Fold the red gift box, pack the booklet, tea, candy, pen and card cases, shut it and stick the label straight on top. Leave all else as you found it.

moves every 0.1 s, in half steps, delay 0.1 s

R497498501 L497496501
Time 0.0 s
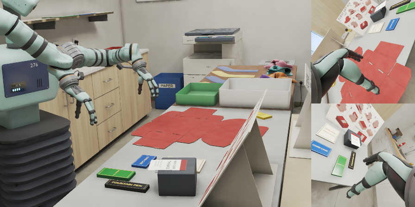C516 R435598556500600500569500428081t513490603i518589604m503589605e366507548 L484606659500600500430500572081t513510603i518411604m503411605e434575740

B499503503
R496496499 B497512510
B493523520
B489533530
L503502511 B486543538
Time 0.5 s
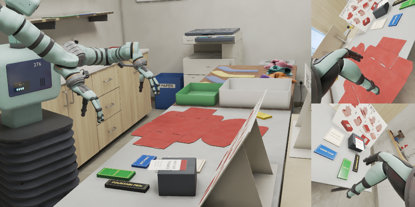C516 R441599565500600501572500431081t513490603i518589604m503589605e371507554 L486605670500600500427500569081t513510603i518411604m503411605e433575747

R503496511 B484551544
B482556549
B481558552
B480559553
B480559552
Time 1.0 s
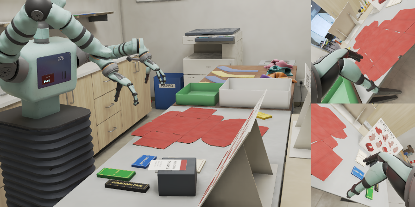C516 R467599613500600500584500445081t513490603i518589604m503589605e399507585 L492606724500600500416500554081t513510603i518411604m503411605e426575787

B482555549
B484549544
B487542537
B490533529
B493522520
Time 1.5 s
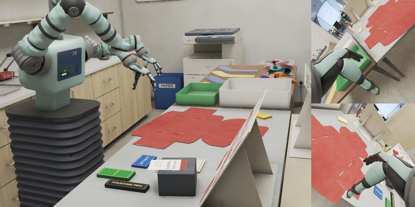C516 R482598659500600500592500460081t513490603i518589604m503589605e420507622 L488606773500600499408500539081t513510603i518411604m503411605e412575825

B497511509
hold
hold
hold
hold
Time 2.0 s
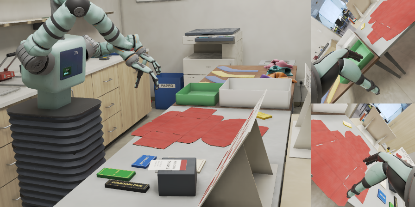C516 R484599665500600500593500463081t513490603i518589604m503589605e424507630 L487605779500600500407500537081t513510603i518411604m503411605e408575833

hold
hold
hold
hold
R497498497
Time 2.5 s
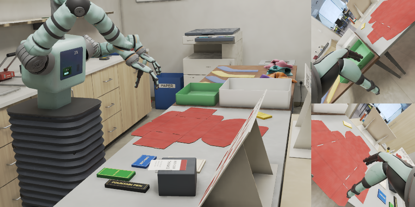C516 R484598666500600500593500463081t513490603i518589604m503589605e424507630 L487606780500600499407500537081t513510603i518411604m503411605e408575833

R494500505506502502500
R490506518515508505500
R486514531527514508500e511516493
R482518545539520515500e512520489
R478518558553528519500e515528480
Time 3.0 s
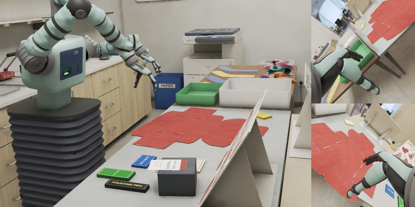C516 R482601671495599516589511456081t513490603i518589604m503590605e425509629 L487606780500600500407500537081t513510603i518411604m503411605e408575833

R475514572564536524500e517538472
R475504585576544530500e517542467
R481486595587554538500e518552464
R491466596594564546500e518562457
R505446590603572553500e515570452
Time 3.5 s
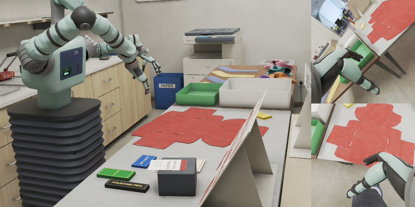C516 R476601697491562578555568452081t513490603i518589604m503590605e430519622 L487606780500600500407500537081t513510603i518411604m503411605e408575833

R528424572609580561500e512576449
R551410543614586571500e507584450
R575404507618592579500
R595410465622594587500
R606428422628594593500
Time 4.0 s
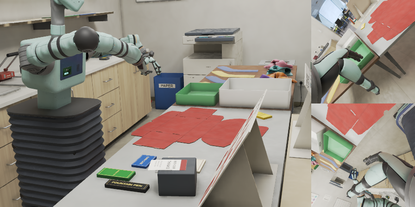C516 R493577709556480580482592535081t513490603i518589604m503590605e432538610 L487606780500600500407500537081t513510603i518411604m503411605e408575833

R611452382634596595500
R603484352636598593500e478612464
R581518337634598586500
R550544340623594576500
R520562355607588567500
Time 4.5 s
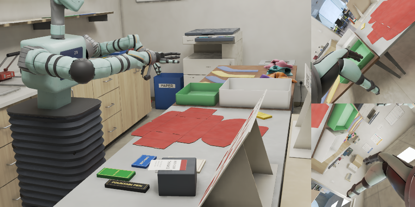C516 R521573670597519484520479596081t513490603i518589604m503590605e427566599 L487606780500600500407500537081t513510603i518411604m503411605e408575833

R493574374592584560500e477596507
R470580388579578556500e475592513
R454584400569570553500e472582514
R442584411560564550500e472572516
R434582423550558547500e472564516
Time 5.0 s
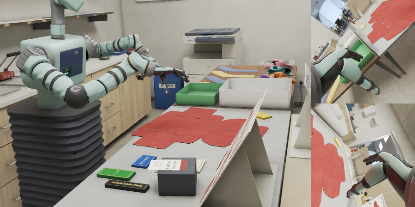C516 R514598638545584472589460523081t513490603i518589604m503590605e420590600 L487606780500600500407500537081t513510603i518411604m503411605e408575833

R429576434543552545500e472556516
R430566442535546541500e474550515
R433556452527538536500e476542516
R439546460521530532500e479534514
R449534469517522524500e482524511
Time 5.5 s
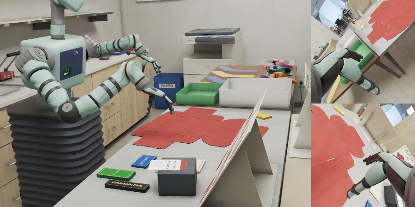C516 R495617622502600495597497474081t513490603i518589604m503590605e411605603 L487605780500600500407500537081t513510603i518411604m503411605e408575833

R461526477511518518500e487520508
R472516483507512513500e492512506
R484508491504506508500
hold
hold
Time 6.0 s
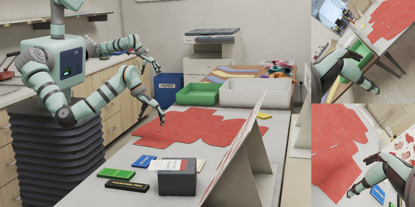C516 R487623618489599505592512463081t513490603i518589604m503590605e407610605 L487606780500600500407500537081t513510603i518411604m503411605e408575833

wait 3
R496496499
R494494498
hold
hold
L502498494
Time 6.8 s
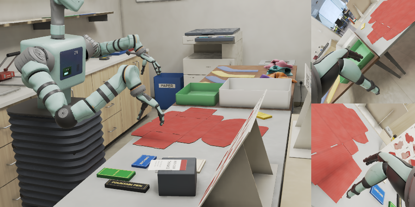C516 R487623618489599505592512463081t513490603i518589604m503590605e407610604 L487606780500600500407500537081t513510603i518411604m503411605e408575833

R499504497 L527508473502504501500
R499510497 L555518450501508503500
R501514498 L568522437501508504500
R501512498 L568520436501510503500
R498510499 L566520437502510501500e602448469
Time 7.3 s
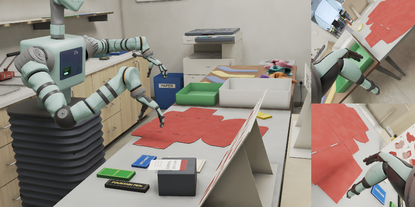C516 R487625618489599505592512463081t513490603i518589604m503590605e406611605 L497610771497600501409497541081t513510603i518411604m503410605e424568831

R496510499e502506501 L562518442502508501500e594466460
R497510497e495502503 L565516445500506500500e587518458
R498510499 L569516442500508500500e580568452
R498512499 L568522437501510503500
R499514497 L568522436501510503500
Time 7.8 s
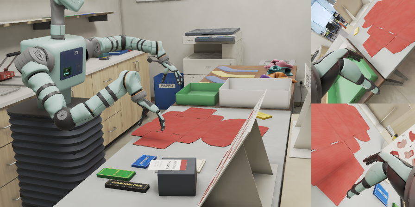C516 R487629618489599505592512463081t513490603i518589604m503590605e405612605 L517616755495600503413494548081t513510603i518411604m503410605e450567821

R501514496 L569520434502510501500
R501514496 L567520433502510501500
R499514497 L565522432502510501500
R499514497 L565522434502510501500
R501514498 L565528439500508500500
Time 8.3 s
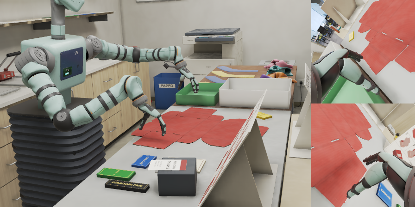C516 R488634617489599505592512463081t513490603i518589604m503590605e404614605 L538624735491599506419489557081t513510603i518411604m503410605e472585795

R501512498 L562538444501508498500
R501512498 L545554457503506499500
R501514498 L525564472
L510544488
hold
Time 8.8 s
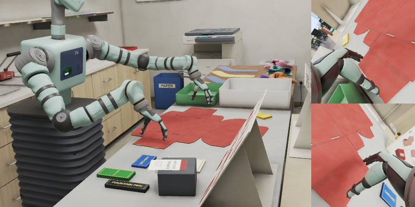C516 R489639617489599505592512463081t513490603i518589604m503590605e403614606 L551637725489599508422487561081t513510603i518411604m503410605e477590779

L496498499
hold
R498498499
hold
hold
R499498502 L496492499
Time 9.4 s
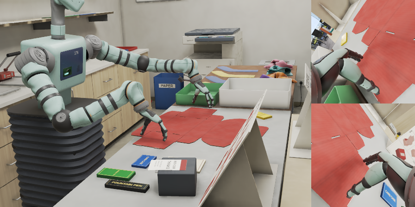C516 R489639617489599505592512463081t513490603i518589604m503590605e403614606 L551639724490599508422488561081t513510603i518411604m503410605e477591778

hold
hold
hold
R496506499 L498508499
R495516496 L498518499
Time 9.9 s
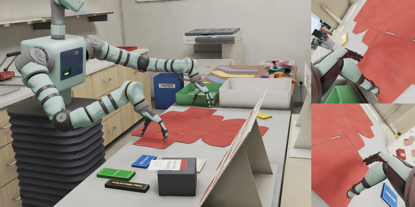C516 R489640617489599505592512463081t513490603i518589604m503590605e403615606 L551639724490599508422488561081t513510603i518411604m503410605e477591778

R495520496 L498522499
R494518498500502500500 L498520499
R496510499 L497510501498500499500
hold
hold
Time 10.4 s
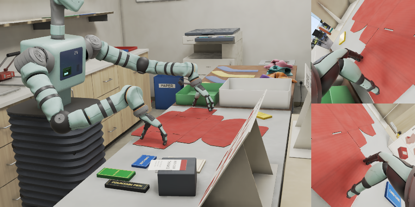C516 R488643616489599505592512462081t513490603i518589604m504591605e402616606 L551643724491599507422489561081t513510603i518411604m503410605e476593777

hold
R498504499m500499501 L498504499
R496506499 L494506500
R483506493501496503500 L471506499501498503500m500500501
R469506486501494503500m499498501 L448504500503494503500
R461506484501494503500 L435504500503494503500m502505502
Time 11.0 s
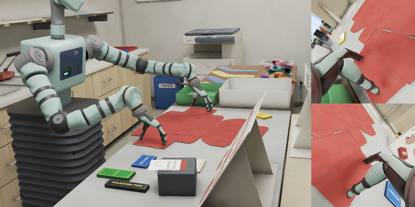C516 R487643616490599504593511464081t513490603i518589604m505593604e400616605 L548643724492599506421490560081t513510603i518411604m502405604e475594779

R459506483501494503500m498494502 L430504501501494504500m501507502
R461504485501494504500m498493502 L432504502501494504500m501507502
R462504486503494505500m498492502 L435504500503494505500m501508502
R463506484503494505500m498492502 L435504500503494505500m501508502
R461506484501494504500m499492502 L433504500503494505500
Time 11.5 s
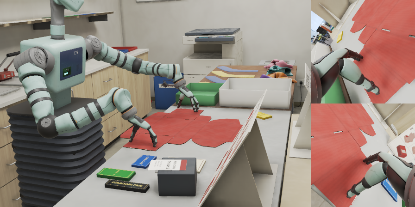C516 R477643612490599503595510470081t513490603i518589604m504593604e390618601 L530643724492600506417490555081t513510603i518411604m503408605e468596791

R461506485501494504500m499491502 L433504500503492505500m501507502
R461506485503494505500m499491502 L433506500503492505500
R461506485503494505500m499490502 L433506500501494504500m500507501
R464506487501494504500 L437506499501494504500
R478506491501496504500 L458504499m500507501
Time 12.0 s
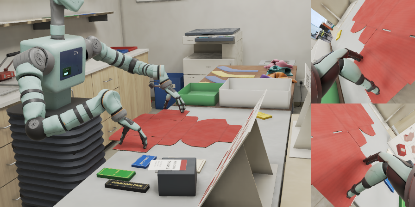C516 R466643608490600502597510477081t513490603i518589604m504590605e379618596 L512643724492600505413491548081t513511603i518411604m504411605e461597800

hold
hold
R496506499 L496504499503500505500m500505501
L496504501
Lm500504501
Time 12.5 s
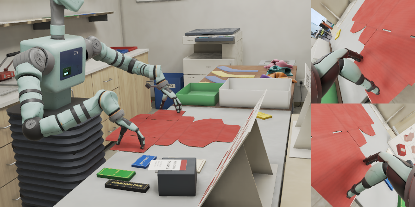C516 R466643607490600502597510478081t513490603i518589604m503589605e378617595 L510643724491599505413490548081t513511603i518411604m503412605e461597800

R496502501t500502501i500498501m499493501 L496502501t500497501i500502501m500506501
R505478512503496503500t500508501i500492501m500490500 L494482505501506503500t500492501i500508501m500510500
R514454528504488499500t500512501i500489501m500488500 L491464510500512500500t500489501i500511501m500513500
R528454544506478495500t500512501i500488500m501489500 L481466513496522492500t500488500i500512500m500511499
R537472556507468492500i500489500m500488500 L468480515493532487500t500489500i500511500m500512500e470488537
R540480559507466490500t500505499i500489500m500488500 L464490516493536487500t500488500i500511500m500512500e465490537
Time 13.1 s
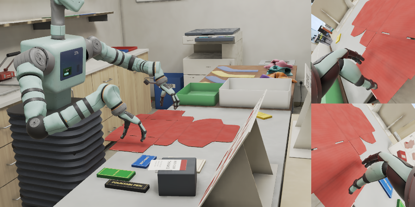C516 R469637613491600504599509488065t513500605i518578605m503577605e383616595 L508638725494600505418492556064t513500605i518422605m503424605e460593804

R540482559507466490500t500503498i500488500m500488500 L465496516495536488500t500487500i500512500m500512500
R541482557507466490500t500507499i500488500m500488500 L468498515495534488500t500488500i500511500m500512500
R541484557508466488500t500510500i500488500m500488500 L469498513493534487500t500489500i500512500m500512500
R540486561508464488500t500511500i500487500m500487500 L464498516493538487500t500490500i500513500m500512500
R538488565508464488500t500511500i500493500m500494500 L460498519494540486500t500490500i500509500m500505500
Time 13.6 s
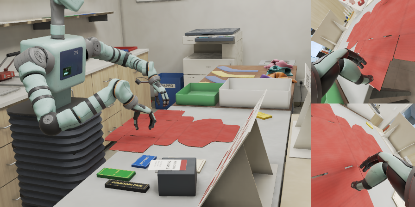C516 R483632632499600509597499525033t513512605i518558606m503556606e397614601 L499637730509600498444506583026t513481605i518442606m503444605e449586817

R535494568508466488500t500511500i500494500m500495500 L457502518494540486500t500491500i500507500m500505500
R531498568507468490500t500511500i500496500e539506537 L457504518495540484500t500497499i500504499
R526504571507468490500t500503499i500496499m500497499e535508542 L455508517495536484500t501487495i499512496m500507498
R525508575506468489500t501513496i499489496m500495497 L457514516494532486500t500498499i500502499m500501499
R524510577506468487500t500504500i500499500m500500499 L458518512496526486500t501491497i500505498m500502498
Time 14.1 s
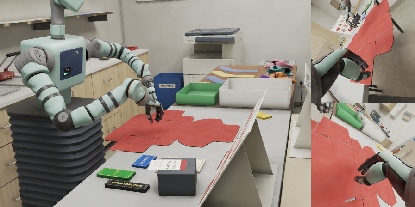C516 R492632649504599516585488552012t513525605i518549606m503549606e405615608 L489639734521597489476516596006t513471603i517453605m503452605e443577823

R523512574508468488500t500507498i500497499m500498499 L457526511498522485500t501487495i500508497m500503498
R516516557507474492500t501513495i500493497m500496499 L446538512500522481500t502484494i499510496m500505498
R509520538504484495500t500498501i500503501m500502501 L435550513498522479500t499507503i500495502m500497502
R504528520501492496500t500503500i500499500m500501501 L429550499498520474500t500508504
R501536509501496498500t500494503i500505502m500504502 L428544477496516472500
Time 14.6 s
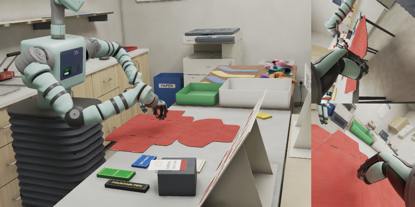C516 R498638668507597523567478571000t513533603i517545604m503547604e412615619 L474650738536591479505520598000t512465602i517454604m503454604e432580827

R497538503t500497502i500504501m500502501 L430534451493512468500e398616485
R496534499 L434526429491506468500t500501500i500499500
R497520497 L442520423491502468500
Rt499498500 L453516424489500469500
Rt499495501 L467512425485498468500
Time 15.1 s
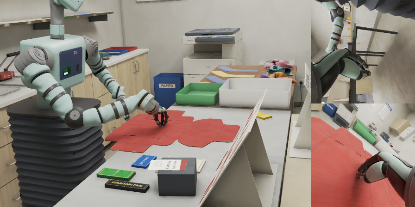C516 R497644668508597523566478572003t513534604i517549605m503549605e412617621 L457658721560574470519523595007t513470605i518451605m503451605e403610816

Rt499494501 L478508422484498470500
Rt498493502 L493504422488498477500
Rt498492502 L507498425492498485500
L520494429
Rt498491503 L527486439
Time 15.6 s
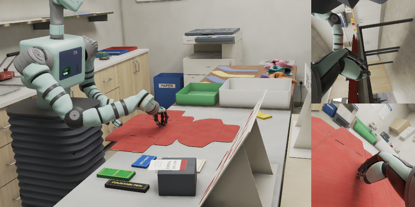C516 R498645668507597523566478572004t514533603i517549605m503549605e412617621 L455659699575556465522529593007t513470605i517451605m503451605e394626797

Rt498490503 L519462466
Rt497490503 L507440492502502507500
Rt497489503 L507432498504500514500e506506489
Rt497489503 L512432495507500519500e512514476
Rt497488503 L517438493507500523500
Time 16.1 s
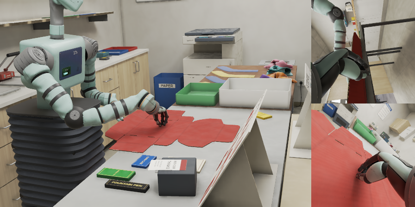C516 R498644668507597523566478572004t514532604i517549605m503549605e412617621 L459649693572560465521528594006t513470605i517451605m504452605e396629792

L524444491510500528500
Rt496487502 L529454488511500533500
Rt496486502 L533462487513498533500m499498501
L536466486513498533500
Rt496486502 L538470487513500533500
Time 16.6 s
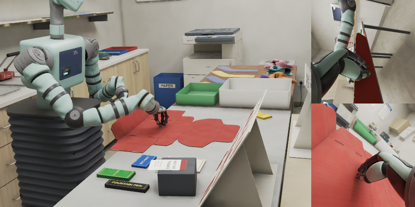C516 R498644669507597523566478572005t513532604i517549605m503549605e412617621 L464636690553580472515523596006t512470604i517451605m504452605e412634781

Rt496485502 L540478485513500533500e595492457
L545486483513498531500m500497501e588484459
L550494480512498529500e584478466
Rt496484503 L552500481510500528500e577474470
L552510483511500526500e563476472
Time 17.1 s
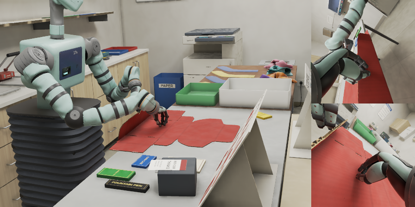C516 R498644669507597523566478572005t513531604i517549605m503549605e412617621 L476632686524596483509515598006t512470604i517451605m504452605e441630769

L542512486510498522500
Rt496483502 L494496505503498509500m499497501
Rt496483502 L446480525496498492500
L428492542493498487500m499497501e433522546
L432512550491498489500m500498501e408526553
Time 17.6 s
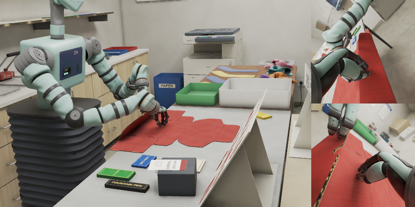C516 R498644669507597523566478572006t514531604i517549605m503549605e412617621 L474631688517598486507513599007t513470604i517451605m503450605e439630772

Rt495482503 L450526553484496491500e387522561
L469532557477492495500m500501500e373512565
L483534560474488496500m500502499e373498558
L492532558473488498500e385486552
Rt495482502 L505528558478490497500m501502499e419480546
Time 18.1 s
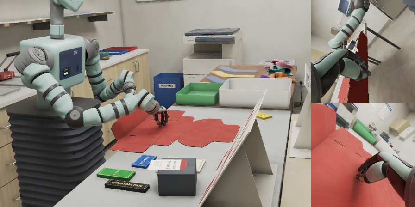C516 R498644669507597523566478572006t513531605i517549605m503549605e412617621 L464639703525592469501532595007t513470604i517451605m503449606e406632788

Rt495481502 L517524558486492498500e456478541
L529520555e489480536
Rt496481502 L534516551e509482532
L524508531500500500500
Rt496481501
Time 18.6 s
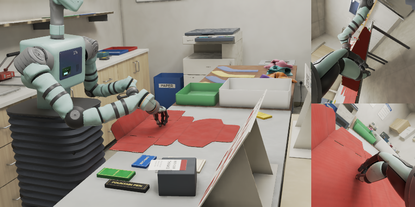C516 R498644669507597523566478572006t513530605i517549605m503549605e412617621 L470645718527588461498541591007t513470604i517451605m504451605e402627798

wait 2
Rt496482502
hold
L501498498
Rt496483503
hold
L499498497
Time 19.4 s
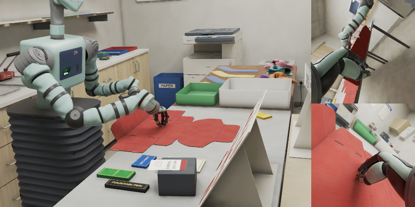C516 R498644669507597523566478572007t513530604i517549605m503549605e412617621 L470645718528588461498541591007t513470604i517451605m504451605e402627798

hold
Rt496483503
L513494500500502500500
L535488501497506501500
L553482498495508503500
L559476493495510503500
L557476484493514508500e585492491
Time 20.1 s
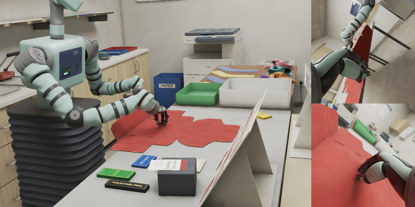C516 R498644669507597523566478572006t513530604i517549605m503549605e412617621 L479642718525587458502543590007t513470604i517451605m504451605e416625799

L552476468491518516500e593492479
L544478453491522520500m499499501e597488472
L533484443497524524500e597484464
L519488441503524524500
Rt496484502 L506492447512522521500
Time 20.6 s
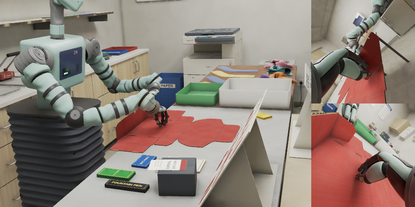C516 R498644669507597523566478572007t513530604i517549605m503549605e412617621 L489638708503587450510550586006t513470604i517451605m503452605e437623793

R497516497 L497494457519520519500m500499500
L492494464526518519500
L488496465531518516500
L486498464531518514500
L480500464529518513500
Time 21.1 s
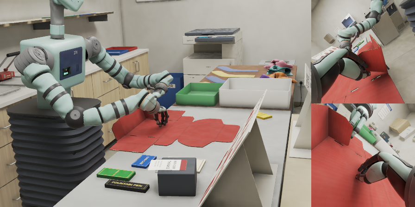C516 R498644669507597523566478572007t513530604i517549605m503549605e412617621 L488637696476593473521532592006t513470604i517452605m503451605e460612782

L473502466528518511500i501498501
L467504471527516506500
L461506477527512506500
L467504485520508504500
hold
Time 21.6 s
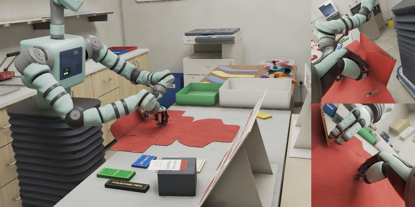C516 R498644669507597523566478572006t513530604i517549605m503549605e412617621 L480638690466594500532511594007t513470604i518451605m503450605e468607773

L496498499i500498500
Rt495484502 L500498500500500500500
Li499499500
L505480491t500506500i499493500m500495500
L515444478t500511500i499486500m500489500
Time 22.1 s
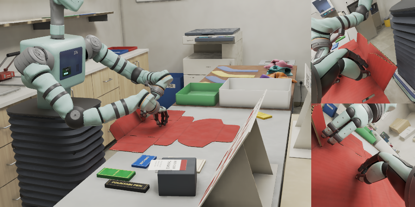C516 R498644669507597523566478572006t513530604i517549605m503549605e412617621 L478638689465594504533508594008t513470604i518450605m503450605e469606772

L522422477t500516500i499479499m500486500
L521420488498498499500t500514500i500483499m500486500
L529438501492492498500i501494500e511480504
Rt495484502 L545466516485486493500
L557488526480484491500i500503501
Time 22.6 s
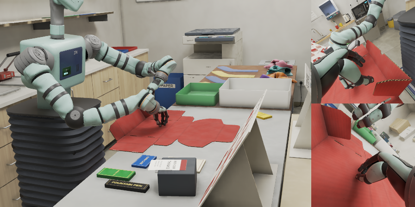C516 R498644669507597523566478572006t513531604i517549605m503549605e412617621 L487620687468595497528513595044t512488605i518430605m503432605e475598772

L563500532476482488500i500502500
R485502489 L565506533476478488500
R460478473 L566508531476478488500
R437466480e451520468 L564508531476480488500
R415474509t501504500 L559506531477480486500
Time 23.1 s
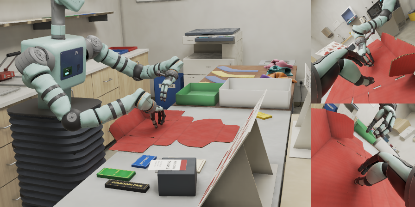C516 R493641666507597522566478572019t509518606i517549605m503549605e409618618 L504621695479594472514531594044t512489605i518432605m503432605e470603779

R409492528t503512499 L559508533475478486500
R415508532t504512499 L565510533475476486500
R438512523t503508499 L566520529476476488500
R472506510 L560532521480478491500
R491502501 L555546511483480493500
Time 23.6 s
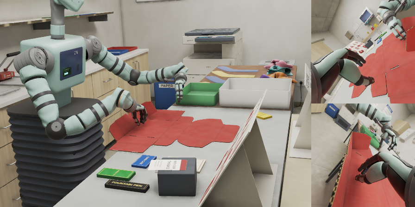C516 R473641672508597523566478572009t512528605i517549605m503549605e393625615 L523625703498586449499551586044t512489605i518432605m503432605e464610780

R496500499502500501500 L552558502487482496500
R498498499 L535550496490486497500
R498496499 L512524495
hold
hold
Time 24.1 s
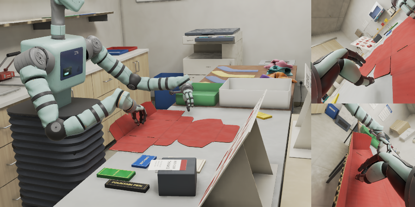C516 R473642672508597523566478572008t513529605i517549605m503549605e392626615 L533636704506581441491559580044t512489605i518432605m503432605e462614772

hold
L498498499500498500500
R498500499 L497498497
R494504500 L495504494
R491510501 L494510494
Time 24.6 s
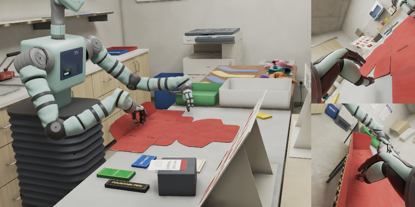C516 R473642672507597523566478572008t513529605i517549605m503549605e392626615 L533637703507581441490559580044t512489605i518432605m503432605e462615772

R489514501 L494510494
R490514499e489508509 L494512492
R494508500 L494512492
Rt501498500 L492512491
Rt501497500 L490506484
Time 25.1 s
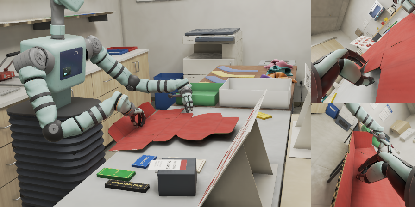C516 R471645672508597523566478572005t512531604i517549605m503549605e390627616 L532641701507581441490559580044t512489605i518432605m503432605e461616770

L489500476
L488500471
R498498499t502497501 L488498473t501502500
R500482500t502496502 L491498482
R507466498
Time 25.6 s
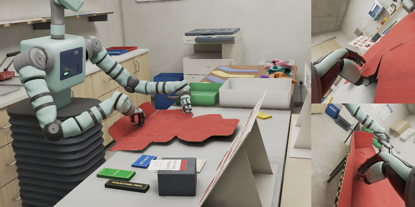C516 R471645672507597523566478572007t513530604i517549605m503549605e390627616 L530641695507581442490559580043t512488604i518432605m503432605e460617768

R527468494499500497500t500499501 Lt501503500
R549478490497500495500t499501500
R569486488497500491500t499502499
R578490487497500491500e555480519
R574494485497500491500 Lt502503501
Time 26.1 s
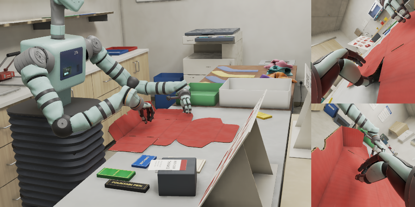C516 R487639669512597521565476573007t513529605i517549605m503549605e402621617 L529641695507581442490559580044t512488604i518432605m503432605e460618768

R565498487497500491500
R540512492
R516524497497502495500 L496498499502502501500
R505530497 L493490496504514499500
R498528499 L490480493508526500500
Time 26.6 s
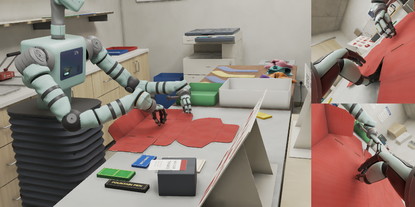C516 R497643667517597519564474573007t513529604i517549605m503549605e408619620 L529641695506582442492558581044t513488605i518432605m503432605e460617768

R496518499500500500500 L490470486515530500500t501502500
L487470481520532498500
Rt501496502 L486472477524530497500t501499499
Rt501494502 L486476472528528496500t500498499
L484478465526526496500t500497499
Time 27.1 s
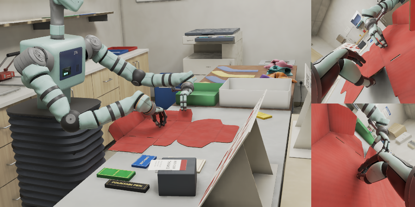C516 R497644667517597519564474573003t513534603i517549605m503549605e408620620 L525634689492592461520540589048t514492604i518432605m503432605e472605762

Rt501493503 L481482460523522495500t500496500
Rt500492503 L478486455519516493500
Rt500491503 L478490451516512497500t500496500
L478500449509508499500
Rt501490502 L478510449503502499500t499496500
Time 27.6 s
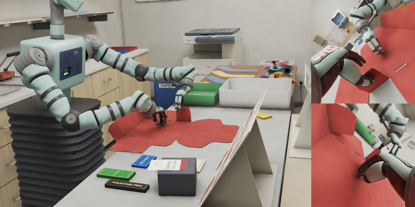C516 R497644667517597519564474573004t513533604i517549605m503549605e408620620 L520632679491597477534524591045t513490604i518432605m503432605e476599753

Rt501489502 L483522455503500499500
L485530462505500497500
Rt501488503 L487534469508500496500
Rt501488503 L490532478508500496500
Rt501487503 L495518488
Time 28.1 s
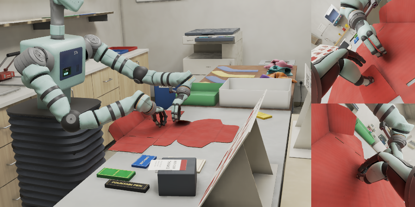C516 R497644667517597519564474573004t513532603i517549605m503549605e408620621 L515640668493598483535519592043t513488604i518432605m503432605e475600744

Lt500500501
Rt500486503
Rt500485503
Lt500501500
Rt501485503
Rt501484503 L501500503t500502499
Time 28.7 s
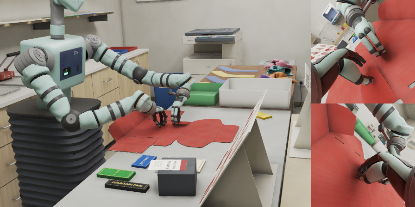C516 R497644667517597520564474573005t513532604i517549605m503549605e408620621 L515641667494598483535518592043t513487605i518432605m503432605e474601742

L501500504
Rt501483503
Lt500502500
Rt501482503
Lt500502500
R494492494501500504500t501482503 Lt500495500i500506500m500506500
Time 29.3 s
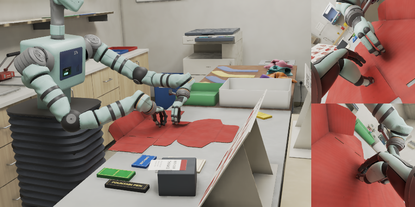C516 R497644667517597520564474573005t513531604i517549605m503549605e408620621 L515642668494598483535518592044t513489604i518432605m503432605e474601743

R487452481504500514500t501481503 Lt500489500i500511500m500511500
R475434461507500513500 L496490507499492502500t500488500i500512500m500512500
R457450438502502501500t499508499e466496454 L486478517499478504500t500489500i500512500m500513500
R442474423499504491500t499514498 L478468524496468505500t500490500i500505500m500506500
R437488415498506487500t499514498 L475466528493464508500t500494500i500505500m500506500
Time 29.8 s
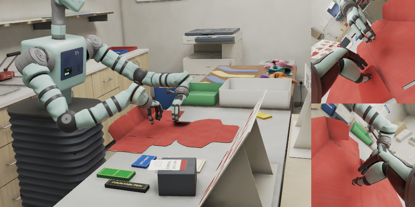C516 R489634654514597521566475571015t513521606i517549605m503549605e401618609 L514638671494598482521519596016t513476604i518447605m503448606e473605752

R438496411497506484500 L471470520493466508500t500497500i500504500
R438500411497504484500e415512465 L464476508495474509500i500501500m500502500
R435500413496504486500e412510472 L455486490498486508500t501488496i499508497m501505498
R432500416496506486500e409506478 L444494472500494506500t503477491i499515494m501508496
R426504422495506484500e404506485 L445504468501498504500t500500501i500500501m500499500
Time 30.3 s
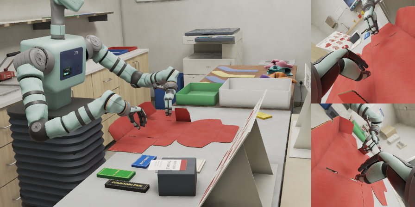C516 R474633632528594517565468569008t513529605i517549605m503549605e381621601 L504633671492597477500523597002t513467603i517453604m504452605e469610762

R417508430495506484500e397506495 L459518477501500503500t500502501i500498501m500499500
R413508437496506486500e395502507 L475530486t500508503i501496502m499496502
R411510443496504486500e397500516 L488538492m500498501
R410516461496504486500 L495540496i500498501
R409524488497504491500 L494540498
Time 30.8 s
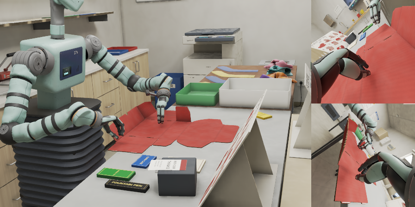C516 R449637613544589511563460566008t513529605i517549605m503549605e347622603 L496642666490597478499522598006t513470604i518451606m504451605e464615759

R412528512 L496528499500500500500
R414534534e419500558 L497516501
R438532550
R474526563 Lt500504501
R503518570500498500500
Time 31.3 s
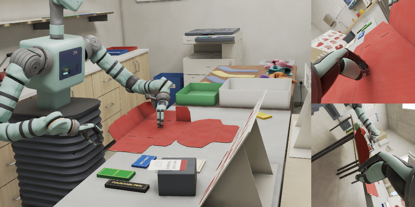C516 R431644621546588510563460566008t513529605i517549605m503549605e329623615 L496644666490597478499522597004t513467603i517451606m504451605e463616758

R521510572e516528543 Lt500505502
R534506565e532530539 Lt499506502
R540504552e540526527
R542494526502498501500 Lt499507502
R542478488503494499500 Lt499508502
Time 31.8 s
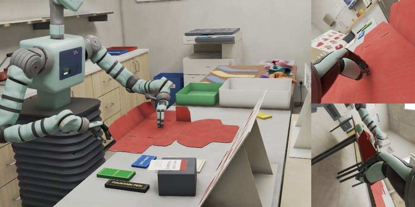C516 R440647639546588510563459566008t513529605i517549605m503549605e337630625 L496644666490597478499522597004t513467604i517451606m504451605e463616758

R542468465505490497500
R545466464509488499500 Lt499509502
R550468474512486502500e567492446
R556470488517482505500 Lt499509502
R560472504520478510500
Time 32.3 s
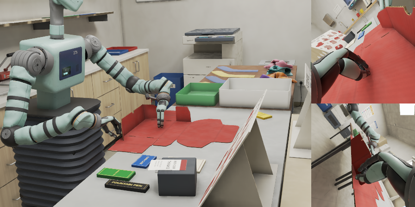C516 R452640632544587522555454570007t512529605i517549605m504548605e349629612 L496644665490597478499522598005t513469604i517451606m504451605e463616758

R559478521519476514500 Lt499510503
R551486531513476519500 L498514499
R540490533507478525500m500502500
R526492531499482529500 Lt498510502
R518494531493482529500 Lt498511502
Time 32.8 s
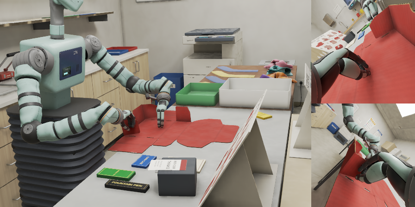C516 R464636640520589541548455575007t512529605i517549605m503549605e374623601 L496644665490597478499522598005t513469604i517451606m504451605e463616758

R515496532490482531500
R513500533488482532500m500499500
R509502537487482529500 Lt498511502
R504502541485482527500 Lt498512502
R495506542484484524500i501502500
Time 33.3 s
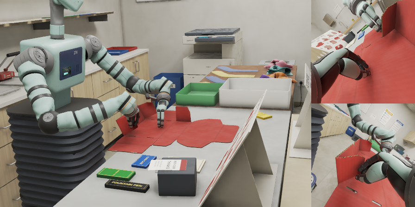C516 R466636649487594531543477587007t512529605i517548605m504549605e393613597 L496644665490597478499522598006t513469604i517451606m504451605e463616758

R487510542485488520500 Lt497512502
R488508532489494515500i501502501
R493502515e510502509 Lt497513502
Ri500501501
hold
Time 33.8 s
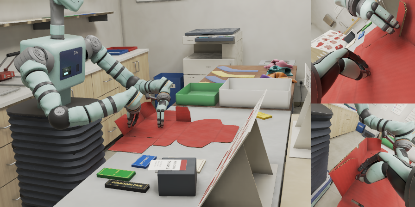C516 R464638656472594520539492592008t512529605i518550606m504549605e403609599 L496644665490597478499522597006t513469604i517451606m504451605e463616758

hold
Lt497513502
hold
R502500501i499500500 Lt497514502
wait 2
Ri500500499
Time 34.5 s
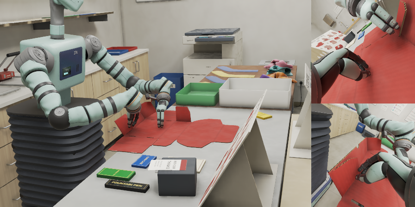C516 R464638656472594520539492592008t512529605i517549606m504549605e403609600 L496644665490597478499522597006t513470604i517451606m504451605e463616758

Lt497514503
R502492501t500498499i500502499m500502500
R516460503t500493500i500509500m500508500
R530430503t500487500i500517500m500513500 Lt497515502
R530420499t500484500i500522499m500515500 Lt497515502
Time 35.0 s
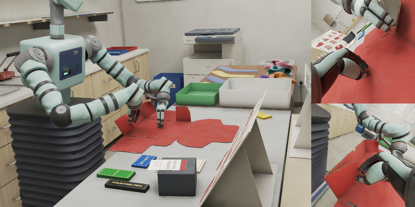C516 R466633657472594520539492592016t512525605i517554605m504553605e405607599 L496644665490597478499522597006t513470605i517451606m504451605e463616758

R523426488503502497500i500512500m500512500
R521452467506510489500i500504500
R523478446508516482500i500498501
R525496434509518478500
R526506431510520476500 L495512503
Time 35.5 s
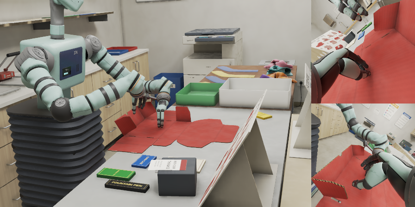C516 R474620646486595528546482587044t512511604i517568605m503568605e405601594 L496644665490597478499522597006t513470604i517451606m504451605e463616758

R528508431510522476500e462532501 L477492505
R527508433508522475500 L453470510
R523508434508520473500 L431470520
R521506433508520473500 L419484531t502493499
R525508433508522473500 L420502534t503488498e463526539
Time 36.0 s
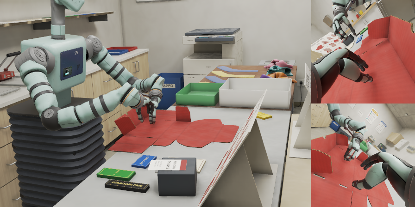C516 R483622629512592536555463575044t512511604i517568605m503568605e397608594 L485640668491597478499522598020t510484607i517451606m504451605e461617764

R530516432510524474500 L430514528t503488498e459526529
R530528438509522478500 L459512517
R531538447508522482500
R536552459509520486500 L497498501
R535560469506518489500
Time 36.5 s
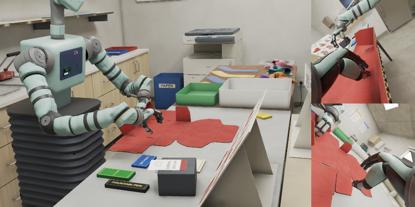C516 R493631611540583540560444557044t512511604i517568605m503568605e395615601 L473642673491597478499522598007t513471605i517451606m504451605e454622771

R519540485502512494500
hold
R499498504
hold
hold
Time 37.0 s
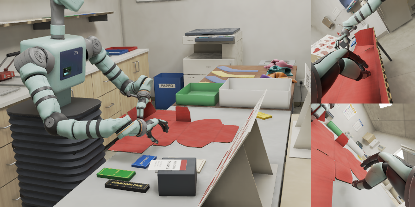C516 R496636608544581538561442553044t512511604i517568605m503568605e397616603 L473642673490597478499522598007t513471604i517451606m504451605e454622771

hold
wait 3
R499502504 L494506500
R498510506 L492512500
R498512506 L490514499500502500500
R498512506 L490512499
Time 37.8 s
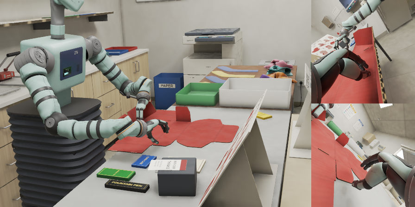C516 R496638609544581538561442553044t512511604i517568605m503568605e397617604 L472644672490597478499522598007t513471604i517451606m504451605e452623771

R498514506 L494508500
R498512506
R502506515503500499500
R507500525
R510498528
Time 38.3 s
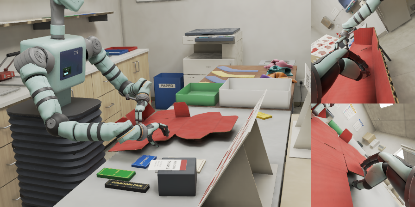C516 R497641611544581539561441553044t512512604i517568605m503568605e397618606 L471645672490597478500522598006t512470604i517451606m504451605e452623771

R509498526 L498498499t502502501
R505498516t501499500 L501480498
Rt501498500 L511462493
L537466476497500495500t500500499
L563480459497500491500t499499499e530486453
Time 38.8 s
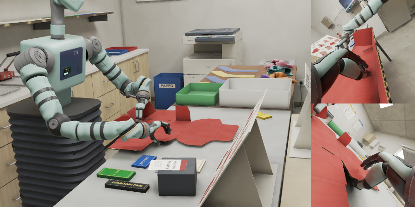C516 R499641616544581539561441553043t512512604i517568605m503568605e398619608 L474640671491597478500522597008t514472605i517451606m504451605e456620768

L576488451495500490500
L579494449495500488500
Rt501498501 L558506464497498491500
R497496503498498499500 L531520480497498495500
R498488508497486503500 L513530493
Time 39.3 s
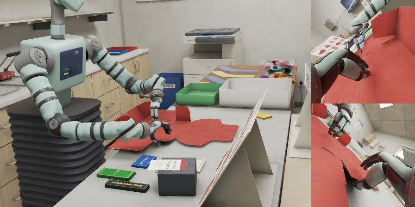C516 R499641616544581539561441553043t513512604i517568605m503568605e398619608 L491640659498597475502525597007t513471604i517451606m504451605e462617757

R498478512494474506500t501497500 L502532501499500497500
R501470517489468509500 L497520501
R504468522484468512500 L497516501t500502501
R506472527481470515500
R509476530478472516500t500502500 Lt500505502
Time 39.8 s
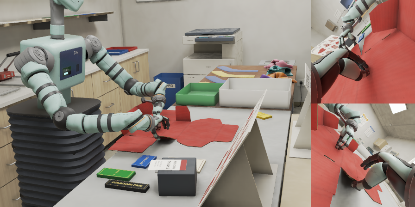C516 R498636620530587540550450570047t513508605i517568605m503568605e406611604 L493644659500597474502526596004t513467603i517451606m504451605e461618755

R510480535477476514500t500503500 Lt500506503
R511482539477478512500 Lt500507503
R515486547482482509500t500504500
R517490552487488507500 L497514497t499508503
R519500552492494504500t500504500 Lt499509503
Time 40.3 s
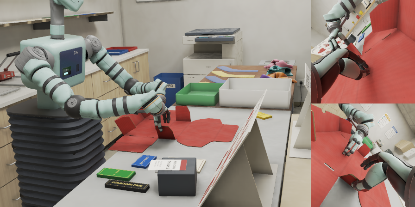C516 R501632632510596525536473589046t513509605i517568605m503568605e420600608 L493644659500597474502526597004t513467604i517451606m504451605e461618755

R520510550
R518522543496500501500 Lt499510502
R515530538493500502500t500503499 Lt499511502
R511532531493500502500
R507528519492500504500 Lt500512502
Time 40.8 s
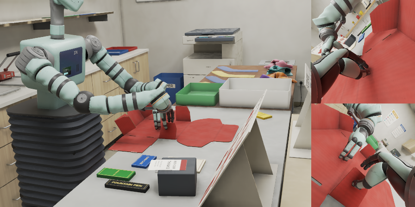C516 R506638644507598519535479591043t513512604i517568605m503568605e425599616 L493644659499597474502526597004t513468604i517451606m504451605e461618755

R500500500492500504500t500501500
R491470481491500501500 Lt499513502
R486464466490500499500t500499500
R482474457489500496500 Lt499514502
R480484452487502494500t500498500 Lt499514503
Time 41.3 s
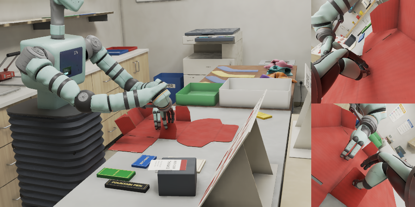C516 R505635642506599512536487593042t513513604i517568605m503568605e424598613 L493644659499597474502526596005t513468604i517451606m504451605e461618755

R478490451485502493500
R478492451483500493500 Lt499514503
R481494454483500495500
R488496473490500497500 Lt499515503
hold
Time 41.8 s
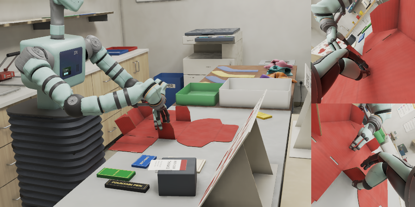C516 R499633628513599497536499593044t513512604i517568605m503568605e417600604 L493644658500597474502526596005t513469604i517451606m504451605e461618755

R501498498 Lt500515503
Lt500516502
Rt500503500i500497500m500497500
R501498503t500505500i500495500m500495500
R502498507
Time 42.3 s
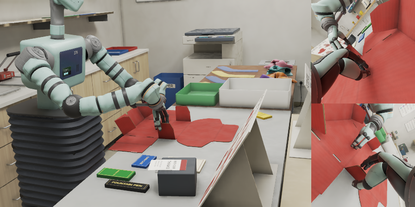C516 R499633627513599496536499593041t513513604i517566605m503566605e416600603 L493644658500597474502526596006t513469604i517451606m504451605e461618755

R502496507t500504500i500495500m500495500 Lt500516503
R502496507t500503500i500495500m500495500
R502498507t500503500i500495500m500495500 Lt500517503
R504498508t500503500i500495500m500495500
R504496508t500503500i500495500m500495500
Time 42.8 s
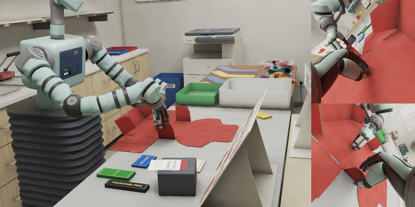C516 R499632628513599496536499593029t513518604i517559605m504559605e417600604 L493644658500597474502526596006t513470604i517451606m504451605e461618755

R502496507t500503500i500495500m500495500
Rt500503500i500495500m500495500
Rt500503500i500495500m500495500
Rt500503500i500495500m500495500
Rt500504500i500494500m500495500
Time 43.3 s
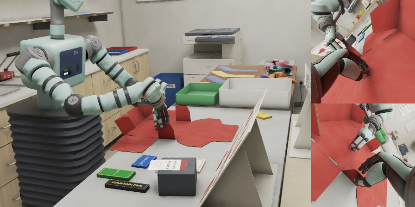C516 R500632630513599496536499593018t513522604i517552605m504552605e417599604 L493644658500597474502526596006t513470604i517451606m504451605e461618755

Rt499504500i500494500m500495500 Lt500517504
Rt499504500i500494500m500495500
Rt500504500i500495499m500495500
Rt500504500m500496500 Lt500517502
Rt500504500
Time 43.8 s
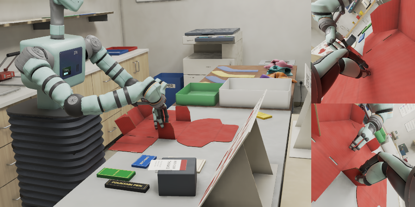C516 R500632630513599496536499593005t513527604i517544606m504544605e417599604 L493643658500596474502526596006t512469606i517451606m504451605e461618755

hold
Rt501511496i500493497m500496498 Lt500517501
Rt503523490i499485493m501492495
Rt504531483i498479488m501489493
Rt504529484
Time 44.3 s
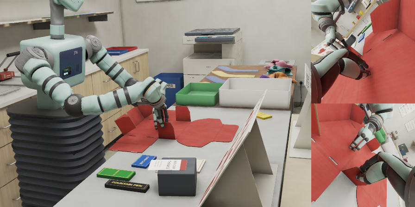C516 R500632630513599496536499593000t513531604i518541605m504542605e417599604 L493644658500597474502526596006t513469604i517451606m504451605e461618755

Rt504529484i498479488m500489493 Lt500517502
R501498498
R501498498498500499500
hold
hold
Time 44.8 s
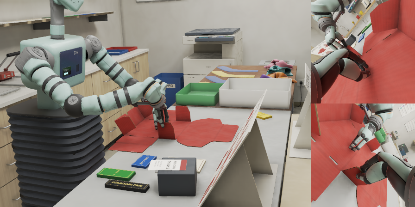C516 R500632630513599495536500593000t513531604i517541605m503541604e417599604 L493644658500597474502526596006t513470603i517451606m504451605e461618755

R484494505500494500500
R467490511500492500500 Lt500516503
R463492518500502500500
R463498524500514500500
R464506527501522503500m501490495 Lt496515503
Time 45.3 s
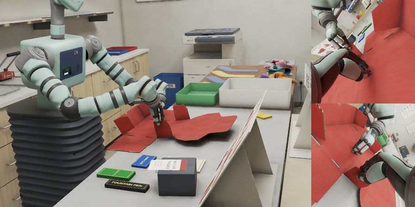C516 R494631632514599495536500593000t513531604i517541605m503541604e411603601 L493644658499597474502526596007t518471603i517451606m504451605e461618755

R468514528501524503500 Lt493514503
R469526526501520503500 Lt491514503
R471534520501514503500 Lt489513503
R473542512501504503500 Lt488513503
R476548503501494503500 Lt487514502
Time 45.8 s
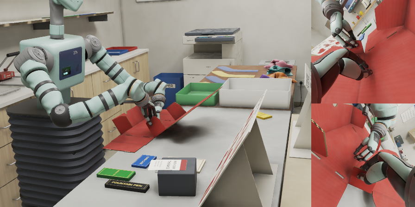C516 R486633638513599493551499586000t511533603i517542605m504542605e404608600 L492644659499596474502526596007t518470604i517451606m504451605e461618755

R482550497501490503500 Lt487514501
R490548491499490504500 Lt487515501
R499536489499494504500 Lt487515501
Lt489516501
hold
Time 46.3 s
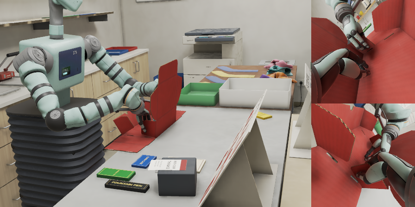C516 R481641639513599494545499589000t515534603i518543605m504541605e400612600 L492644658499596474502526596004t512468604i517451606m504451605e461618755

Lt490517501
L504508501
L499474504t491518502
L491436510
L474418521501500496500t503499500e514486523
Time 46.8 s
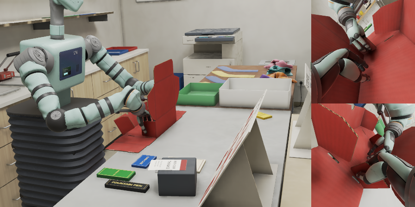C516 R482642639513599494545499589000t516533603i518543605m504541604e400612600 L492638659499597474502526597020t504483606i517451606m504451605e463616757

L456422532501502490500t508489499
L444430543502502488500t508488499
L439440548504502487500t505492499
L433454546504504487500
L427466540502504486500t501498500e492500531
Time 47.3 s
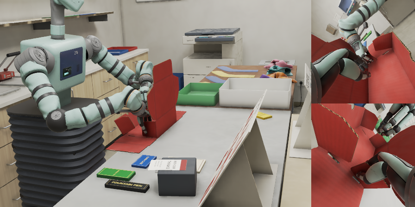C516 R482642639513599494545500589000t515533603i518543605m504541605e400612600 L480621669510597476505524597009t512472605i517451606m504451605e464614766

L414480534503504484500e483510520
L407492527505504485500e480516510
L407500521505502485500
L410510514504502487500
L425526493504502489500
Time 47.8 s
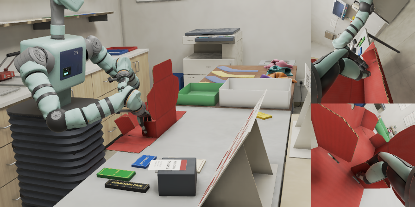C516 R482642639513599494545500589000t515533603i518543605m504541605e400612600 L457618677524595479511519598007t512471605i517451606m504451605e460617771

L442542471502502492500
L455556456502502494500
L465558451502502494500
L479536468
hold
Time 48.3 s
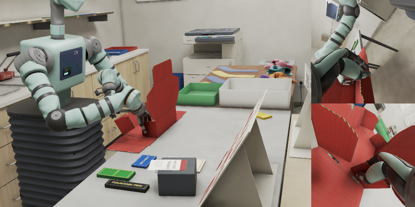C516 R482642639513599494545500589000t515533603i518543605m504541605e400612600 L444632667531593480513516598007t512471605i517451606m504451605e449626763

hold
Rt501528485i498478488
hold
L503498499
L523498488
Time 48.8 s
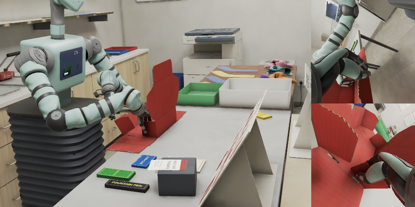C516 R482642639513599494545500589000t515533603i517542605m504541604e400612600 L444632667531593480514516598007t512471605i517451606m504451605e448627762

R498504499499500497500 L545498478
R494502498493498487500e481518507 L546498479
R491502495487494475500 L537498482
R489500494486494471500 L530498484498498499500
R490500493486494471500 L527496488
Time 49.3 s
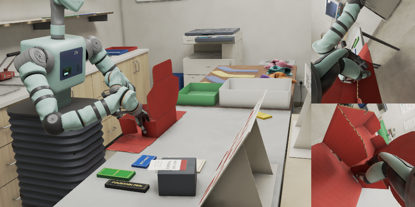C516 R481642638529595487542499591000t514533603i517542605m504542605e393616601 L455632662530593480513517598007t512471605i517451606m504451605e455623760

R491500495484496470500 L514498494
R492500500484498470500 L504498499500500500500
R493500502486498471500
R495498503488500471500t503529484i498479488
R497498501489500476500 Lm499499501
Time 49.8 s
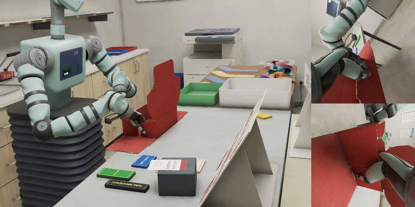C516 R480641637552583478539500592000t514533603i517542605m504542606e385621602 L457632661530593480513517598007t512471605i517451606m504451605e456622759

R497500501490500480500 L496498505
R497500503493500487500 L485498527
L477498552
L490500570501502504500m500501499
L511504579503504511500e500480586
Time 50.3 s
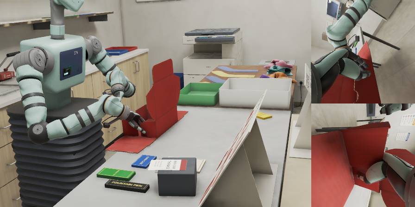C516 R480641637561574474539500592000t514533603i518542605m504542606e379624605 L454632671529593480513517598008t512471605i517451606m503450606e454622769

Re500506508 L527506586503506516500e506464600
R500500500 L538506594503508516500e509444610
L541508597503508518500e506432609
R500498500501498498500 L541506595503508518500e499426602
R500498500501496498500 L543506595501506517500e490424593
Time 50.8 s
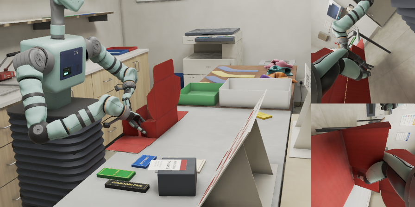C516 R481641637561575474539500592000t514533603i518542605m504542606e379625606 L462635693515597480517517597007t512471605i517451606m503451605e454611793

R501500498498496499500 L543506597499504516500e477426585
R501500498498496499500 L541508597493502515500e464436575
R500498500t504529483i498480489m501489493 L541508597488500513500e452452565
R500498500500496500500 L541508597484498512500e445468554
L540510594482496509500e444486539
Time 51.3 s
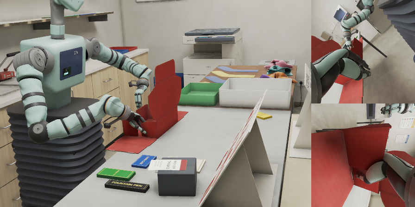C516 R481641637562575476536500593000t514533603i518542605m503541605e380624605 L473637720501596473517526595007t512471605i517451606m503451605e446593815

R500500500 L535510582483494507500
R500500500499500497500 L527510567483494507500
L526514556480492504500
L526518550476490503500
L525522546472486502500
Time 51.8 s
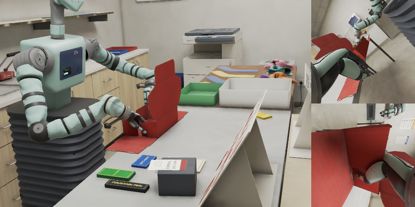C516 R481641637563575477535500594000t514533603i517543605m502541605e380624604 L482640740498589455509545589007t512471605i517451606m503451605e432594822

L526526544466484500500e458564474
L526526538462482501500e459580458
L524530531462480501500e464584442
L523536526466480500500e475578433
L519538519469482499500e489568429
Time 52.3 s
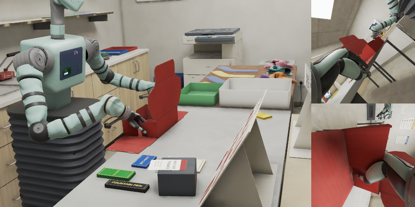C516 R481641637563575477535500594000t515533603i517543605m502541605e380623604 L491648751508567426495574567007t512471605i517451606m503451605e420616809

L515542507475486499500e500556433
L509550492484492499500e509544438
L503564476e516542430
L498570466499498502500e519538426
L497546476e513522452
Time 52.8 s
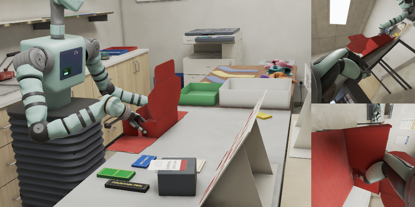C516 R481641637562575477535500594000t515533603i517543605m502541605e380624604 L494662749514556418491583555007t512471605i517451606m503451605e422627794

Rt503529483m502489492
hold
L498496499
hold
hold
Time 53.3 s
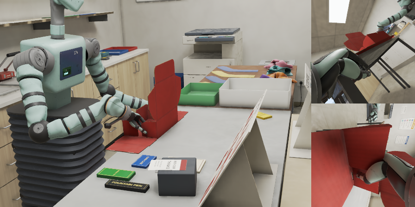C516 R481641637563575477535500594000t515533603i517543605m504541605e380624604 L493666747514556418490583555007t512471605i517451606m503451605e423630788

L497496497
hold
hold
hold
R498498499501496498500 L463498503500492500500
L432498508500484500500
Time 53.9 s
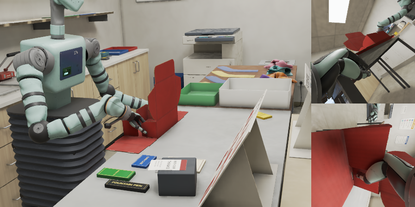C516 R481641637563575477534500594000t515533603i517543605m505541605e380624604 L492666747515556419490583555007t512471605i517451606m503451605e423630788

R498496499498496499500 L450494507499488497500
R498496499500494500500
R500498500501494498500 L498498499
R500498500501494498500
R497498501498494499500
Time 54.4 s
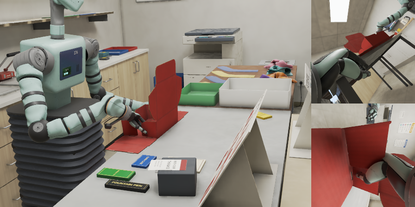C516 R481641637564575481530499596000t515533603i517543605m505541605e381622603 L484666748521556420486583554007t512471605i517451606m503451605e410632788

R497498501498496499500
hold
hold
R498496499501496498500 L466498502500492500500
R498496499501494498500 L439496502500484500500
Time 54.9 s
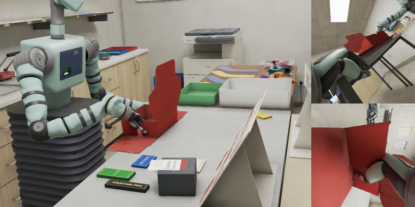C516 R481641638564575482527500596000t515534603i517543605m505541605e381622602 L483666748521556420486583554007t512471605i517451606m503451605e410631788

R497496501 L454494500500488500500
R497498501498496499500
R500498500500494500500 L497500501
R502498501500494500500
R499498502499494497500 L498498499
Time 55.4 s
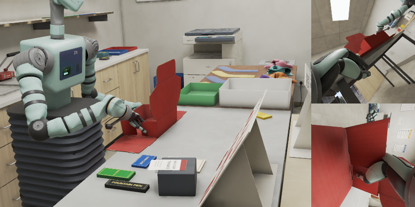C516 R481641638565575486522500598000t515534603i517543605m505541605e382620600 L476666748527556422482583553007t512471605i517451606m503451605e398632787

R497498501
R497498501500498500500
R498498499500498500500
hold
hold
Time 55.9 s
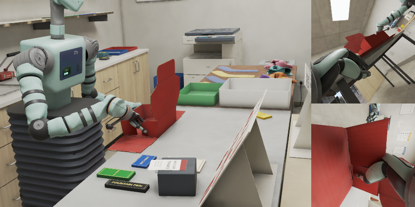C516 R481641638565575487519500598000t515534603i517543605m505541605e382619599 L476666748526556422482583553007t512471605i517451606m503451605e398632787

L519494491500506500500t500502499i500498499m501498500
L543490484500512500500t500507499i500492499m501492500
L550490482501512498500t500513500i500487500m500487500
R499498502 L550488482501512498500t500517500i500483500m500485500
L548488481500514500500t500518500i500482500m500484500
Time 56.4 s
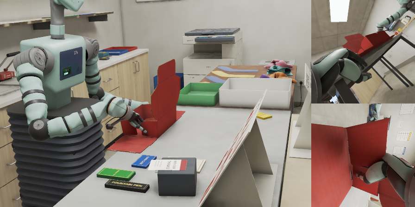C516 R481641638565575487519500598000t515534603i517543605m505541605e382619599 L485665745520556420487583554025t512479604i517442605m504442605e407632787

L547488483500512500500t500514500i500487500m500486500
L543482484502512501500
L536472486502510501500
Rm500490494 L521454492501508498500
L505438497501506498500
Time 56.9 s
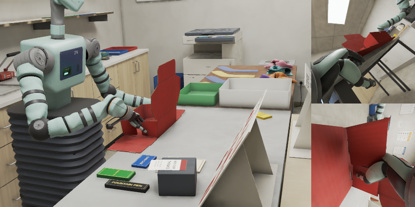C516 R481641638565575487519500598000t515534603i517543606m504541605e382620599 L496660740511556418493583555057t512496604i517426605m503426605e425630787

L499434497500504500500m500499500
L498434493498506499500
L499436483498508499500
L498438474500510500500
L497438470500512500500
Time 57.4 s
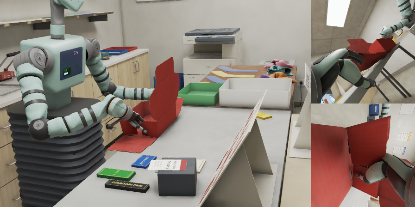C516 R481641638565575487519500598000t516534603i517543606m503540604e382620599 L497641737505556418497583556058t512496604i517426605m503426605e425627793

L499438468498512499500m500499500
L502446461499516496500
L506452454500518494500
Rt501529483m501493496 L507454450500518492500
L508458448501518490500
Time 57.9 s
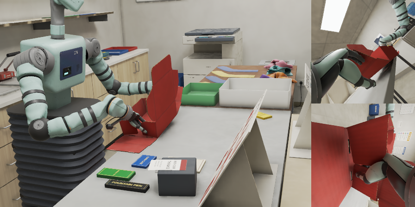C516 R481641638566574487519500598000t516534603i517543606m504539604e382620600 L498627726494557418509582556058t512496604i517426605m503426605e435624791

L507464444501516490500
L506468441503516490500
L505474439504514489500
L505478437504512487500
L503482436506510487500i500499500m500499501
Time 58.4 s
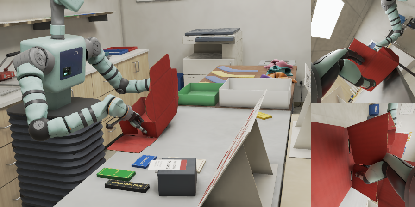C516 R481641638566574487519500598000t517533603i517543606m506539604e382620600 L500620711489559420524579556057t512496604i517427605m504425605e445622785

L501486435506510487500
L501494435509508484500i500497500m500501500
R498498499 L502504440513506479500
L500510448516502476500
L497516455520498475500
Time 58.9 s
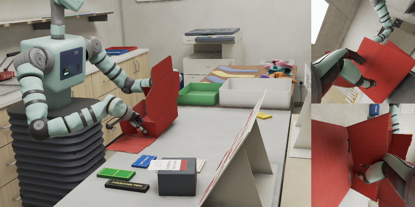C516 R481641638566574487519500598000t517533603i517543606m506539604e382620599 L501619694492568427541569560057t512496604i518427605m504425605e455620774

L496518467522494476500i501497500
L496516478522492476500
L494516486526490477500
L493518489531486476500
L494516492531484476500i500501500
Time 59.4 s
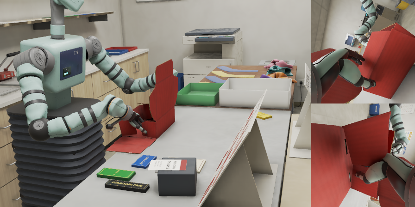C516 R481641638565575487520500598000t517533603i518543605m506540605e382620599 L501626687517584448549539578059t512496604i518422605m504426605e456620772

Rt499529483m498491495 L494514494526486479500i500502500
L497508497514492488500i500503500
L498504499506498495500i500503500
Rm500493495 Li500504500
L499500502
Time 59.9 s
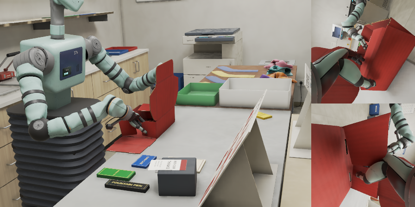C516 R481641638565575487520500598000t516533603i517543606m503540605e382620599 L501628686528587460547524585059t512496604i518423605m504426605e456620773

hold
Li500503500
Lt500498500i500505500m500502500
L501506504505498497500t500495500i500507500m500505500
L502512507510496495500
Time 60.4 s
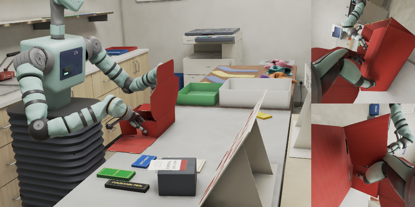C516 R481641638565575487519500598000t516534603i517543606m503540605e382620599 L501628686529587460547523585057t512495604i518425605m504427605e456620773

L503516509513494493500t500495500i500507501m500505500
L503518509513494493500t500495500i500506501m500505500
L503518509513494493500i500501500m500505500
L503518509513494493500t500496500i501500500m500505500
L505520510513494492500t500496500i500499500m500501500e495506494
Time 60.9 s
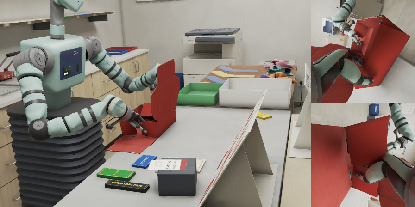C516 R481641638565574487519500598000t516534603i517543606m503541605e382620599 L502632689536589472543511590045t513488604i517428605m503433605e456619774

L507524511515494492500t500496500m500501500
L508530513516494495500t500496500m501501500
Rt499529483 L510532514516494495500t500496500i501502500m501500500
L508532513514494494500i502502501m502500500
L509528511t500497500m502501500
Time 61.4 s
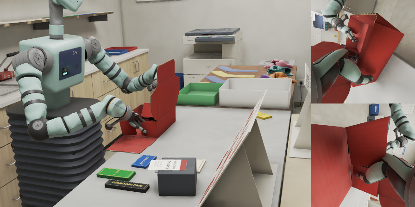C516 R481641637566574487519500598000t515534603i517543606m503541605e382619600 L502635690543589481539500592049t513483604i515419604m501423605e455620774

L509524511506498502500t500497500i503506502m502501501
L509522511501500503500t500497500i503506502m502502501
L508522509501500503500i503506502m502502501
L506520506501498503500t500498500m502502501
L506516508499498502500t500498500i503507502m502502501
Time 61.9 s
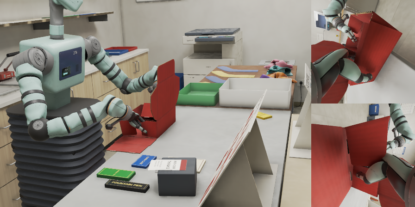C516 R481641638566574487519500598000t515534603i517543606m503541605e382620599 L503636691541589478538505592052t513479605i515413603m501417604e454621774

L506514508499500502500i503507502m502502501
L506514508499500504500t500498500m502502501
L505512506497500503500m502502501
Lt500498500m501502501
L503510505m501502501
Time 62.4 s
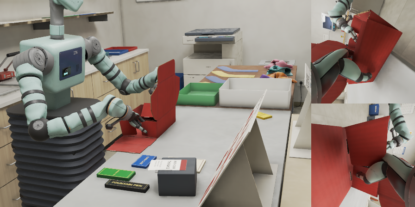C516 R481641638566574487519500598000t515534603i517543606m503541605e382620599 L503637691538588472538512592051t513477605i516411603m502414605e452622775

Lm501501501
Lt499498500
Lm501501500
Lt500501500i502509503
Lt501497498i502513503m501503500
L503508505502500501500m501503501
L503508505499500502500t500497499
L503508505495500503500i502510503
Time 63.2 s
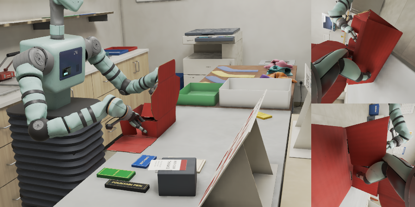C516 R481641638566574487519500598000t515534603i517543606m503541605e382620599 L503637691538588471538513591047t513474603i516413603m503415605e451622775

L503506505495500503500
L503506505495498503500
L501506504495498503500t501498500
L501504504495500503500
hold
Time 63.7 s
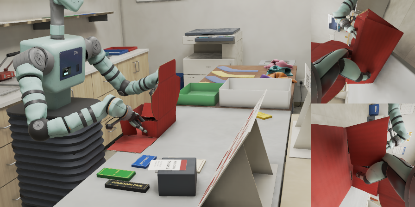C516 R481641638566574487519500598000t515534603i517543606m503541605e382620599 L503638691536587466537520591047t513473604i517413604m504414606e449624776

Li500510502
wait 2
Lt502498499
L501502504497500501500m499501500
L501502504495500503500
L501502503495500503500
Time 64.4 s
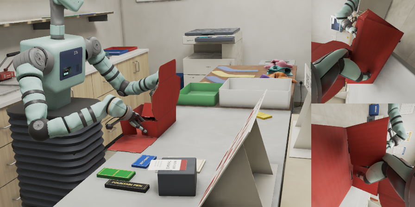C516 R481641638566574487519500598000t514534603i517543606m503541605e382620599 L503638691534586463537524590047t513473603i517413604m503415606e449624776

L501502503495500503500m500501500
L501502503495500503500
Lt501498500m501501500
hold
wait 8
L499500502507500498500
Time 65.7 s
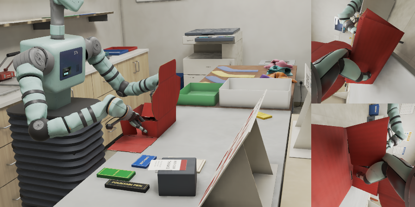C516 R481641638566574487519500598000t514534603i517543606m503541605e382620599 L503638691533586460537527589047t513474604i517414604m503415605e448625776

L499500502514500496500
L500500500517500493500t502498499i500508501e511494493
L498500499517500493500
L498502499517500493500
L500504500517500493500
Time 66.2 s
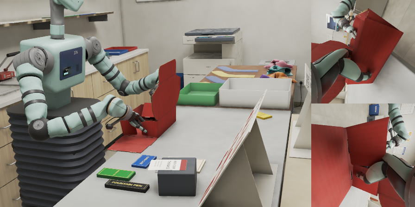C516 R481641638566574487519500598000t514534603i517543606m503541605e382619600 L503638691537588470538516591047t515474604i516414604m503415605e450623775

L501504503t500497500
L501504503506500500500
Lt499498500
hold
hold
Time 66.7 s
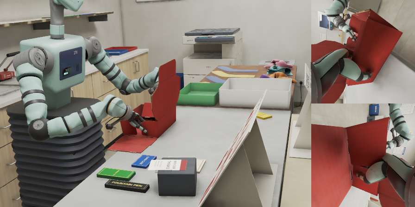C516 R481641638566574487519500598000t514534603i517543606m503541605e382619600 L503637691539589476538508592047t515474604i515414603m503415605e452622775

L501506504495500503500
L503506505488500505500
L503504505487500507500
L501504504486500506500
L501502504484500505500
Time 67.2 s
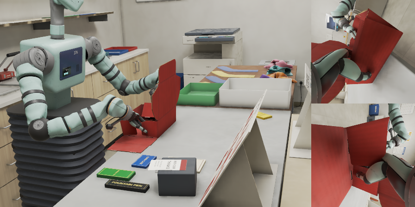C516 R481641638566574487519500598000t514534603i517543606m503541605e382619599 L503638691536587466537520591047t514474604i516414604m504415605e449623776

L501500504486500506500i501507502
L501500503492500504500t500498499m500501500
L501500503497500501500t500497499
L499498502
Lt500498500
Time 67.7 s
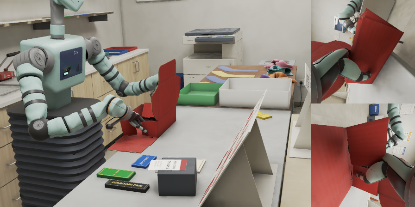C516 R481641638566574487519500598000t514534603i517543606m503541605e382619599 L503638691533586460537527589046t513473603i517415604m504416605e448624776

Lt500499500i500493498m500492499
Lt500499500i501489496m500490499
Li501487495
Li501489495
Li501495498
Li500503502m500500501
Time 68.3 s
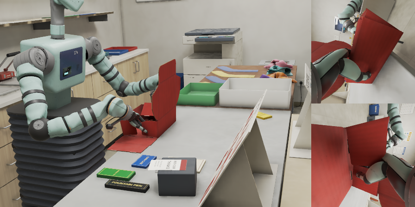C516 R481641638566574487519500598000t514534603i517543606m503541605e382619599 L504638692533586460537527589058t513473604i518399598m503405604e448624776

Ri498479489m501490494 Li499507504m500501502
Li499507503m500503502
Li500503501m500504501
Li500500499m500504500
hold
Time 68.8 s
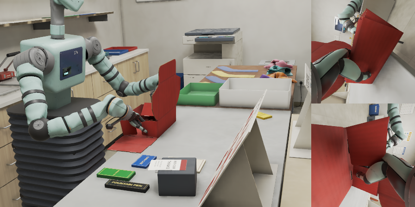C516 R481641638566574487519500598000t514534602i518544606m503541605e382619599 L503638692533586460537527589055t513473604i517405601m503406606e448624776

Li500503502m500499499
Li500503502m500497499
Lm500497498
R498500499499500497500 Li500501500m500499499
R498502499 Li500493496m500501500
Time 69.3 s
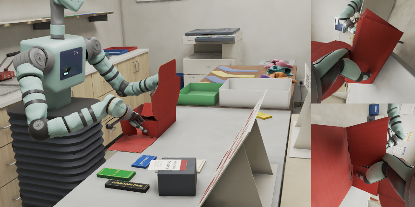C516 R481641638566574487519500598000t514534602i518544606m503541605e382620600 L503638692533586460537527589055t513474604i517407603m503405604e448624776

R499502502499500497500 Li500493496
R499502502499500496500
hold
hold
R498500499t499522489i498484493m501492496
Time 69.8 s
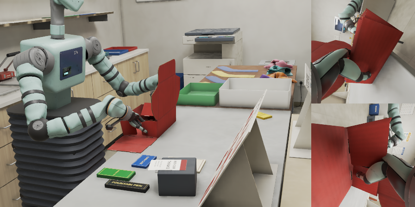C516 R481641638567573487519500598000t514534602i518544606m503541605e381620600 L504638692533586460537527589056t513473604i517403601m503406604e448624776

R498498499500500500500t500508497i499494498m500497499
R503500499501500498500t500499500i499500500m499500500
R507502498499500496500i499501500m499501500
R509502497497500495500t499499500i500502500m500502500
R509502497497500495500t500498500i500503500m500503500
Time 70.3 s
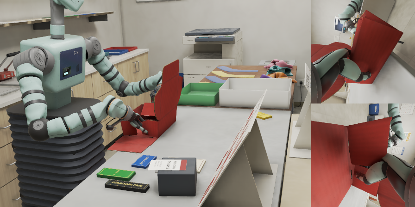C516 R482641638567573487519500598000t515532603i517545606m503543606e382620600 L503638692533586460537527589056t513474604i517403601m503406604e448624776

R509502497497500495500t499495500i500509500m500508500
R508502496497500495500t499493501i500507499
R503500497t498492501i500504499
R500498500501500498500t499496501
Li501500500
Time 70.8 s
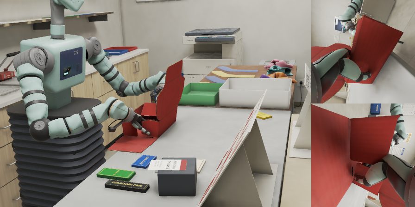C516 R484642637569571486519501598015t513524604i517552605m504551606e383620601 L504638692533586460537527589057t513473604i517403601m503406604e448624776

hold
Rt500503500i500498500m500496499
R500498500t500505500i500496500m500494499 Li500499500
Rt499500500i500496500m500494500
R500498500t500498500i500495500m500495500
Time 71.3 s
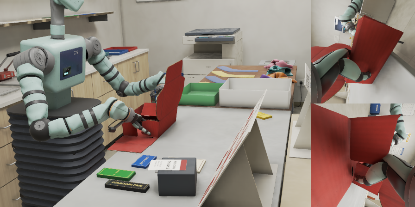C516 R485642637570570486519500598010t513526604i517550605m504547605e383620601 L504638692533586460537527589057t513474604i517403601m503406604e448624776

Ri500495500m500496500 Li500498499m500501501
Rt500499500i500495500m500497500
Rt500501500m500499500 Lm501502502
R498500499501500503500t501510498i500495498m500497499 Lm501503502
R497502501t502522493i499488494m500493496
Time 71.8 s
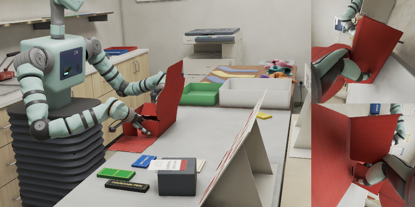C516 R485642637569571486519500598007t513524604i517544605m504542605e383620601 L504638692533586460537527589058t513473604i517401600m503405605e448624776

R497502501501500503500t504531486i499482490m501490494 Lm500504500
R496502501503500505500t504529485i499482489m501491494
R496502501503500505500t504529485i499481489m502491495
R495502503501500504500i499480489
hold
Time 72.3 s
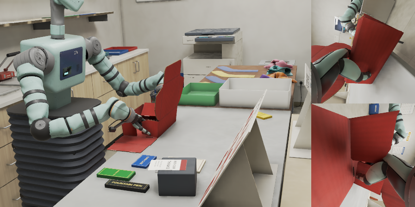C516 R484643637567574488519499598000t513531603i517541604m503539604e383620600 L504638692533586460537527589057t513474604i517401600m504408605e448624776

hold
hold
R498502499502500501500t503523489i499485491m501493496
R497502501501500503500t502519492i499487493m501494497
Rt501516494i499489495m500495498
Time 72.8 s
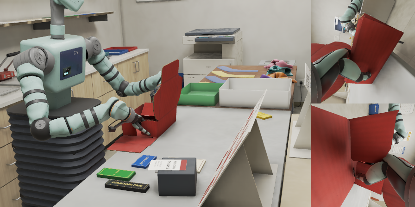C516 R484643637566574488519499598000t513530603i517541604m505539604e384619600 L504638692533586460537527589057t513474604i517401600m504408605e448624776

R499502502t501514495i499491496m499496498
R497502501501500503500t501513495i499492496
Rt501512496m501497499
R500502500t501511496
Rt501511497
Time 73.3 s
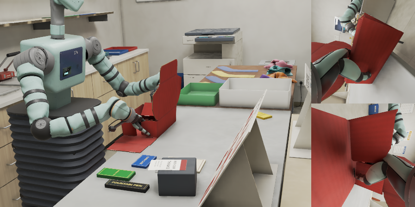C516 R484643637564576488519499598000t513530603i518541604m503539605e384619600 L504638692533586460537527589057t513474604i517401600m504408605e448624776

Rt501510497i499493497m500497498
hold
Rt501514495i498491496 Lt499504500i500512505m500502500
R500504500t503524490i498485492m501493496 L498498499507500498500i500515506
Rt504529485i498480489m501491495 L498498499512500495500
Rt504529485i500480488m502490494 L498498499514500494500t500496499i500510503m500503500
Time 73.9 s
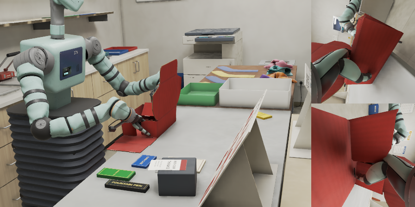C516 R484643637564576488519499598000t513531603i516541604m503539604e384619600 L503638692534586463537524590055t513477604i517410604m503410605e448624776

Rt504529485i498478488m501489494 L498498499514500494500t501494499
L497498501514500494500i500507502
L497498501517500493500
L498498499517500493500t500496499i500505501m500502500
L498498499514500494500m500502501
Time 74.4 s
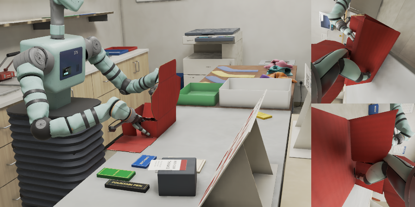C516 R484643637564576488519499598000t513531604i518541605m504539605e384619600 L503638692540589476538508592046t513473603i517417606m503412605e452622776

L498496499514500494500t500496499i500504501
L497496501514500494500t500495499i500504501m500502501e511496491
Lt501494499i500505501
Li501506501
L498498499497500501500t501494498m500502500
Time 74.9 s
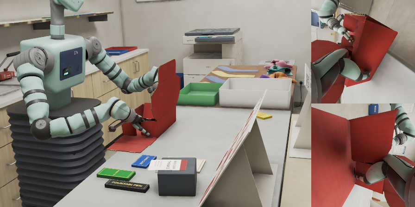C516 R484643637564576488519499598000t513531604i518540605m504539605e384619600 L503638692543589485538497593040t513470603i517420607m503415606e455620775

L500498500493500502500t501493498i500505501
L500496500492500504500t501492497i500505501m500502500
L498498499492500504500t501491497i500506501m500502500
L497498501491500503500t501490496i500506500m500502500
L498498499491500503500i500506500m500502500
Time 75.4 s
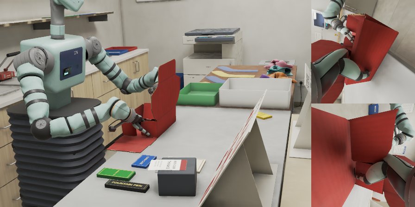C516 R484643637564576488519499598000t514531604i518540605m504539605e384619600 L503638692541589480538504593035t513468602i518424607m504418606e453621775

L500498500492500504500t501490496i500506500m500502500
L498498499492500504500t501489496i500506500m500503500
Lt501488496i500506500m500503500
Lt501488495i500507499
Lt501486494i499508499m500504499
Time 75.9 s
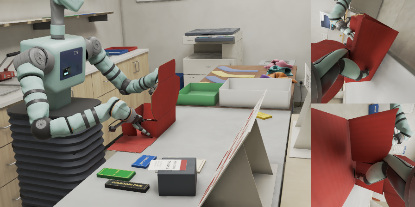C516 R484643637564576488519499598000t514530604i518540605m504538605e384619600 L503639693539589474537510592027t513465602i518428607m504421606e452622776

Lt501485494i499508499m500504499
Lt502484493i500508498m500505499
Lt502482492i500512497m500507499
L497496495t502482492i500512497m500508499
L497496495t502481492i500511497m500507499
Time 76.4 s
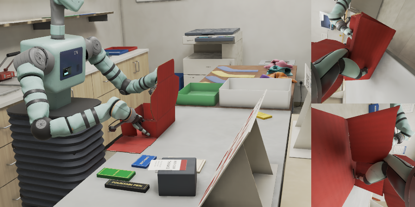C516 R484643637564576488520499598000t514530604i518541605m504538604e384619600 L503639693539589475537510592013t513459600i517437605m504429605e452622776

Lt503480491i500511498m500505500
Lt503478489i500512497m500505499
Rt502530484i498478487m500492495 Lt503476488i499514496m500505499
Lt503474487i499515496m500505499
Lt503474486m500503500
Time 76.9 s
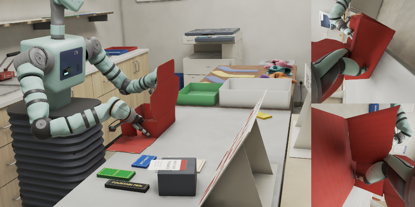C516 R484643636564576487520499598000t514530604i517540605m504537604e384619600 L503639693539589475537510592006t513456602i517439605m504437604e452622776

Lt504474485i500515496
L495496494498502499500t504474484
Lt504475485
L495498494497502501500t504474484
L495498494493502502500
L495496494491500503500
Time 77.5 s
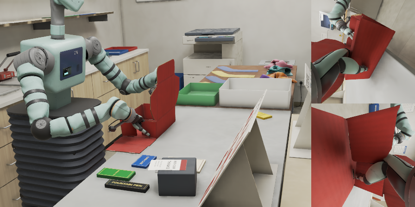C516 R484643636564576487520499598000t514530604i517540605m505537604e384619600 L503639693539589475537510592005t513456603i518440605m504438604e452622777

L495496494491500503500
L495496494491502503500
L494496494491502503500
L493496496489502503500
L493494496488502505500
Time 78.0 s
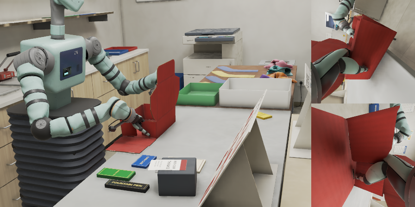C516 R484643636564576487520499598000t514530604i517540605m505537604e384619600 L503639693537588470536517592005t512457603i518441605m504438604e450623777

hold
hold
L496498492500504492500t504479490i499509498
R499502502 L497500489507502483500t501494498i500503500m500501500
L498504487510502482500t500499500i500499500m500499500
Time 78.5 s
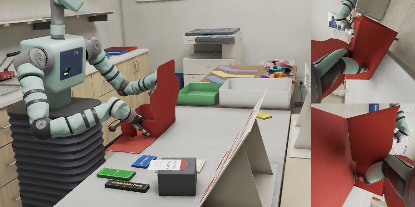C516 R484643636564576487520500598000t514530604i517540605m505537604e384619599 L503639693540587469536516592006t512458604i517441604m504439604e448624777

R500502500 L498506487512502483500t500499500i501500500m500499500
R500502500 L502508488512500483500m500501500
R500502500 L501510490512500483500i500501500m500502500e493510483
L502512494t500493498m500503500
L501516496t501490497i499502500m500504500
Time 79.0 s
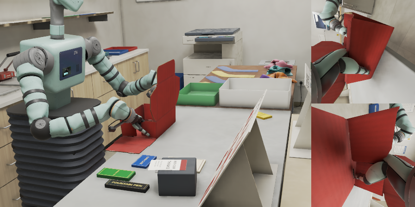C516 R484643636564576488520499598000t514530604i517540605m505538604e384619599 L503640691552583478537501593013t511465606i518440605m504439604e448625774

L501520498501500498500t501489496m500504500
L503522499t501487495i500502499
L503522499t502485495m500503500
Rt501530484m500492495 Lt503483495i501500500
Lt504482494
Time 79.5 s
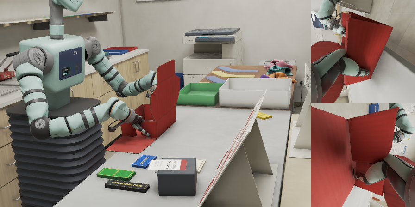C516 R484643636564576488520499598000t514530604i517540605m505538604e385619599 L503641690552583480536500593011t509466605i518442604m504443604e448625774

Lt505480493m500503499
Rt500523490i499483491m501495497 Lt505487497i499500501m500500501
Rt500508497i500494497m500498499 L504510495t504492499i499502501m500499501
Rt500499500i500501500m500501500 L504504493497504495500t504493499i500503501
Rt500499500i500501500 L504502495497504495500i500505500
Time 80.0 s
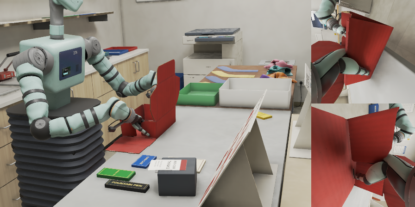C516 R484643636564576488520499598000t514529604i517541605m504538605e385619599 L503640690552583479537500593012t511467606i518442606m504442606e449625773

R500502500t500499500i500502500m500502500 Li500502500m500501500
Rt500499500i500502500m500503500 Lt503478493i499509498m500505499
R496494501t500496500i500508500m500508500 L499504497t504466485i499516494m500509497
R481460509t499489500i500515500m500515501e492496493 Lt506458476i499522490m500511495
R465422512t499482500i500518500m500517501e488484479 Lt506460477i499520491
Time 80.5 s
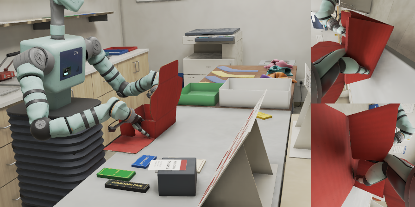C516 R483642636564576488519499598009t514524604i517547605m504544604e384619599 L504640690553582479537500593004t511463605i517447605m503446605e449625773

R458412508t498477499i500520500m500517501e489474467 Lt507463479i500519492m501510496
R458418499504500499500t499481500i500519500m500517500e486470464 Lm501512496
R457438484515502500500t500491500m499516500e468476469 Li500520492
R453460469525506501500t500499500m499512499e447484475 Lt506464479
R452476460531508501500t500503500e434494483
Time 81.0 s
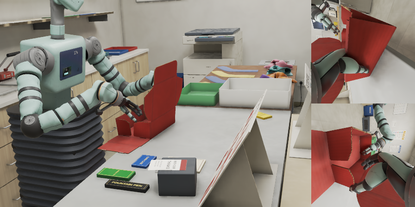C516 R471623635564576492521492597059t513501604i517574605m504570606e378613591 L504640689553582479538500593003t512462605i517446604m504445605e449625773

R453486456533508502500t500503500m500503500e429498492
R456492455535508503500e429500501
R453494456537508503500e431502506
R452496453537510501500
R452500451537510501500
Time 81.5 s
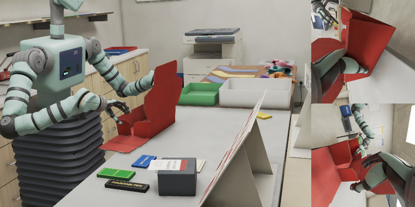C516 R458620623562577513529462588059t513504604i517575605m503575605e359612589 L504640689552583479538500593003t510462605i515446604m504445605e448625773

R454506452535510501500
R456514453535510503500
R457524455533508502500
R460532454533508502500
R461540452535508503500
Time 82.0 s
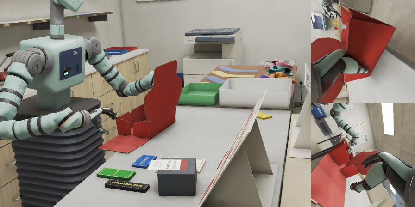C516 R445625609563570534538434565059t513504604i517575605m503575605e341616597 L504640689552583479538500593003t510462605i515446604m504445605e449625773

R461546452535508503500
R459550451533510502500
R461552452533510502500e503530537
R469562465527508502500e522540543
R481572481518504502500e535540542
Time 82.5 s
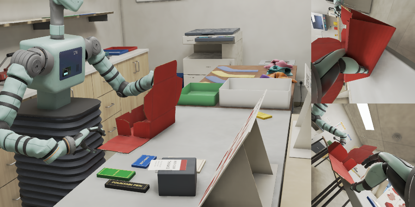C516 R435638597565558548543419540059t513504604i517575605m503575605e339620604 L503640689552583479538500593003t510462605i515446604m504445605e449625773

R495584496510502501500e545536537
R507594511e549528526
R515592526
R519580533
R514546523e532514518
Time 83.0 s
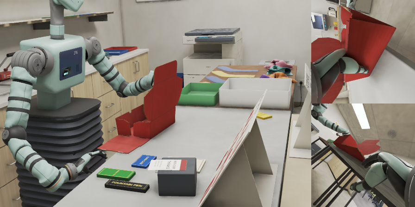C516 R436662599566555551543416534059t513504604i517575605m503575605e351629613 L504640689552583479538500593003t510462605i515446604m504445605e449625773

R504514508
hold
R499496502499500502500
R499496502 Lt506464480i502521492m500512495
hold
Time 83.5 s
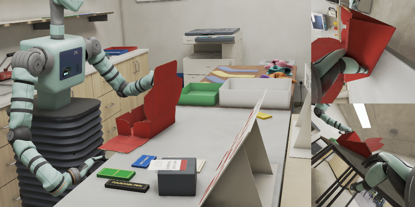C516 R437666601566556551544417534059t513504604i517575605m503575605e355631615 L504640689552583479538500593003t510462605i514446604m504445605e449625773

R501498498 L501502504499498497500
L501502504499494497500
R503496497500498500500 L498504506499492497500
R503496497 L496502505499490497500
L496502505499490496500
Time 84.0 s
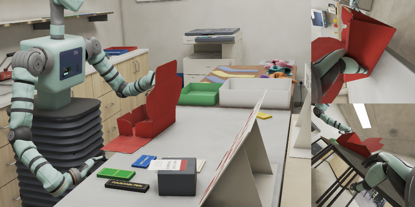C516 R438666600565556552544417534059t513504604i517575605m503575605e356631614 L503640690553583482532500595003t509462605i514447605m503445605e447626773

R501496498 L496502507499492496500
R501496496498498499500 L496502507499492497500
R503496499 L496502505499492497500
R502498501499498502500
L499502504
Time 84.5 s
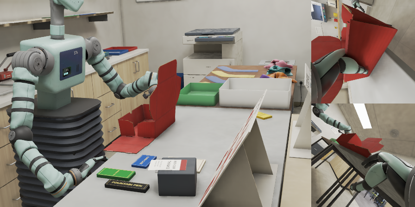C516 R438666599565556552543417535059t513504604i517575605m503575605e357630613 L503640691554582485526501597003t509462605i514447605m503445605e445627773

R499496502500500500500 L499502504501498496500
Lt508464480i503521491
hold
hold
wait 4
R504486522500502500500
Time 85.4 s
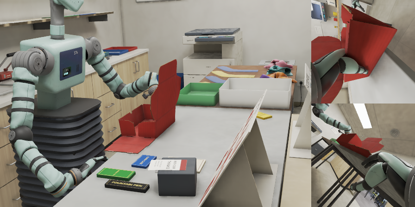C516 R438666599564556552544417535059t513504604i517575605m503575605e357630613 L503640691555582486525500597003t509462605i514447605m503445605e445627773

R506474540500506500500
R504460533
R503448518501500498500
R502442507501496498500
R501438503501496498500
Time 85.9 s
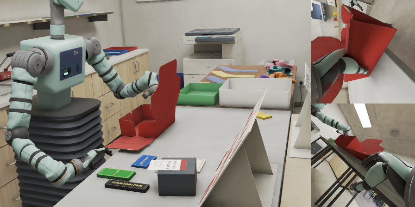C516 R439657605565556551545417535058t513504604i517575605m503575605e350631618 L503640691555582486525500597003t509462605i514447604m503445605e445627773

R505436506501494498500
R509436511500492500500
R514438515500490500500
R519440521501488498500
R523442522501488498500
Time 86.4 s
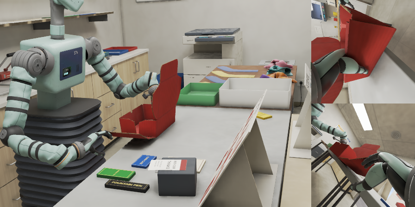C516 R442641607562557554543418538058t513504604i517575605m503574605e348629614 L503640691555582485525500597003t509462605i514447604m503445605e445627773

R524446522501486498500
R531452527497484495500
R540454527494482494500
R542458528494482494500
R541460530494482494500
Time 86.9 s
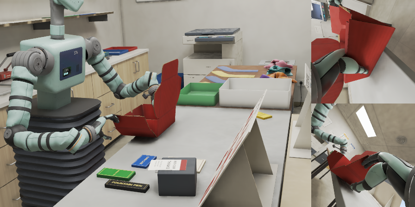C516 R451626615554557562533418546058t513504604i517575605m503574605e359627606 L503640691555582486525500597003t509462605i514447604m503445605e445627773

R544466533491484495500
R545474537489488496500
R546478540489488494500i501501500
R546480540489488494500 L500502500499500497500
R548484540487490496500i501502500
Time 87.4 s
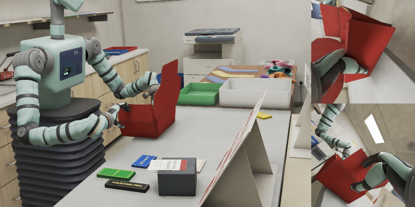C516 R462620624548559564522421556058t513504604i518574605m503575605e371625603 L503640691555582486525500597003t509462605i514447604m503445605e445627773

R548488542485492495500
R546498542483494495500i500502500
R542506539478496495500
R535512534472498495500i499501500 L499502502
R527516527468502496500
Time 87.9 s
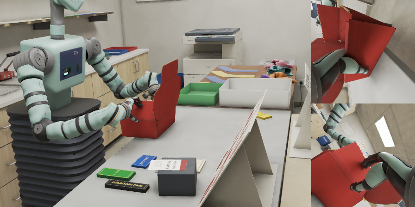C516 R475619635546567558514430570058t513504604i519575605m503575605e385622604 L503640691555583486525500597003t509462605i514447604m503445605e445627773

R518516522466506500500
R511516518466508502500
R506516514465510504500
R505516512463514505500i500499501
R503516511463514505500e502498501
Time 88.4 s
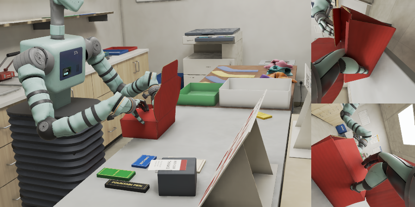C516 R480625639548582532518455587059t513504604i518576605m503575605e389621604 L503640691555583486525500597003t509462605i514447604m503445605e445627773

R501514511467512504500
R500508506480508502500i500498500
Ri500498500
hold
Ri500497500 Lt506464480i503521490m500511495
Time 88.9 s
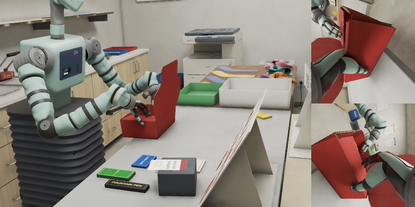C516 R481628640548587508527476593059t513504604i517576606m503575605e389620604 L503640691555583486525500597003t509462605i514447604m503445605e445627773

R499500502498502499500t500504500i500498500m500497500
R499506497493504502500t500506500i500497500m500495500
R495512494489504503500t500501500i500496500m500495500 Li501519492
R496516492486506504500m500495500
R496516492486506504500m500495500 Li499516494
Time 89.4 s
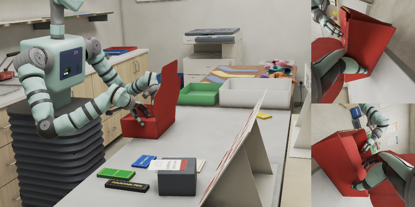C516 R480630639547588504529481594054t512507604i517576605m503571605e389620604 L503640691555582486524500597003t510462605i519447604m503445604e445627773

R498514493486506504500m500495500 Li495512496
R496516492486506504500t501508500m500498499
R497516491484506503500i500497500m500498499 Lt507464480i496515494
R497516491484506503500 Lt507465480i497517493
R499516491486506504500t500506500i500495500m500496500
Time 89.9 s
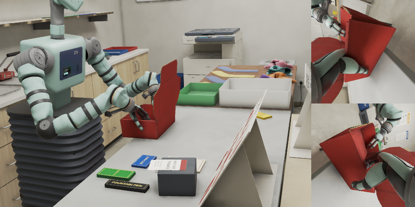C516 R479635637544589489535494593047t513511604i517573605m503568605e388620603 L503640691555583487524500597003t509462605i519447605m503445605e445627773

R498516493488506505500t500505500i500495500m500496500
R497510497i500495500m500495500
R498502499t500504499i500496500m500495500
R500500500503500499500t500504499i500496500m500495500
R500498500505500497500t500504500i500496500m500495500 Lt508465480i499518492
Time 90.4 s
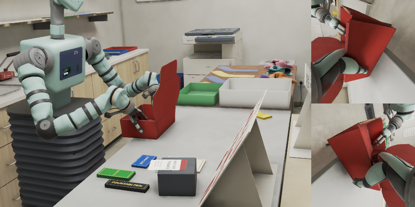C516 R479638635541589480538503592036t513517604i517568605m503564605e388620603 L503640691554583487524500597003t509462605i518447605m503445605e445627773

R499498497508500496500t500505500i500495500m500495500
R499498497508500496500t500506499i500494499m500494499
R498498499508502496500t500507499i500493499m500493499 Lt508465480i496516494
R498498499508500496500t500507498i500493499m500492499
R499496497509500497500t500507498i500493499m500493499
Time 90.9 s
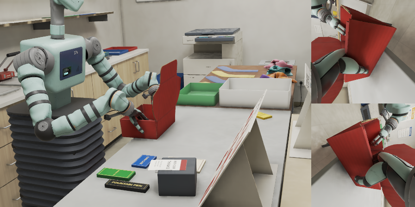C516 R479638635544589487539495592021t514526603i517561605m503559605e385622604 L503640691555583486524500597003t510462605i520447605m503445605e445627773

R501496498508500496500t500507498i500493499m500493499 Lt509465481i498518493
R501498498505500497500t500507498i500493499m500492498
R498498499t501509498i500493499
Rt501510497i500492498m501491498
Rt501512496i500491497
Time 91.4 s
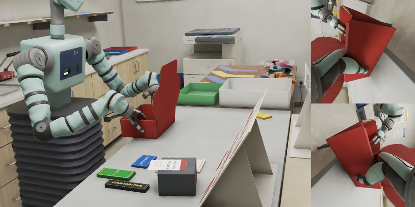C516 R479638635546589491538489592016t513528603i518558605m503557605e384622604 L503640691555583486525500597003t510462605i519447605m503445605e445627773

R500496500t501513495i500490497m501490497
Rt501514495
Rt502515494i499490497m500490496
R498496499503500499500t502516494i499489497m500489496
R498496499508500496500t502517494
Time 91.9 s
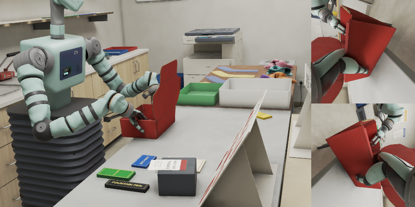C516 R479638635546589491538489592015t513529603i518556604m504556606e384622604 L503640691555583486525500597003t510462605i519447605m503445605e445627773

R498498499509500497500t502518493i500488497m500489496
R500498500509500497500t502520492i500488496m500488496e494510511
R500498500510502495500t503520491i500488496m500488496 Lt510465480i498519492
R499498502510502495500t503521491m500488496
Rt503521490i499491497
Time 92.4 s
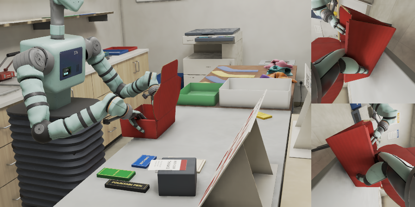C516 R479638634549587499538480590005t513532602i518549603m504550605e382624606 L503640691555583486525500597003t510462605i519447605m503445604e445627773

Rt504522489i499491497m500490495
Rt504524488m500489495
Rt504525488i500490496m501488495
Rt505524489
R503500503492498498500t504519491i500493497m501490495
R507502504482498497500t503514494i499497499m500492496
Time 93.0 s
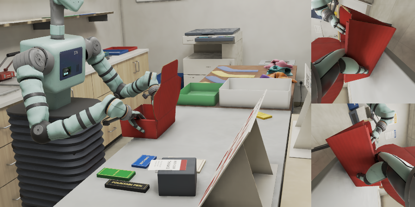C516 R479639634550587500538479590004t513533603i518549603m504550605e381625606 L503640691555583486525500597003t510462605i519447605m503445604e445627773

R509502505476500497500t502509497i499500500m499493497
R509504505476500497500t502507498i499501501m500494498
R509506505478498497500t502505499i500502501m500495498
R507508504480498496500m500496498 Lt511463479
R506510502486500498500t501505499i500499500m500497499
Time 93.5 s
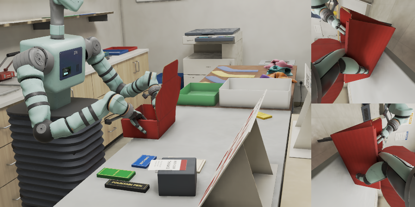C516 R481640634553583483536497593007t514531603i517551604m504549605e384624606 L503640691555583487524499597003t510463605i519448605m503446604e445627773

R504512501i500499499 L498502499
R501514503t500507498m500498500
R499516502t500505498
Rt501506498i500501500
R502514501t501506498m500498499
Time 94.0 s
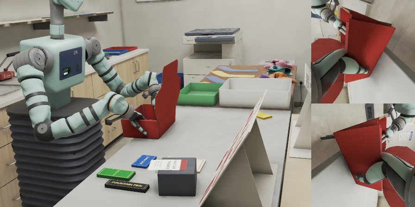C516 R481641635552583479536500593007t513529604i517550604m503548605e385624607 L503640692555583487524500597003t511463605i519448605m503446604e445627773

Rt501509497i500499500m500497499
Rt501510497i500498500
R503512499t502513495i500496499m500496498
R503508499t503523490i500490496m501493496
R503502499t505529485i499486494m501490495
R502498501i499487494 L498500499
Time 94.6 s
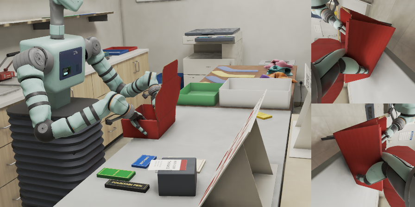C516 R481641634552583479536500593005t512530603i518548603m503548605e385624607 L503640692555583487524500597003t511463605i519448605m503446604e445627773

R502494501t504530484i499486494m500489495
R507494498 L503500497
R511494497m500488494 L508500494
R514496496i502486493 L513502493
R514496496 L512502495
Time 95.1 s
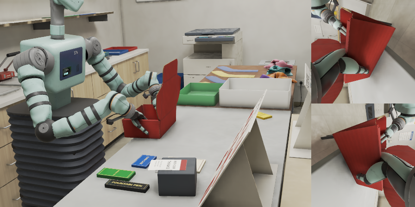C516 R483641634552583479536501593004t512531603i514547603m503548605e386624607 L504640691555582487524499597003t511463605i519448605m503446604e446627773

Re506504508
R502498501 L503502499
hold
hold
R499498502
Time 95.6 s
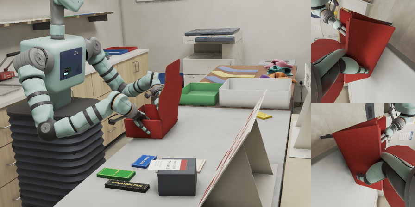C516 R485640633553582479536500593004t512531604i518547603m502547605e388624607 L506640690555582486524500597003t511463605i519448605m503446604e447626772

B506500500
B517499501
B530498501
B541497501
L506504494500500500500 B549496501
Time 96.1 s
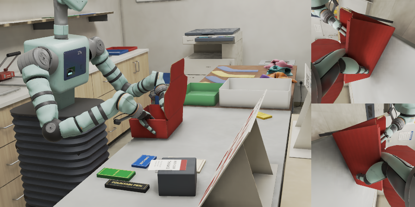C516 R496640629553582479536501593004t512531604i518547603m502547605e399624602 L516640686556582486524500597003t511463605i519447605m503446604e458626767

B555496501
B557496501
B556495501
B552496501
B546497501
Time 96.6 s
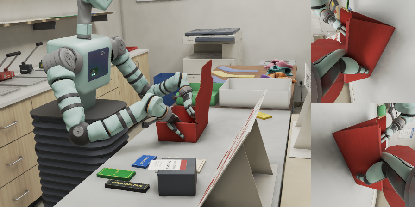C516 R521641616553582479536501593004t513531604i519546603m502547605e421624591 L542640674555582487524499597003t511463605i519448605m503446604e480626756

B536497501
B524498501
B511499500
hold
hold
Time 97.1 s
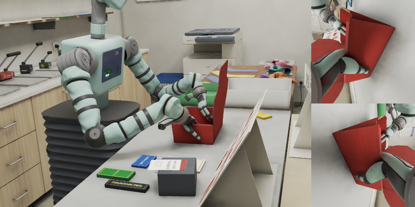C516 R534641610553583480535500594004t513531604i519546603m502547605e437624584 L555640667555583488523499597003t511463605i519448605m503446604e495626749

hold
hold
R503500499500500500500t503528485i498489494m502490495 L503500499500500500500
Rt501521490i499494497m502492496
Rt500503500i500517502m500507500
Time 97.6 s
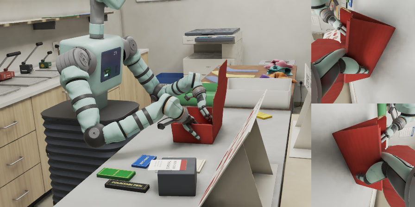C516 R534641610552583479536501593004t513531603i517547603m503547605e437624584 L555640668555583488523499597003t512463605i519448605m503446604e495626749

Rt500468502i501545497m500535500
Rt499447492i502554491m500553492
Rt500449489i500545485m501553485
Rt500466486i499524488
Rt501483489i499511493
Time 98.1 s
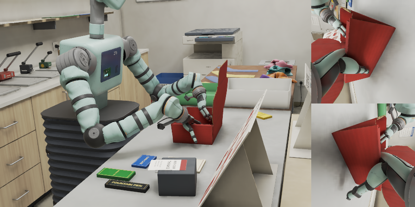C516 R534641610553582479536501593081t512482599i519603594m504602597e437624584 L554640668555583488523499597003t511463605i519447605m503446604e495626749

hold
Rt500497498i500498502m500498502 Lt508468483i498516493m501509496
Rt500504503i500495504m500492506 Lt503486495i499507498m500504499
Ri500494505m500495505 Lt500501500i501500500m500499500
Rt500504503i500494504m500495504 Li501499500
Ri500494504m500496503 Lt501501500i500498500m500498500
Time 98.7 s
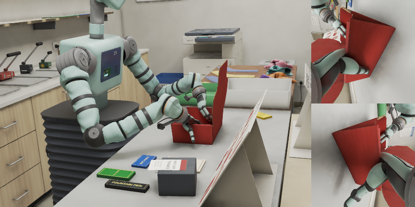C516 R534641610553582479536501593081t513474593i518605594m504605596e437624584 L554640668555583488523499597005t511464605i519447605m503445605e495626749

Lt501501500i500498500m500498500
Rt500502501 Lt501504499i500496500m500496500
Rt500503502 Lt501514498i499489500m500489500
Lt501522498i499481500m500481500
Ri500498501m500498501 Lt501518499i499480499m501485500
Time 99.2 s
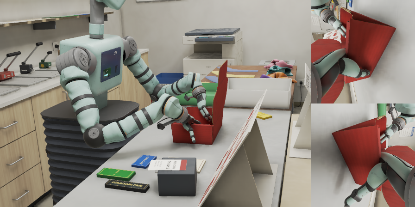C516 R534641610553582479536501593081t513477596i518599598m504601599e437624584 L554640668555583487523499597017t512469605i519440605m503439605e495626749

Rt500498499i500501500m500499500 Li498485498m501493500
Rt500501500i500499500 Li498492498m500501500
Rt500500501i500501500 Li499502500m500504500
Rt500501501 Li501508502
Li501510502m500504501
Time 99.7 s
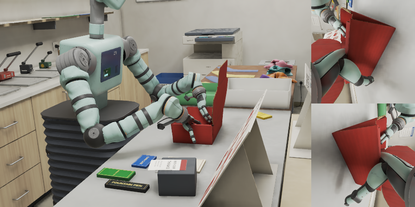C516 R534641610553582479536501593081t513479597i518599598m504600599e437624584 L554640668555583487523500597052t513487604i517419604m503426605e495626749

Li501509501
Li500507500
Lt500499501i500506500
Li500505500m500499500
Lm500500499
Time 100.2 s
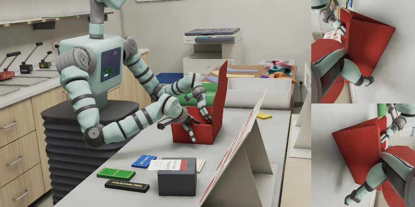C516 R534641610553582479536501593081t513479598i518600598m504600599e437624584 L554640668555583487523499597045t513487604i518430605m503430606e495626749

Lm500501500
Lm500503500
Lm500504500
Lm500504500
R497496501 L499498502
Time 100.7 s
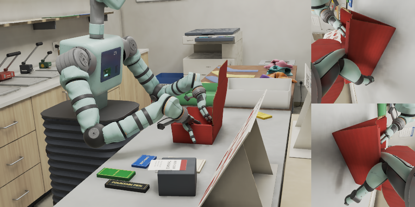C516 R534641610553582479536501593081t513479598i518600598m504600599e437624584 L554640668555583487523499597042t513487605i518432606m503432606e495626749

R493482502503496505500 L491484501501508504500
R489462503505492510500 L483468501501518509500i500502499m500502499
R479446508508494515500 L474450504503514516500
R467436513508498521500 L465436510506506521500
R460430515509500526500 L460428515509502526500
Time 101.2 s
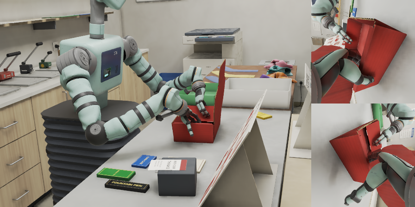C516 R530632612546588485532500595081t513479598i518600598m504600599e439619579 L550633668546588485532500595040t513487605i518434605m503435605e500622751

R460430513509500526500 L458426514509500526500i500499500e553450512
R473436500507500517500 L473432512505498518500i500498501e541458509
R487444481505500510500 L489442513501494511500i500499501m500499501e531466510
R490466446503500509500e498468472 L496454526496486511500i500502501e512476523
R483490413505500512500e478474470 L496466545493476515500e494486540
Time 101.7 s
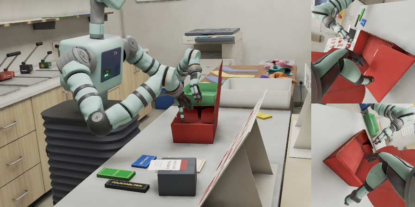C516 R523616610531595490533500595081t513479598i518600598m504600599e444607568 L542616672531594489528501596041t513487605i518432605m503434605e512611755

R481502400506500514500e472474468 L495474557490468518500i500502500
R481506402506500514500e479474473 L493478563490464520500
R482508404504500514500e484474478 L493482561490464518500
R484510405504502514500e490474480 L497486558493468517500
R484512405504502514500e497474482 L498486554493470517500
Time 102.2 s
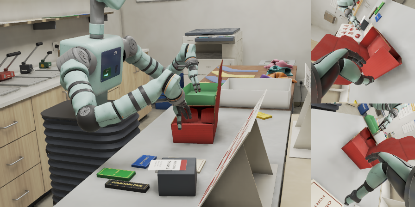C516 R518618580517599496533499594081t513479598i518600598m504600599e437598559 L541610690517598488493513599040t513487605i518435606m503434606e504608772

R485514407504502514500e504476487 L496486553492468518500
R487524427503500511500 L495484555492468518500
R489538448500500508500 L496486553493470517500
R494556473 L495490536495480509500
R497568491
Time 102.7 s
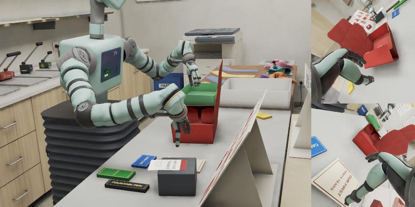C516 R515626563508600499533498594081t513479598i518600598m504600599e437595558 L540607703507598484466517592040t513487605i518435606m503434606e496605782

R498548499 L499498502
R500516500
R497500501500500500500
hold
R499494504t500501501i500496502m500500501 Lt500501500i500499500m500499500
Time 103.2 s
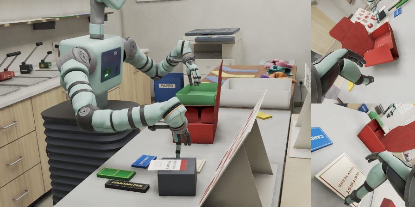C516 R515635562507600499533499594081t513479598i518600598m504600599e437600560 L540607703506598484464517592040t513487605i518435606m503434606e495605784

R509466519497498495500t500507504i500491506m500494505 L501502496493508496500t500507500i500493500m500494500
R519432540497496491500t500512506i500487507m500489507 L505510491482518490500t500509500i500491500m500491500
R520428557495496488500i500487505m500487505 L506514489479524487500e472554464
R518440569496496486500t500508503i500488502m500487502 L506514487479524487500e477550461
R514462582497494484500t500510502i500490501m500488501 L504512487477524486500
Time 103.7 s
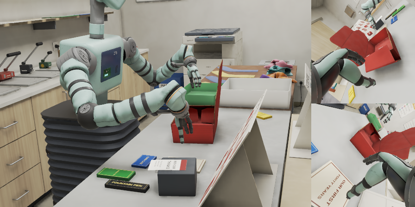C516 R519621574516599495530500595081t513490603i518583605m504586605e439597559 L541610700511594468482533593057t513495605i518426606m503426606e489615777

R512484594497494484500t500510501i500489500m500488500e510532522 L504512487477524486500
R512494600497494482500t500507500i500488500m500488500e513540531 L507516485478526485500
R512498602495494482500t500507500i500489500m500488500e514540534 L510520482474528483500
R510500602495494482500t500510500i500495500m500495500e516538536 L510520482474528483500
R510502595497496482500t500512500i500496500m500495500e517538539 L510520482476526484500
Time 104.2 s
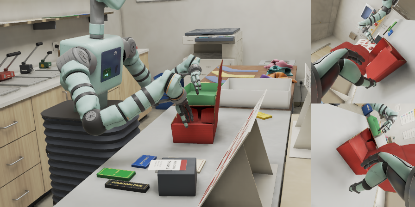C516 R523619601533594492525500597052t513503605i518568605m504569605e442607567 L544615695512582444511555583057t513496605i518426606m503425606e486624767

R515516574497496482500t500502500m500499500e511540543 L510520480479524487500
R519532548495496482500t501510500i500490499m500493499e505542545 L511520478483520488500
R524546522495498482500t500502500i500499500m499498500e494544546 L509520478487516489500
R529558503495500482500t500504500e488544544 L509522480488514492500
R527556494497500484500m500501500e487536540 L512528474488514492500
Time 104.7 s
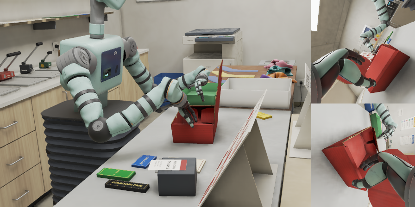C516 R530628613547588489523500597038t513513605i518562605m503565605e443616577 L547620689509571430531565569058t513496605i518426606m503425606e488627759

R523548493496500486500 L517534467486514491500
R521540492497500489500 L512524476490510493500
R519532493499500491500 L503508490
R509516497
R501504498
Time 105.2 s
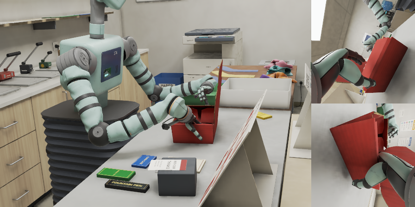C516 R537640611555582487523500597039t513513605i518565605m504566605e441623585 L550626683506564423540569560058t513496605i518426606m503425606e492627751

hold
hold
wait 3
R497496497
hold
R499498497
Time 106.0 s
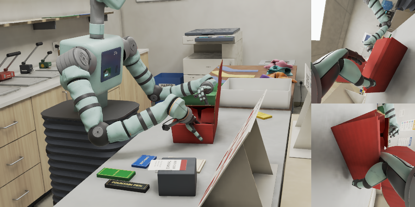C516 R537640611555582487523500597039t513513605i518565605m504566605e440623585 L550626684506564423540569561058t513496605i518426606m503425606e492627751

hold
hold
Rt500505500i500495500m500496500
R498500499t500506500m500495500
Ri500495500
Rt500505500i500495500m500495500
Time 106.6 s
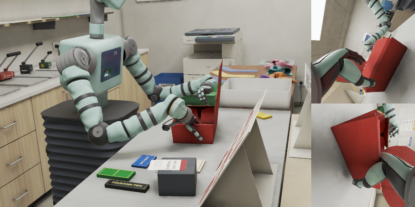C516 R537640611555582487523500597033t513516605i518562605m504563605e440623585 L550626684506564423540569561058t513496605i518426606m503425606e492627751

Rt500505500i500495500m500495500
R498498499t500505500i500495500m500495500
R496498499499504497500t500505500i500495500m500495500 L505496497500504500500
R494498500499508497500t500505500i500495500m500495500 L512496495500508500500
R492498500501508498500t500506500i500494500m500495500 L514496494500508500500
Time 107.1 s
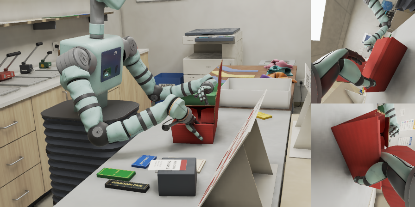C516 R536641611555582485525500597018t513524605i518554605m504555605e439623585 L551626683504564423541569560058t513496605i518426606m503425606e494626750

R492498500501508498500t500506500i500494500m500495500 L513496493502508501500
R492498500500508500500t500505500m500495500 L513496493502508501500
R492498500500508500500t500503499i500497499m500500499 L513496493500508500500
R492498500501508498500t501511496i500493497m500498499 L513496493500508500500
R492496500501508498500t502517493i499490496m500496498 L513496493501508498500
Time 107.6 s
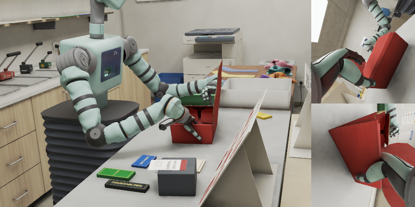C516 R535641610554582481533500594008t513529605i518549606m504550605e437625586 L555626681497564423546569556058t513496605i518426606m503425606e502622748

Rm500496498 L508496496
R497496501500502500500t502517493i499489495m500495498
R497496501i499488495
Rt502519492i499486494m500493497
hold
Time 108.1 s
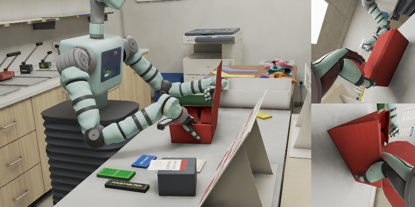C516 R534641610553582480536500593005t512531604i516548605m504549605e436626587 L557626681496564423548569555058t513496605i518426606m503425606e504621748

Ri500487495
L486500498500496500500
L466508494500488500500
Rt503517493i501488495m500495498 L457512489500484500500
Ri500489495 L459512483500488500500
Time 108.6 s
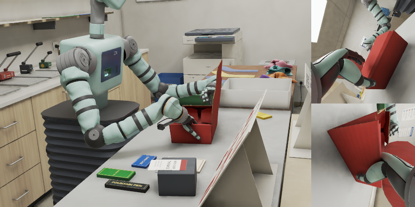C516 R534641610553582480536500593005t512531604i517547605m503549605e436626587 L553628680500564424544568558058t513496605i518426606m503425606e499624748

Rt503516494i500489496 L469506478505490497500
Rt502516494i499490496 L482498471515490492500
L489492467523490486500
Rt502515494 L489490469528488484500i500499500e498504487
L489490469528488486500t500501500
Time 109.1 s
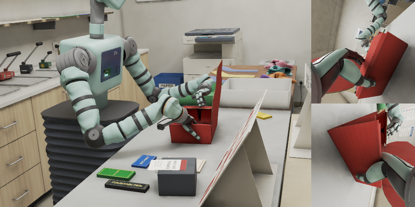C516 R534641610553582480536500593005t513531604i518547605m503549605e436625587 L547629673514574434542556571058t513496605i518426606m503425606e491629747

Ri500491496 L491492470527486488500t500496500i500503500m500502500
Rm501496498 L491494470529486486500t500491500i500506500m500503499
L491496470529486488500t501485499i500509500m500505499
L493496477521490492500t500502500i500497500m500499500
Rt502517493i498490496m500495498 L495496488510496495500
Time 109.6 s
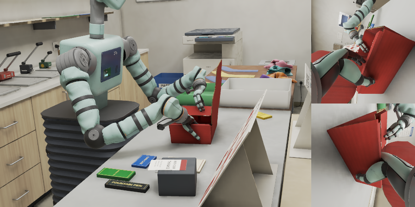C516 R534641610554582480536500593005t513531604i519547605m504549604e436626587 L546629665530586459537529588046t513489605i518432606m503429605e492629743

Rt502518493i498489496 Lt499509499
Lt499505499
Rm500494497 L499496502
hold
Lt500499500
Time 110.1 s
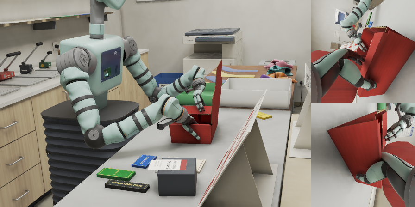C516 R534641610553582480536500593005t513531604i517547605m504549604e436626587 L546629664532587461536527589061t513500604i518425606m503426605e493628743

Rt502516494i500490496m500495498 L497498501502498501500i500502500m500503500
L499504504507496498500t500498501i500504500m500505500
L501512504512496495500m500505500
L501514504514494494500i500504500m500505500e498502493
L500516506514492494500t501500500i500504500m500505500
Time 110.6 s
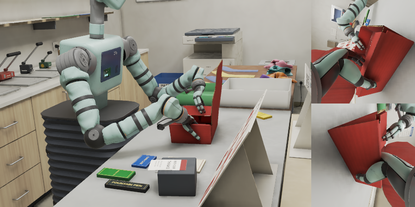C516 R534641610553582480536500593005t513531604i517547605m503549605e436626587 L546630665534588468534520592057t512498605i518426605m503431605e493628743

Rt502515494 L502518507514494494500t500501500i501500500m500505500
Ri500491496 L504518508516494495500t500495500i500504500m500502499
L505520510517492493500t500493500m500503499
L507524511517492493500t500494500i500505500
Rt502516494i499489496 L504518508516492495500t500495500i500506500m501505500
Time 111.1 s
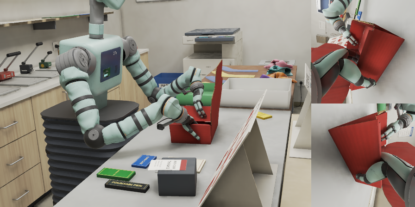C516 R534641610553582480536500593005t513531604i518548605m503549605e436626587 L547636667542589484528504596050t513493605i518428605m503433605e492629742

L502514507514494494500t500496500i500506500m501505500
Rt502517493m501494497 L499506504508496496500t500496500i500505500m500505500
L497500501t500495500i500505500m500505500
Rt502516494 L499498502497500501500t500494499i500506499m500506499
L499498502493500502500t500493499i500506499m500507499
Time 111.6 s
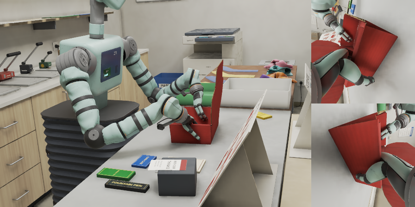C516 R534641610553582480536500593005t513531604i518547605m504549604e436626587 L548638668544589490525498597037t513486605i518436605m503438605e492629742

L499496502491500501500t500492499i500507499m500508499
L499496502491500501500t500492498i500507499m500508499
L499496504491500501500t500492498i500507499m500508499
L499498504491500501500t501492498i500507499m500508499
L497498501491500501500t501492499i500506499m500507499e489506494
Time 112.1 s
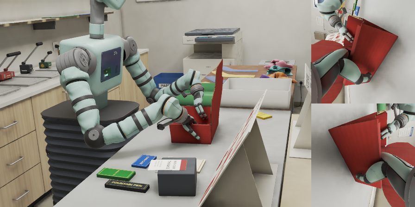C516 R534641610554582480536500593005t513531604i518548605m504549604e436626587 L548639669542589483525507597017t513475602i518446604m503446605e490630743

L497496501493500502500t501493499i500506499m500507498
L499496502t500493499i500506499m500507498
Lt500492498i500507499m500508498
Lt500491498i499507499m501508498
Lt501490497i499507498m501509498
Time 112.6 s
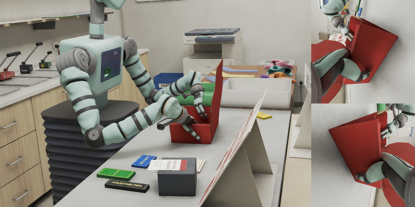C516 R534641610554582480536500593005t513531604i518548605m504549604e436626587 L548638668541589480525510596005t514469602i517452604m504451605e489631743

Lt501488496i499509497m501510497
L503502499503502490500t501486495i500510497m500511496
L510506495506504481500t502484494i500511496m500512495
L512506495507504479500t501486495i500509497m500511496
L509508497506502481500t501491497i500505498m500508497
Rt502515495i499490496 L507512498506500489500t501495498i500502499m500507497
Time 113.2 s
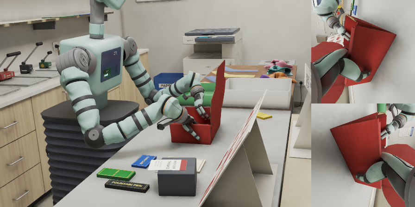C516 R534641610553582479536500593005t513531604i518548605m504549604e436626587 L550639668551584482528504596004t513470603i518453604m503453606e488631742

L504516501503500497500t501497499i500500501m501506497
L504518501t501499500i500499501m501505498
Rt501514495m500495498 L501518503t501500501m501504499
Rm500496498 Lt501500500i500499500m500503499
Rt501513495i499491496 Lt501500500
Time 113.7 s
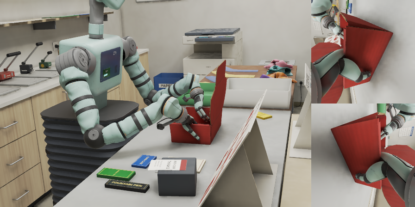C516 R534641610553582479536500593005t514531605i518548605m504549604e437625587 L551641667554582484529500596007t513473604i518452605m503454606e487631741

Li500498500
Rt501512496i499492497 Lt500501500
Rt501513495i500491497 Lm500502499
Rt501514495i500490497m500495498 L503502505i500501500m500501500
Ri500490496 L503494505i500501500m500499500
Lt500501500i500499500m500499500
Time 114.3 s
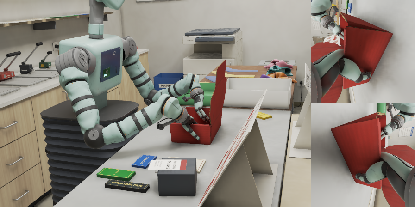C516 R534641610553582479536500593005t514531604i518548605m504549604e437626587 L551641667553583484529500596010t513474604i518451605m503453606e488631741

Rt501513495i499491496 L501494504t500502500i500498500m500498499
Rm500496498 L492482506499500502500t500503500i500497500m500498499
Rt500512496 L483472507501500504500t500506500i500494500m500494499e506496500
L486478504t500511501i500488501m501486499
Rt501514495 Lt500511500i500487500m501484499
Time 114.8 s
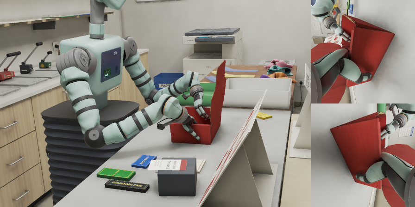C516 R534641610553582479536500593005t514531604i518548605m504549605e436626587 L550638668553584485528500596017t513477604i518448605m503449606e488631742

Lt500507500m500489499
Lt500502500i500495500m500496500
Rt501511496i499493497 L495492503501500503500
Rt500504499i500498499m500499499 L483464507504502514500
R496494501t500499500i500501500m500501500 L470434509505504523500
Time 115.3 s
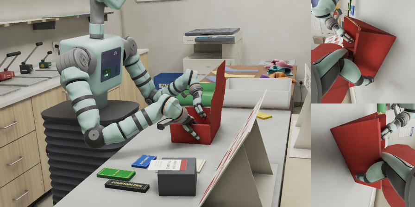C516 R534641610553582480536500593005t514530604i518547605m504549604e436626587 L549637668552584485529500596040t513487604i518435605m504434605e489631742

R489480503501496504500t500499500i500501500m500501500 L465424512508504528500
R477462505503492509500t500498500i500502500m500502500 L466424514508504528500
R468446509507494517500t500498500i500502500m500503500e518474470 L479432514505500518500e557456514
R462432513509496524500t500494500i500506500m500506500e527464462 L491444516501494511500e536468511
R460426515509498526500t500490500i500511500m500511501 L497456530496484511500e515480526
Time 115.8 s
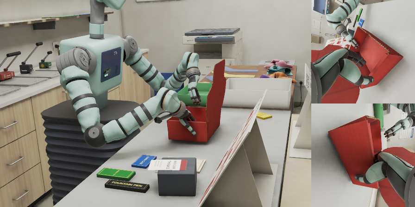C516 R528632612546588485532500595012t514527605i518551605m504552605e439620580 L540617672532594489530501595040t513487605i518434605m504434605e506618748

R461426511509500526500t499485500i500515500m500516501 L498466547491474516500
R473434498507500519500t499483500i500518500m500517501 L494476559490466520500
R487446475505500510500t499482500i500518500m499518500 L495482563490464520500
R488470438505500510500t500481500i500518500m499518500 L495484561490466518500e474500549
R486494405504500514500t500482498i500516499m500519499 L495484555493468517500e476498543
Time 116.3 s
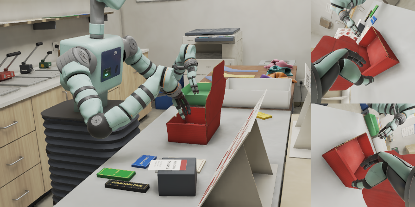C516 R521616611531594489532500595051t512508605i518572606m504572606e443609570 L539611685521597488505511599040t513487605i518434605m504434605e503616759

R484504397506500514500t500482495i500517496m500519496 L494484553493468517500e476494543
R484506398506502514500t498483493i500517493m500515494 L494486553492468518500e472494543
R485508401504502514500t499488494m500510494 L495486555493470517500e470492541
R486510403504502514500t501493496 L496486551493472515500e473492538
R486512405504502514500 L497492530495482509500
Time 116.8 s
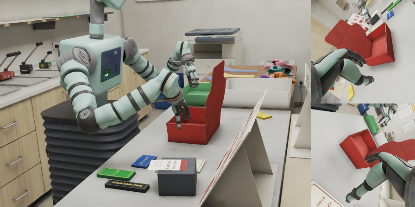C516 R517618581517598495533499594081t511480599i518599599m503599600e437600560 L538607701508598484469518594040t513487605i518434605m504434605e494615774

R485516407503502511500t501499499 L499496510
R488528425501502509500
R491542449501500509500
R495558475e511524518
R497566495
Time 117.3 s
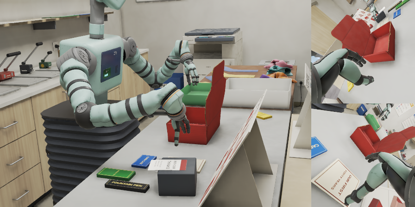C516 R514625562508600499534498594081t513479597i518600599m504600599e437596558 L538606704506598483464518592040t513487605i518434605m504434605e493615775

R499542502
hold
R497498501
hold
hold
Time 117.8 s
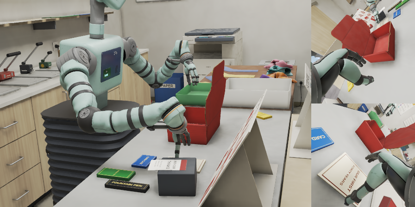C516 R514635561508600499534499594081t513479597i518600599m504600599e438601561 L538606704507598483464518592040t513487605i518434605m504434605e493615775

hold
R499496504
hold
hold
hold
R497522501
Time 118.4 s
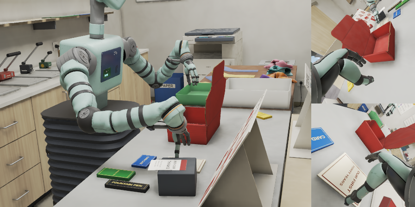C516 R514634561508600498534499594081t513479597i518600599m504600599e438601561 L538606704506598483464518592040t513487605i518434605m504434605e493615775

R497546501
R497544501
R499534502
R497528501
R497522501
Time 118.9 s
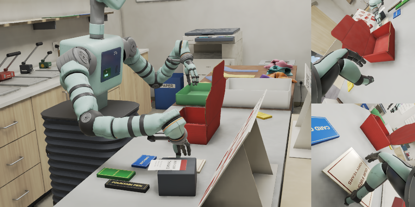C516 R514646561507600499534499594081t513479597i518600599m504600599e438606565 L538606704506598483464518592040t513487605i518434605m504434605e493615775

R497512501
hold
Ri499500499
hold
Rm500500501
R498496499
R498492499
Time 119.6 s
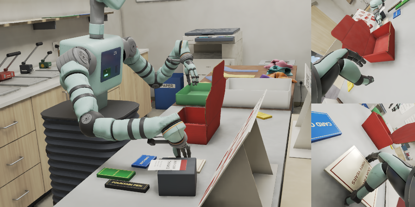C516 R514647561508600499534499594081t513479597i517600598m503601599e438606565 L538606704506598483464518592040t513487605i518434605m504434605e493615775

hold
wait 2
Rt500506503i500495503m500494503
Rt500511506i500489507m500488506
R499496502t500511506i500489507m500487505
Rt500505503i500491504m500492503
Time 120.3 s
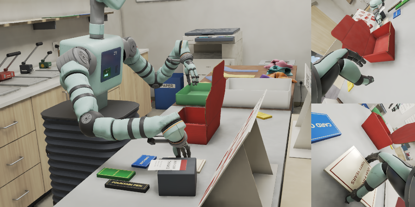C516 R514647561508600498534499594081t513483600i517596600m503597602e438606565 L538606704507598483464518592040t513487605i518434605m504434605e493615775

Rt500500499i500498500m500501499
Rt500501499
Rt500503500
Rt500509503i500493503m500495502
Rm500494503
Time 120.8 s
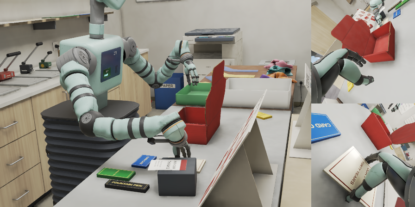C516 R514646561508600499534498594081t513483600i517594601m503595602e438606565 L538606704506598483464518592040t513487605i518434605m504434605e493615775

hold
Rt501507503
hold
hold
hold
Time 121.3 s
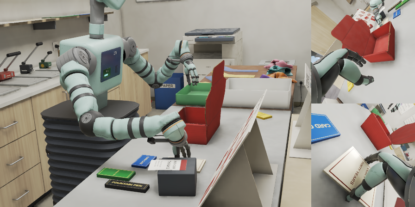C516 R514646561508600499534498594081t513483600i518593602m503593604e438606565 L538606704507598483464518592040t513487605i518434605m504434605e493615775

hold
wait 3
R498496499
R498490499
R498482499
R497472501
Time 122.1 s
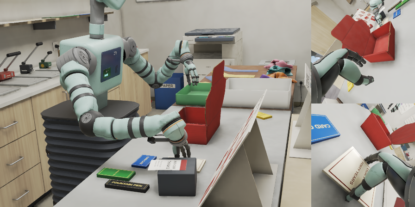C516 R514645561508600499534499594081t513483601i518592603m503592605e438605564 L538606704506598483464518592040t513487605i518434605m504434605e493615775

R497464501
R497458501
R497460501
R498468499
R498480499t500509502m500498500
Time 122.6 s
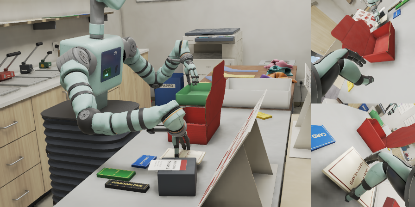C516 R514636561508600498534499594081t513483601i518592603m503592605e437601561 L538606704507598483464518592040t513487605i518434605m504434605e493615775

hold
hold
hold
R499486502
R499474502t498505502
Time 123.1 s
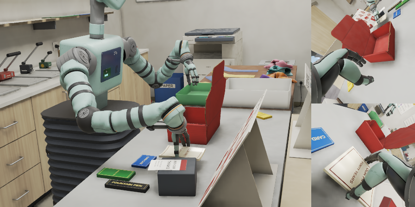C516 R514635561508600498534499594081t514487601i518594602m503594604e437601561 L538606704506598483464518592040t513487605i518434605m504434605e493615775

R497464501
R497452501
R497440501
R497434503500504500500e504474489
R489440515500510500500
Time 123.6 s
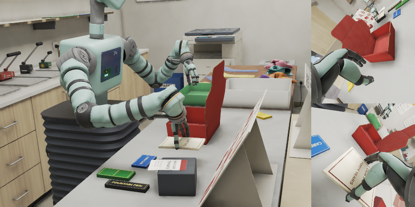C516 R514624561508600498534499594081t512484601i518592603m503593604e437596558 L538606704507598483464518592040t513487605i518434605m504434605e493615775

R481454528500516500500
R474472542500524500500t501508502
R472486554503530499500
R479494559503534499500
R491498562502536501500
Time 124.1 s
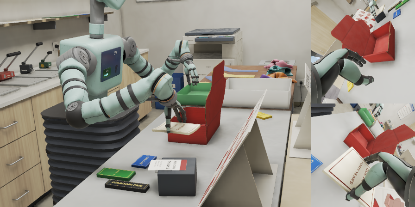C516 R509614570508600496551499586081t513486601i518593603m503593604e428595555 L538606704506598483464518592040t513487605i518434605m504434605e493615775

R506498569502538501500e496522511
R517498572500540500500e512522514
R521496572501538498500e524516512
R524496570503536499500e534512513
R525496567502538501500e543510516
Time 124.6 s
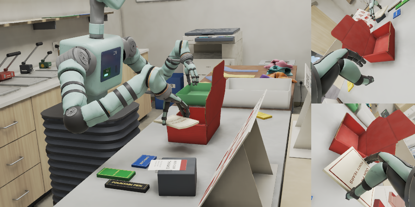C516 R511614589506600494579499561081t513486601i518593602m503593604e428600557 L538606704506598483464518592040t513487605i518434605m504434605e493615775

R527494567501538498500e550508520
R526496569501536498500e555508524
R525496569500536500500e562506528
R525496567500538500500e567504534
R525496567501538498500t498506502m501496501e569502541
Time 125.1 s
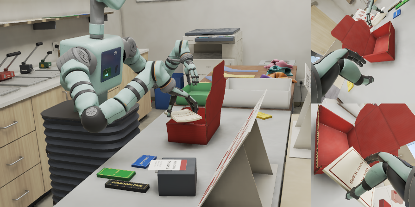C516 R519614608503600492596500530081t513486601i518593602m503593604e443601563 L538606704507598484464518592040t513487605i518434605m504434605e493615775

R525496569501538498500e571500548
R525496567501538498500
R525496567500536500500
R526496569500538500500
R527498574501542498500t501507502
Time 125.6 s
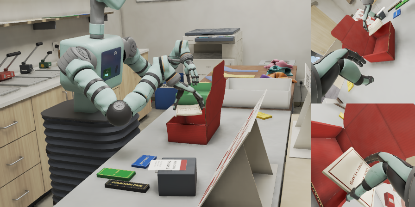C516 R527614628499600491599500489081t512485601i518592603m504593604e466600581 L538606704506598484464518592040t513487605i518434605m504434605e493615775

R527504574501540498500
R519516554501528498500
R507526530501516498500
R501518509502508501500
hold
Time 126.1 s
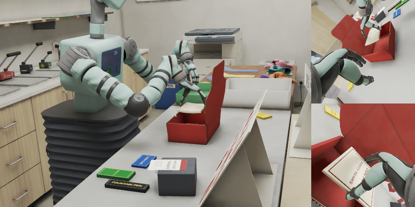C516 R533618642498600491593499464081t513485601i518592603m504593604e475600595 L538606704506598483464518592040t513487605i518434605m504434605e493615775

hold
R496496499501500498500
hold
hold
hold
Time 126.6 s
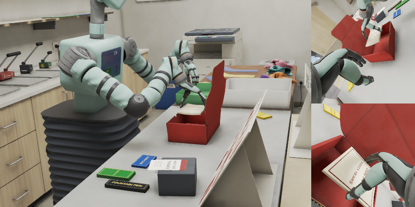C516 R533619643498600492593499462081t513486601i518593603m504593604e475601595 L538606704506598483464518592040t513487605i518434605m504434605e493615775

hold
hold
R495496496
hold
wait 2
R498506499
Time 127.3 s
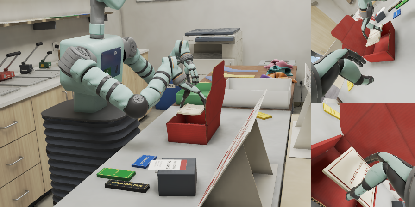C516 R533619642498600492593499463081t513486601i518593603m504593604e474601595 L538606704506598483464518592040t513487605i518434605m504434605e493615775

R500518500
R501528498
R501534498
R498536499
R498536499
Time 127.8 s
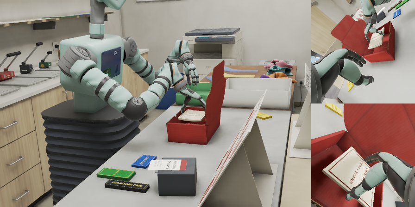C516 R534627642498600492593499462081t513486601i518593603m504593604e473603594 L538606704506598483464518592040t513487605i518434605m504434605e493615775

R498538499
R498538499
R496532499
R496524499
R496522499
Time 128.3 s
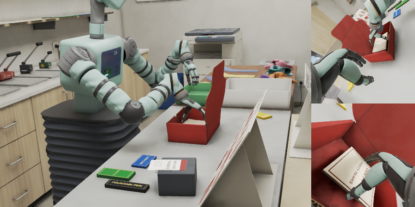C516 R534637642498600492593499462081t513486601i518593603m504593604e470606594 L538606704506598483464518592040t513487605i518434605m504434605e493615775

R498518499
R498514499
R498514499
R498512499
R496510499
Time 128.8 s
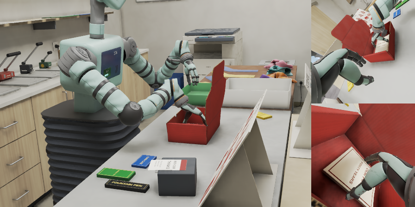C516 R534643642498600492593499462081t513486601i518593603m504593604e469608594 L538606704506598483464518592040t513487605i518434605m504434605e493615775

R496504499
hold
R498498499
hold
hold
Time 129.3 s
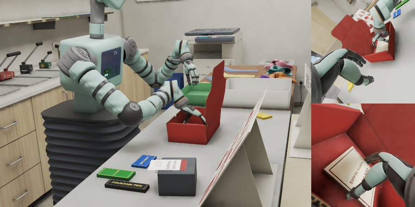C516 R534644642498600492593499463081t513485601i518593602m504593604e468608594 L538606704506598483464518592040t513487605i518434605m504434605e493615775

hold
R498502499
R498504499
R496502499
R496502499
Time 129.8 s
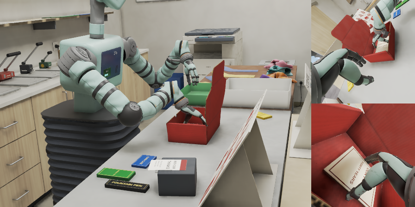C516 R534645642498600492593499463081t513485601i518593602m504594604e468608594 L538606704506598483464518592040t513487605i518434605m504434605e493615775

hold
hold
Rt500505502i500495503m499497501
Rt500502501i500498501m500499501
Rt500499500i500500499m500501500
Rt500499499i500502499m500501499
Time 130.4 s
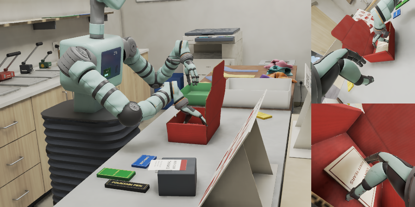C516 R534645642499600492593498463081t513483601i518594602m504594604e468608594 L538606704506598483464518592040t513487605i518434605m504434605e493615775

Rt500499499i500504498m500502498
Rt500498499i500506497m500503498
Rt500495497i500508495m500507496
Rt499496497i500506495m500506495
Rt498498498i500503497m500503497
Rt500500499i500502498m500500499
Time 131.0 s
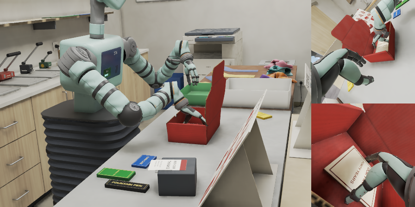C516 R533646642498600492593499463081t513479598i518600599m504600600e468608594 L538606704506598483464518592040t513487605i518434605m504434605e493615775

Ri500502498
Rt501500500i500502498m500499501
R498494499
R498474499
R498452499
R496434499e515482498
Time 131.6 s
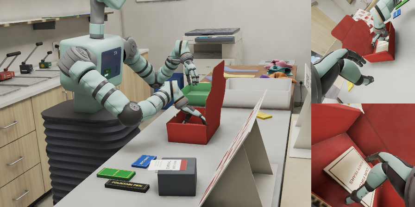C516 R534644642498600492593499462081t513479597i517599600m504600599e468608594 L538606704506598483464518592040t513487605i518434605m504434605e493615775

R496420501e521478500
R496410501e520478509
R494408500500498500500e520478510
R487422489500494500500
R477444474499488502500
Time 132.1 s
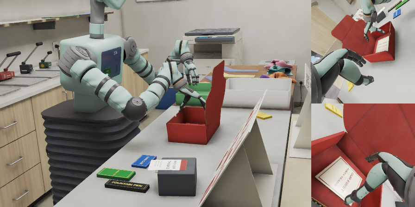C516 R533622642498600493593499463081t513479598i517599600m504600600e473603595 L538606704506598483464518592040t513487605i518434605m504434605e493615775

R455470448499476502500
R435490425502466501500
R432500418502462501500
R433502420501464503500e403516421
R434502423501464503500
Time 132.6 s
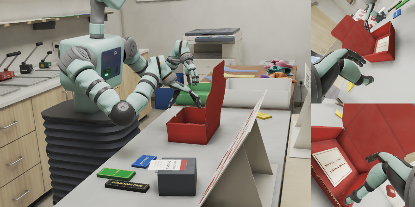C516 R519615625500600493600499491081t513479598i517599600m504600600e454604573 L538606704506598483464518592040t513487605i518434605m504434605e493615775

R435504425502464501500
R435506425502464501500
R436504423501464503500e382496456
R436504423501464503500e386494470
R436504423502464501500e387488479
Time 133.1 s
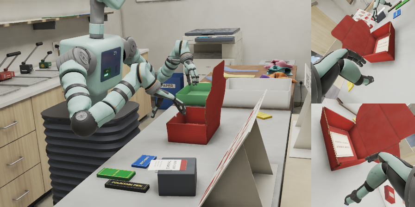C516 R501616604501600495597500526081t513479598i517599600m504600600e422604559 L538606704506598483464518592040t513487605i518434605m504434605e493615775

R436504423502464501500e395486488
R436504423501464503500e407484496
R436504423501464503500e420484500
R436504423501464503500e432484504
R438506424501464503500e444482503
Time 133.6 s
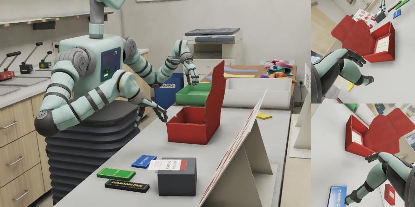C516 R484618583502600498582499558081t513479598i517599600m504600600e397600558 L538606704506598483464518592040t513487605i518434605m504434605e493615775

R438504424501464503500e456478501
R436504423501464503500e463476499
R435504425501464503500e472474495
R434506423501464503500
R438508424501464503500
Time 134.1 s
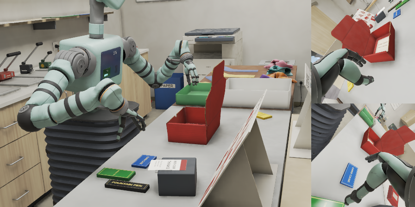C516 R468619564502600500560498580081t513479598i517599600m504600600e388595559 L538606704506598483464518592040t513487605i518434605m504434605e493615775

R447518435501470503500
R457534451499478502500
R473554473499486502500
R488564490e510540516
R496542499
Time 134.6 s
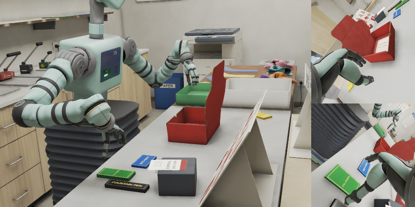C516 R456629549502600503537497593081t513479598i517599600m504600600e387595559 L538606704507598483464518592040t513487605i518434605m504434605e493615775

R499512502497500501500
hold
hold
hold
hold
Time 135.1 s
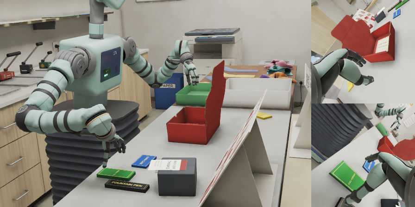C516 R456633548501600502537498593081t513479598i517599600m504600600e387597560 L538606704507598483464518592040t513487605i518434605m504434605e493615775

hold
R499496502
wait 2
R499514502t500502501i501494503m500496502
R501528503t500508504i500486505m500491505
R502530501t500511506m500487505
R500526500t500510505i500493502m500488504
R499524502500502500500i500498500m500490502
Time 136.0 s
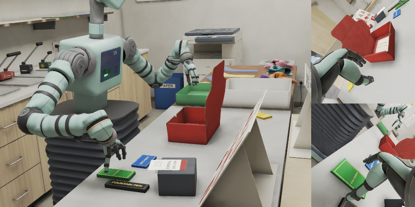C516 R456638548501600502537498593081t513485601i517585606m504592604e388600561 L538606704507598483464518592040t513487605i518434605m504434605e493615775

R499522502t500504502
R499520502
R499518502t500502501
Rt500504501
Rt500505500i501504498
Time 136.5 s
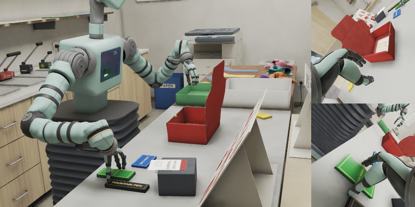C516 R456645549501600502538497592076t513493604i517579607m504582606e389604563 L538606704507598483464518592040t513487605i518434605m504434605e493615775

R497498501t500504501i500505499
Rt500505501i500504499m500498500
Rt500507502i500500499m500497500
Rt500521502i500489502m500492500
Rt501534498i500480502m500488499
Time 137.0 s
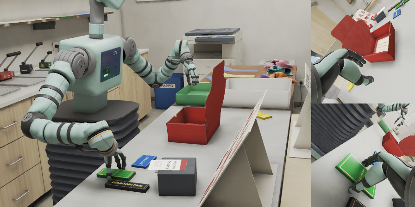C516 R456645548501600502538498592071t513498605i517582606m504581606e389604563 L538606704507598483464518592040t513487605i518434605m504434605e493615775

R499498502t502534496i500480501m500489499
Rt502528494i500484499m500492499
Ri499483498m500492499
Rt502526494i499483498m500491499
Rt502527493i499482497m500490498
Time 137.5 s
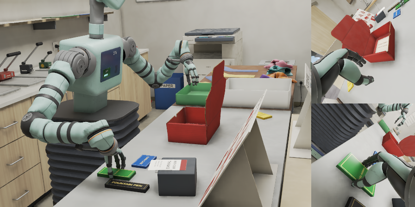C516 R456645548501600502538498592049t513511606i518572608m504573605e389604563 L538606704506598483464518592040t513487605i518434605m504434605e493615775

hold
Rt502529492i500481497m500489498
Rt502532491i500479496m500487498
Rt503533490i500478496m500486498
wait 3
R497474501e499492496
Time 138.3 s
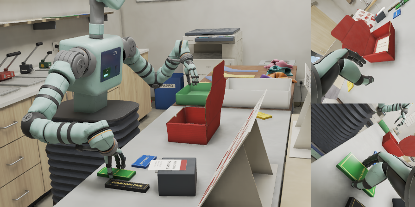C516 R456645549501600502538498592048t513510605i518571606m504571605e389604563 L538606704507598483464518592040t513487605i518434605m504434605e493615775

R497448501e494476486
R500422500e491454474
R501402503e491438470
R504398508e494436471
R510410516
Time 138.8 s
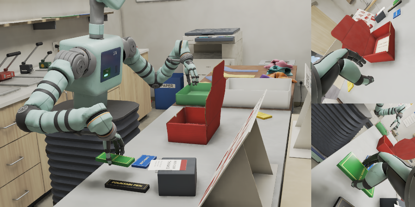C516 R457626549501600502538498592048t513510605i518571606m504571605e387591557 L538606704507598483464518592040t513487605i518434605m504434605e493615775

R527434534
R545458552
R556478568
R564492577e550520493
R569496580e561528494
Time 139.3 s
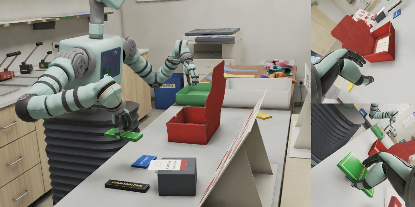C516 R468614562500600502538499592048t513510605i518571606m504571605e395587553 L538606704507598484464518592040t513487605i518434605m504434605e493615775

R570496583e568528496
R568498582e573528500
R568496582e578526504
R570498583e584526507
R570498585e588526513
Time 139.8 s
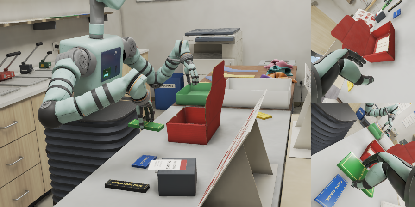C516 R485614582500600502538499592048t513510605i518571606m504571605e411593553 L538606704507598484464518592040t513487605i518434605m504434605e493615775

R570496583501498498500e590524520
R570496583e592520527
R568496582t501533491i499480496e590520533
R568498582
R570498583
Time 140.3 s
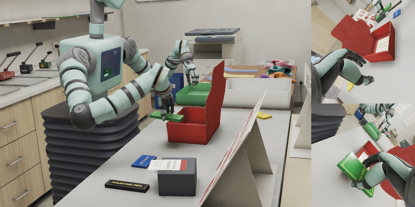C516 R507614606499600502537499593048t513510605i517571606m504571605e441598560 L538606704506598484464518592040t513487605i518434605m504434605e493615775

R570496583
R573498588e587510563
R573502588
R554516567
R531528541
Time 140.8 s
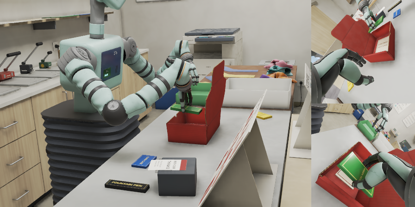C516 R526615629499600502537499593048t512510605i517571605m504571605e462599576 L538606704506598484464518592040t513487605i518434605m504434605e493615775

R513520519
hold
R498500499
hold
hold
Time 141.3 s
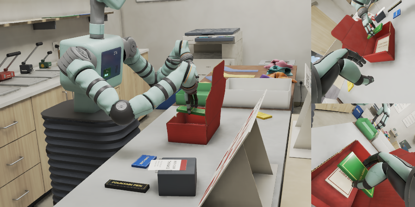C516 R529619633500600502537498593048t512510605i517571605m504571605e463601578 L538606704507598483464518592040t513487605i518434605m504434605e493615775

hold
R501528496501500498500
R504560493
R504568495
R501564498e484536524
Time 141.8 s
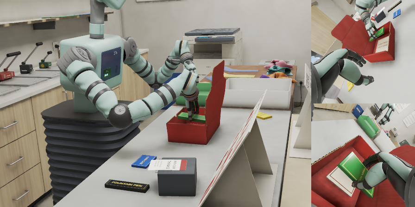C516 R531628632501600502537498593048t512510605i517571605m504571605e461605580 L538606704506598483464518592040t513487605i518434605m504434605e493615775

R498554499e486532523
R496540501
R496530501
R498524499
R498514499
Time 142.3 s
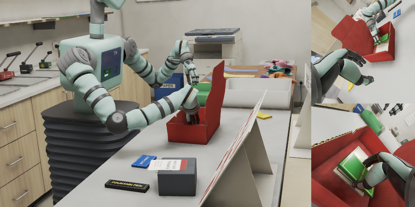C516 R531642632501600502537498593048t512510605i517571605m504571605e457613585 L538606704507598483464518592040t513487605i518434605m504434605e493615775

hold
R498498499498500499500
hold
Rt502525495i500485499m500490498 L502498501499498502500t500502500i500498500m500498500
Rt500509499i500495500m500496499 L523506507497484503500t500508500i500492500m500492500
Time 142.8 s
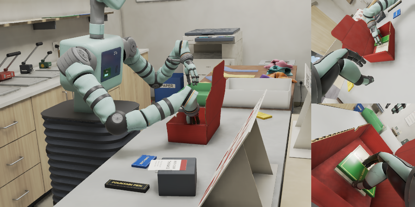C516 R531643632501600501537498593048t512510605i517571605m504571605e457613585 L538606704506598483463518591040t513487605i518434605m504434605e493615775

Rt500499500i500501500m500501500 L544514512496470505500t500513500i500487500m500487500
Rt500499500i500501500m500501500 L554516515494464505500t500516500i500485500m500485500
R498494499t500499500i500502500m500502501 L557516514494462505500e496522472
R498476499t500499500i500502500m500502500 L555516511494462505500e502520467
R496458499t500495500i500505500m500505500 L556514507494462505500e506516468
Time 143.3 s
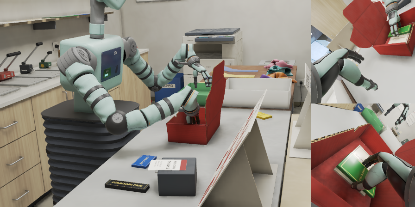C516 R531642632501600501537498593054t512507605i517573606m503574605e457613585 L551611707506598480438519576073t512504605i518417605m504418605e492618771

R496444499t501489499i500509500m500509500 L556512501494462505500e513512466
R496430501t501492500i500507500m500507501 L556510495494462505500e518510462
R496420501t501496500i500502500m500502500 L556508488494462505500e522508457
R494418500i500498500m500498500 L555504484494464505500e525504453
R489428488t500501500 L555502479495464503500e528502450
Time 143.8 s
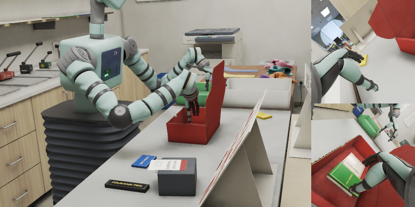C516 R530624632501600501537498593070t513498604i517581606m503581605e461606580 L568615706507597477414518548075t513505605i518417605m504417605e496621762

R479446473 L555502478495462503500e529500448
R464470442 L556502476496462505500
R449488417 L556502476494462505500
R443498409 L555502473494462505500
R442504411e432502458 L556502476494462505500
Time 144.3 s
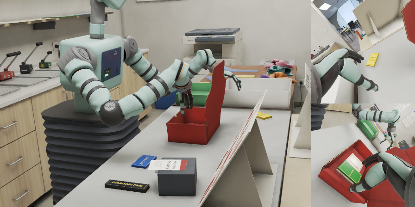C516 R521614618502600501537498593068t513499604i517579606m503580605e455599569 L584617700510596475402514515075t513505605i518417605m504417605e504620748

R446506412e432502464 L557502478495462503500
R447504414e433494466 L557502478495462503500
R447504414e434488469 L557502478494462505500
R445504414499498502500e435486473 L557502478494462505500
R445504414e438486478 L560506475494460505500
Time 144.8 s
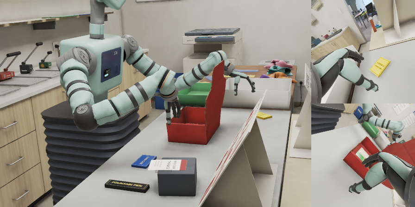C516 R507616594502600502537498593068t513499604i517579606m503580605e435598558 L601619694513596473403507479075t513505605i518417605m504417605e513615734

R445504414 L560510475494460505500
R447506414 L548518480495468503500
R447506414 L536528486497476501500
R445504416 L521546494498486499500
R445502416e459484491 L506556500498494499500
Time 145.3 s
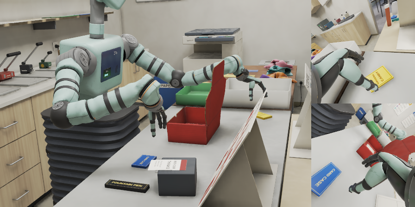C516 R493617569502600502537497593068t513499604i517579606m503580605e418593553 L614626688516595474413502451075t513505605i518417605m504417605e521604722

R447504416e466486494 L499536502
R447504416e472482495
R445504414 L497498501501500498500
R445504414
R445506416
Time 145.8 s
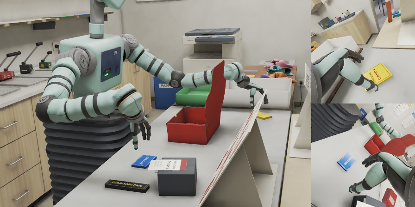C516 R478619545502600502537497593068t513499604i517579606m503580605e407588551 L615633688517595474413502450075t513505605i518417605m504417605e520604721

R447508416
R455520429
R464534447
R477552472
R490562491
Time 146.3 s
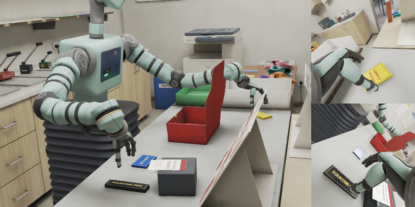C516 R467625526502600502537497593068t513499604i517579606m503579605e406584550 L615633688517595474413502450075t513505605i518417605m504417605e520604721

R496542501
hold
hold
hold
hold
hold
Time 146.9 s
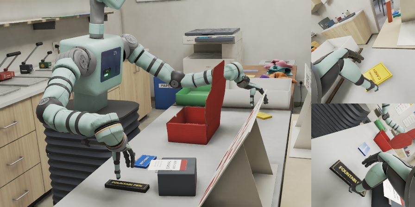C516 R466633526501600502537498593068t513499604i517579606m503579605e407589551 L615633688517595474413502450075t513505605i518417605m504417605e520604721

L499498504
R501496504
L499496504
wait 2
L501512496
L504528493
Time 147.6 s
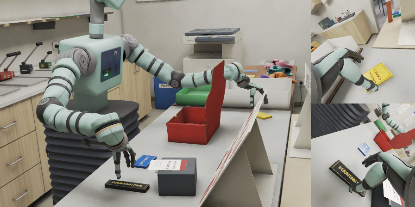C516 R467633526501600502537498593068t513499604i517579606m503579605e408589551 L615632689517595474413502450075t513505605i518417605m504417605e520604722

L506530494
L503526497
L501524498500502500500
L500522500
L499520502
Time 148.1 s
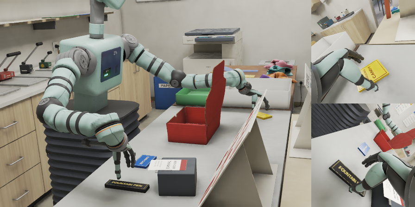C516 R467633526501600502537498593068t513499604i517579606m503579605e408589551 L616642686517595474413502451075t513505605i518417605m504417605e521603720

L497516501
L497508501
hold
hold
R499496502 Lt500495500i500505500m500506500
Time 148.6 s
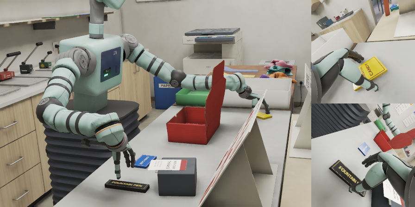C516 R467633526501600502537498593068t513499604i517579606m503579605e408589551 L616645686517595474413502451075t513505605i518417605m504417605e521603719

Lt500489500i500511500m500512500
Lt500489500i500511500m500513500
Lt500490500i500511500m500512501
L497500503t500490500i500511500m500512501
Lt500501500i500499500
Lt501488499i500506499m499503499
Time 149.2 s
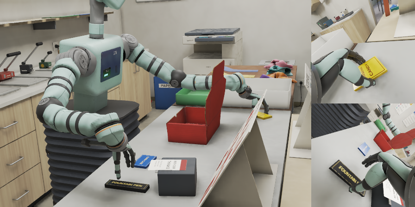C516 R467633526501600502537498593068t513499604i517579606m503579605e408589551 L617645686517595474413503451052t513494605i518430606m504429606e521603720

Lt502473496i499514498m499506498
Lt503462491i499522496m500510497
Lt502464491
Lt503463490i499524495m500514497
hold
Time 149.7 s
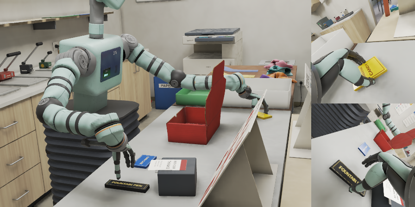C516 R466633526501600502537498593068t513499604i517579606m503579605e408589551 L616644686518595474413503451047t513490604i518434605m504429606e521603720

Li499520495m500516496
hold
hold
L499480504
L499454504
L499420502
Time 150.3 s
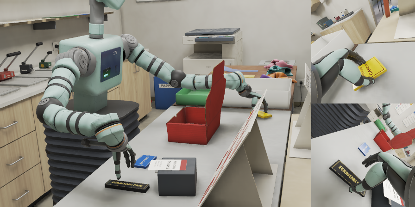C516 R467633526501600502537498593068t513499604i517579606m503579605e408589551 L617640686517595474413502451046t513490605i517434605m503429606e521603720

L495400503
L488398505500502500500e513484500
L481410509500504500500t502465490
L460434519499508502500
L437458528499514502500
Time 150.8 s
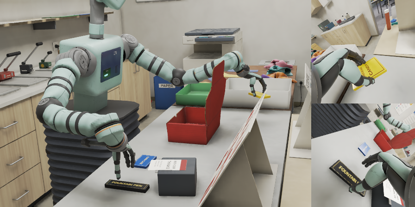C516 R467633526501600502537498593068t513499604i517579606m503579605e408589551 L612616688516595473411502454046t512490605i517434605m503429606e521603721

L418478535500518500500
L405492541502522501500
L401498542501522503500e445560529
L401498542499522502500
L403500543499522502500
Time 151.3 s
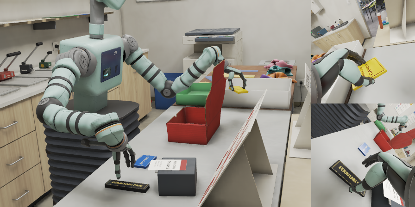C516 R466633526501600502537498593068t513499604i517579606m503579605e408589551 L589614697512595471405503470046t512490605i517434605m503429606e509617726

L403500543501522503500e448540532
L403500536501524503500e453532542
L408500526501524503500e455526530
L421498498501522504500e467516525
L432498468501522504500e479510514
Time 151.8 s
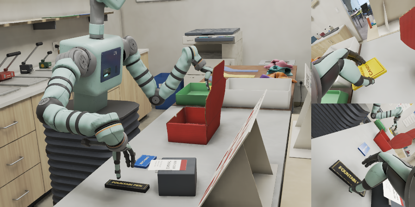C516 R467633526501600502537498593068t513499604i517579606m503579605e408589551 L563614705506595469401503490046t512490605i517434605m503429606e494629735

L446500439499524502500e490506493
L456500415499524502500e505498491
L459498403499524502500e512494483
L459498403499524502500e519490481
L459498403497522501500e524488483
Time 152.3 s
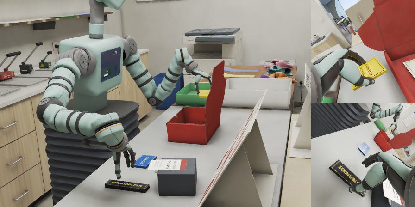C516 R467633526501600502536498593068t513499604i517579606m503579605e408589551 L549614684499595470401502512046t512490605i517434605m503429606e492630735

L459498403497522501500e520490469
L457498396497524501500t501465490m501517496e528482471
L457502396497526501500e529478474
L468518423497520501500e512490483
L479530454497512501500e499502496
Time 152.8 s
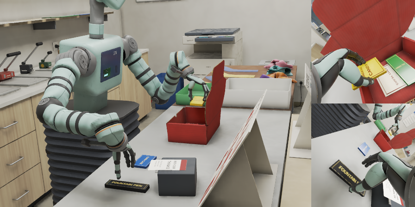C516 R467633526501600502537498593068t513499604i517579606m503579605e408589551 L539615657492595471406502533046t511490604i517434605m503429606e499626728

L488520479
hold
hold
Lt504465491i500520496
R499500502t500503500i500499500m500497500 L499502502
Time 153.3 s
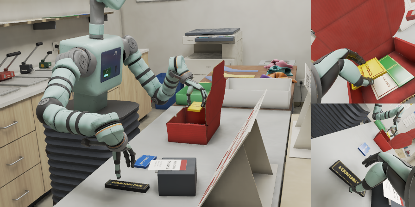C516 R467633526501600502537498593068t513499604i517579606m503579605e408589551 L537619652490595470407502536046t510490604i517434605m503429606e498626727

R499512502t500505500i500497500m500495500 L501530503
R499524502e514522509 L502558501
R499528502i500497500m500497500 L501566503
R500526500i500501500m500499500 L499564502
R499524502t500507500i500497500m500498500 L499552504
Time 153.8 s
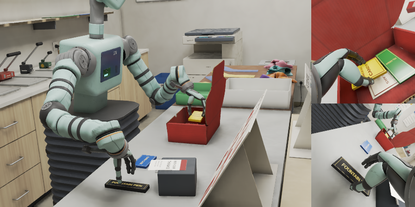C516 R467640525501600502537498593059t513504604i517576606m503575605e410593553 L537634652490595470407502536046t511490605i517434605m504429606e494629734

R499522502500502500500t500501500i501499500m500499500 L499538504
R497518501t500503500m500499500 L497532501t505465490m500517495
R499516504500500500500t500497500i500499500m500501500 L499524502
R499508504 L499514504
hold
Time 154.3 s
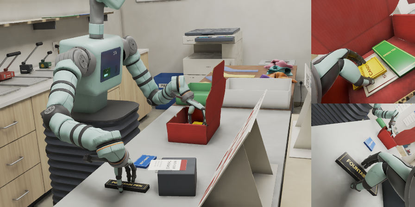C516 R467645525501600502537497593056t513506605i518575606m503574605e412596554 L537641652491595470407502536046t512490605i518434605m503429605e492630737

L499506502502500501500
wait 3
Rt500506500i500496500m500494500 Lt501482497i500510498m500509498
Rt500511500i500491500m500489500 Lt500501500i500501500m500501500
Rt500512500i500490500m500488500 Li500499500m500499500
Rt500511500i500489500m500488500 Lt500501500i500498500m500498500
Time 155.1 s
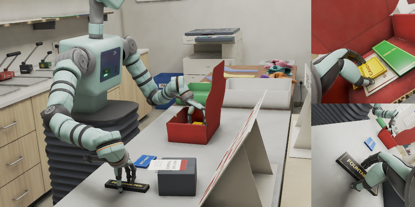C516 R467645525501600502537498593049t513509605i517570606m504569606e412596554 L537641652491595469407503536048t512492604i518434605m503428605e492630737

Rt500510500i500488500m500487500 Lt500501500i500497501m500498500
Rt500510500i500487500m500489500 Lt500502500i500496501m500497500
Rt500511498i500494498m500497498 Lt500508500i499489501m500492500
Rt502525492i500488495m500494496 Lt501509500i499483500m500491500
Rt503536485i499481492m500491494 Lt501506500i499482499m500495500
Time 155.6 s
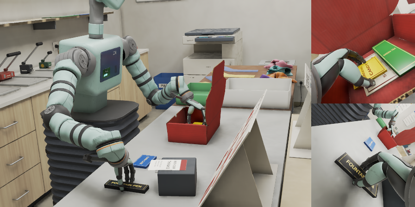C516 R467645526501600502537498593031t513515606i518558606m503558607e412596554 L537641652491595470407503536055t512496605i518432605m503423606e491630737

Rt503534487 Lt501502500i499488498m500500499
Rt503534486i499476492m501485495 Lt500499500i500500499
Li500505501
L499490502i500506501m500500501
L499474502
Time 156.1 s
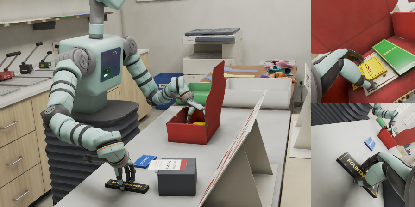C516 R467645525501600502537498593029t514518604i516560605m503559605e412596554 L537642652491595470407503536070t513501605i518418605m504419604e491630737

L497456501m500501501
L497442503m500502500e521490481
L497432503
L495426503
L495440503
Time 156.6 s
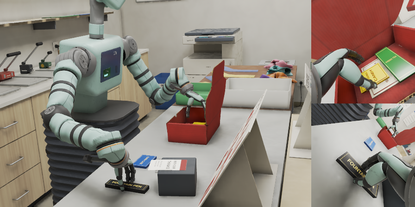C516 R467645525501600502537498593029t514518604i516559605m503559605e412596554 L537628652491595470407502536067t513500605i517421605m504421605e496628731

L499470504
hold
hold
Rt501534486
R494488505 L495482509500502500500
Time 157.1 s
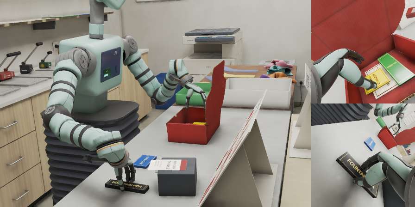C516 R467645525501600502537498593029t514518604i516559605m503559605e412596554 L537622652491595470407502536067t513500605i517421605m504421605e497627729

R489470509 L493452523501504498500
R479450512 L494444540502510494500
R471436518 L495460555502520492500
R476424517 L501476563503528490500
R486412512 L505484564504530489500
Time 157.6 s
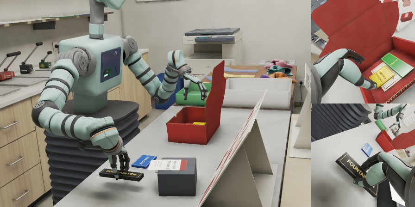C516 R462634528501600502537498593029t512518604i516559605m503559605e403592553 L535613662492596473412506547067t513500605i517421605m504421605e499626731

R500412513502502501500 L505490563504530487500
R512422523502508501500 L504490562504530487500
R525442541500516500500e485486500 L504488562506530489500e495492555
R537466564500524500500 L504488562506530489500e493492550
R544484579503530499500 L504488562504532489500e491492549
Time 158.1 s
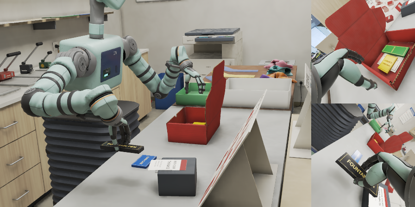C516 R467614537500600501548499588029t512518604i516559605m504559605e396581551 L537610681497598479433514573067t513500605i517421605m504421605e499623752

R551492585503534499500 L504490562504530489500e491490548
R554496588501534498500 L504490562504530489500e490490545
R554496588501534498500 L505490563504530489500e491488541
R554498588501536498500 L505490563506530487500e489486541
R554498588501536498500 L504490562506530487500e490484539
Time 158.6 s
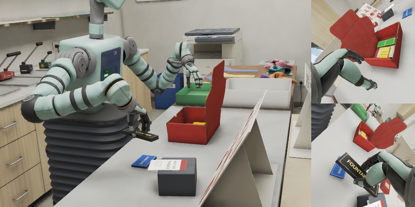C516 R480614559501600501571499570029t512518604i516559605m504559605e395587553 L539608696503598482456517588067t513500605i517421605m504421605e496621762

R554496588501534496500 L501490549503524490500e494488527
R554496588501534496500 L499494523
R554496588501534498500e554516496
R554496588501534498500e567520500 L500498500
R556496589501534498500e581520502
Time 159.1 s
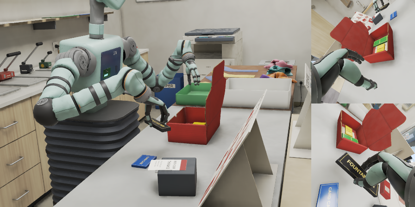C516 R495614583501600500590499543029t512518604i516559605m504559605e405590552 L539606704506598483469518594067t513500605i517421605m504421605e494619768

R554496588501534496500e593522510
R553496590501536496500e603524520
R553496590501536498500e614522530
R554496588501534498500e619518542
R554496588501534498500t504535486m500486495e620514552
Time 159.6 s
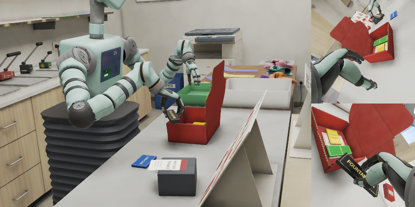C516 R510614607501600500599499510029t512518604i516559605m504559605e432595556 L539606704506598484469517594067t513500605i517421605m504421605e494619768

R554494588499534497500e618508564
R554494588499534497500
R555496591500534500500
R556498595500536500500
R548508582499532497500
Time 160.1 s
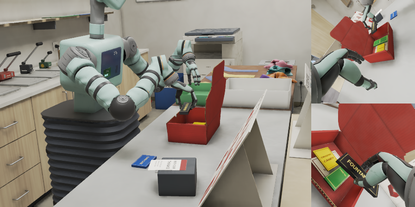C516 R528614635501600499596499473029t512518604i515559605m503559605e469595580 L539606704506598484469517594067t513500605i517421605m504421605e494619768

R531524556499522497500
R514524528501512498500
R504510508
hold
R496498499
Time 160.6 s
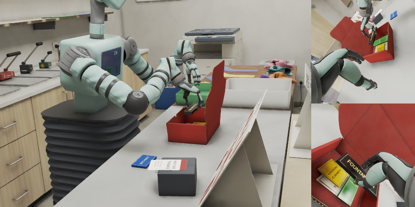C516 R533619643502600499593498463029t512518604i515559605m503559605e474596589 L539606704506598483469517594067t513500605i517421605m504421605e494619768

hold
hold
hold
R497496497 L497498497
R495498494
hold
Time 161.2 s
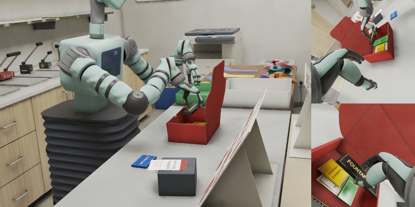C516 R532619643502600499593498463029t512518604i515559605m503559605e474596589 L539607704506598483469518593067t513500605i517421605m504421605e494619768

L496496499
hold
R498500499
R503522499
R507546498
R504556499
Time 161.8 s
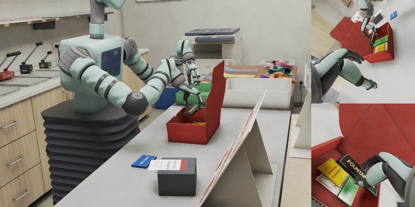C516 R533623642502600499593498463029t512518604i515559605m503559605e473599589 L539607704506598483469518594067t513500605i517421605m504421605e494619768

R498556499
R496546499
R496534499
R498528499
R498522499
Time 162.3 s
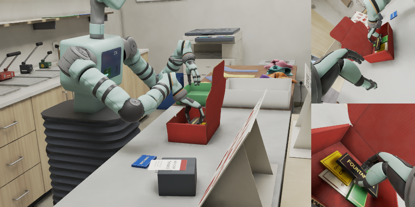C516 R534637642502600499593498463029t512518604i515559605m503559605e469604589 L539607704506598483469518594067t513500605i517421605m504421605e494619768

R496512499
hold
hold
Rt503527491i501481494m500489496
Rt501510498i501494499m500496499
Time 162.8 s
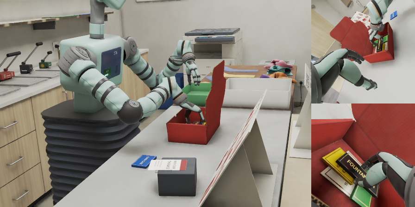C516 R533639642502600499593498463029t512518604i515559605m503559605e469604589 L539607704506598483469518593067t513500605i517421605m504421605e494619768

Rt500499500i500501500m500501500
Rt500499500
Rt500499500i499502500m500502500
Rt500499500i499502500m500502500
Rt500495500i500505500m500506500
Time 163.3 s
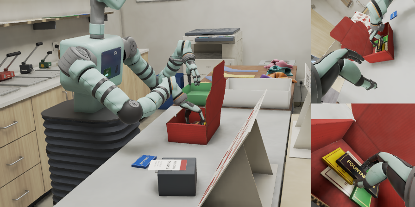C516 R533639642502600499593498463034t512515605i515561605m503561606e469604589 L539607704506598483469518594067t513500605i517421605m504421605e494619768

Rt500491500i501509500m500509500
Rt501494500i502507500m501506500
Rt501498500i502503500
hold
hold
R498494499
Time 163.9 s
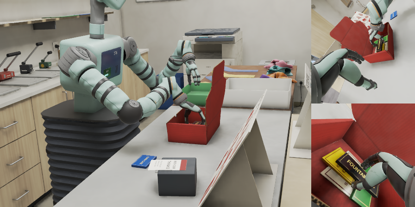C516 R533639642502600499593498463048t513509605i517569606m504569606e469604589 L539607704506598483469518594067t513500605i517421605m504421605e494619768

R498480499
R498464499
R496450499
R496440501
R496432501e518474502
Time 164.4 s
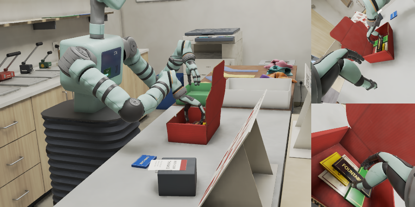C516 R533629642502600499593498463047t513509605i517569606m504569606e471602589 L539607704506598483469518594067t513500605i517421605m504421605e494619768

R494426500e521470498
R487434489
R479448474
R460470448500502500500
R440492424
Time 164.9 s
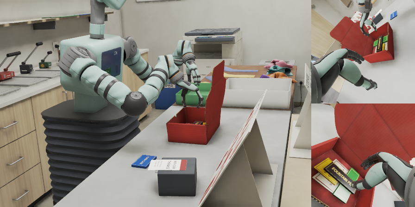C516 R528615636502600499593497463047t513509605i517569606m504569606e471597583 L539607704506598483469518593067t513500605i517421605m504421605e494619768

R433502418
R435504421
R437506421499502502500
R439506422e413504443
R439506422e405502449
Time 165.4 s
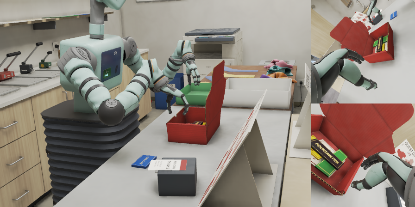C516 R511616614503600500592497462047t513509605i517569606m504569606e449598564 L539607704506598483469518593067t513500605i517421605m504421605e494619768

R437508421
R437506421499502502500
R438506424
R440506424
R440506424e381462479
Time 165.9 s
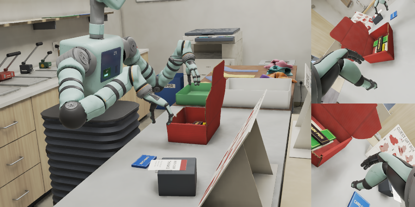C516 R495618592502600500592498461047t513509605i517569606m504569606e418592552 L539606704506598483469518594067t513500605i517421605m504421605e494619768

R438506424498502499500e380456489
R440510424e384454501
R449520436
R462534454499502502500
R478552476
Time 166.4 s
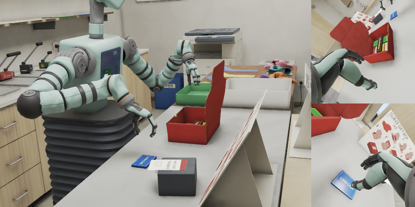C516 R481622575502600499592497461047t513509605i517569606m504569606e393583552 L539606704506598483469518594067t513500605i517421605m504421605e494619768

R492560491
R498540499
hold
hold
hold
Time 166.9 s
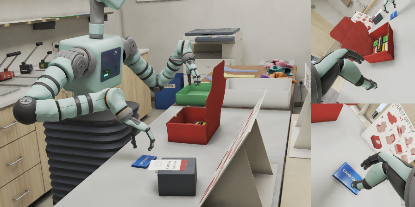C516 R480633573502600499592498460047t513509605i517569606m504569606e387588556 L539606704506598484469517594067t513500605i517421605m504421605e494619768

R497498501
R498500499t500498500i500503500m500503500
R500514500t500492500i500508500m500508500
R501526498t500487500i500513500m500513500
R501528498t500486499i500511500m500514499
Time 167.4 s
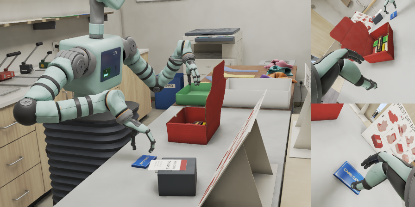C516 R480635573501600499592498460057t513505605i517574606m504574606e387590556 L539606704506598484469517594067t513500605i517421605m504421605e494619768

R500528500t500491499i500509499
R499526502
R499522502m500501500
R498520499
R497518501
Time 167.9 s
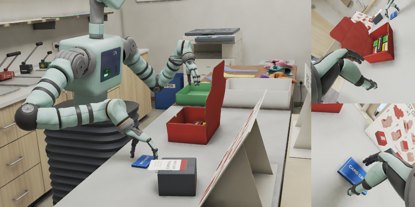C516 R480643572501600499592498460079t513494604i517585605m504586605e387595559 L539606704506598484469517594067t513500605i517421605m504421605e494619768

hold
R500500500
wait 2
R497496501
hold
Rt500508500i500493500m500494500
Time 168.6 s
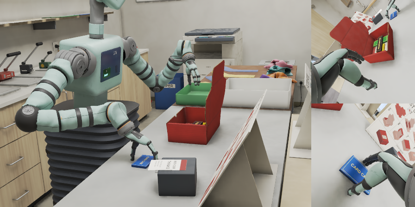C516 R480645573502600499592498460079t513493604i517585605m504585605e386597560 L539606704506598484469517594067t513500605i517421605m504421605e494619768

Rt500513500i500487500m500488500
Rt500514500i500487500m500488500
Rt500513500i500487500m500488500
Rt500507500i500488500m500488500
Rt500508500i500496500m500499500
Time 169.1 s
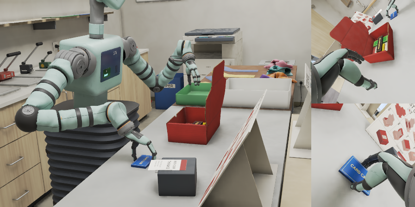C516 R480645573502600499592498460054t513505604i517572605m504572605e386597560 L539606704506598484469517594067t513500605i517421605m504421605e494619768

Rt501523498i500489499m500497499
Rt502537492i500482497m500493498
Rt503539491i500477497m500489498
Ri499475496m500487498
hold
Rt503537490
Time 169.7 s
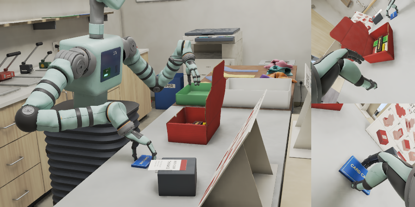C516 R480645573502600499592498460052t512508605i518572605m504573605e386597560 L539606704506598484469517594067t513500605i517421605m504421605e494619768

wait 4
R499498502
hold
hold
R503478503
R512456508
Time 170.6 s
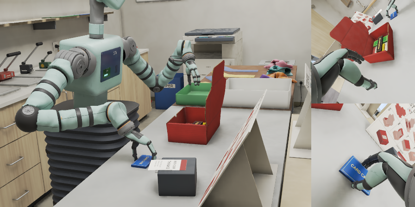C516 R480645573501600499592498460052t512508605i517572605m503573605e387597560 L539606704506598484469517594067t513500605i517421605m504421605e494619768

R527438521
R542424534
R548420540
R551426543
R551438550
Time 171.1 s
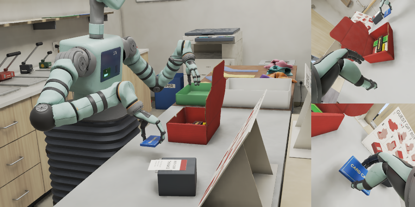C516 R490627580502600499592498460052t512508605i517572605m503573605e401595555 L539606704506598484469517594067t513500605i517421605m504421605e494619768

R553450559
R554466567501498498500
R554480574
R555490578
R556494583500498500500e605524548
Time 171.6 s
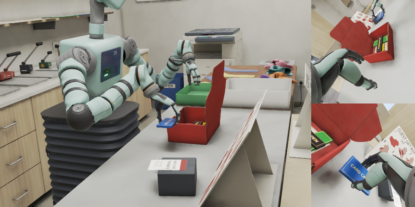C516 R506617598502600499592498461052t512508605i517572605m503573605e430597557 L539606704506598484469517594067t513500605i517421605m504421605e494619768

R555496584
R556496583503498499500
R554496582501496498500
R550498581
R546500580
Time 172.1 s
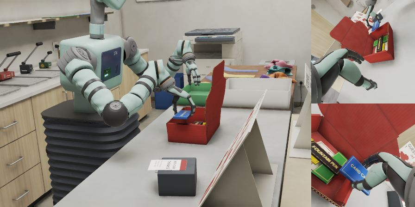C516 R523617624502600498593498463052t512508605i517572605m503573605e461600575 L539607704506598484469517594067t513500605i517421605m504421605e494619768

R541502578
R537504577
R530504570
R516500543
R503498511
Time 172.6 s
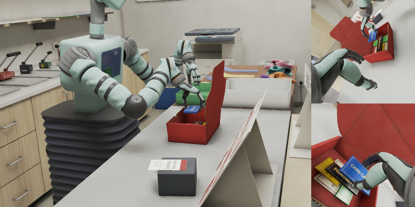C516 R533619643502600498593498463052t512508605i517572605m503573605e474600591 L539607704506598483469518594067t513500605i517421605m504421605e494619768

hold
hold
hold
hold
R501506498
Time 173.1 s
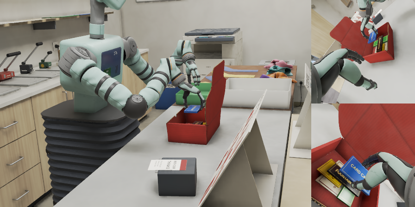C516 R533619643502600499593498463052t512508605i517572605m503573605e473600591 L539607704506598483469518594067t513500605i517421605m504421605e494619768

R504520495502500501500
R502540494
R497554497
R496548499
R498538499
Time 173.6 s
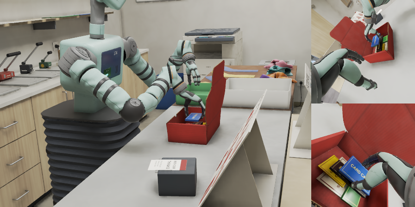C516 R534630642502600499593498463052t512508605i517572605m503573605e470604591 L539607704506598483469518594067t513500605i517421605m504421605e494619768

R496530499
R496524499
R498512499
hold
hold
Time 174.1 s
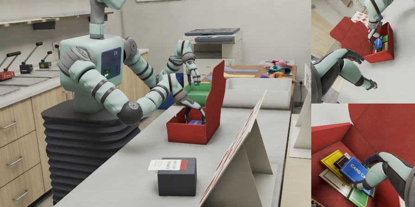C516 R534636642502600500593498463052t512508605i517572605m503573605e468606591 L539607704506598483469518594067t513500605i517421605m504421605e494619768

hold
hold
R497498497
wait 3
Rt501519497i500487499m500493499
Rt499500500i500499500m500499500
Rt500499500i500501500m500501500
Rt500499500i500502500m500502500
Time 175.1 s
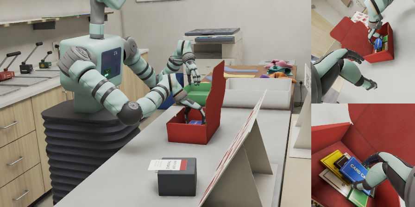C516 R534636642502600500593498463053t512506604i517572605m503573605e468606590 L539607704506598483469518593067t513500605i517421605m504421605e494619768

Rt500499500i500502500m500503500
Rt500499500i500503500m500503500
Rt500491499i500508500m500508500
Rt500492500i500508500m500508500
Rt501494500i501505500m500504500
Rt501499500i501500500m500499500
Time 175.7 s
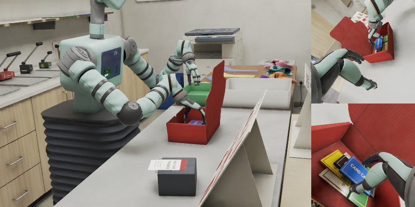C516 R534636642502600500593498463070t512498604i517581605m503581605e468606590 L539607704506598483469518594067t513500605i517421605m504421605e494619768

hold
Rt500501500
R496484499i500499500
R496462499
R496438501
R493420502e522474505
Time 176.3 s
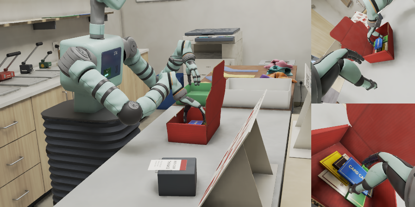C516 R533633642502600500593498463070t513498604i518580605m503580605e469605590 L539607704506598483469518594067t513500605i517421605m504421605e494619768

R485414489506496495500
R467418465514490490500
R458426447519486485500
R457430443520484483500
R467434444522482484500
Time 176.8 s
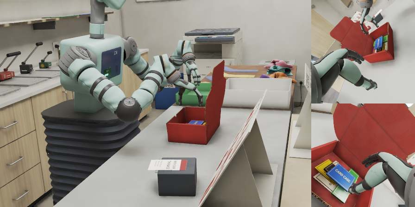C516 R528611636509599509595494469070t513498604i518580605m503580605e466601581 L539607704506598483469518593067t513500605i517421605m504421605e494619768

R481438446524482483500
R497440444527480479500
R511444438530478478500e435522473
R520446435531476476500e445528487
R526450437531476474500
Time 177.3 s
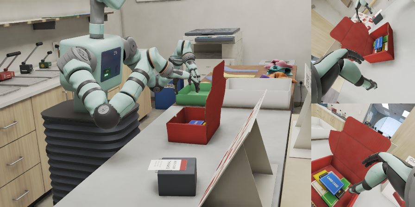C516 R525594621522591536597483484070t513498604i518580605m503580605e449602567 L539607704506598483469518593067t513500605i517421605m504421605e494619768

R530452438533478475500
R530452438533478475500
R533454441531478474500
R538456447532480472500e528512525
R552468462531480476500e547512538
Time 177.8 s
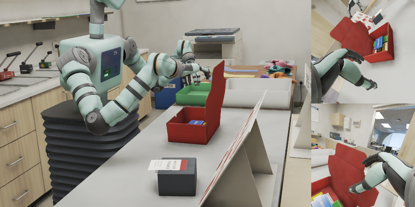C516 R535579604529567569592461499070t513498604i518580605m503580605e446606569 L539606704506598483469518594067t513500605i517421605m504421605e494619768

R569488488527482479500
R561500505519488485500
R529502507
hold
hold
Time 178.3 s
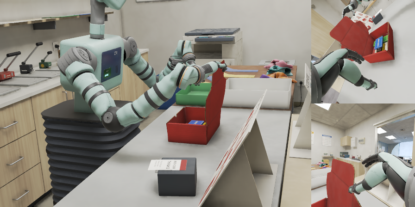C516 R548577602527550582586449502070t513498604i518580605m503580605e456607576 L539607704506598483469517594067t513500605i517421605m504421605e494619768

hold
R507510519t500507500i500495500m500495500 Lt500495500i500505500m500506500
R515522540t500512500i500489500m500489500 Lt500489500i500511500m500511500
R515522545499500497500t500512500i500489500m500488500 Lt500489500i500512500m500512500
R513518540497496491500t500505500i500498500m500499500 Lt500491500i500505500m500505500
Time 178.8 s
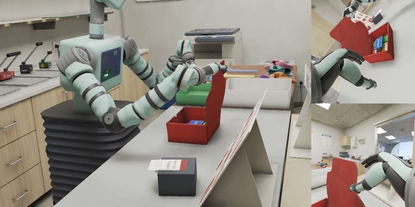C516 R549579606527550582586449502060t513503604i518575606m503576605e456608579 L539607704506598484469517594057t513496605i517426605m504426605e494619768

R504510526492490479500t501517498i500491499m500495499 Lt500497500i500504500m500504500
R498500514487486467500t500501500i500499500m500499500 Lt500501500i501500500m500501500
R493496508482482457500t500511499i500492499m500493499 Lt500494499i500506499m500503499
R489492507480480450500t499495501i500501500m500499500 Lt500499500i500502500m500501500
R487492507480482450500 Lt500494500i500504500m500503500
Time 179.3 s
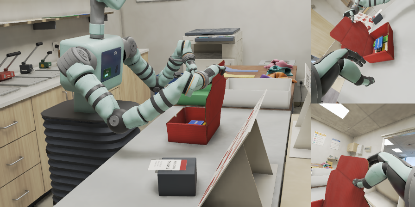C516 R551582613531550581570431516039t513515604i518566605m503568605e460611586 L539606704506598483469517594042t513488605i518434605m504434605e494619768

R487496507479486454500 Lt500501500i500499500m500500501
R486498506481492454500t500496500i500502500 Li500499500
R484498505481496454500e507510525 Lm500499500
R483502507481498454500t497497499
R483504507480498452500t495497499
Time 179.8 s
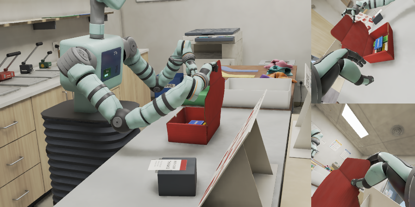C516 R548581614546548575530412537043t517512605i517568605m503567605e462613592 L539606704506598483469518594039t513487604i518435605m504435606e494619768

R484506505480498452500t493497499e494508506
R486510506480500452500t492497500i502499501e489508501
R486512504478500451500t491497500i502498501e489508496
R486514504478500451500t491497500e492506500
R488514505480500450500t492498500i502496500e498506508
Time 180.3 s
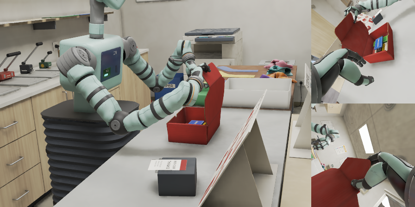C516 R544583616567534566486418555045t514511604i517570606m503567605e459617594 L539607704506598483469518594040t513487604i518435605m504435605e494619768

R490514505480498450500t493498500i502496500e502506513
R491516503478500451500i502496500e506504514
R493516502478500451500
R493516502478500449500
R494518500476500449500t496498500i501497500
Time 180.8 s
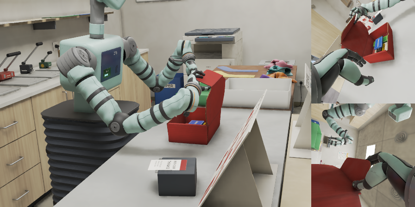C516 R543587617577513563455441567044t511511604i518568606m503567605e459618598 L539606704506598483469518594040t513487604i518435605m504435605e494619768

R496516501478500449500t497498500
R498516499480500452500i500497499
R499516497479500454500
R499512497483500461500t498498499i500499499
R501500498499500496500t498498500
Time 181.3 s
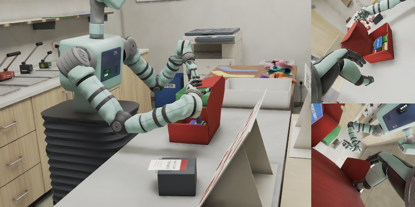C516 R542591617577488562437482575043t511511605i518566605m503567605e460618600 L539607704506598483469518594040t513487604i518435605m504435605e494619768

R499486497515500532500t499498500i501500500
R498480499523500547500
R498478499526500550500i501501501
R499480497525500548500t500499500
R501482498525500546500t501501500e495506503
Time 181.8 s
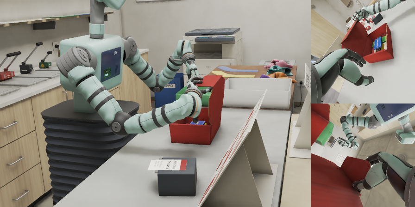C516 R542589617579499561444458571045t511509605i518566605m503567605e459619599 L539607704506598483469518594040t513487604i518435605m504435605e494619768

R501482498527500546500t502502500e494506505
R501482496529502547500e487506489
R504484495529504549500e480504477
R504486493531506549500e479504474
R506488494534506551500
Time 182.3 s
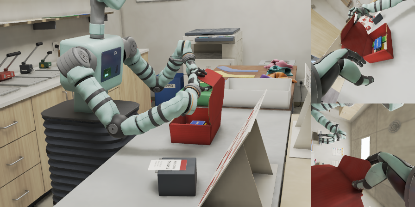C516 R544585616575521563477419554044t512511605i518567606m503567605e454621595 L539607704506598483469518594040t513487604i518435605m504435605e494619768

R506486494534506553500i499500500
R505486491532506550500
R500486487528506544500 L500496500501502498500
R487484481519504527500 L506492500497514489500
R473482473509502511500 L511488497493528477500
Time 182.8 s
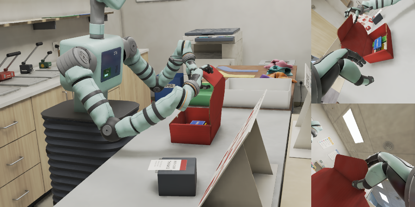C516 R545583613565535567521407529044t512511605i518567606m503567605e449621590 L540606704507598483472518594040t513487604i518435605m504435605e494619767

R461478463 L514486496490532472500
R455478456498500499500 L516486497491532470500e503516465
R456492455485494489500 L515486498491532470500e504514466
R464506455469490480500 L518488497491532470500e509508471
R468512454464488476500 L520488498491536468500e513504473
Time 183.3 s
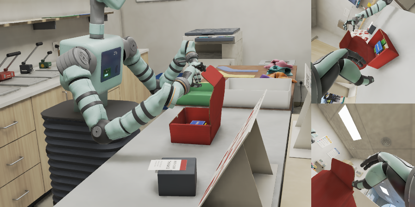C516 R536580603565537566521407532044t512511605i518567606m503567605e444620583 L544603703524592471504529596040t513487604i518435605m504435605e495622761

R468514456462488475500 L520486496489538467500e517500472
R468514456462488475500 L521486492489538467500e520498471
R469514459463488478500 L522488490491536468500
R475512467463488478500 L522490490491534468500
R483512476465488478500 L521492486491532470500
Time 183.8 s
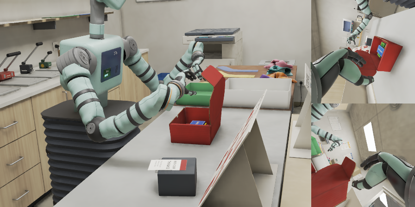C516 R527585590568545558493425566044t512511605i518567606m503567605e441613572 L552600700538577449550529582040t513487604i518435605m504435605e500622753

R490514484465488478500 L522492482492528472500
R495518490461490477500 L522492482493528475500
R501522498457488476500 L522494477493528477500
R505522504456486474500 L523494474491526474500e527486462
R508522509458488474500 L525494468492528472500e528484457
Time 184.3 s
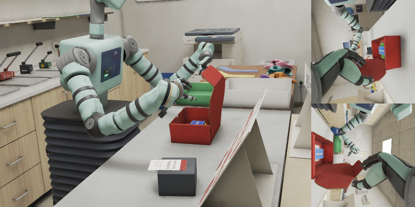C516 R526590586572548550473454584044t512511605i518567606m503567605e443609570 L558598695539564434575520563040t513487604i518435605m504435605e506619748

R509522511459488477500 L527494462492530472500e533476468
R510520509461488477500 L528496463490532472500e534468479
R508518509465490478500 L527496467492530472500e533466483
R504510508479494487500 L515494480495516482500e521480488
hold
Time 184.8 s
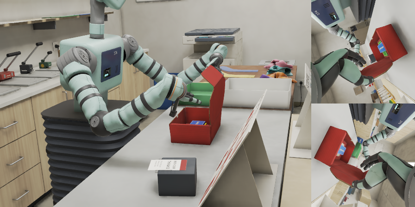C516 R529597588579547540456496590044t512511605i518567606m503567605e446608571 L566597684531548418593502537040t513487604i518435605m504435605e515612740

L497496501
L497496501500500500500
hold
L499498502
hold
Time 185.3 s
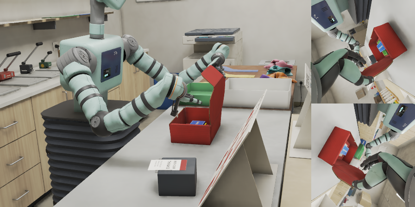C516 R529597588579547539456499590044t512511605i518567606m503567605e446609571 L567597683531546417594500535040t513487604i518435605m504435605e516611740

hold
hold
R497496503498500499500 L497496503
hold
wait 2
R523504501500496500500t500502500i500498500 L503506484500494500500
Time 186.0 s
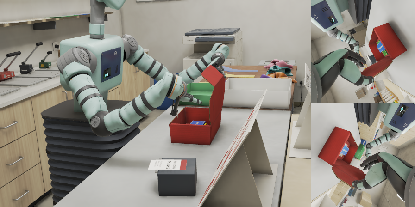C516 R529597589579547539456500590044t512511605i518567606m503567605e446609571 L567597684531546417594500535040t513487604i518435605m504435605e516611740

R545510504501492498500t501508499i500494499m500498500 L505516470500490500500
R545514510t500503500i500498500m500499500 L508518467
R537516516500498500500t501509499i500494499m500496500 L509514471
R530516518t500497500i500502500m500499500 L508512473
R526512519t500497500 L507510477
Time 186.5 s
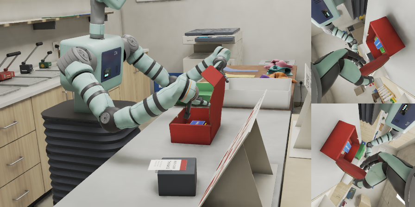C516 R539601591577546543452500588035t513516604i517563605m503566605e455606575 L569601677534547418592500539040t513487604i518435605m504435605e515613733

R515506511 L502504486
L499500496
hold
hold
Rt500503500i500498500m500498500 Lt500497500i500502500m500503500
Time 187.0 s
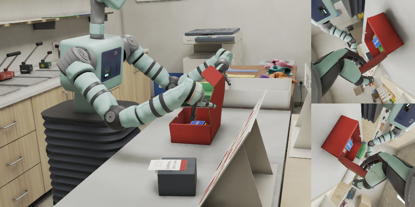C516 R543603593578546543452500588039t513514604i518565605m503565605e458606577 L570603673534547419592500539040t513487604i518435605m504435605e515612729

Rt500505500i500495500m500495500 Lt500495500i500505500m500505500
Lt500495500m500505500
Rt500504500i500495500m500495500 Lt500495500i500505500m500505500
Rt500504500i500496500m500495500 Lt500496500i500505500m500505500
Ri500496500m500495500 Lt500496500i500505500m500505500
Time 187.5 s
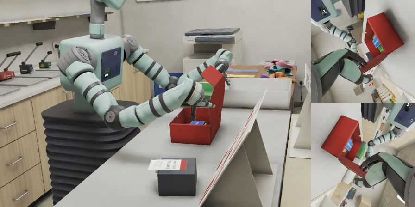C516 R543603593578547543452500588028t513519604i517559605m503560605e458606577 L571603673535547419592500539028t513482604i518441605m504441605e515613729

Rt500503500i500496500m500495500 Lt500496500i500505500m500505500
Rt500504500i500496500m500495500 Lt500496500i500505500m500505500
Ri500496500m500495500 Lt500496500i500505500m500505500
Rt500504500i500496500m500495500 Lt500496500i500505500m500505500
Rt500504500i500496500m500495500 Lt500496500i500505500m500505500
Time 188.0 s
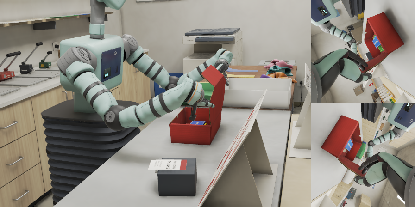C516 R543603593578547543452500588016t513524604i517553605m503552605e458606577 L570603673535547419592500539015t513476604i518448605m504448606e515613729

Rt500504500i500495500m500495500 Lt500496500i500505500m500506500
Rt500499500i500495500m501500500 Lt499500500i500505500m500500499
Ri500495500m500501500 Li500506500
Ri500495500 Lt500497499i500503500m500503499
Ri500495500 Lt501484495i499508496m500508498
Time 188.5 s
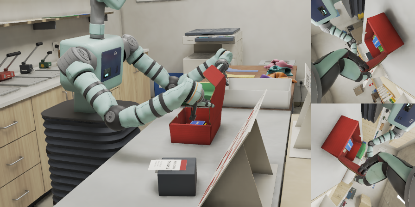C516 R543603593578547543452500588012t513524605i517547605m503550606e458606577 L571603673534547419592500539010t512475605i518455606m504450605e515612729

Rt500508498i500496498m500497498 Lt503473489i499514492m500511496
Rt502521493i499489494m501492497 Lt504466483i499518489m500514493
Rt503532486i499483490m501489495 Lt504470484i500518489m501514492
Rt504530485i499481489m501490495 L499496502500498500500t505472485e505494523
Ri499481489m500489495 Li500518489e510488554
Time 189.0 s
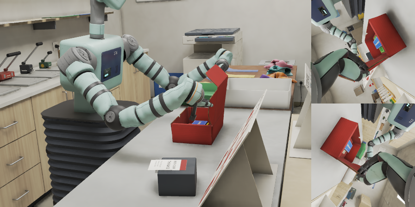C516 R543603593577546543452500587001t513531603i517542604m504547604e458605577 L570603673534547418592500539000t512468603i517458604m505454605e515612732

Rt504526487i499480489 Lt504473486m500512494e513482567
Le514474569
R498498499 Le516466570
R492498504501506498500 L491500503498494499500e504478562
R479500514505518491500 L474500504493482496500e470520547
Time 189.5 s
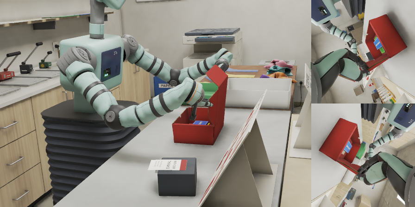C516 R542603593578546543452500588000t512531603i517541604m503546604e458605577 L570603673535546419592500539000t512468603i517458604m508455604e518606747

R467500525507528485500 L458500501486472491500t505472485i499517491e444554531
R465498533505532483500t505527486i499483490 L451498495485470489500e432564516
R470498537506530481500 L453498489485470489500
R475498540506530481500 L454498486483470488500
R482500543503530482500 L458498480485470489500
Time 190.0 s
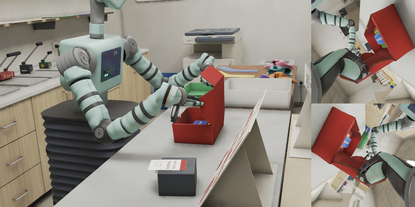C516 R535603600592533523476500597000t512531603i517541604m503543603e446622588 L560603672558533426579499561000t512469603i517459604m507458603e504618755

R488498544503530484500e464542568 L462498473488470490500
R494500546502532488500e463532558 L466500468492468491500
R498500547500534492500i499482489m501495496e469526559 L470500463495466494500
R494500544500532494500e470522556 L468500467497468495500e445530455
R486506538501522496500e465518539 L467506479497476497500e448522473
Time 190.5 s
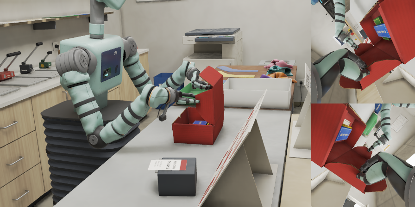C516 R533604611597522493507500600000t513532603i517542604m503542603e435633606 L552604665580523445557499582000t513468603i517458604m507458604e486631746

R476514530501514498500e456514520 L463514492497486497500i499517490m497510494e453516498
R466522523e446512500 L457522503e457510522
R461528517e441508488 L458528512500498500500e457506529
R465532512e441504479 L462532513e455506524
R470536507500496500500t503524487i498480487e445500474 L469534511500504500500e459504523
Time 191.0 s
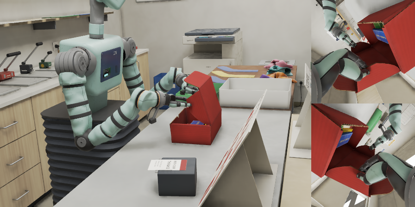C516 R524610617597521484517500599000t513533602i517542604m504543602e419637609 L541610666586520453548500588000t513467603i517458604m507458603e470636748

R475540505500494500500e451498476 L476538509
R478542504e457498489 L480540510501504503500
R480542504499496502500e463498499 L482540511501504503500
R484534505e472498502 L484532510500504500500
R489516503e487500500 L490516505
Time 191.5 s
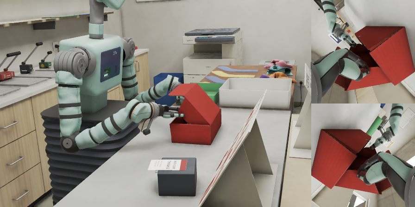C516 R519621618597520487514500599000t513534602i518543604m504543602e407636607 L536621668584520450551500586000t513467603i517458604m507458603e460635754

Re498500499
R500500500500498500500
hold
Rt504523489m500494498 Lt505474486i498518489m498511493
Rt502514494i498487493m500497499
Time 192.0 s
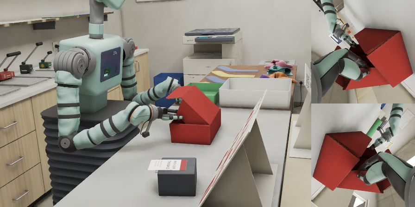C516 R518621618597520488513500599000t513533602i518543604m504543602e407636607 L536622668584520450551500586000t513467603i517458604m507458603e460635754

Rt500503499i500498499m500499500 Lm498509494
Rt500499500i500501500m500501500 Lm500506497
Rt500499500i498502500m500502500
Rt500499500i499502500m500502500 Li498518490m499509495
Rt500499500i500502500m500503500 Lm501506496
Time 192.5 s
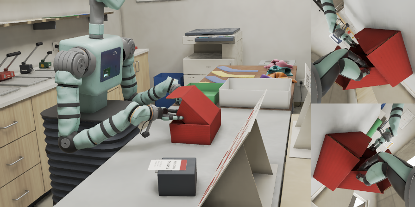C516 R518622618597520488513500599002t513530603i518545604m504545603e407636607 L536622668584520450551500586000t513467602i518457604m502458603e460635754

Rt500492501i500510501m500509501 Li498518489m502505497
R497496501t500484501i500515501m500515502
Rt500483501i499514501m500514502 Lt504475487i498520488m501507496
Rt500487500
Rt500498501 Li498519489m500509495
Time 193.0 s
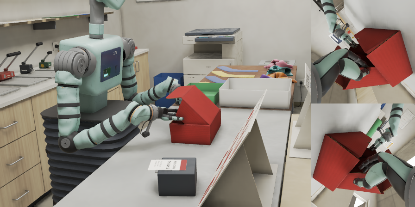C516 R518622618597520488513500599032t513515604i518560606m504559605e407636607 L536621668584520450551500586000t513466602i518457604m505457603e460635754

Rt500503501
Rm500501501
Ri500501500m500501500
R489496501
R463490505
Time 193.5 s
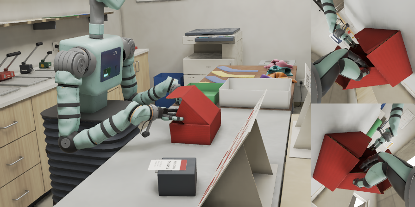C516 R518621618597520488513500599033t513516605i518562606m504562605e406636607 L536621668584520450551500586000t514466602i518457604m504457603e460635754

R445482502501498503500e457494497
R446474491501494509500
R455464475501490517500
R470454455502484526500
R483450447505484531500
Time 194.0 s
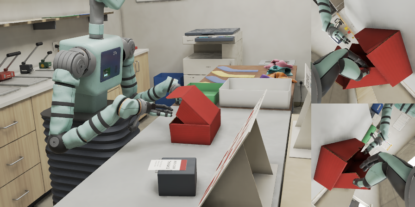C516 R505615615595530493507500600034t513516605i518562606m504562605e399633599 L536621669584520450552500586000t513466602i518457604m504457603e460636754

R494452452510492528500
R505456464517504526500e532456431
R515458471523516526500e536468453
R522460477528526525500e537474463
R525464481530530524500e536480473
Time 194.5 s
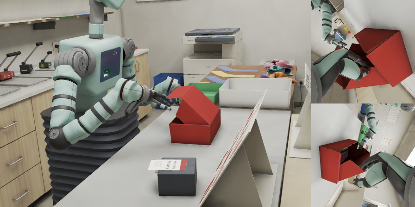C516 R506605604583555498511486598034t513516605i518562606m504562605e407620574 L536621668584520450551500586000t514466602i518457604m504457603e460635754

R526468485531532522500
R525468487529534522500
R524470491529534522500
R524472497529532520500
R523472501529532520500 Lt503476487
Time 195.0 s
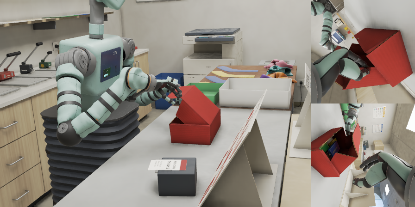C516 R513597600567574493546466582034t513516605i518562606m504562605e418614567 L536621668584520450551500586000t514466602i518457604m504457603e460635754

R518474508529532520500e544484493
R516476516529530520500e545486497
R516478522528530519500e547484498
R514480528528530519500e549482499
R512482535527530521500e551480499
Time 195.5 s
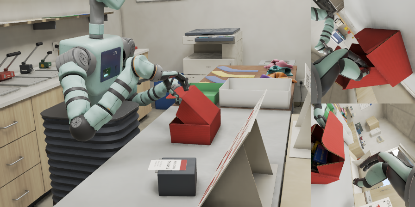C516 R518592604550587497574459554034t513516605i518562606m504562605e430609565 L536621668584520450551500586000t513466602i518457604m504457603e460635754

R511482539529530522500e554478502
R511482539529530520500e555476505
R510482541529532520500e557474505
R511482545531534522500e562470511
R512486550533534523500
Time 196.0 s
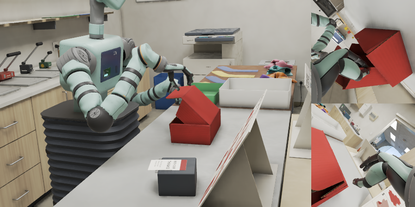C516 R521588615532594510593467518034t513516605i518562606m504562605e445603565 L536622668584520450551500586000t513466602i518457604m504457603e460636754

R512494554529530522500
R511502560528528519500
R509510570528530519500
R508514580528530519500 Lt502476488i498520489
R509516585529530520500e555496553
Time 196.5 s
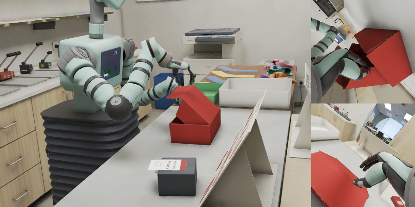C516 R524589633518594529598487482034t513516605i518562606m504562605e461595572 L536622668584520450551500586000t513466602i518457604m504457603e460635754

R507516571526526517500
R501506536514514509500
R498498508
hold
hold
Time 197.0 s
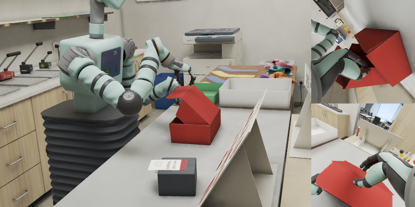C516 R526592646514591540594500467034t513516605i518562606m504562605e470594580 L536622669584520450551500586000t513467603i517457604m504457603e460635754

hold
hold
R498498499
R499498497
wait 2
R501510498t500499500i500501500m500501501 Lt502479490i498517490m500508496
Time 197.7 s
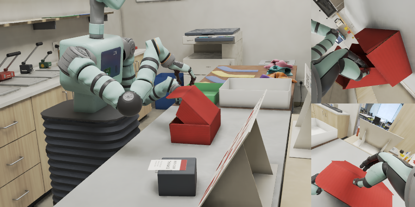C516 R526592645514591540594500467034t513516605i518562606m504562605e470594580 L536622669584520450551500586000t513467603i517457604m504457603e460635754

R503520497t500494500i500506500m500507501 Lt501491497i500508497m500503499
R505524497t500488500i500512500m500512500 Lt500501500i499500500m500499500
R505522497 Li499499500
R501512498 Lt500501500i500498500m500498500
L496496501t500501500i500498500m500498500
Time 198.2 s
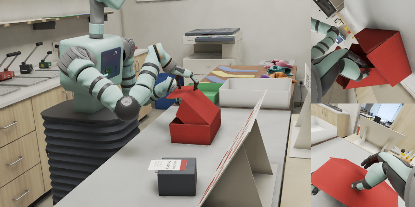C516 R527598645514591540594500467055t513506605i518573606m503573605e467599581 L536622668584521450551500586001t513469603i517456605m504456604e460635754

R498498499 L475492513t500504500i500495500m500495500
L456486526502500501500t500511500i500488500m500488501
L459476535505504506500t500517500i500484500m500486501
L474468542507510511500t500511501m499488501
L498458552513516519500t500504501m499493501e573466569
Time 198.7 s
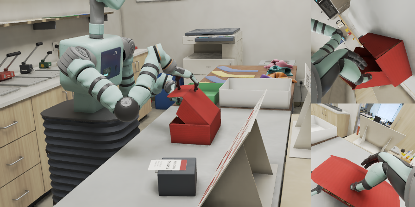C516 R527598645514591540594500467058t513504605i518574606m503574605e467599581 L528618675582524449553500585027t512482604i518442605m504443605e456634760

L520450557519520527500
L533454548517516533500m500498500
L544462535513512538500
L552472521510506543500
Rt499500499 L562482511507498544500
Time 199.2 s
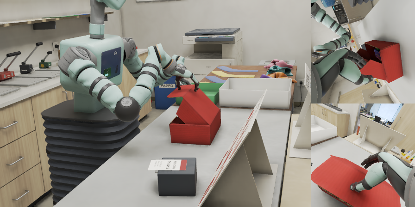C516 R527598645514591540594500467058t513504605i518574606m503574605e467599581 L535609687562554443564507577033t512483605i518438605m504438605e482618779

L563490505505496545500e572458491
L562492503503496545500e564464482
L565496500505494545500e564462476
L565498493505494545500
L559502481503494543500
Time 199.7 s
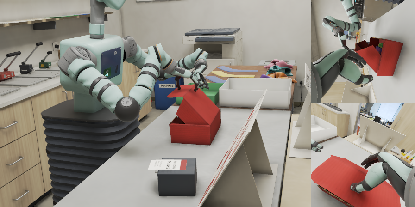C516 R527598645514591540594500467058t512504604i518574606m503574605e467599581 L555608688530580448551533580033t512483605i518438605m504438605e506603775

Rt500500501 L550510468504494539500
L540520446504494535500
L535528429502494532500
L533534420502494532500
L533536416504496533500
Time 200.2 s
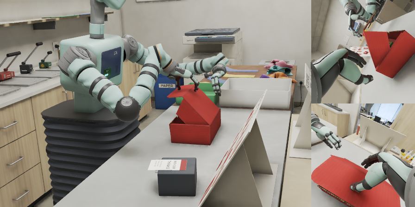C516 R527598645514591540594500467058t513504605i518574606m503574605e467599581 L566614675504587451535545582033t512483605i518438605m504438605e517600761

L533536414504496533500
L530534417503494530500
L516520448503496518500
L501506484
hold
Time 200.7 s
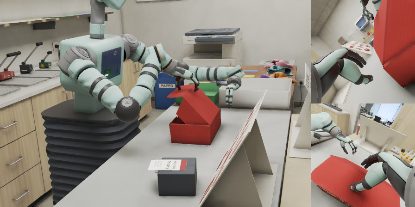C516 R527598644514591540594500467058t513504605i518574606m503574605e467599581 L573623657483587453520550584033t512483605i518438605m504438605e526597735

hold
hold
hold
L497498497
Rt500501499
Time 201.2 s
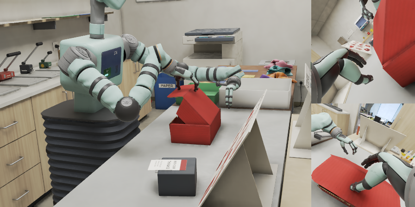C516 R527598645514591540594500467058t513503605i518574606m503574605e467599581 L573623657484587453520550584033t512483605i518438605m504438605e526597735

L496496499
L496496499
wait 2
L486508477t500506500i500494500m500494500
Rt499501501 L476520455t500512500i500489500m500489500
L473522447i500489500
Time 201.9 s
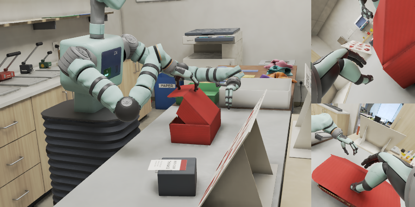C516 R527598645514591540594500467058t513504604i518574606m503574605e467599581 L572624655484587453520550585035t512484605i518437605m504436605e525598734

L473520447
Rt499500500 L474520450
R498500499499500497500 L475520454
R498510499494500486500 L475516465
R498522499490500472500 L474512475
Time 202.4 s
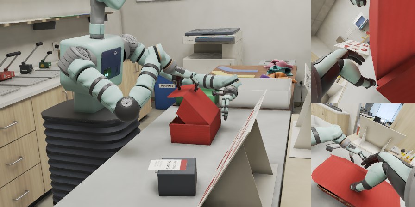C516 R527599644516591539594498467058t513504605i518574606m503574605e466601581 L564632639483587453520550584056t512495605i518426605m504427605e522602725

R498528499489500467500 L474508483
R500530500489500469500 L476506488
R503534499489498474500 L485504495
R504540499492498479500
R498542499493500477500t498503500
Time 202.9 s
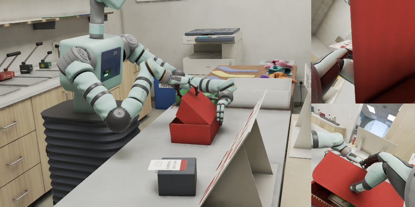C516 R528606644538587531591472469060t513502604i518574606m504575605e457609580 L559634636484587453520549585056t512495605i518426605m504427605e521605725

R491540501492502472500
R484536505491500470500
R481534507489500469500t498504500 Lt501500500
R481532507489500469500
R483528507490500472500
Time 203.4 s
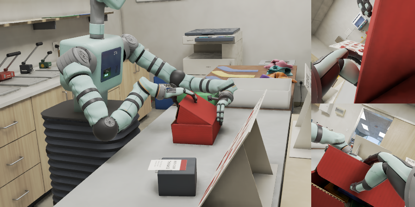C516 R527616644558577524581448472059t513503604i518574606m504575605e445616579 L560634636483587453520549584056t512495604i518426605m504427605e521604724

R488518505493500481500t497503500 Lt502500500
hold
Rm500498500 L498496499498498499500
hold
Rt498502501m500497500 L497496501
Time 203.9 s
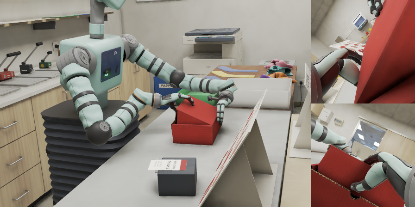C516 R524620645569570521573436475058t513504604i518574606m504576605e440619579 L560634636483587453520550584056t513495604i518426605m504427605e521605724

R500498500499500502500
R500494500505500512500e515492498
R501490503509500524500t499502500i500501500m500499500
R501488503511500531500t501508500i500497500m500498500
R497488503512500535500 L501494504
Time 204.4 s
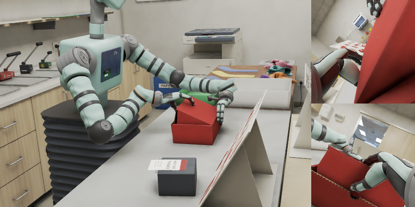C516 R525619645562575523578444472060t512502605i518575606m504575605e442618579 L560634636484586453520550584056t513495604i518426605m504427605e521605724

R495490503511500533500t502507500e527492508 L523478526
R492494504509498530500t500504500i500497500m500495500 L546458548t501499500
R490502505510500528500t500494500i500502500m500497500 L543446562t500499500
R487506507509500526500m499496500 L533440569t499500500
R485512508508500521500 L528434570
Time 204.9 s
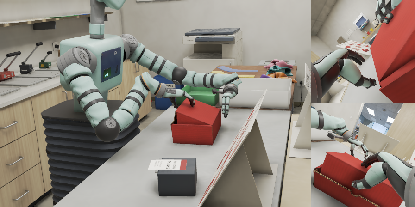C516 R523618646537587532591473468052t513510605i518571606m504578605e448617582 L567627645484586452520550584056t514495604i518426605m504427605e524600729

R486518506505500516500m499494500 L524440564
R489520503503500511500m500494500 L513462538
R491518501504500508500m500493500 L503486511
R494518500503500505500
R494518500501500504500m499495500
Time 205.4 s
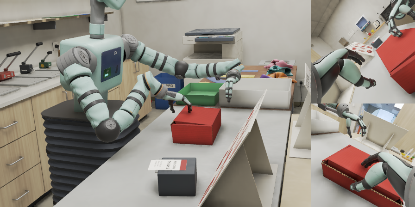C516 R520623648524590536594488468058t513504605i518574606m504576605e447619584 L573615658484586452520550584056t513495604i518426605m504427605e527595737

Rm499496500
hold
hold
R497478497t500503499i500496499m500493500 L487472508504500499500t500494500i500507500m500506500
R494458492t500509499i500491499m500489500e517486493 L476448517509498497500t500489500i500512500m500511500e506478542
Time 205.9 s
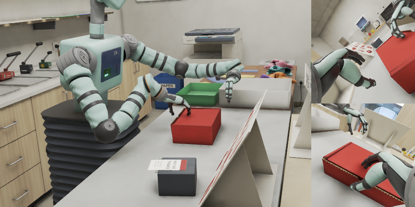C516 R519625648522590536594490468057t513504605i518574606m503572605e446620584 L573615658484587453520550584056t513495604i518426605m504427605e527595737

R491452474495500496500t500510500i500489500m500488500 L464450522521492492500t500488500i500513500m500512500
R490456453490500493500t500512500i500489500m500495500 L452464525535488490500t500489500i500512500m500512500
R489466427484498491500t500509500i500495500m500496500 L451476522539488489500t500490500i500511500m500512500
R491474407481498488500t500503500i500496500m500498500 L457484518535488490500t500490500i500510500m500507500
R492478399480500485500t500503500 L474492511521494494500t500491500i500504500m500505500
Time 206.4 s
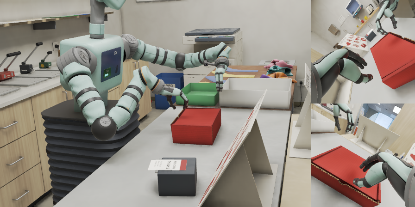C516 R517615634528592528593481470030t513518604i518561605m503561605e445614577 L563605665495597477514524596022t513479605i518445605m504445605e528587752

R490478398478500485500t500505499i500495499m500498499 L491496503507500498500t500496500i500503500m500503500
R491478401477498486500t500501500i500499500m500499500e434448435 L497496501t500500499i500501500m500501500
R491478401477498486500t500505499i500497500m500498500e428444442 L497496501500500500500t500495498i500505499m500503499
R487480402480500485500t500499501i500501501m500500501e421446452 Lt500498500i500501500m500501500
R483482402480500483500t500499500 Lt500495499i500503499m500502499
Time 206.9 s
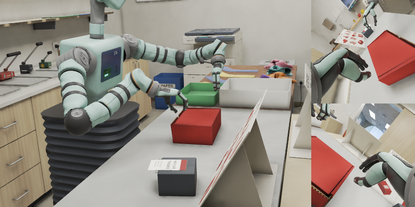C516 R516609605540591509590463477023t513522604i518557605m503558605e427601558 L561605666498598483513517598010t513472604i518450605m504449605e528584755

R476486402482500484500m500501500 Lt501490497i500506498m500503499
R470490402484500484500 Lt500501501i500498501m500500501
R463496404488502484500 Lm500499501
R457498409491502482500 Lt499506502
R453500410491500482500
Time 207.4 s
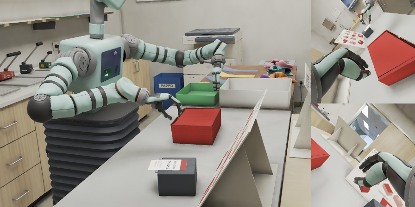C516 R507607575555583496582445484026t513520604i518558606m503559605e395584552 L561605666498598483513517598009t513471604i518449606m504450605e528584755

R449502409491500482500
R449504409493502481500
R449506409493502481500
R444508411493502483500
R439512414495502484500
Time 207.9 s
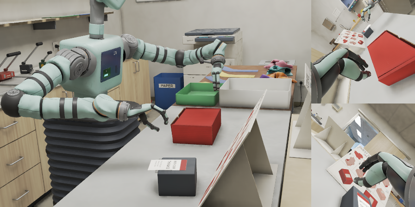C516 R496607552567573491573432489026t513520604i518558606m503559605e378582558 L561605666498598483513517598010t513472604i518449606m504449605e528584755

R433518418497502484500
R430522423498502485500
R428526429498502487500
R432528437498500487500
R458516461e495522515
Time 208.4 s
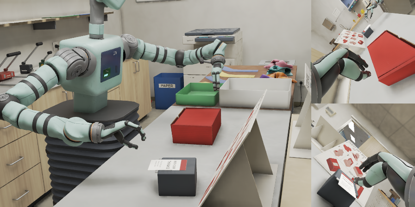C516 R475614528577562489562422492026t513520604i518558606m503559605e366589568 L561605666498598483513517598010t513472604i518449606m504449605e528584755

hold
R499498502500502500500
hold
hold
hold
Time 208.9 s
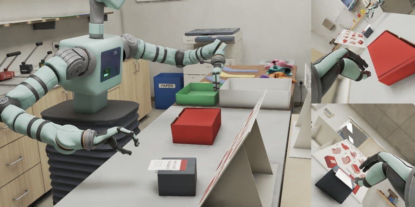C516 R474615527578562489561421491026t513520604i518558606m503559605e365590569 L561605666498598483513517598010t513472604i518449606m504449605e528584755

L499496504
R499496504
L499496504
hold
R499496502
hold
R501510503
R504536501
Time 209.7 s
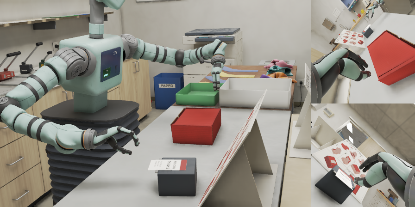C516 R474615527578562489561421491026t513520604i518558606m503559605e365590569 L561605666498598483513517598010t513472604i518449606m504449605e528583755

R508548500
R513548500
R520538498
R528522498
R532510498
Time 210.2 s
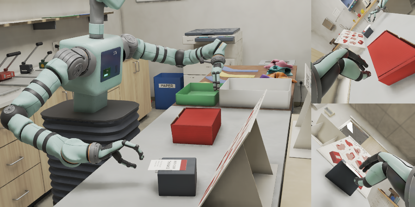C516 R478627526578561489561421491026t513520604i518558606m503559605e371599570 L561605666498599483513517598010t513472604i518449606m504449605e528583755

R530500497
R526496496
R526496498
R519496500500502500500
R508496500
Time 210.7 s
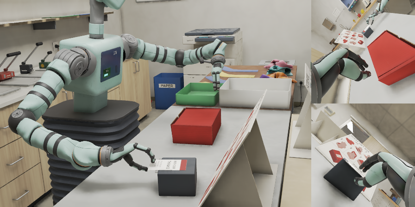C516 R486629525578561489561421491026t513520604i518558606m503559605e378601567 L561605666498598483513517598010t513472604i518449606m504449605e528583755

hold
hold
Rt500502500i500496500m500497500
Rt500504500i500494500m500495500
Rt500504500i500494499
Rt500504500i500493499m500495500
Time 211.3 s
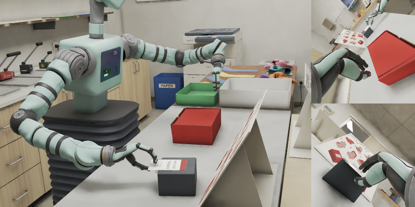C516 R487628525578562488561421491020t513522604i518554606m503555605e379602567 L561605666498598483513517598010t513472604i518449606m504449605e528583755

Rt500503500i500494500m500495500
Rt500503500m500495500
Rt500503500i500495500m500495500
Rt500504500i500494500m500495500
Rt500504500i500494500m500495500
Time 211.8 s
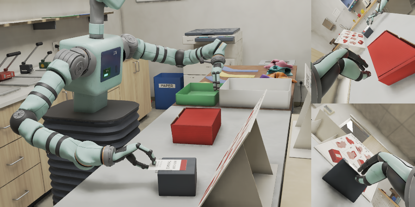C516 R487628525578562488561421491009t513526604i518547606m503549605e379602567 L561605666498598483513517598010t513472604i518449606m504449605e528583755

Rt500504500i500497500m500495500
Rt500504500i500499499m500496500
Rt500506500i500500499m500499499
Rt500508498i499492497m501497498
Rm501496498
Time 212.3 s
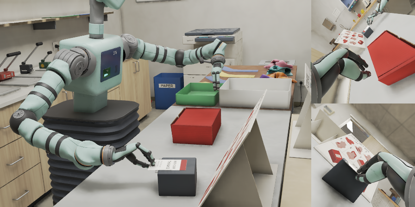C516 R487628525578561488561421491003t513528605i518543606m503545606e379602567 L561605666498598483513517598010t513472604i518449606m504449605e528583755

hold
Rt501508497i500495498
Rt501509497m500498499
Rt501510497
Rt501511496i500495498m500498499
hold
Rt501513496i499494498m500497499
Rt501514495i499493497m500496498
Rt502515495
R497498501t502516494i499491496
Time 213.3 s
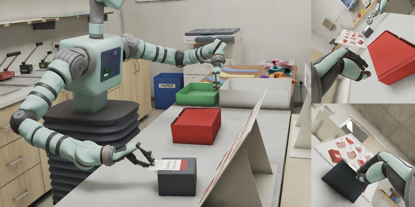C516 R487628525578561488561421491000t513529604i518541605m504544605e379602567 L561605666498598483513517598010t513472604i518449606m504449605e528583755

R491494503
R479490506t502517493i497489495m500494497
R470484507i496487494
R464478508
R466476508t503517493i499486494
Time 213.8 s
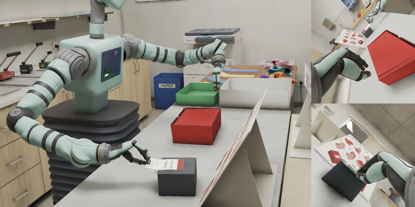C516 R483626525578562488561421491000t513533604i518541605m503542604e376600568 L561605666498598483513517598010t513472604i518449606m504449605e528583755

R467476506
R462474507t502519492i496487494m500494498
R455474509t503520491i497487493m501494497
R452470512
R455462515t504522489i498486492m501494496
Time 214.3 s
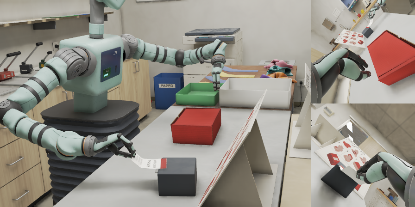C516 R471619527578562488561421491000t513533604i518540605m504542605e364592572 L561605666498598483513517598010t513472604i518449606m504449605e528583755

R476444522
R504428533t504523489i498484492m500493496
R533432542501500503500t504523488i498483491m500492496
R554444548501500504500t504524487i498482490
R569458553500502506500
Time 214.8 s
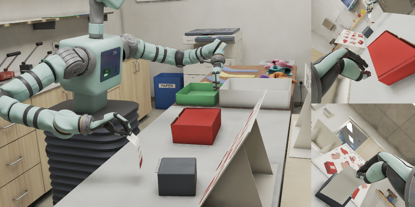C516 R475603537576564488563423490000t513534603i517540605m505542605e360582570 L561605666498598483513517598010t513472604i518449606m504449605e528583755

R579468556502504507500t505526486i498481489m499491495
R580474559502502507500
R579478563500502508500t505527485i498479488m499490494
R575480568500504508500t505528484
R571482573502504507500e582506459
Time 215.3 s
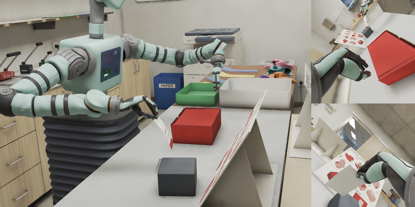C516 R495598551571569486568427487000t513534603i517540605m506542604e372582561 L561605666498599483513517598010t513472604i518449606m504449605e528583755

R568486576502502507500
R563490579501502504500
R560492584501504503500
R557494587499504502500t506528484m498489494
R550494589498502499500
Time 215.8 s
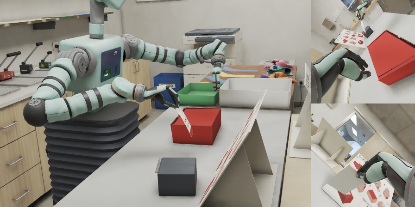C516 R513596573568572484570431483000t513534603i517540605m507542604e396590554 L561605666498599483513517598010t513472604i518449606m504449605e528583755

R542496593497502495500e597574533
R532496598497502489500m501492495e587580548
R523498600497502484500m502494496e574580565
R516500602496504480500e560576576
R512500602495504477500e550568581
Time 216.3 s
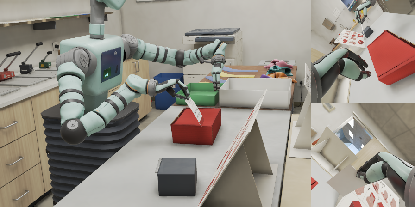C516 R523596599573565480563424484000t514534603i517541605m504541604e421612565 L561605666498598483513517598010t513472604i518449606m504449605e528584755

R509502604493502475500i497478487m500491494e544558581
R510502602493502475500e541546578
R509502597495502477500e536534572
R508506588493502481500t504527484m501492496e532524565
R508510574496502486500e527516553
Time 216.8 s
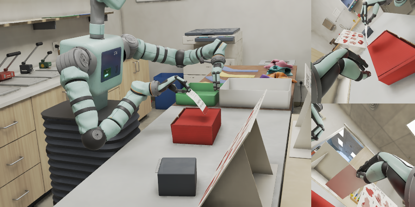C516 R527596629585544473542410487000t514534603i518541605m502541604e435628591 L561605667498598483513517598010t513472604i518449606m504449605e528583755

R510516562499500491500e524510545
R511520552e520508538
R510520541e515506532
R505510523500500500500e509502518
R500500506
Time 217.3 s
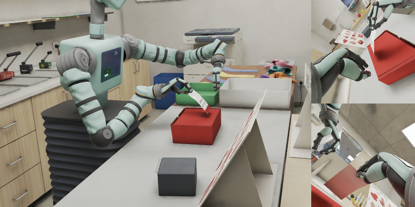C516 R530601642587541472539409487000t514534603i518541605m502541604e439631601 L561605667498598483513517598010t513472604i518449606m504449605e528584755

hold
hold
hold
Rt503527485
R497498495
hold
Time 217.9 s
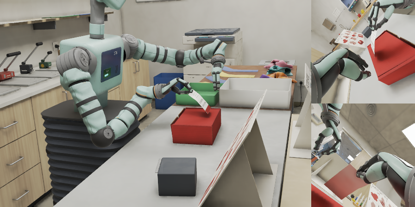C516 R530601642587541472539409488000t514534603i518541605m502541604e439630601 L561605667498598483513517598010t513472604i518449606m504449605e528583755

R497498497
hold
hold
R501500498497500501500
R503504499496500501500
R505504497496500501500
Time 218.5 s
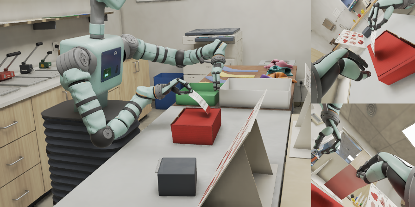C516 R530602642587541472539409488000t514534603i518541605m502541604e439630601 L561605667498598483513517598010t513472604i518449606m504449605e528583755

R505504497
R504504499496498501500t502526486i497477487m503492495
R503504499
R501502498497500501500
hold
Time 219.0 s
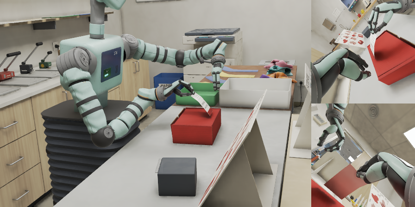C516 R532604641587540471540409492000t514534603i518540605m506541605e440630599 L561605667498598483513517598010t513472604i518449606m504449605e528583755

Rt502527485m497491494
hold
hold
hold
R496506499503502499500
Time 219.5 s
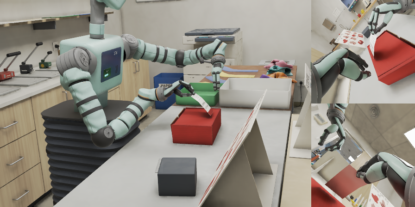C516 R532604641586541471540409493000t514534603i517540605m507541604e440630599 L561605667498598483513517598010t513472604i518449606m504449605e528583755

R492514500505502497500
R487518502505500497500
R484520503503500497500
R482520505
R480520504499500497500 L494498494
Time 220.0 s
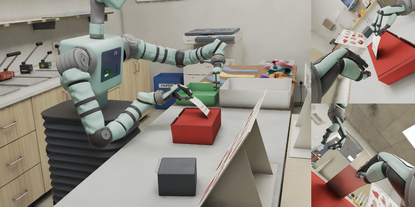C516 R529609642587540471538408489000t514534603i517540605m507541604e436632601 L561605667498598483513517598010t513472604i518449606m504449605e528583755

R482524503497500495500 L480508464
R484524503t503527485m498490493e489502494 L464518434
R485524502501500498500e490502497 L458520422
R485524502499500497500e488502498 L456520419
R487522502499500496500m501493496e489502501 L456520421
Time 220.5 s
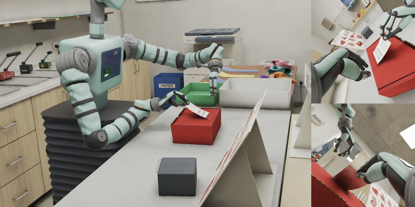C516 R526615643588537471536407490000t513534603i517540605m503541604e432632600 L555609655497599483513517598010t513472604i518449606m504449605e529586747

R491524503e491502501 L458524428
R492524504499500497500 L468528448
R493520502m500490495 L480534471
R496510501 L489534488
R497502501 L494530500
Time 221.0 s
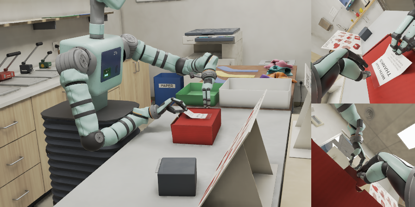C516 R523622644589534470533406491000t513534603i517540605m504542605e430633600 L546617638497599483513517598010t513472604i518449606m504449605e528592735

Rm503493496 L493524502
L496520501
L497520501
Rm500491494 L497516503
Rm499490493 L497512503
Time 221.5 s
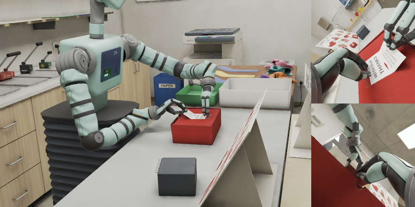C516 R523623644589534470533406491000t513534603i517540605m505542605e429633600 L545625638498598483513517598010t513472604i518449606m504449605e526596735

hold
L499510497t501503501
hold
L496508499t502504502
L494496500
L489484503t502505502
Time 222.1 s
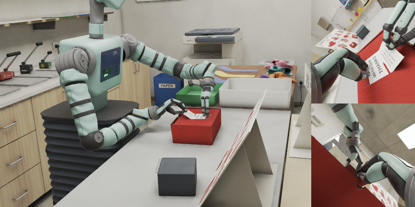C516 R523623644589534470533406491000t513534603i517540605m506541604e429633600 L544625638498599483513517598009t511470604i518449606m504449605e526596735

Rt505526486m499489494 L479480506t502504501
L474486509t500500499
L479500508
Rm501492495 L488512505t499498500
L493518502t499499500
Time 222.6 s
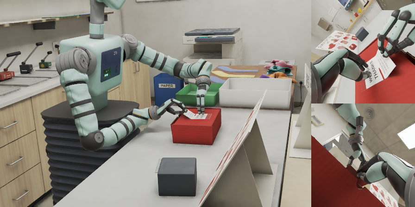C516 R523623644589534470533406491000t513534603i517540605m503541605e429633600 L540623639498598483513517598011t513473605i518449606m504449605e526596738

L494516500
Rt505527485m498488492 L496514501
Lt501500500
hold
Rm500491494 Lt502502501
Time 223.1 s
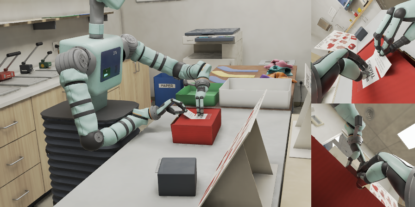C516 R523623644589534470533406491000t513534603i517540605m504541604e430633600 L539625640498599483513517598009t511471604i518449606m504449605e526597739

Rt504521491i498483491m500494497
R498496499t502507498i499494498m500498499
R498494499t500499500i500501500m501500500 Lt502503501
R498492499t500499500m501501500
R498492499t500499499i500502500m501502499 Lt503503501
R499492497t500499499i500506501m500503500
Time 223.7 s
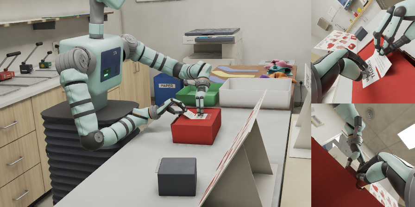C516 R523622644589535470533406491000t512531604i517540605m504542605e430633600 L539625640498599483513517598009t512471604i518449606m504449605e526597739

R496492499t501496499i500510500m500508500 Lt503504502
R489496501t501490500i500515500m500512501
R482498505t501490500i500514500
R475496507t500492500i501509500m500507501 Lt503505501
R470496507 L496512499
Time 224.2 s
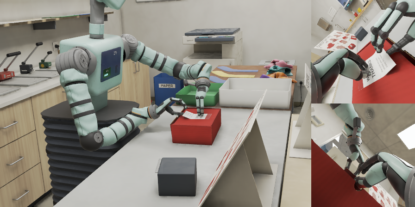C516 R521622644589534470533406491024t513518604i517554605m504554605e428634601 L539625640498599483513517598008t516470604i518449606m504449605e526597738

R467496511 Lt497507501
R470494509t500503500 Lt496507502
R482496505t500505500 Lt496508502
Rt500506500 Lt495509502
Lt494509502
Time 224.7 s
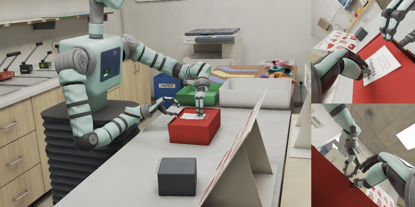C516 R515621647589535470533406491025t513518604i518556605m504556605e424634601 L539625640498598483513517598008t516470604i518449606m504449605e525597738

Lt494510502
Lt493510502
Lt493510502
R502498501 Lt492511502
hold
Lt492511501
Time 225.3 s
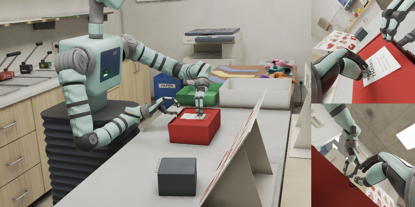C516 R515621647589534470533406491021t513522604i518556605m504556605e424634601 L539625639497598483513517598008t515470604i518449606m504449605e525597738

Lt492512501
Lt492512501
hold
Lt493513502
hold
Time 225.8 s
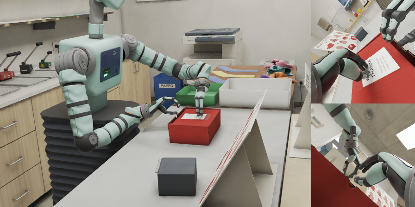C516 R515621647589534470533406491021t513522604i518556605m504556605e424634601 L539625639497598483513517598009t512470604i518449606m504449605e525597738

R499490497499498502500 L497502501500502500500t493514502
R495472494500494508500e507494479 L491488503500506500500t494514502
R497466484498488518500e506486462 L482482505500508500500t496513502
R494470471497480529500e499476443 L470482507t501502501
R492474464497476535500e499468430 L468490509t505492500
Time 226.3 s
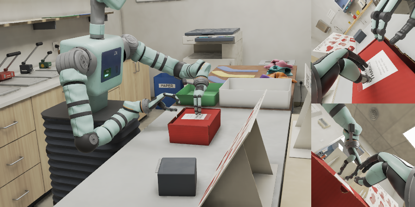C516 R515616643586546478547412496021t513522604i518556605m504556605e424631593 L535622640497598483517517597022t507483606i518449606m504449605e526596740

R494476465497474537500e508462429 L477504505500502500500t506490499
R497476461496472539500e514452423 L486514504t504492499
R499478458497470543500e522434410 L493518502
R495478455497470543500e520420410 L497512501t501498499
R490480451498474541500e489462455 L497508501
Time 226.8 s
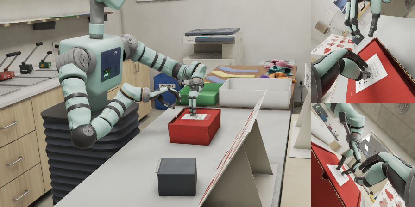C516 R514611633568573495573433514021t513522604i518556605m504556605e427620575 L532625641497598483518518597011t512473605i518449606m504449605e525598741

R487484448499478535500e465508499 L494500500
R483488442500480527500e464488480 L489484501t501500500
R475490431499482525500e463434436 L484476505
R469492419498482527500 L476484509
R467492412497482529500 L476498509
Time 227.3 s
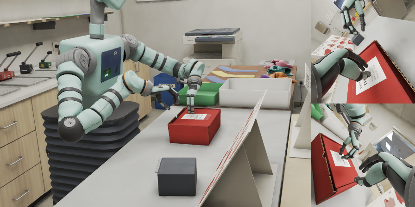C516 R508609616544590505584457532021t513522604i518556605m504556605e420609563 L529622642497598483517517597011t513472604i518449606m504449605e525597742

R466490409497482529500 L483510507
R466490408499482529500e449378461 L490516505
R468490408499482531500e461398477 L494516505
R476492430499486523500 L497512503
R489496467501494511500
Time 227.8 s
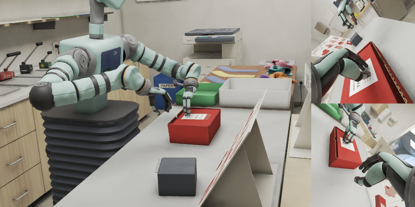C516 R499606592518598508586480548021t513522604i518556605m504556605e405575548 L526625643497598483517518597010t513472604i518449606m504449605e524599744

R496500492 L497494501
R498500499499500502500 L500472500
L503454511500498500500
L504454533500492500500
L509462557500486500500e496482551
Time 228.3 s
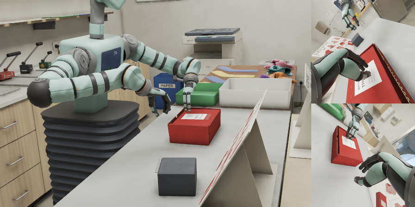C516 R498606589515598509585482549021t513522604i518556605m504556605e404572548 L527619645497599483516517597010t513472604i518449606m504449605e525596745

L517472581500480500500e484486577
L521478595500476500500
L519480598500476500500
L519482598500476500500
L520482596502476501500
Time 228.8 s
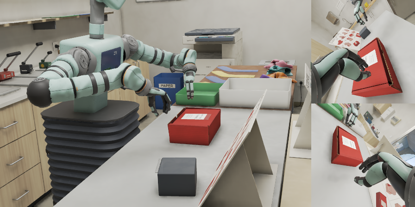C516 R498606589515598509585482549021t513522604i518556605m504556605e404572548 L532612668501598482496518598010t513472604i518449606m504449605e520589767

L520480596502476501500
L522480597500476500500e443450581
L522482597500476500500e437448574
L520482596502476501500
L515484574502480501500
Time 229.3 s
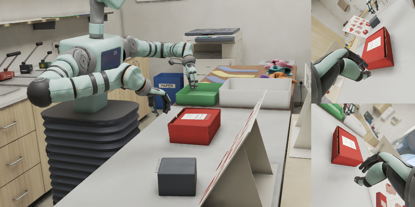C516 R498606589515598509585482549021t513522604i518556605m504556605e404572548 L538607695505598483473518595010t513472604i518449606m504449605e505576791

L508492536
hold
hold
hold
hold
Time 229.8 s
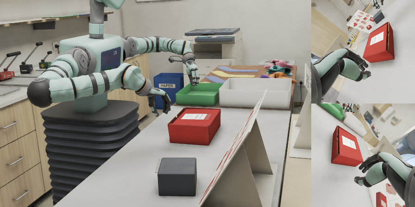C516 R498606589515598509585483549021t513522604i518556605m504556605e404572548 L539606702506599484467517593010t513472604i518449606m504449605e498567797

hold
R495496503
hold
hold
R488488505t500497500i500503500m500503499 L489488503t500502500i500498500m500498500
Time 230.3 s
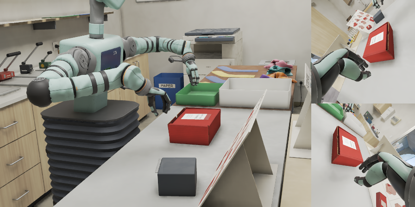C516 R498606589515598509585482549021t513522604i518556605m504556605e404572548 L539606702506599484467517593010t513472604i518449606m504449605e498567797

R481480509t500491500i500509500m500509499 L481480507t500508500i500493500m500492500
R484484505t500486500i500514500m500514500 L484484505t500513500i500487500m500487500
Rt500483500i500517500m500517500 L493492502t500517500i500484500m500485500
Rt500482500i500518500m500518500 Lt500518500i500482500m500483500
Rt500482500i500518500m500518500 Lt500519500i500482500m500482500
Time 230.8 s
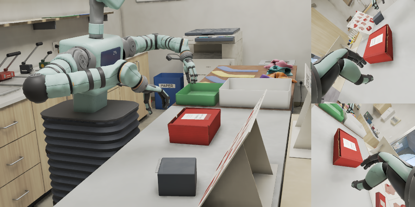C516 R495604590515598509585482549053t513507604i518572605m504572605e401568548 L537604703506599484467517593039t513486605i518434606m504435606e497564798

Rt500485499i500513499m500515500 Lt500518500i500482499m500481500
Ri500507499 Lt500516498m500484499
Li500491498
R497498501m500501500 Lt500504499
Lm500498500
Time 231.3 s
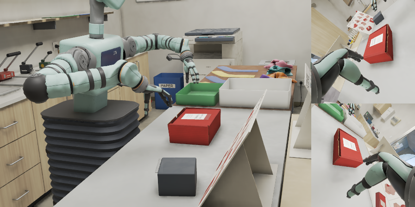C516 R495604590515598509585482549081t513490603i518589604m504590605e401568548 L537604703506599484467517593081t513510603i518412605m504412605e497564798

hold
hold
hold
hold
hold
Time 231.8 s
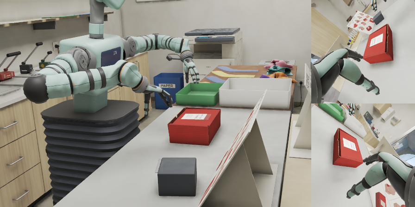C516 R495604590515598509585482549081t513489603i518589604m504590605e401569548 L537604703506599484467517593081t513510603i518411604m504410605e497564798

hold
hold
hold
hold
hold
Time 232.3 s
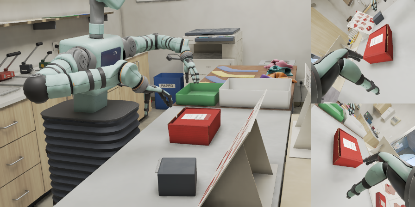C516 R495604590515598509585483549081t513489603i518589604m504590605e401569548 L537604703506599484467517593081t513510603i518411604m504410605e497564798

done
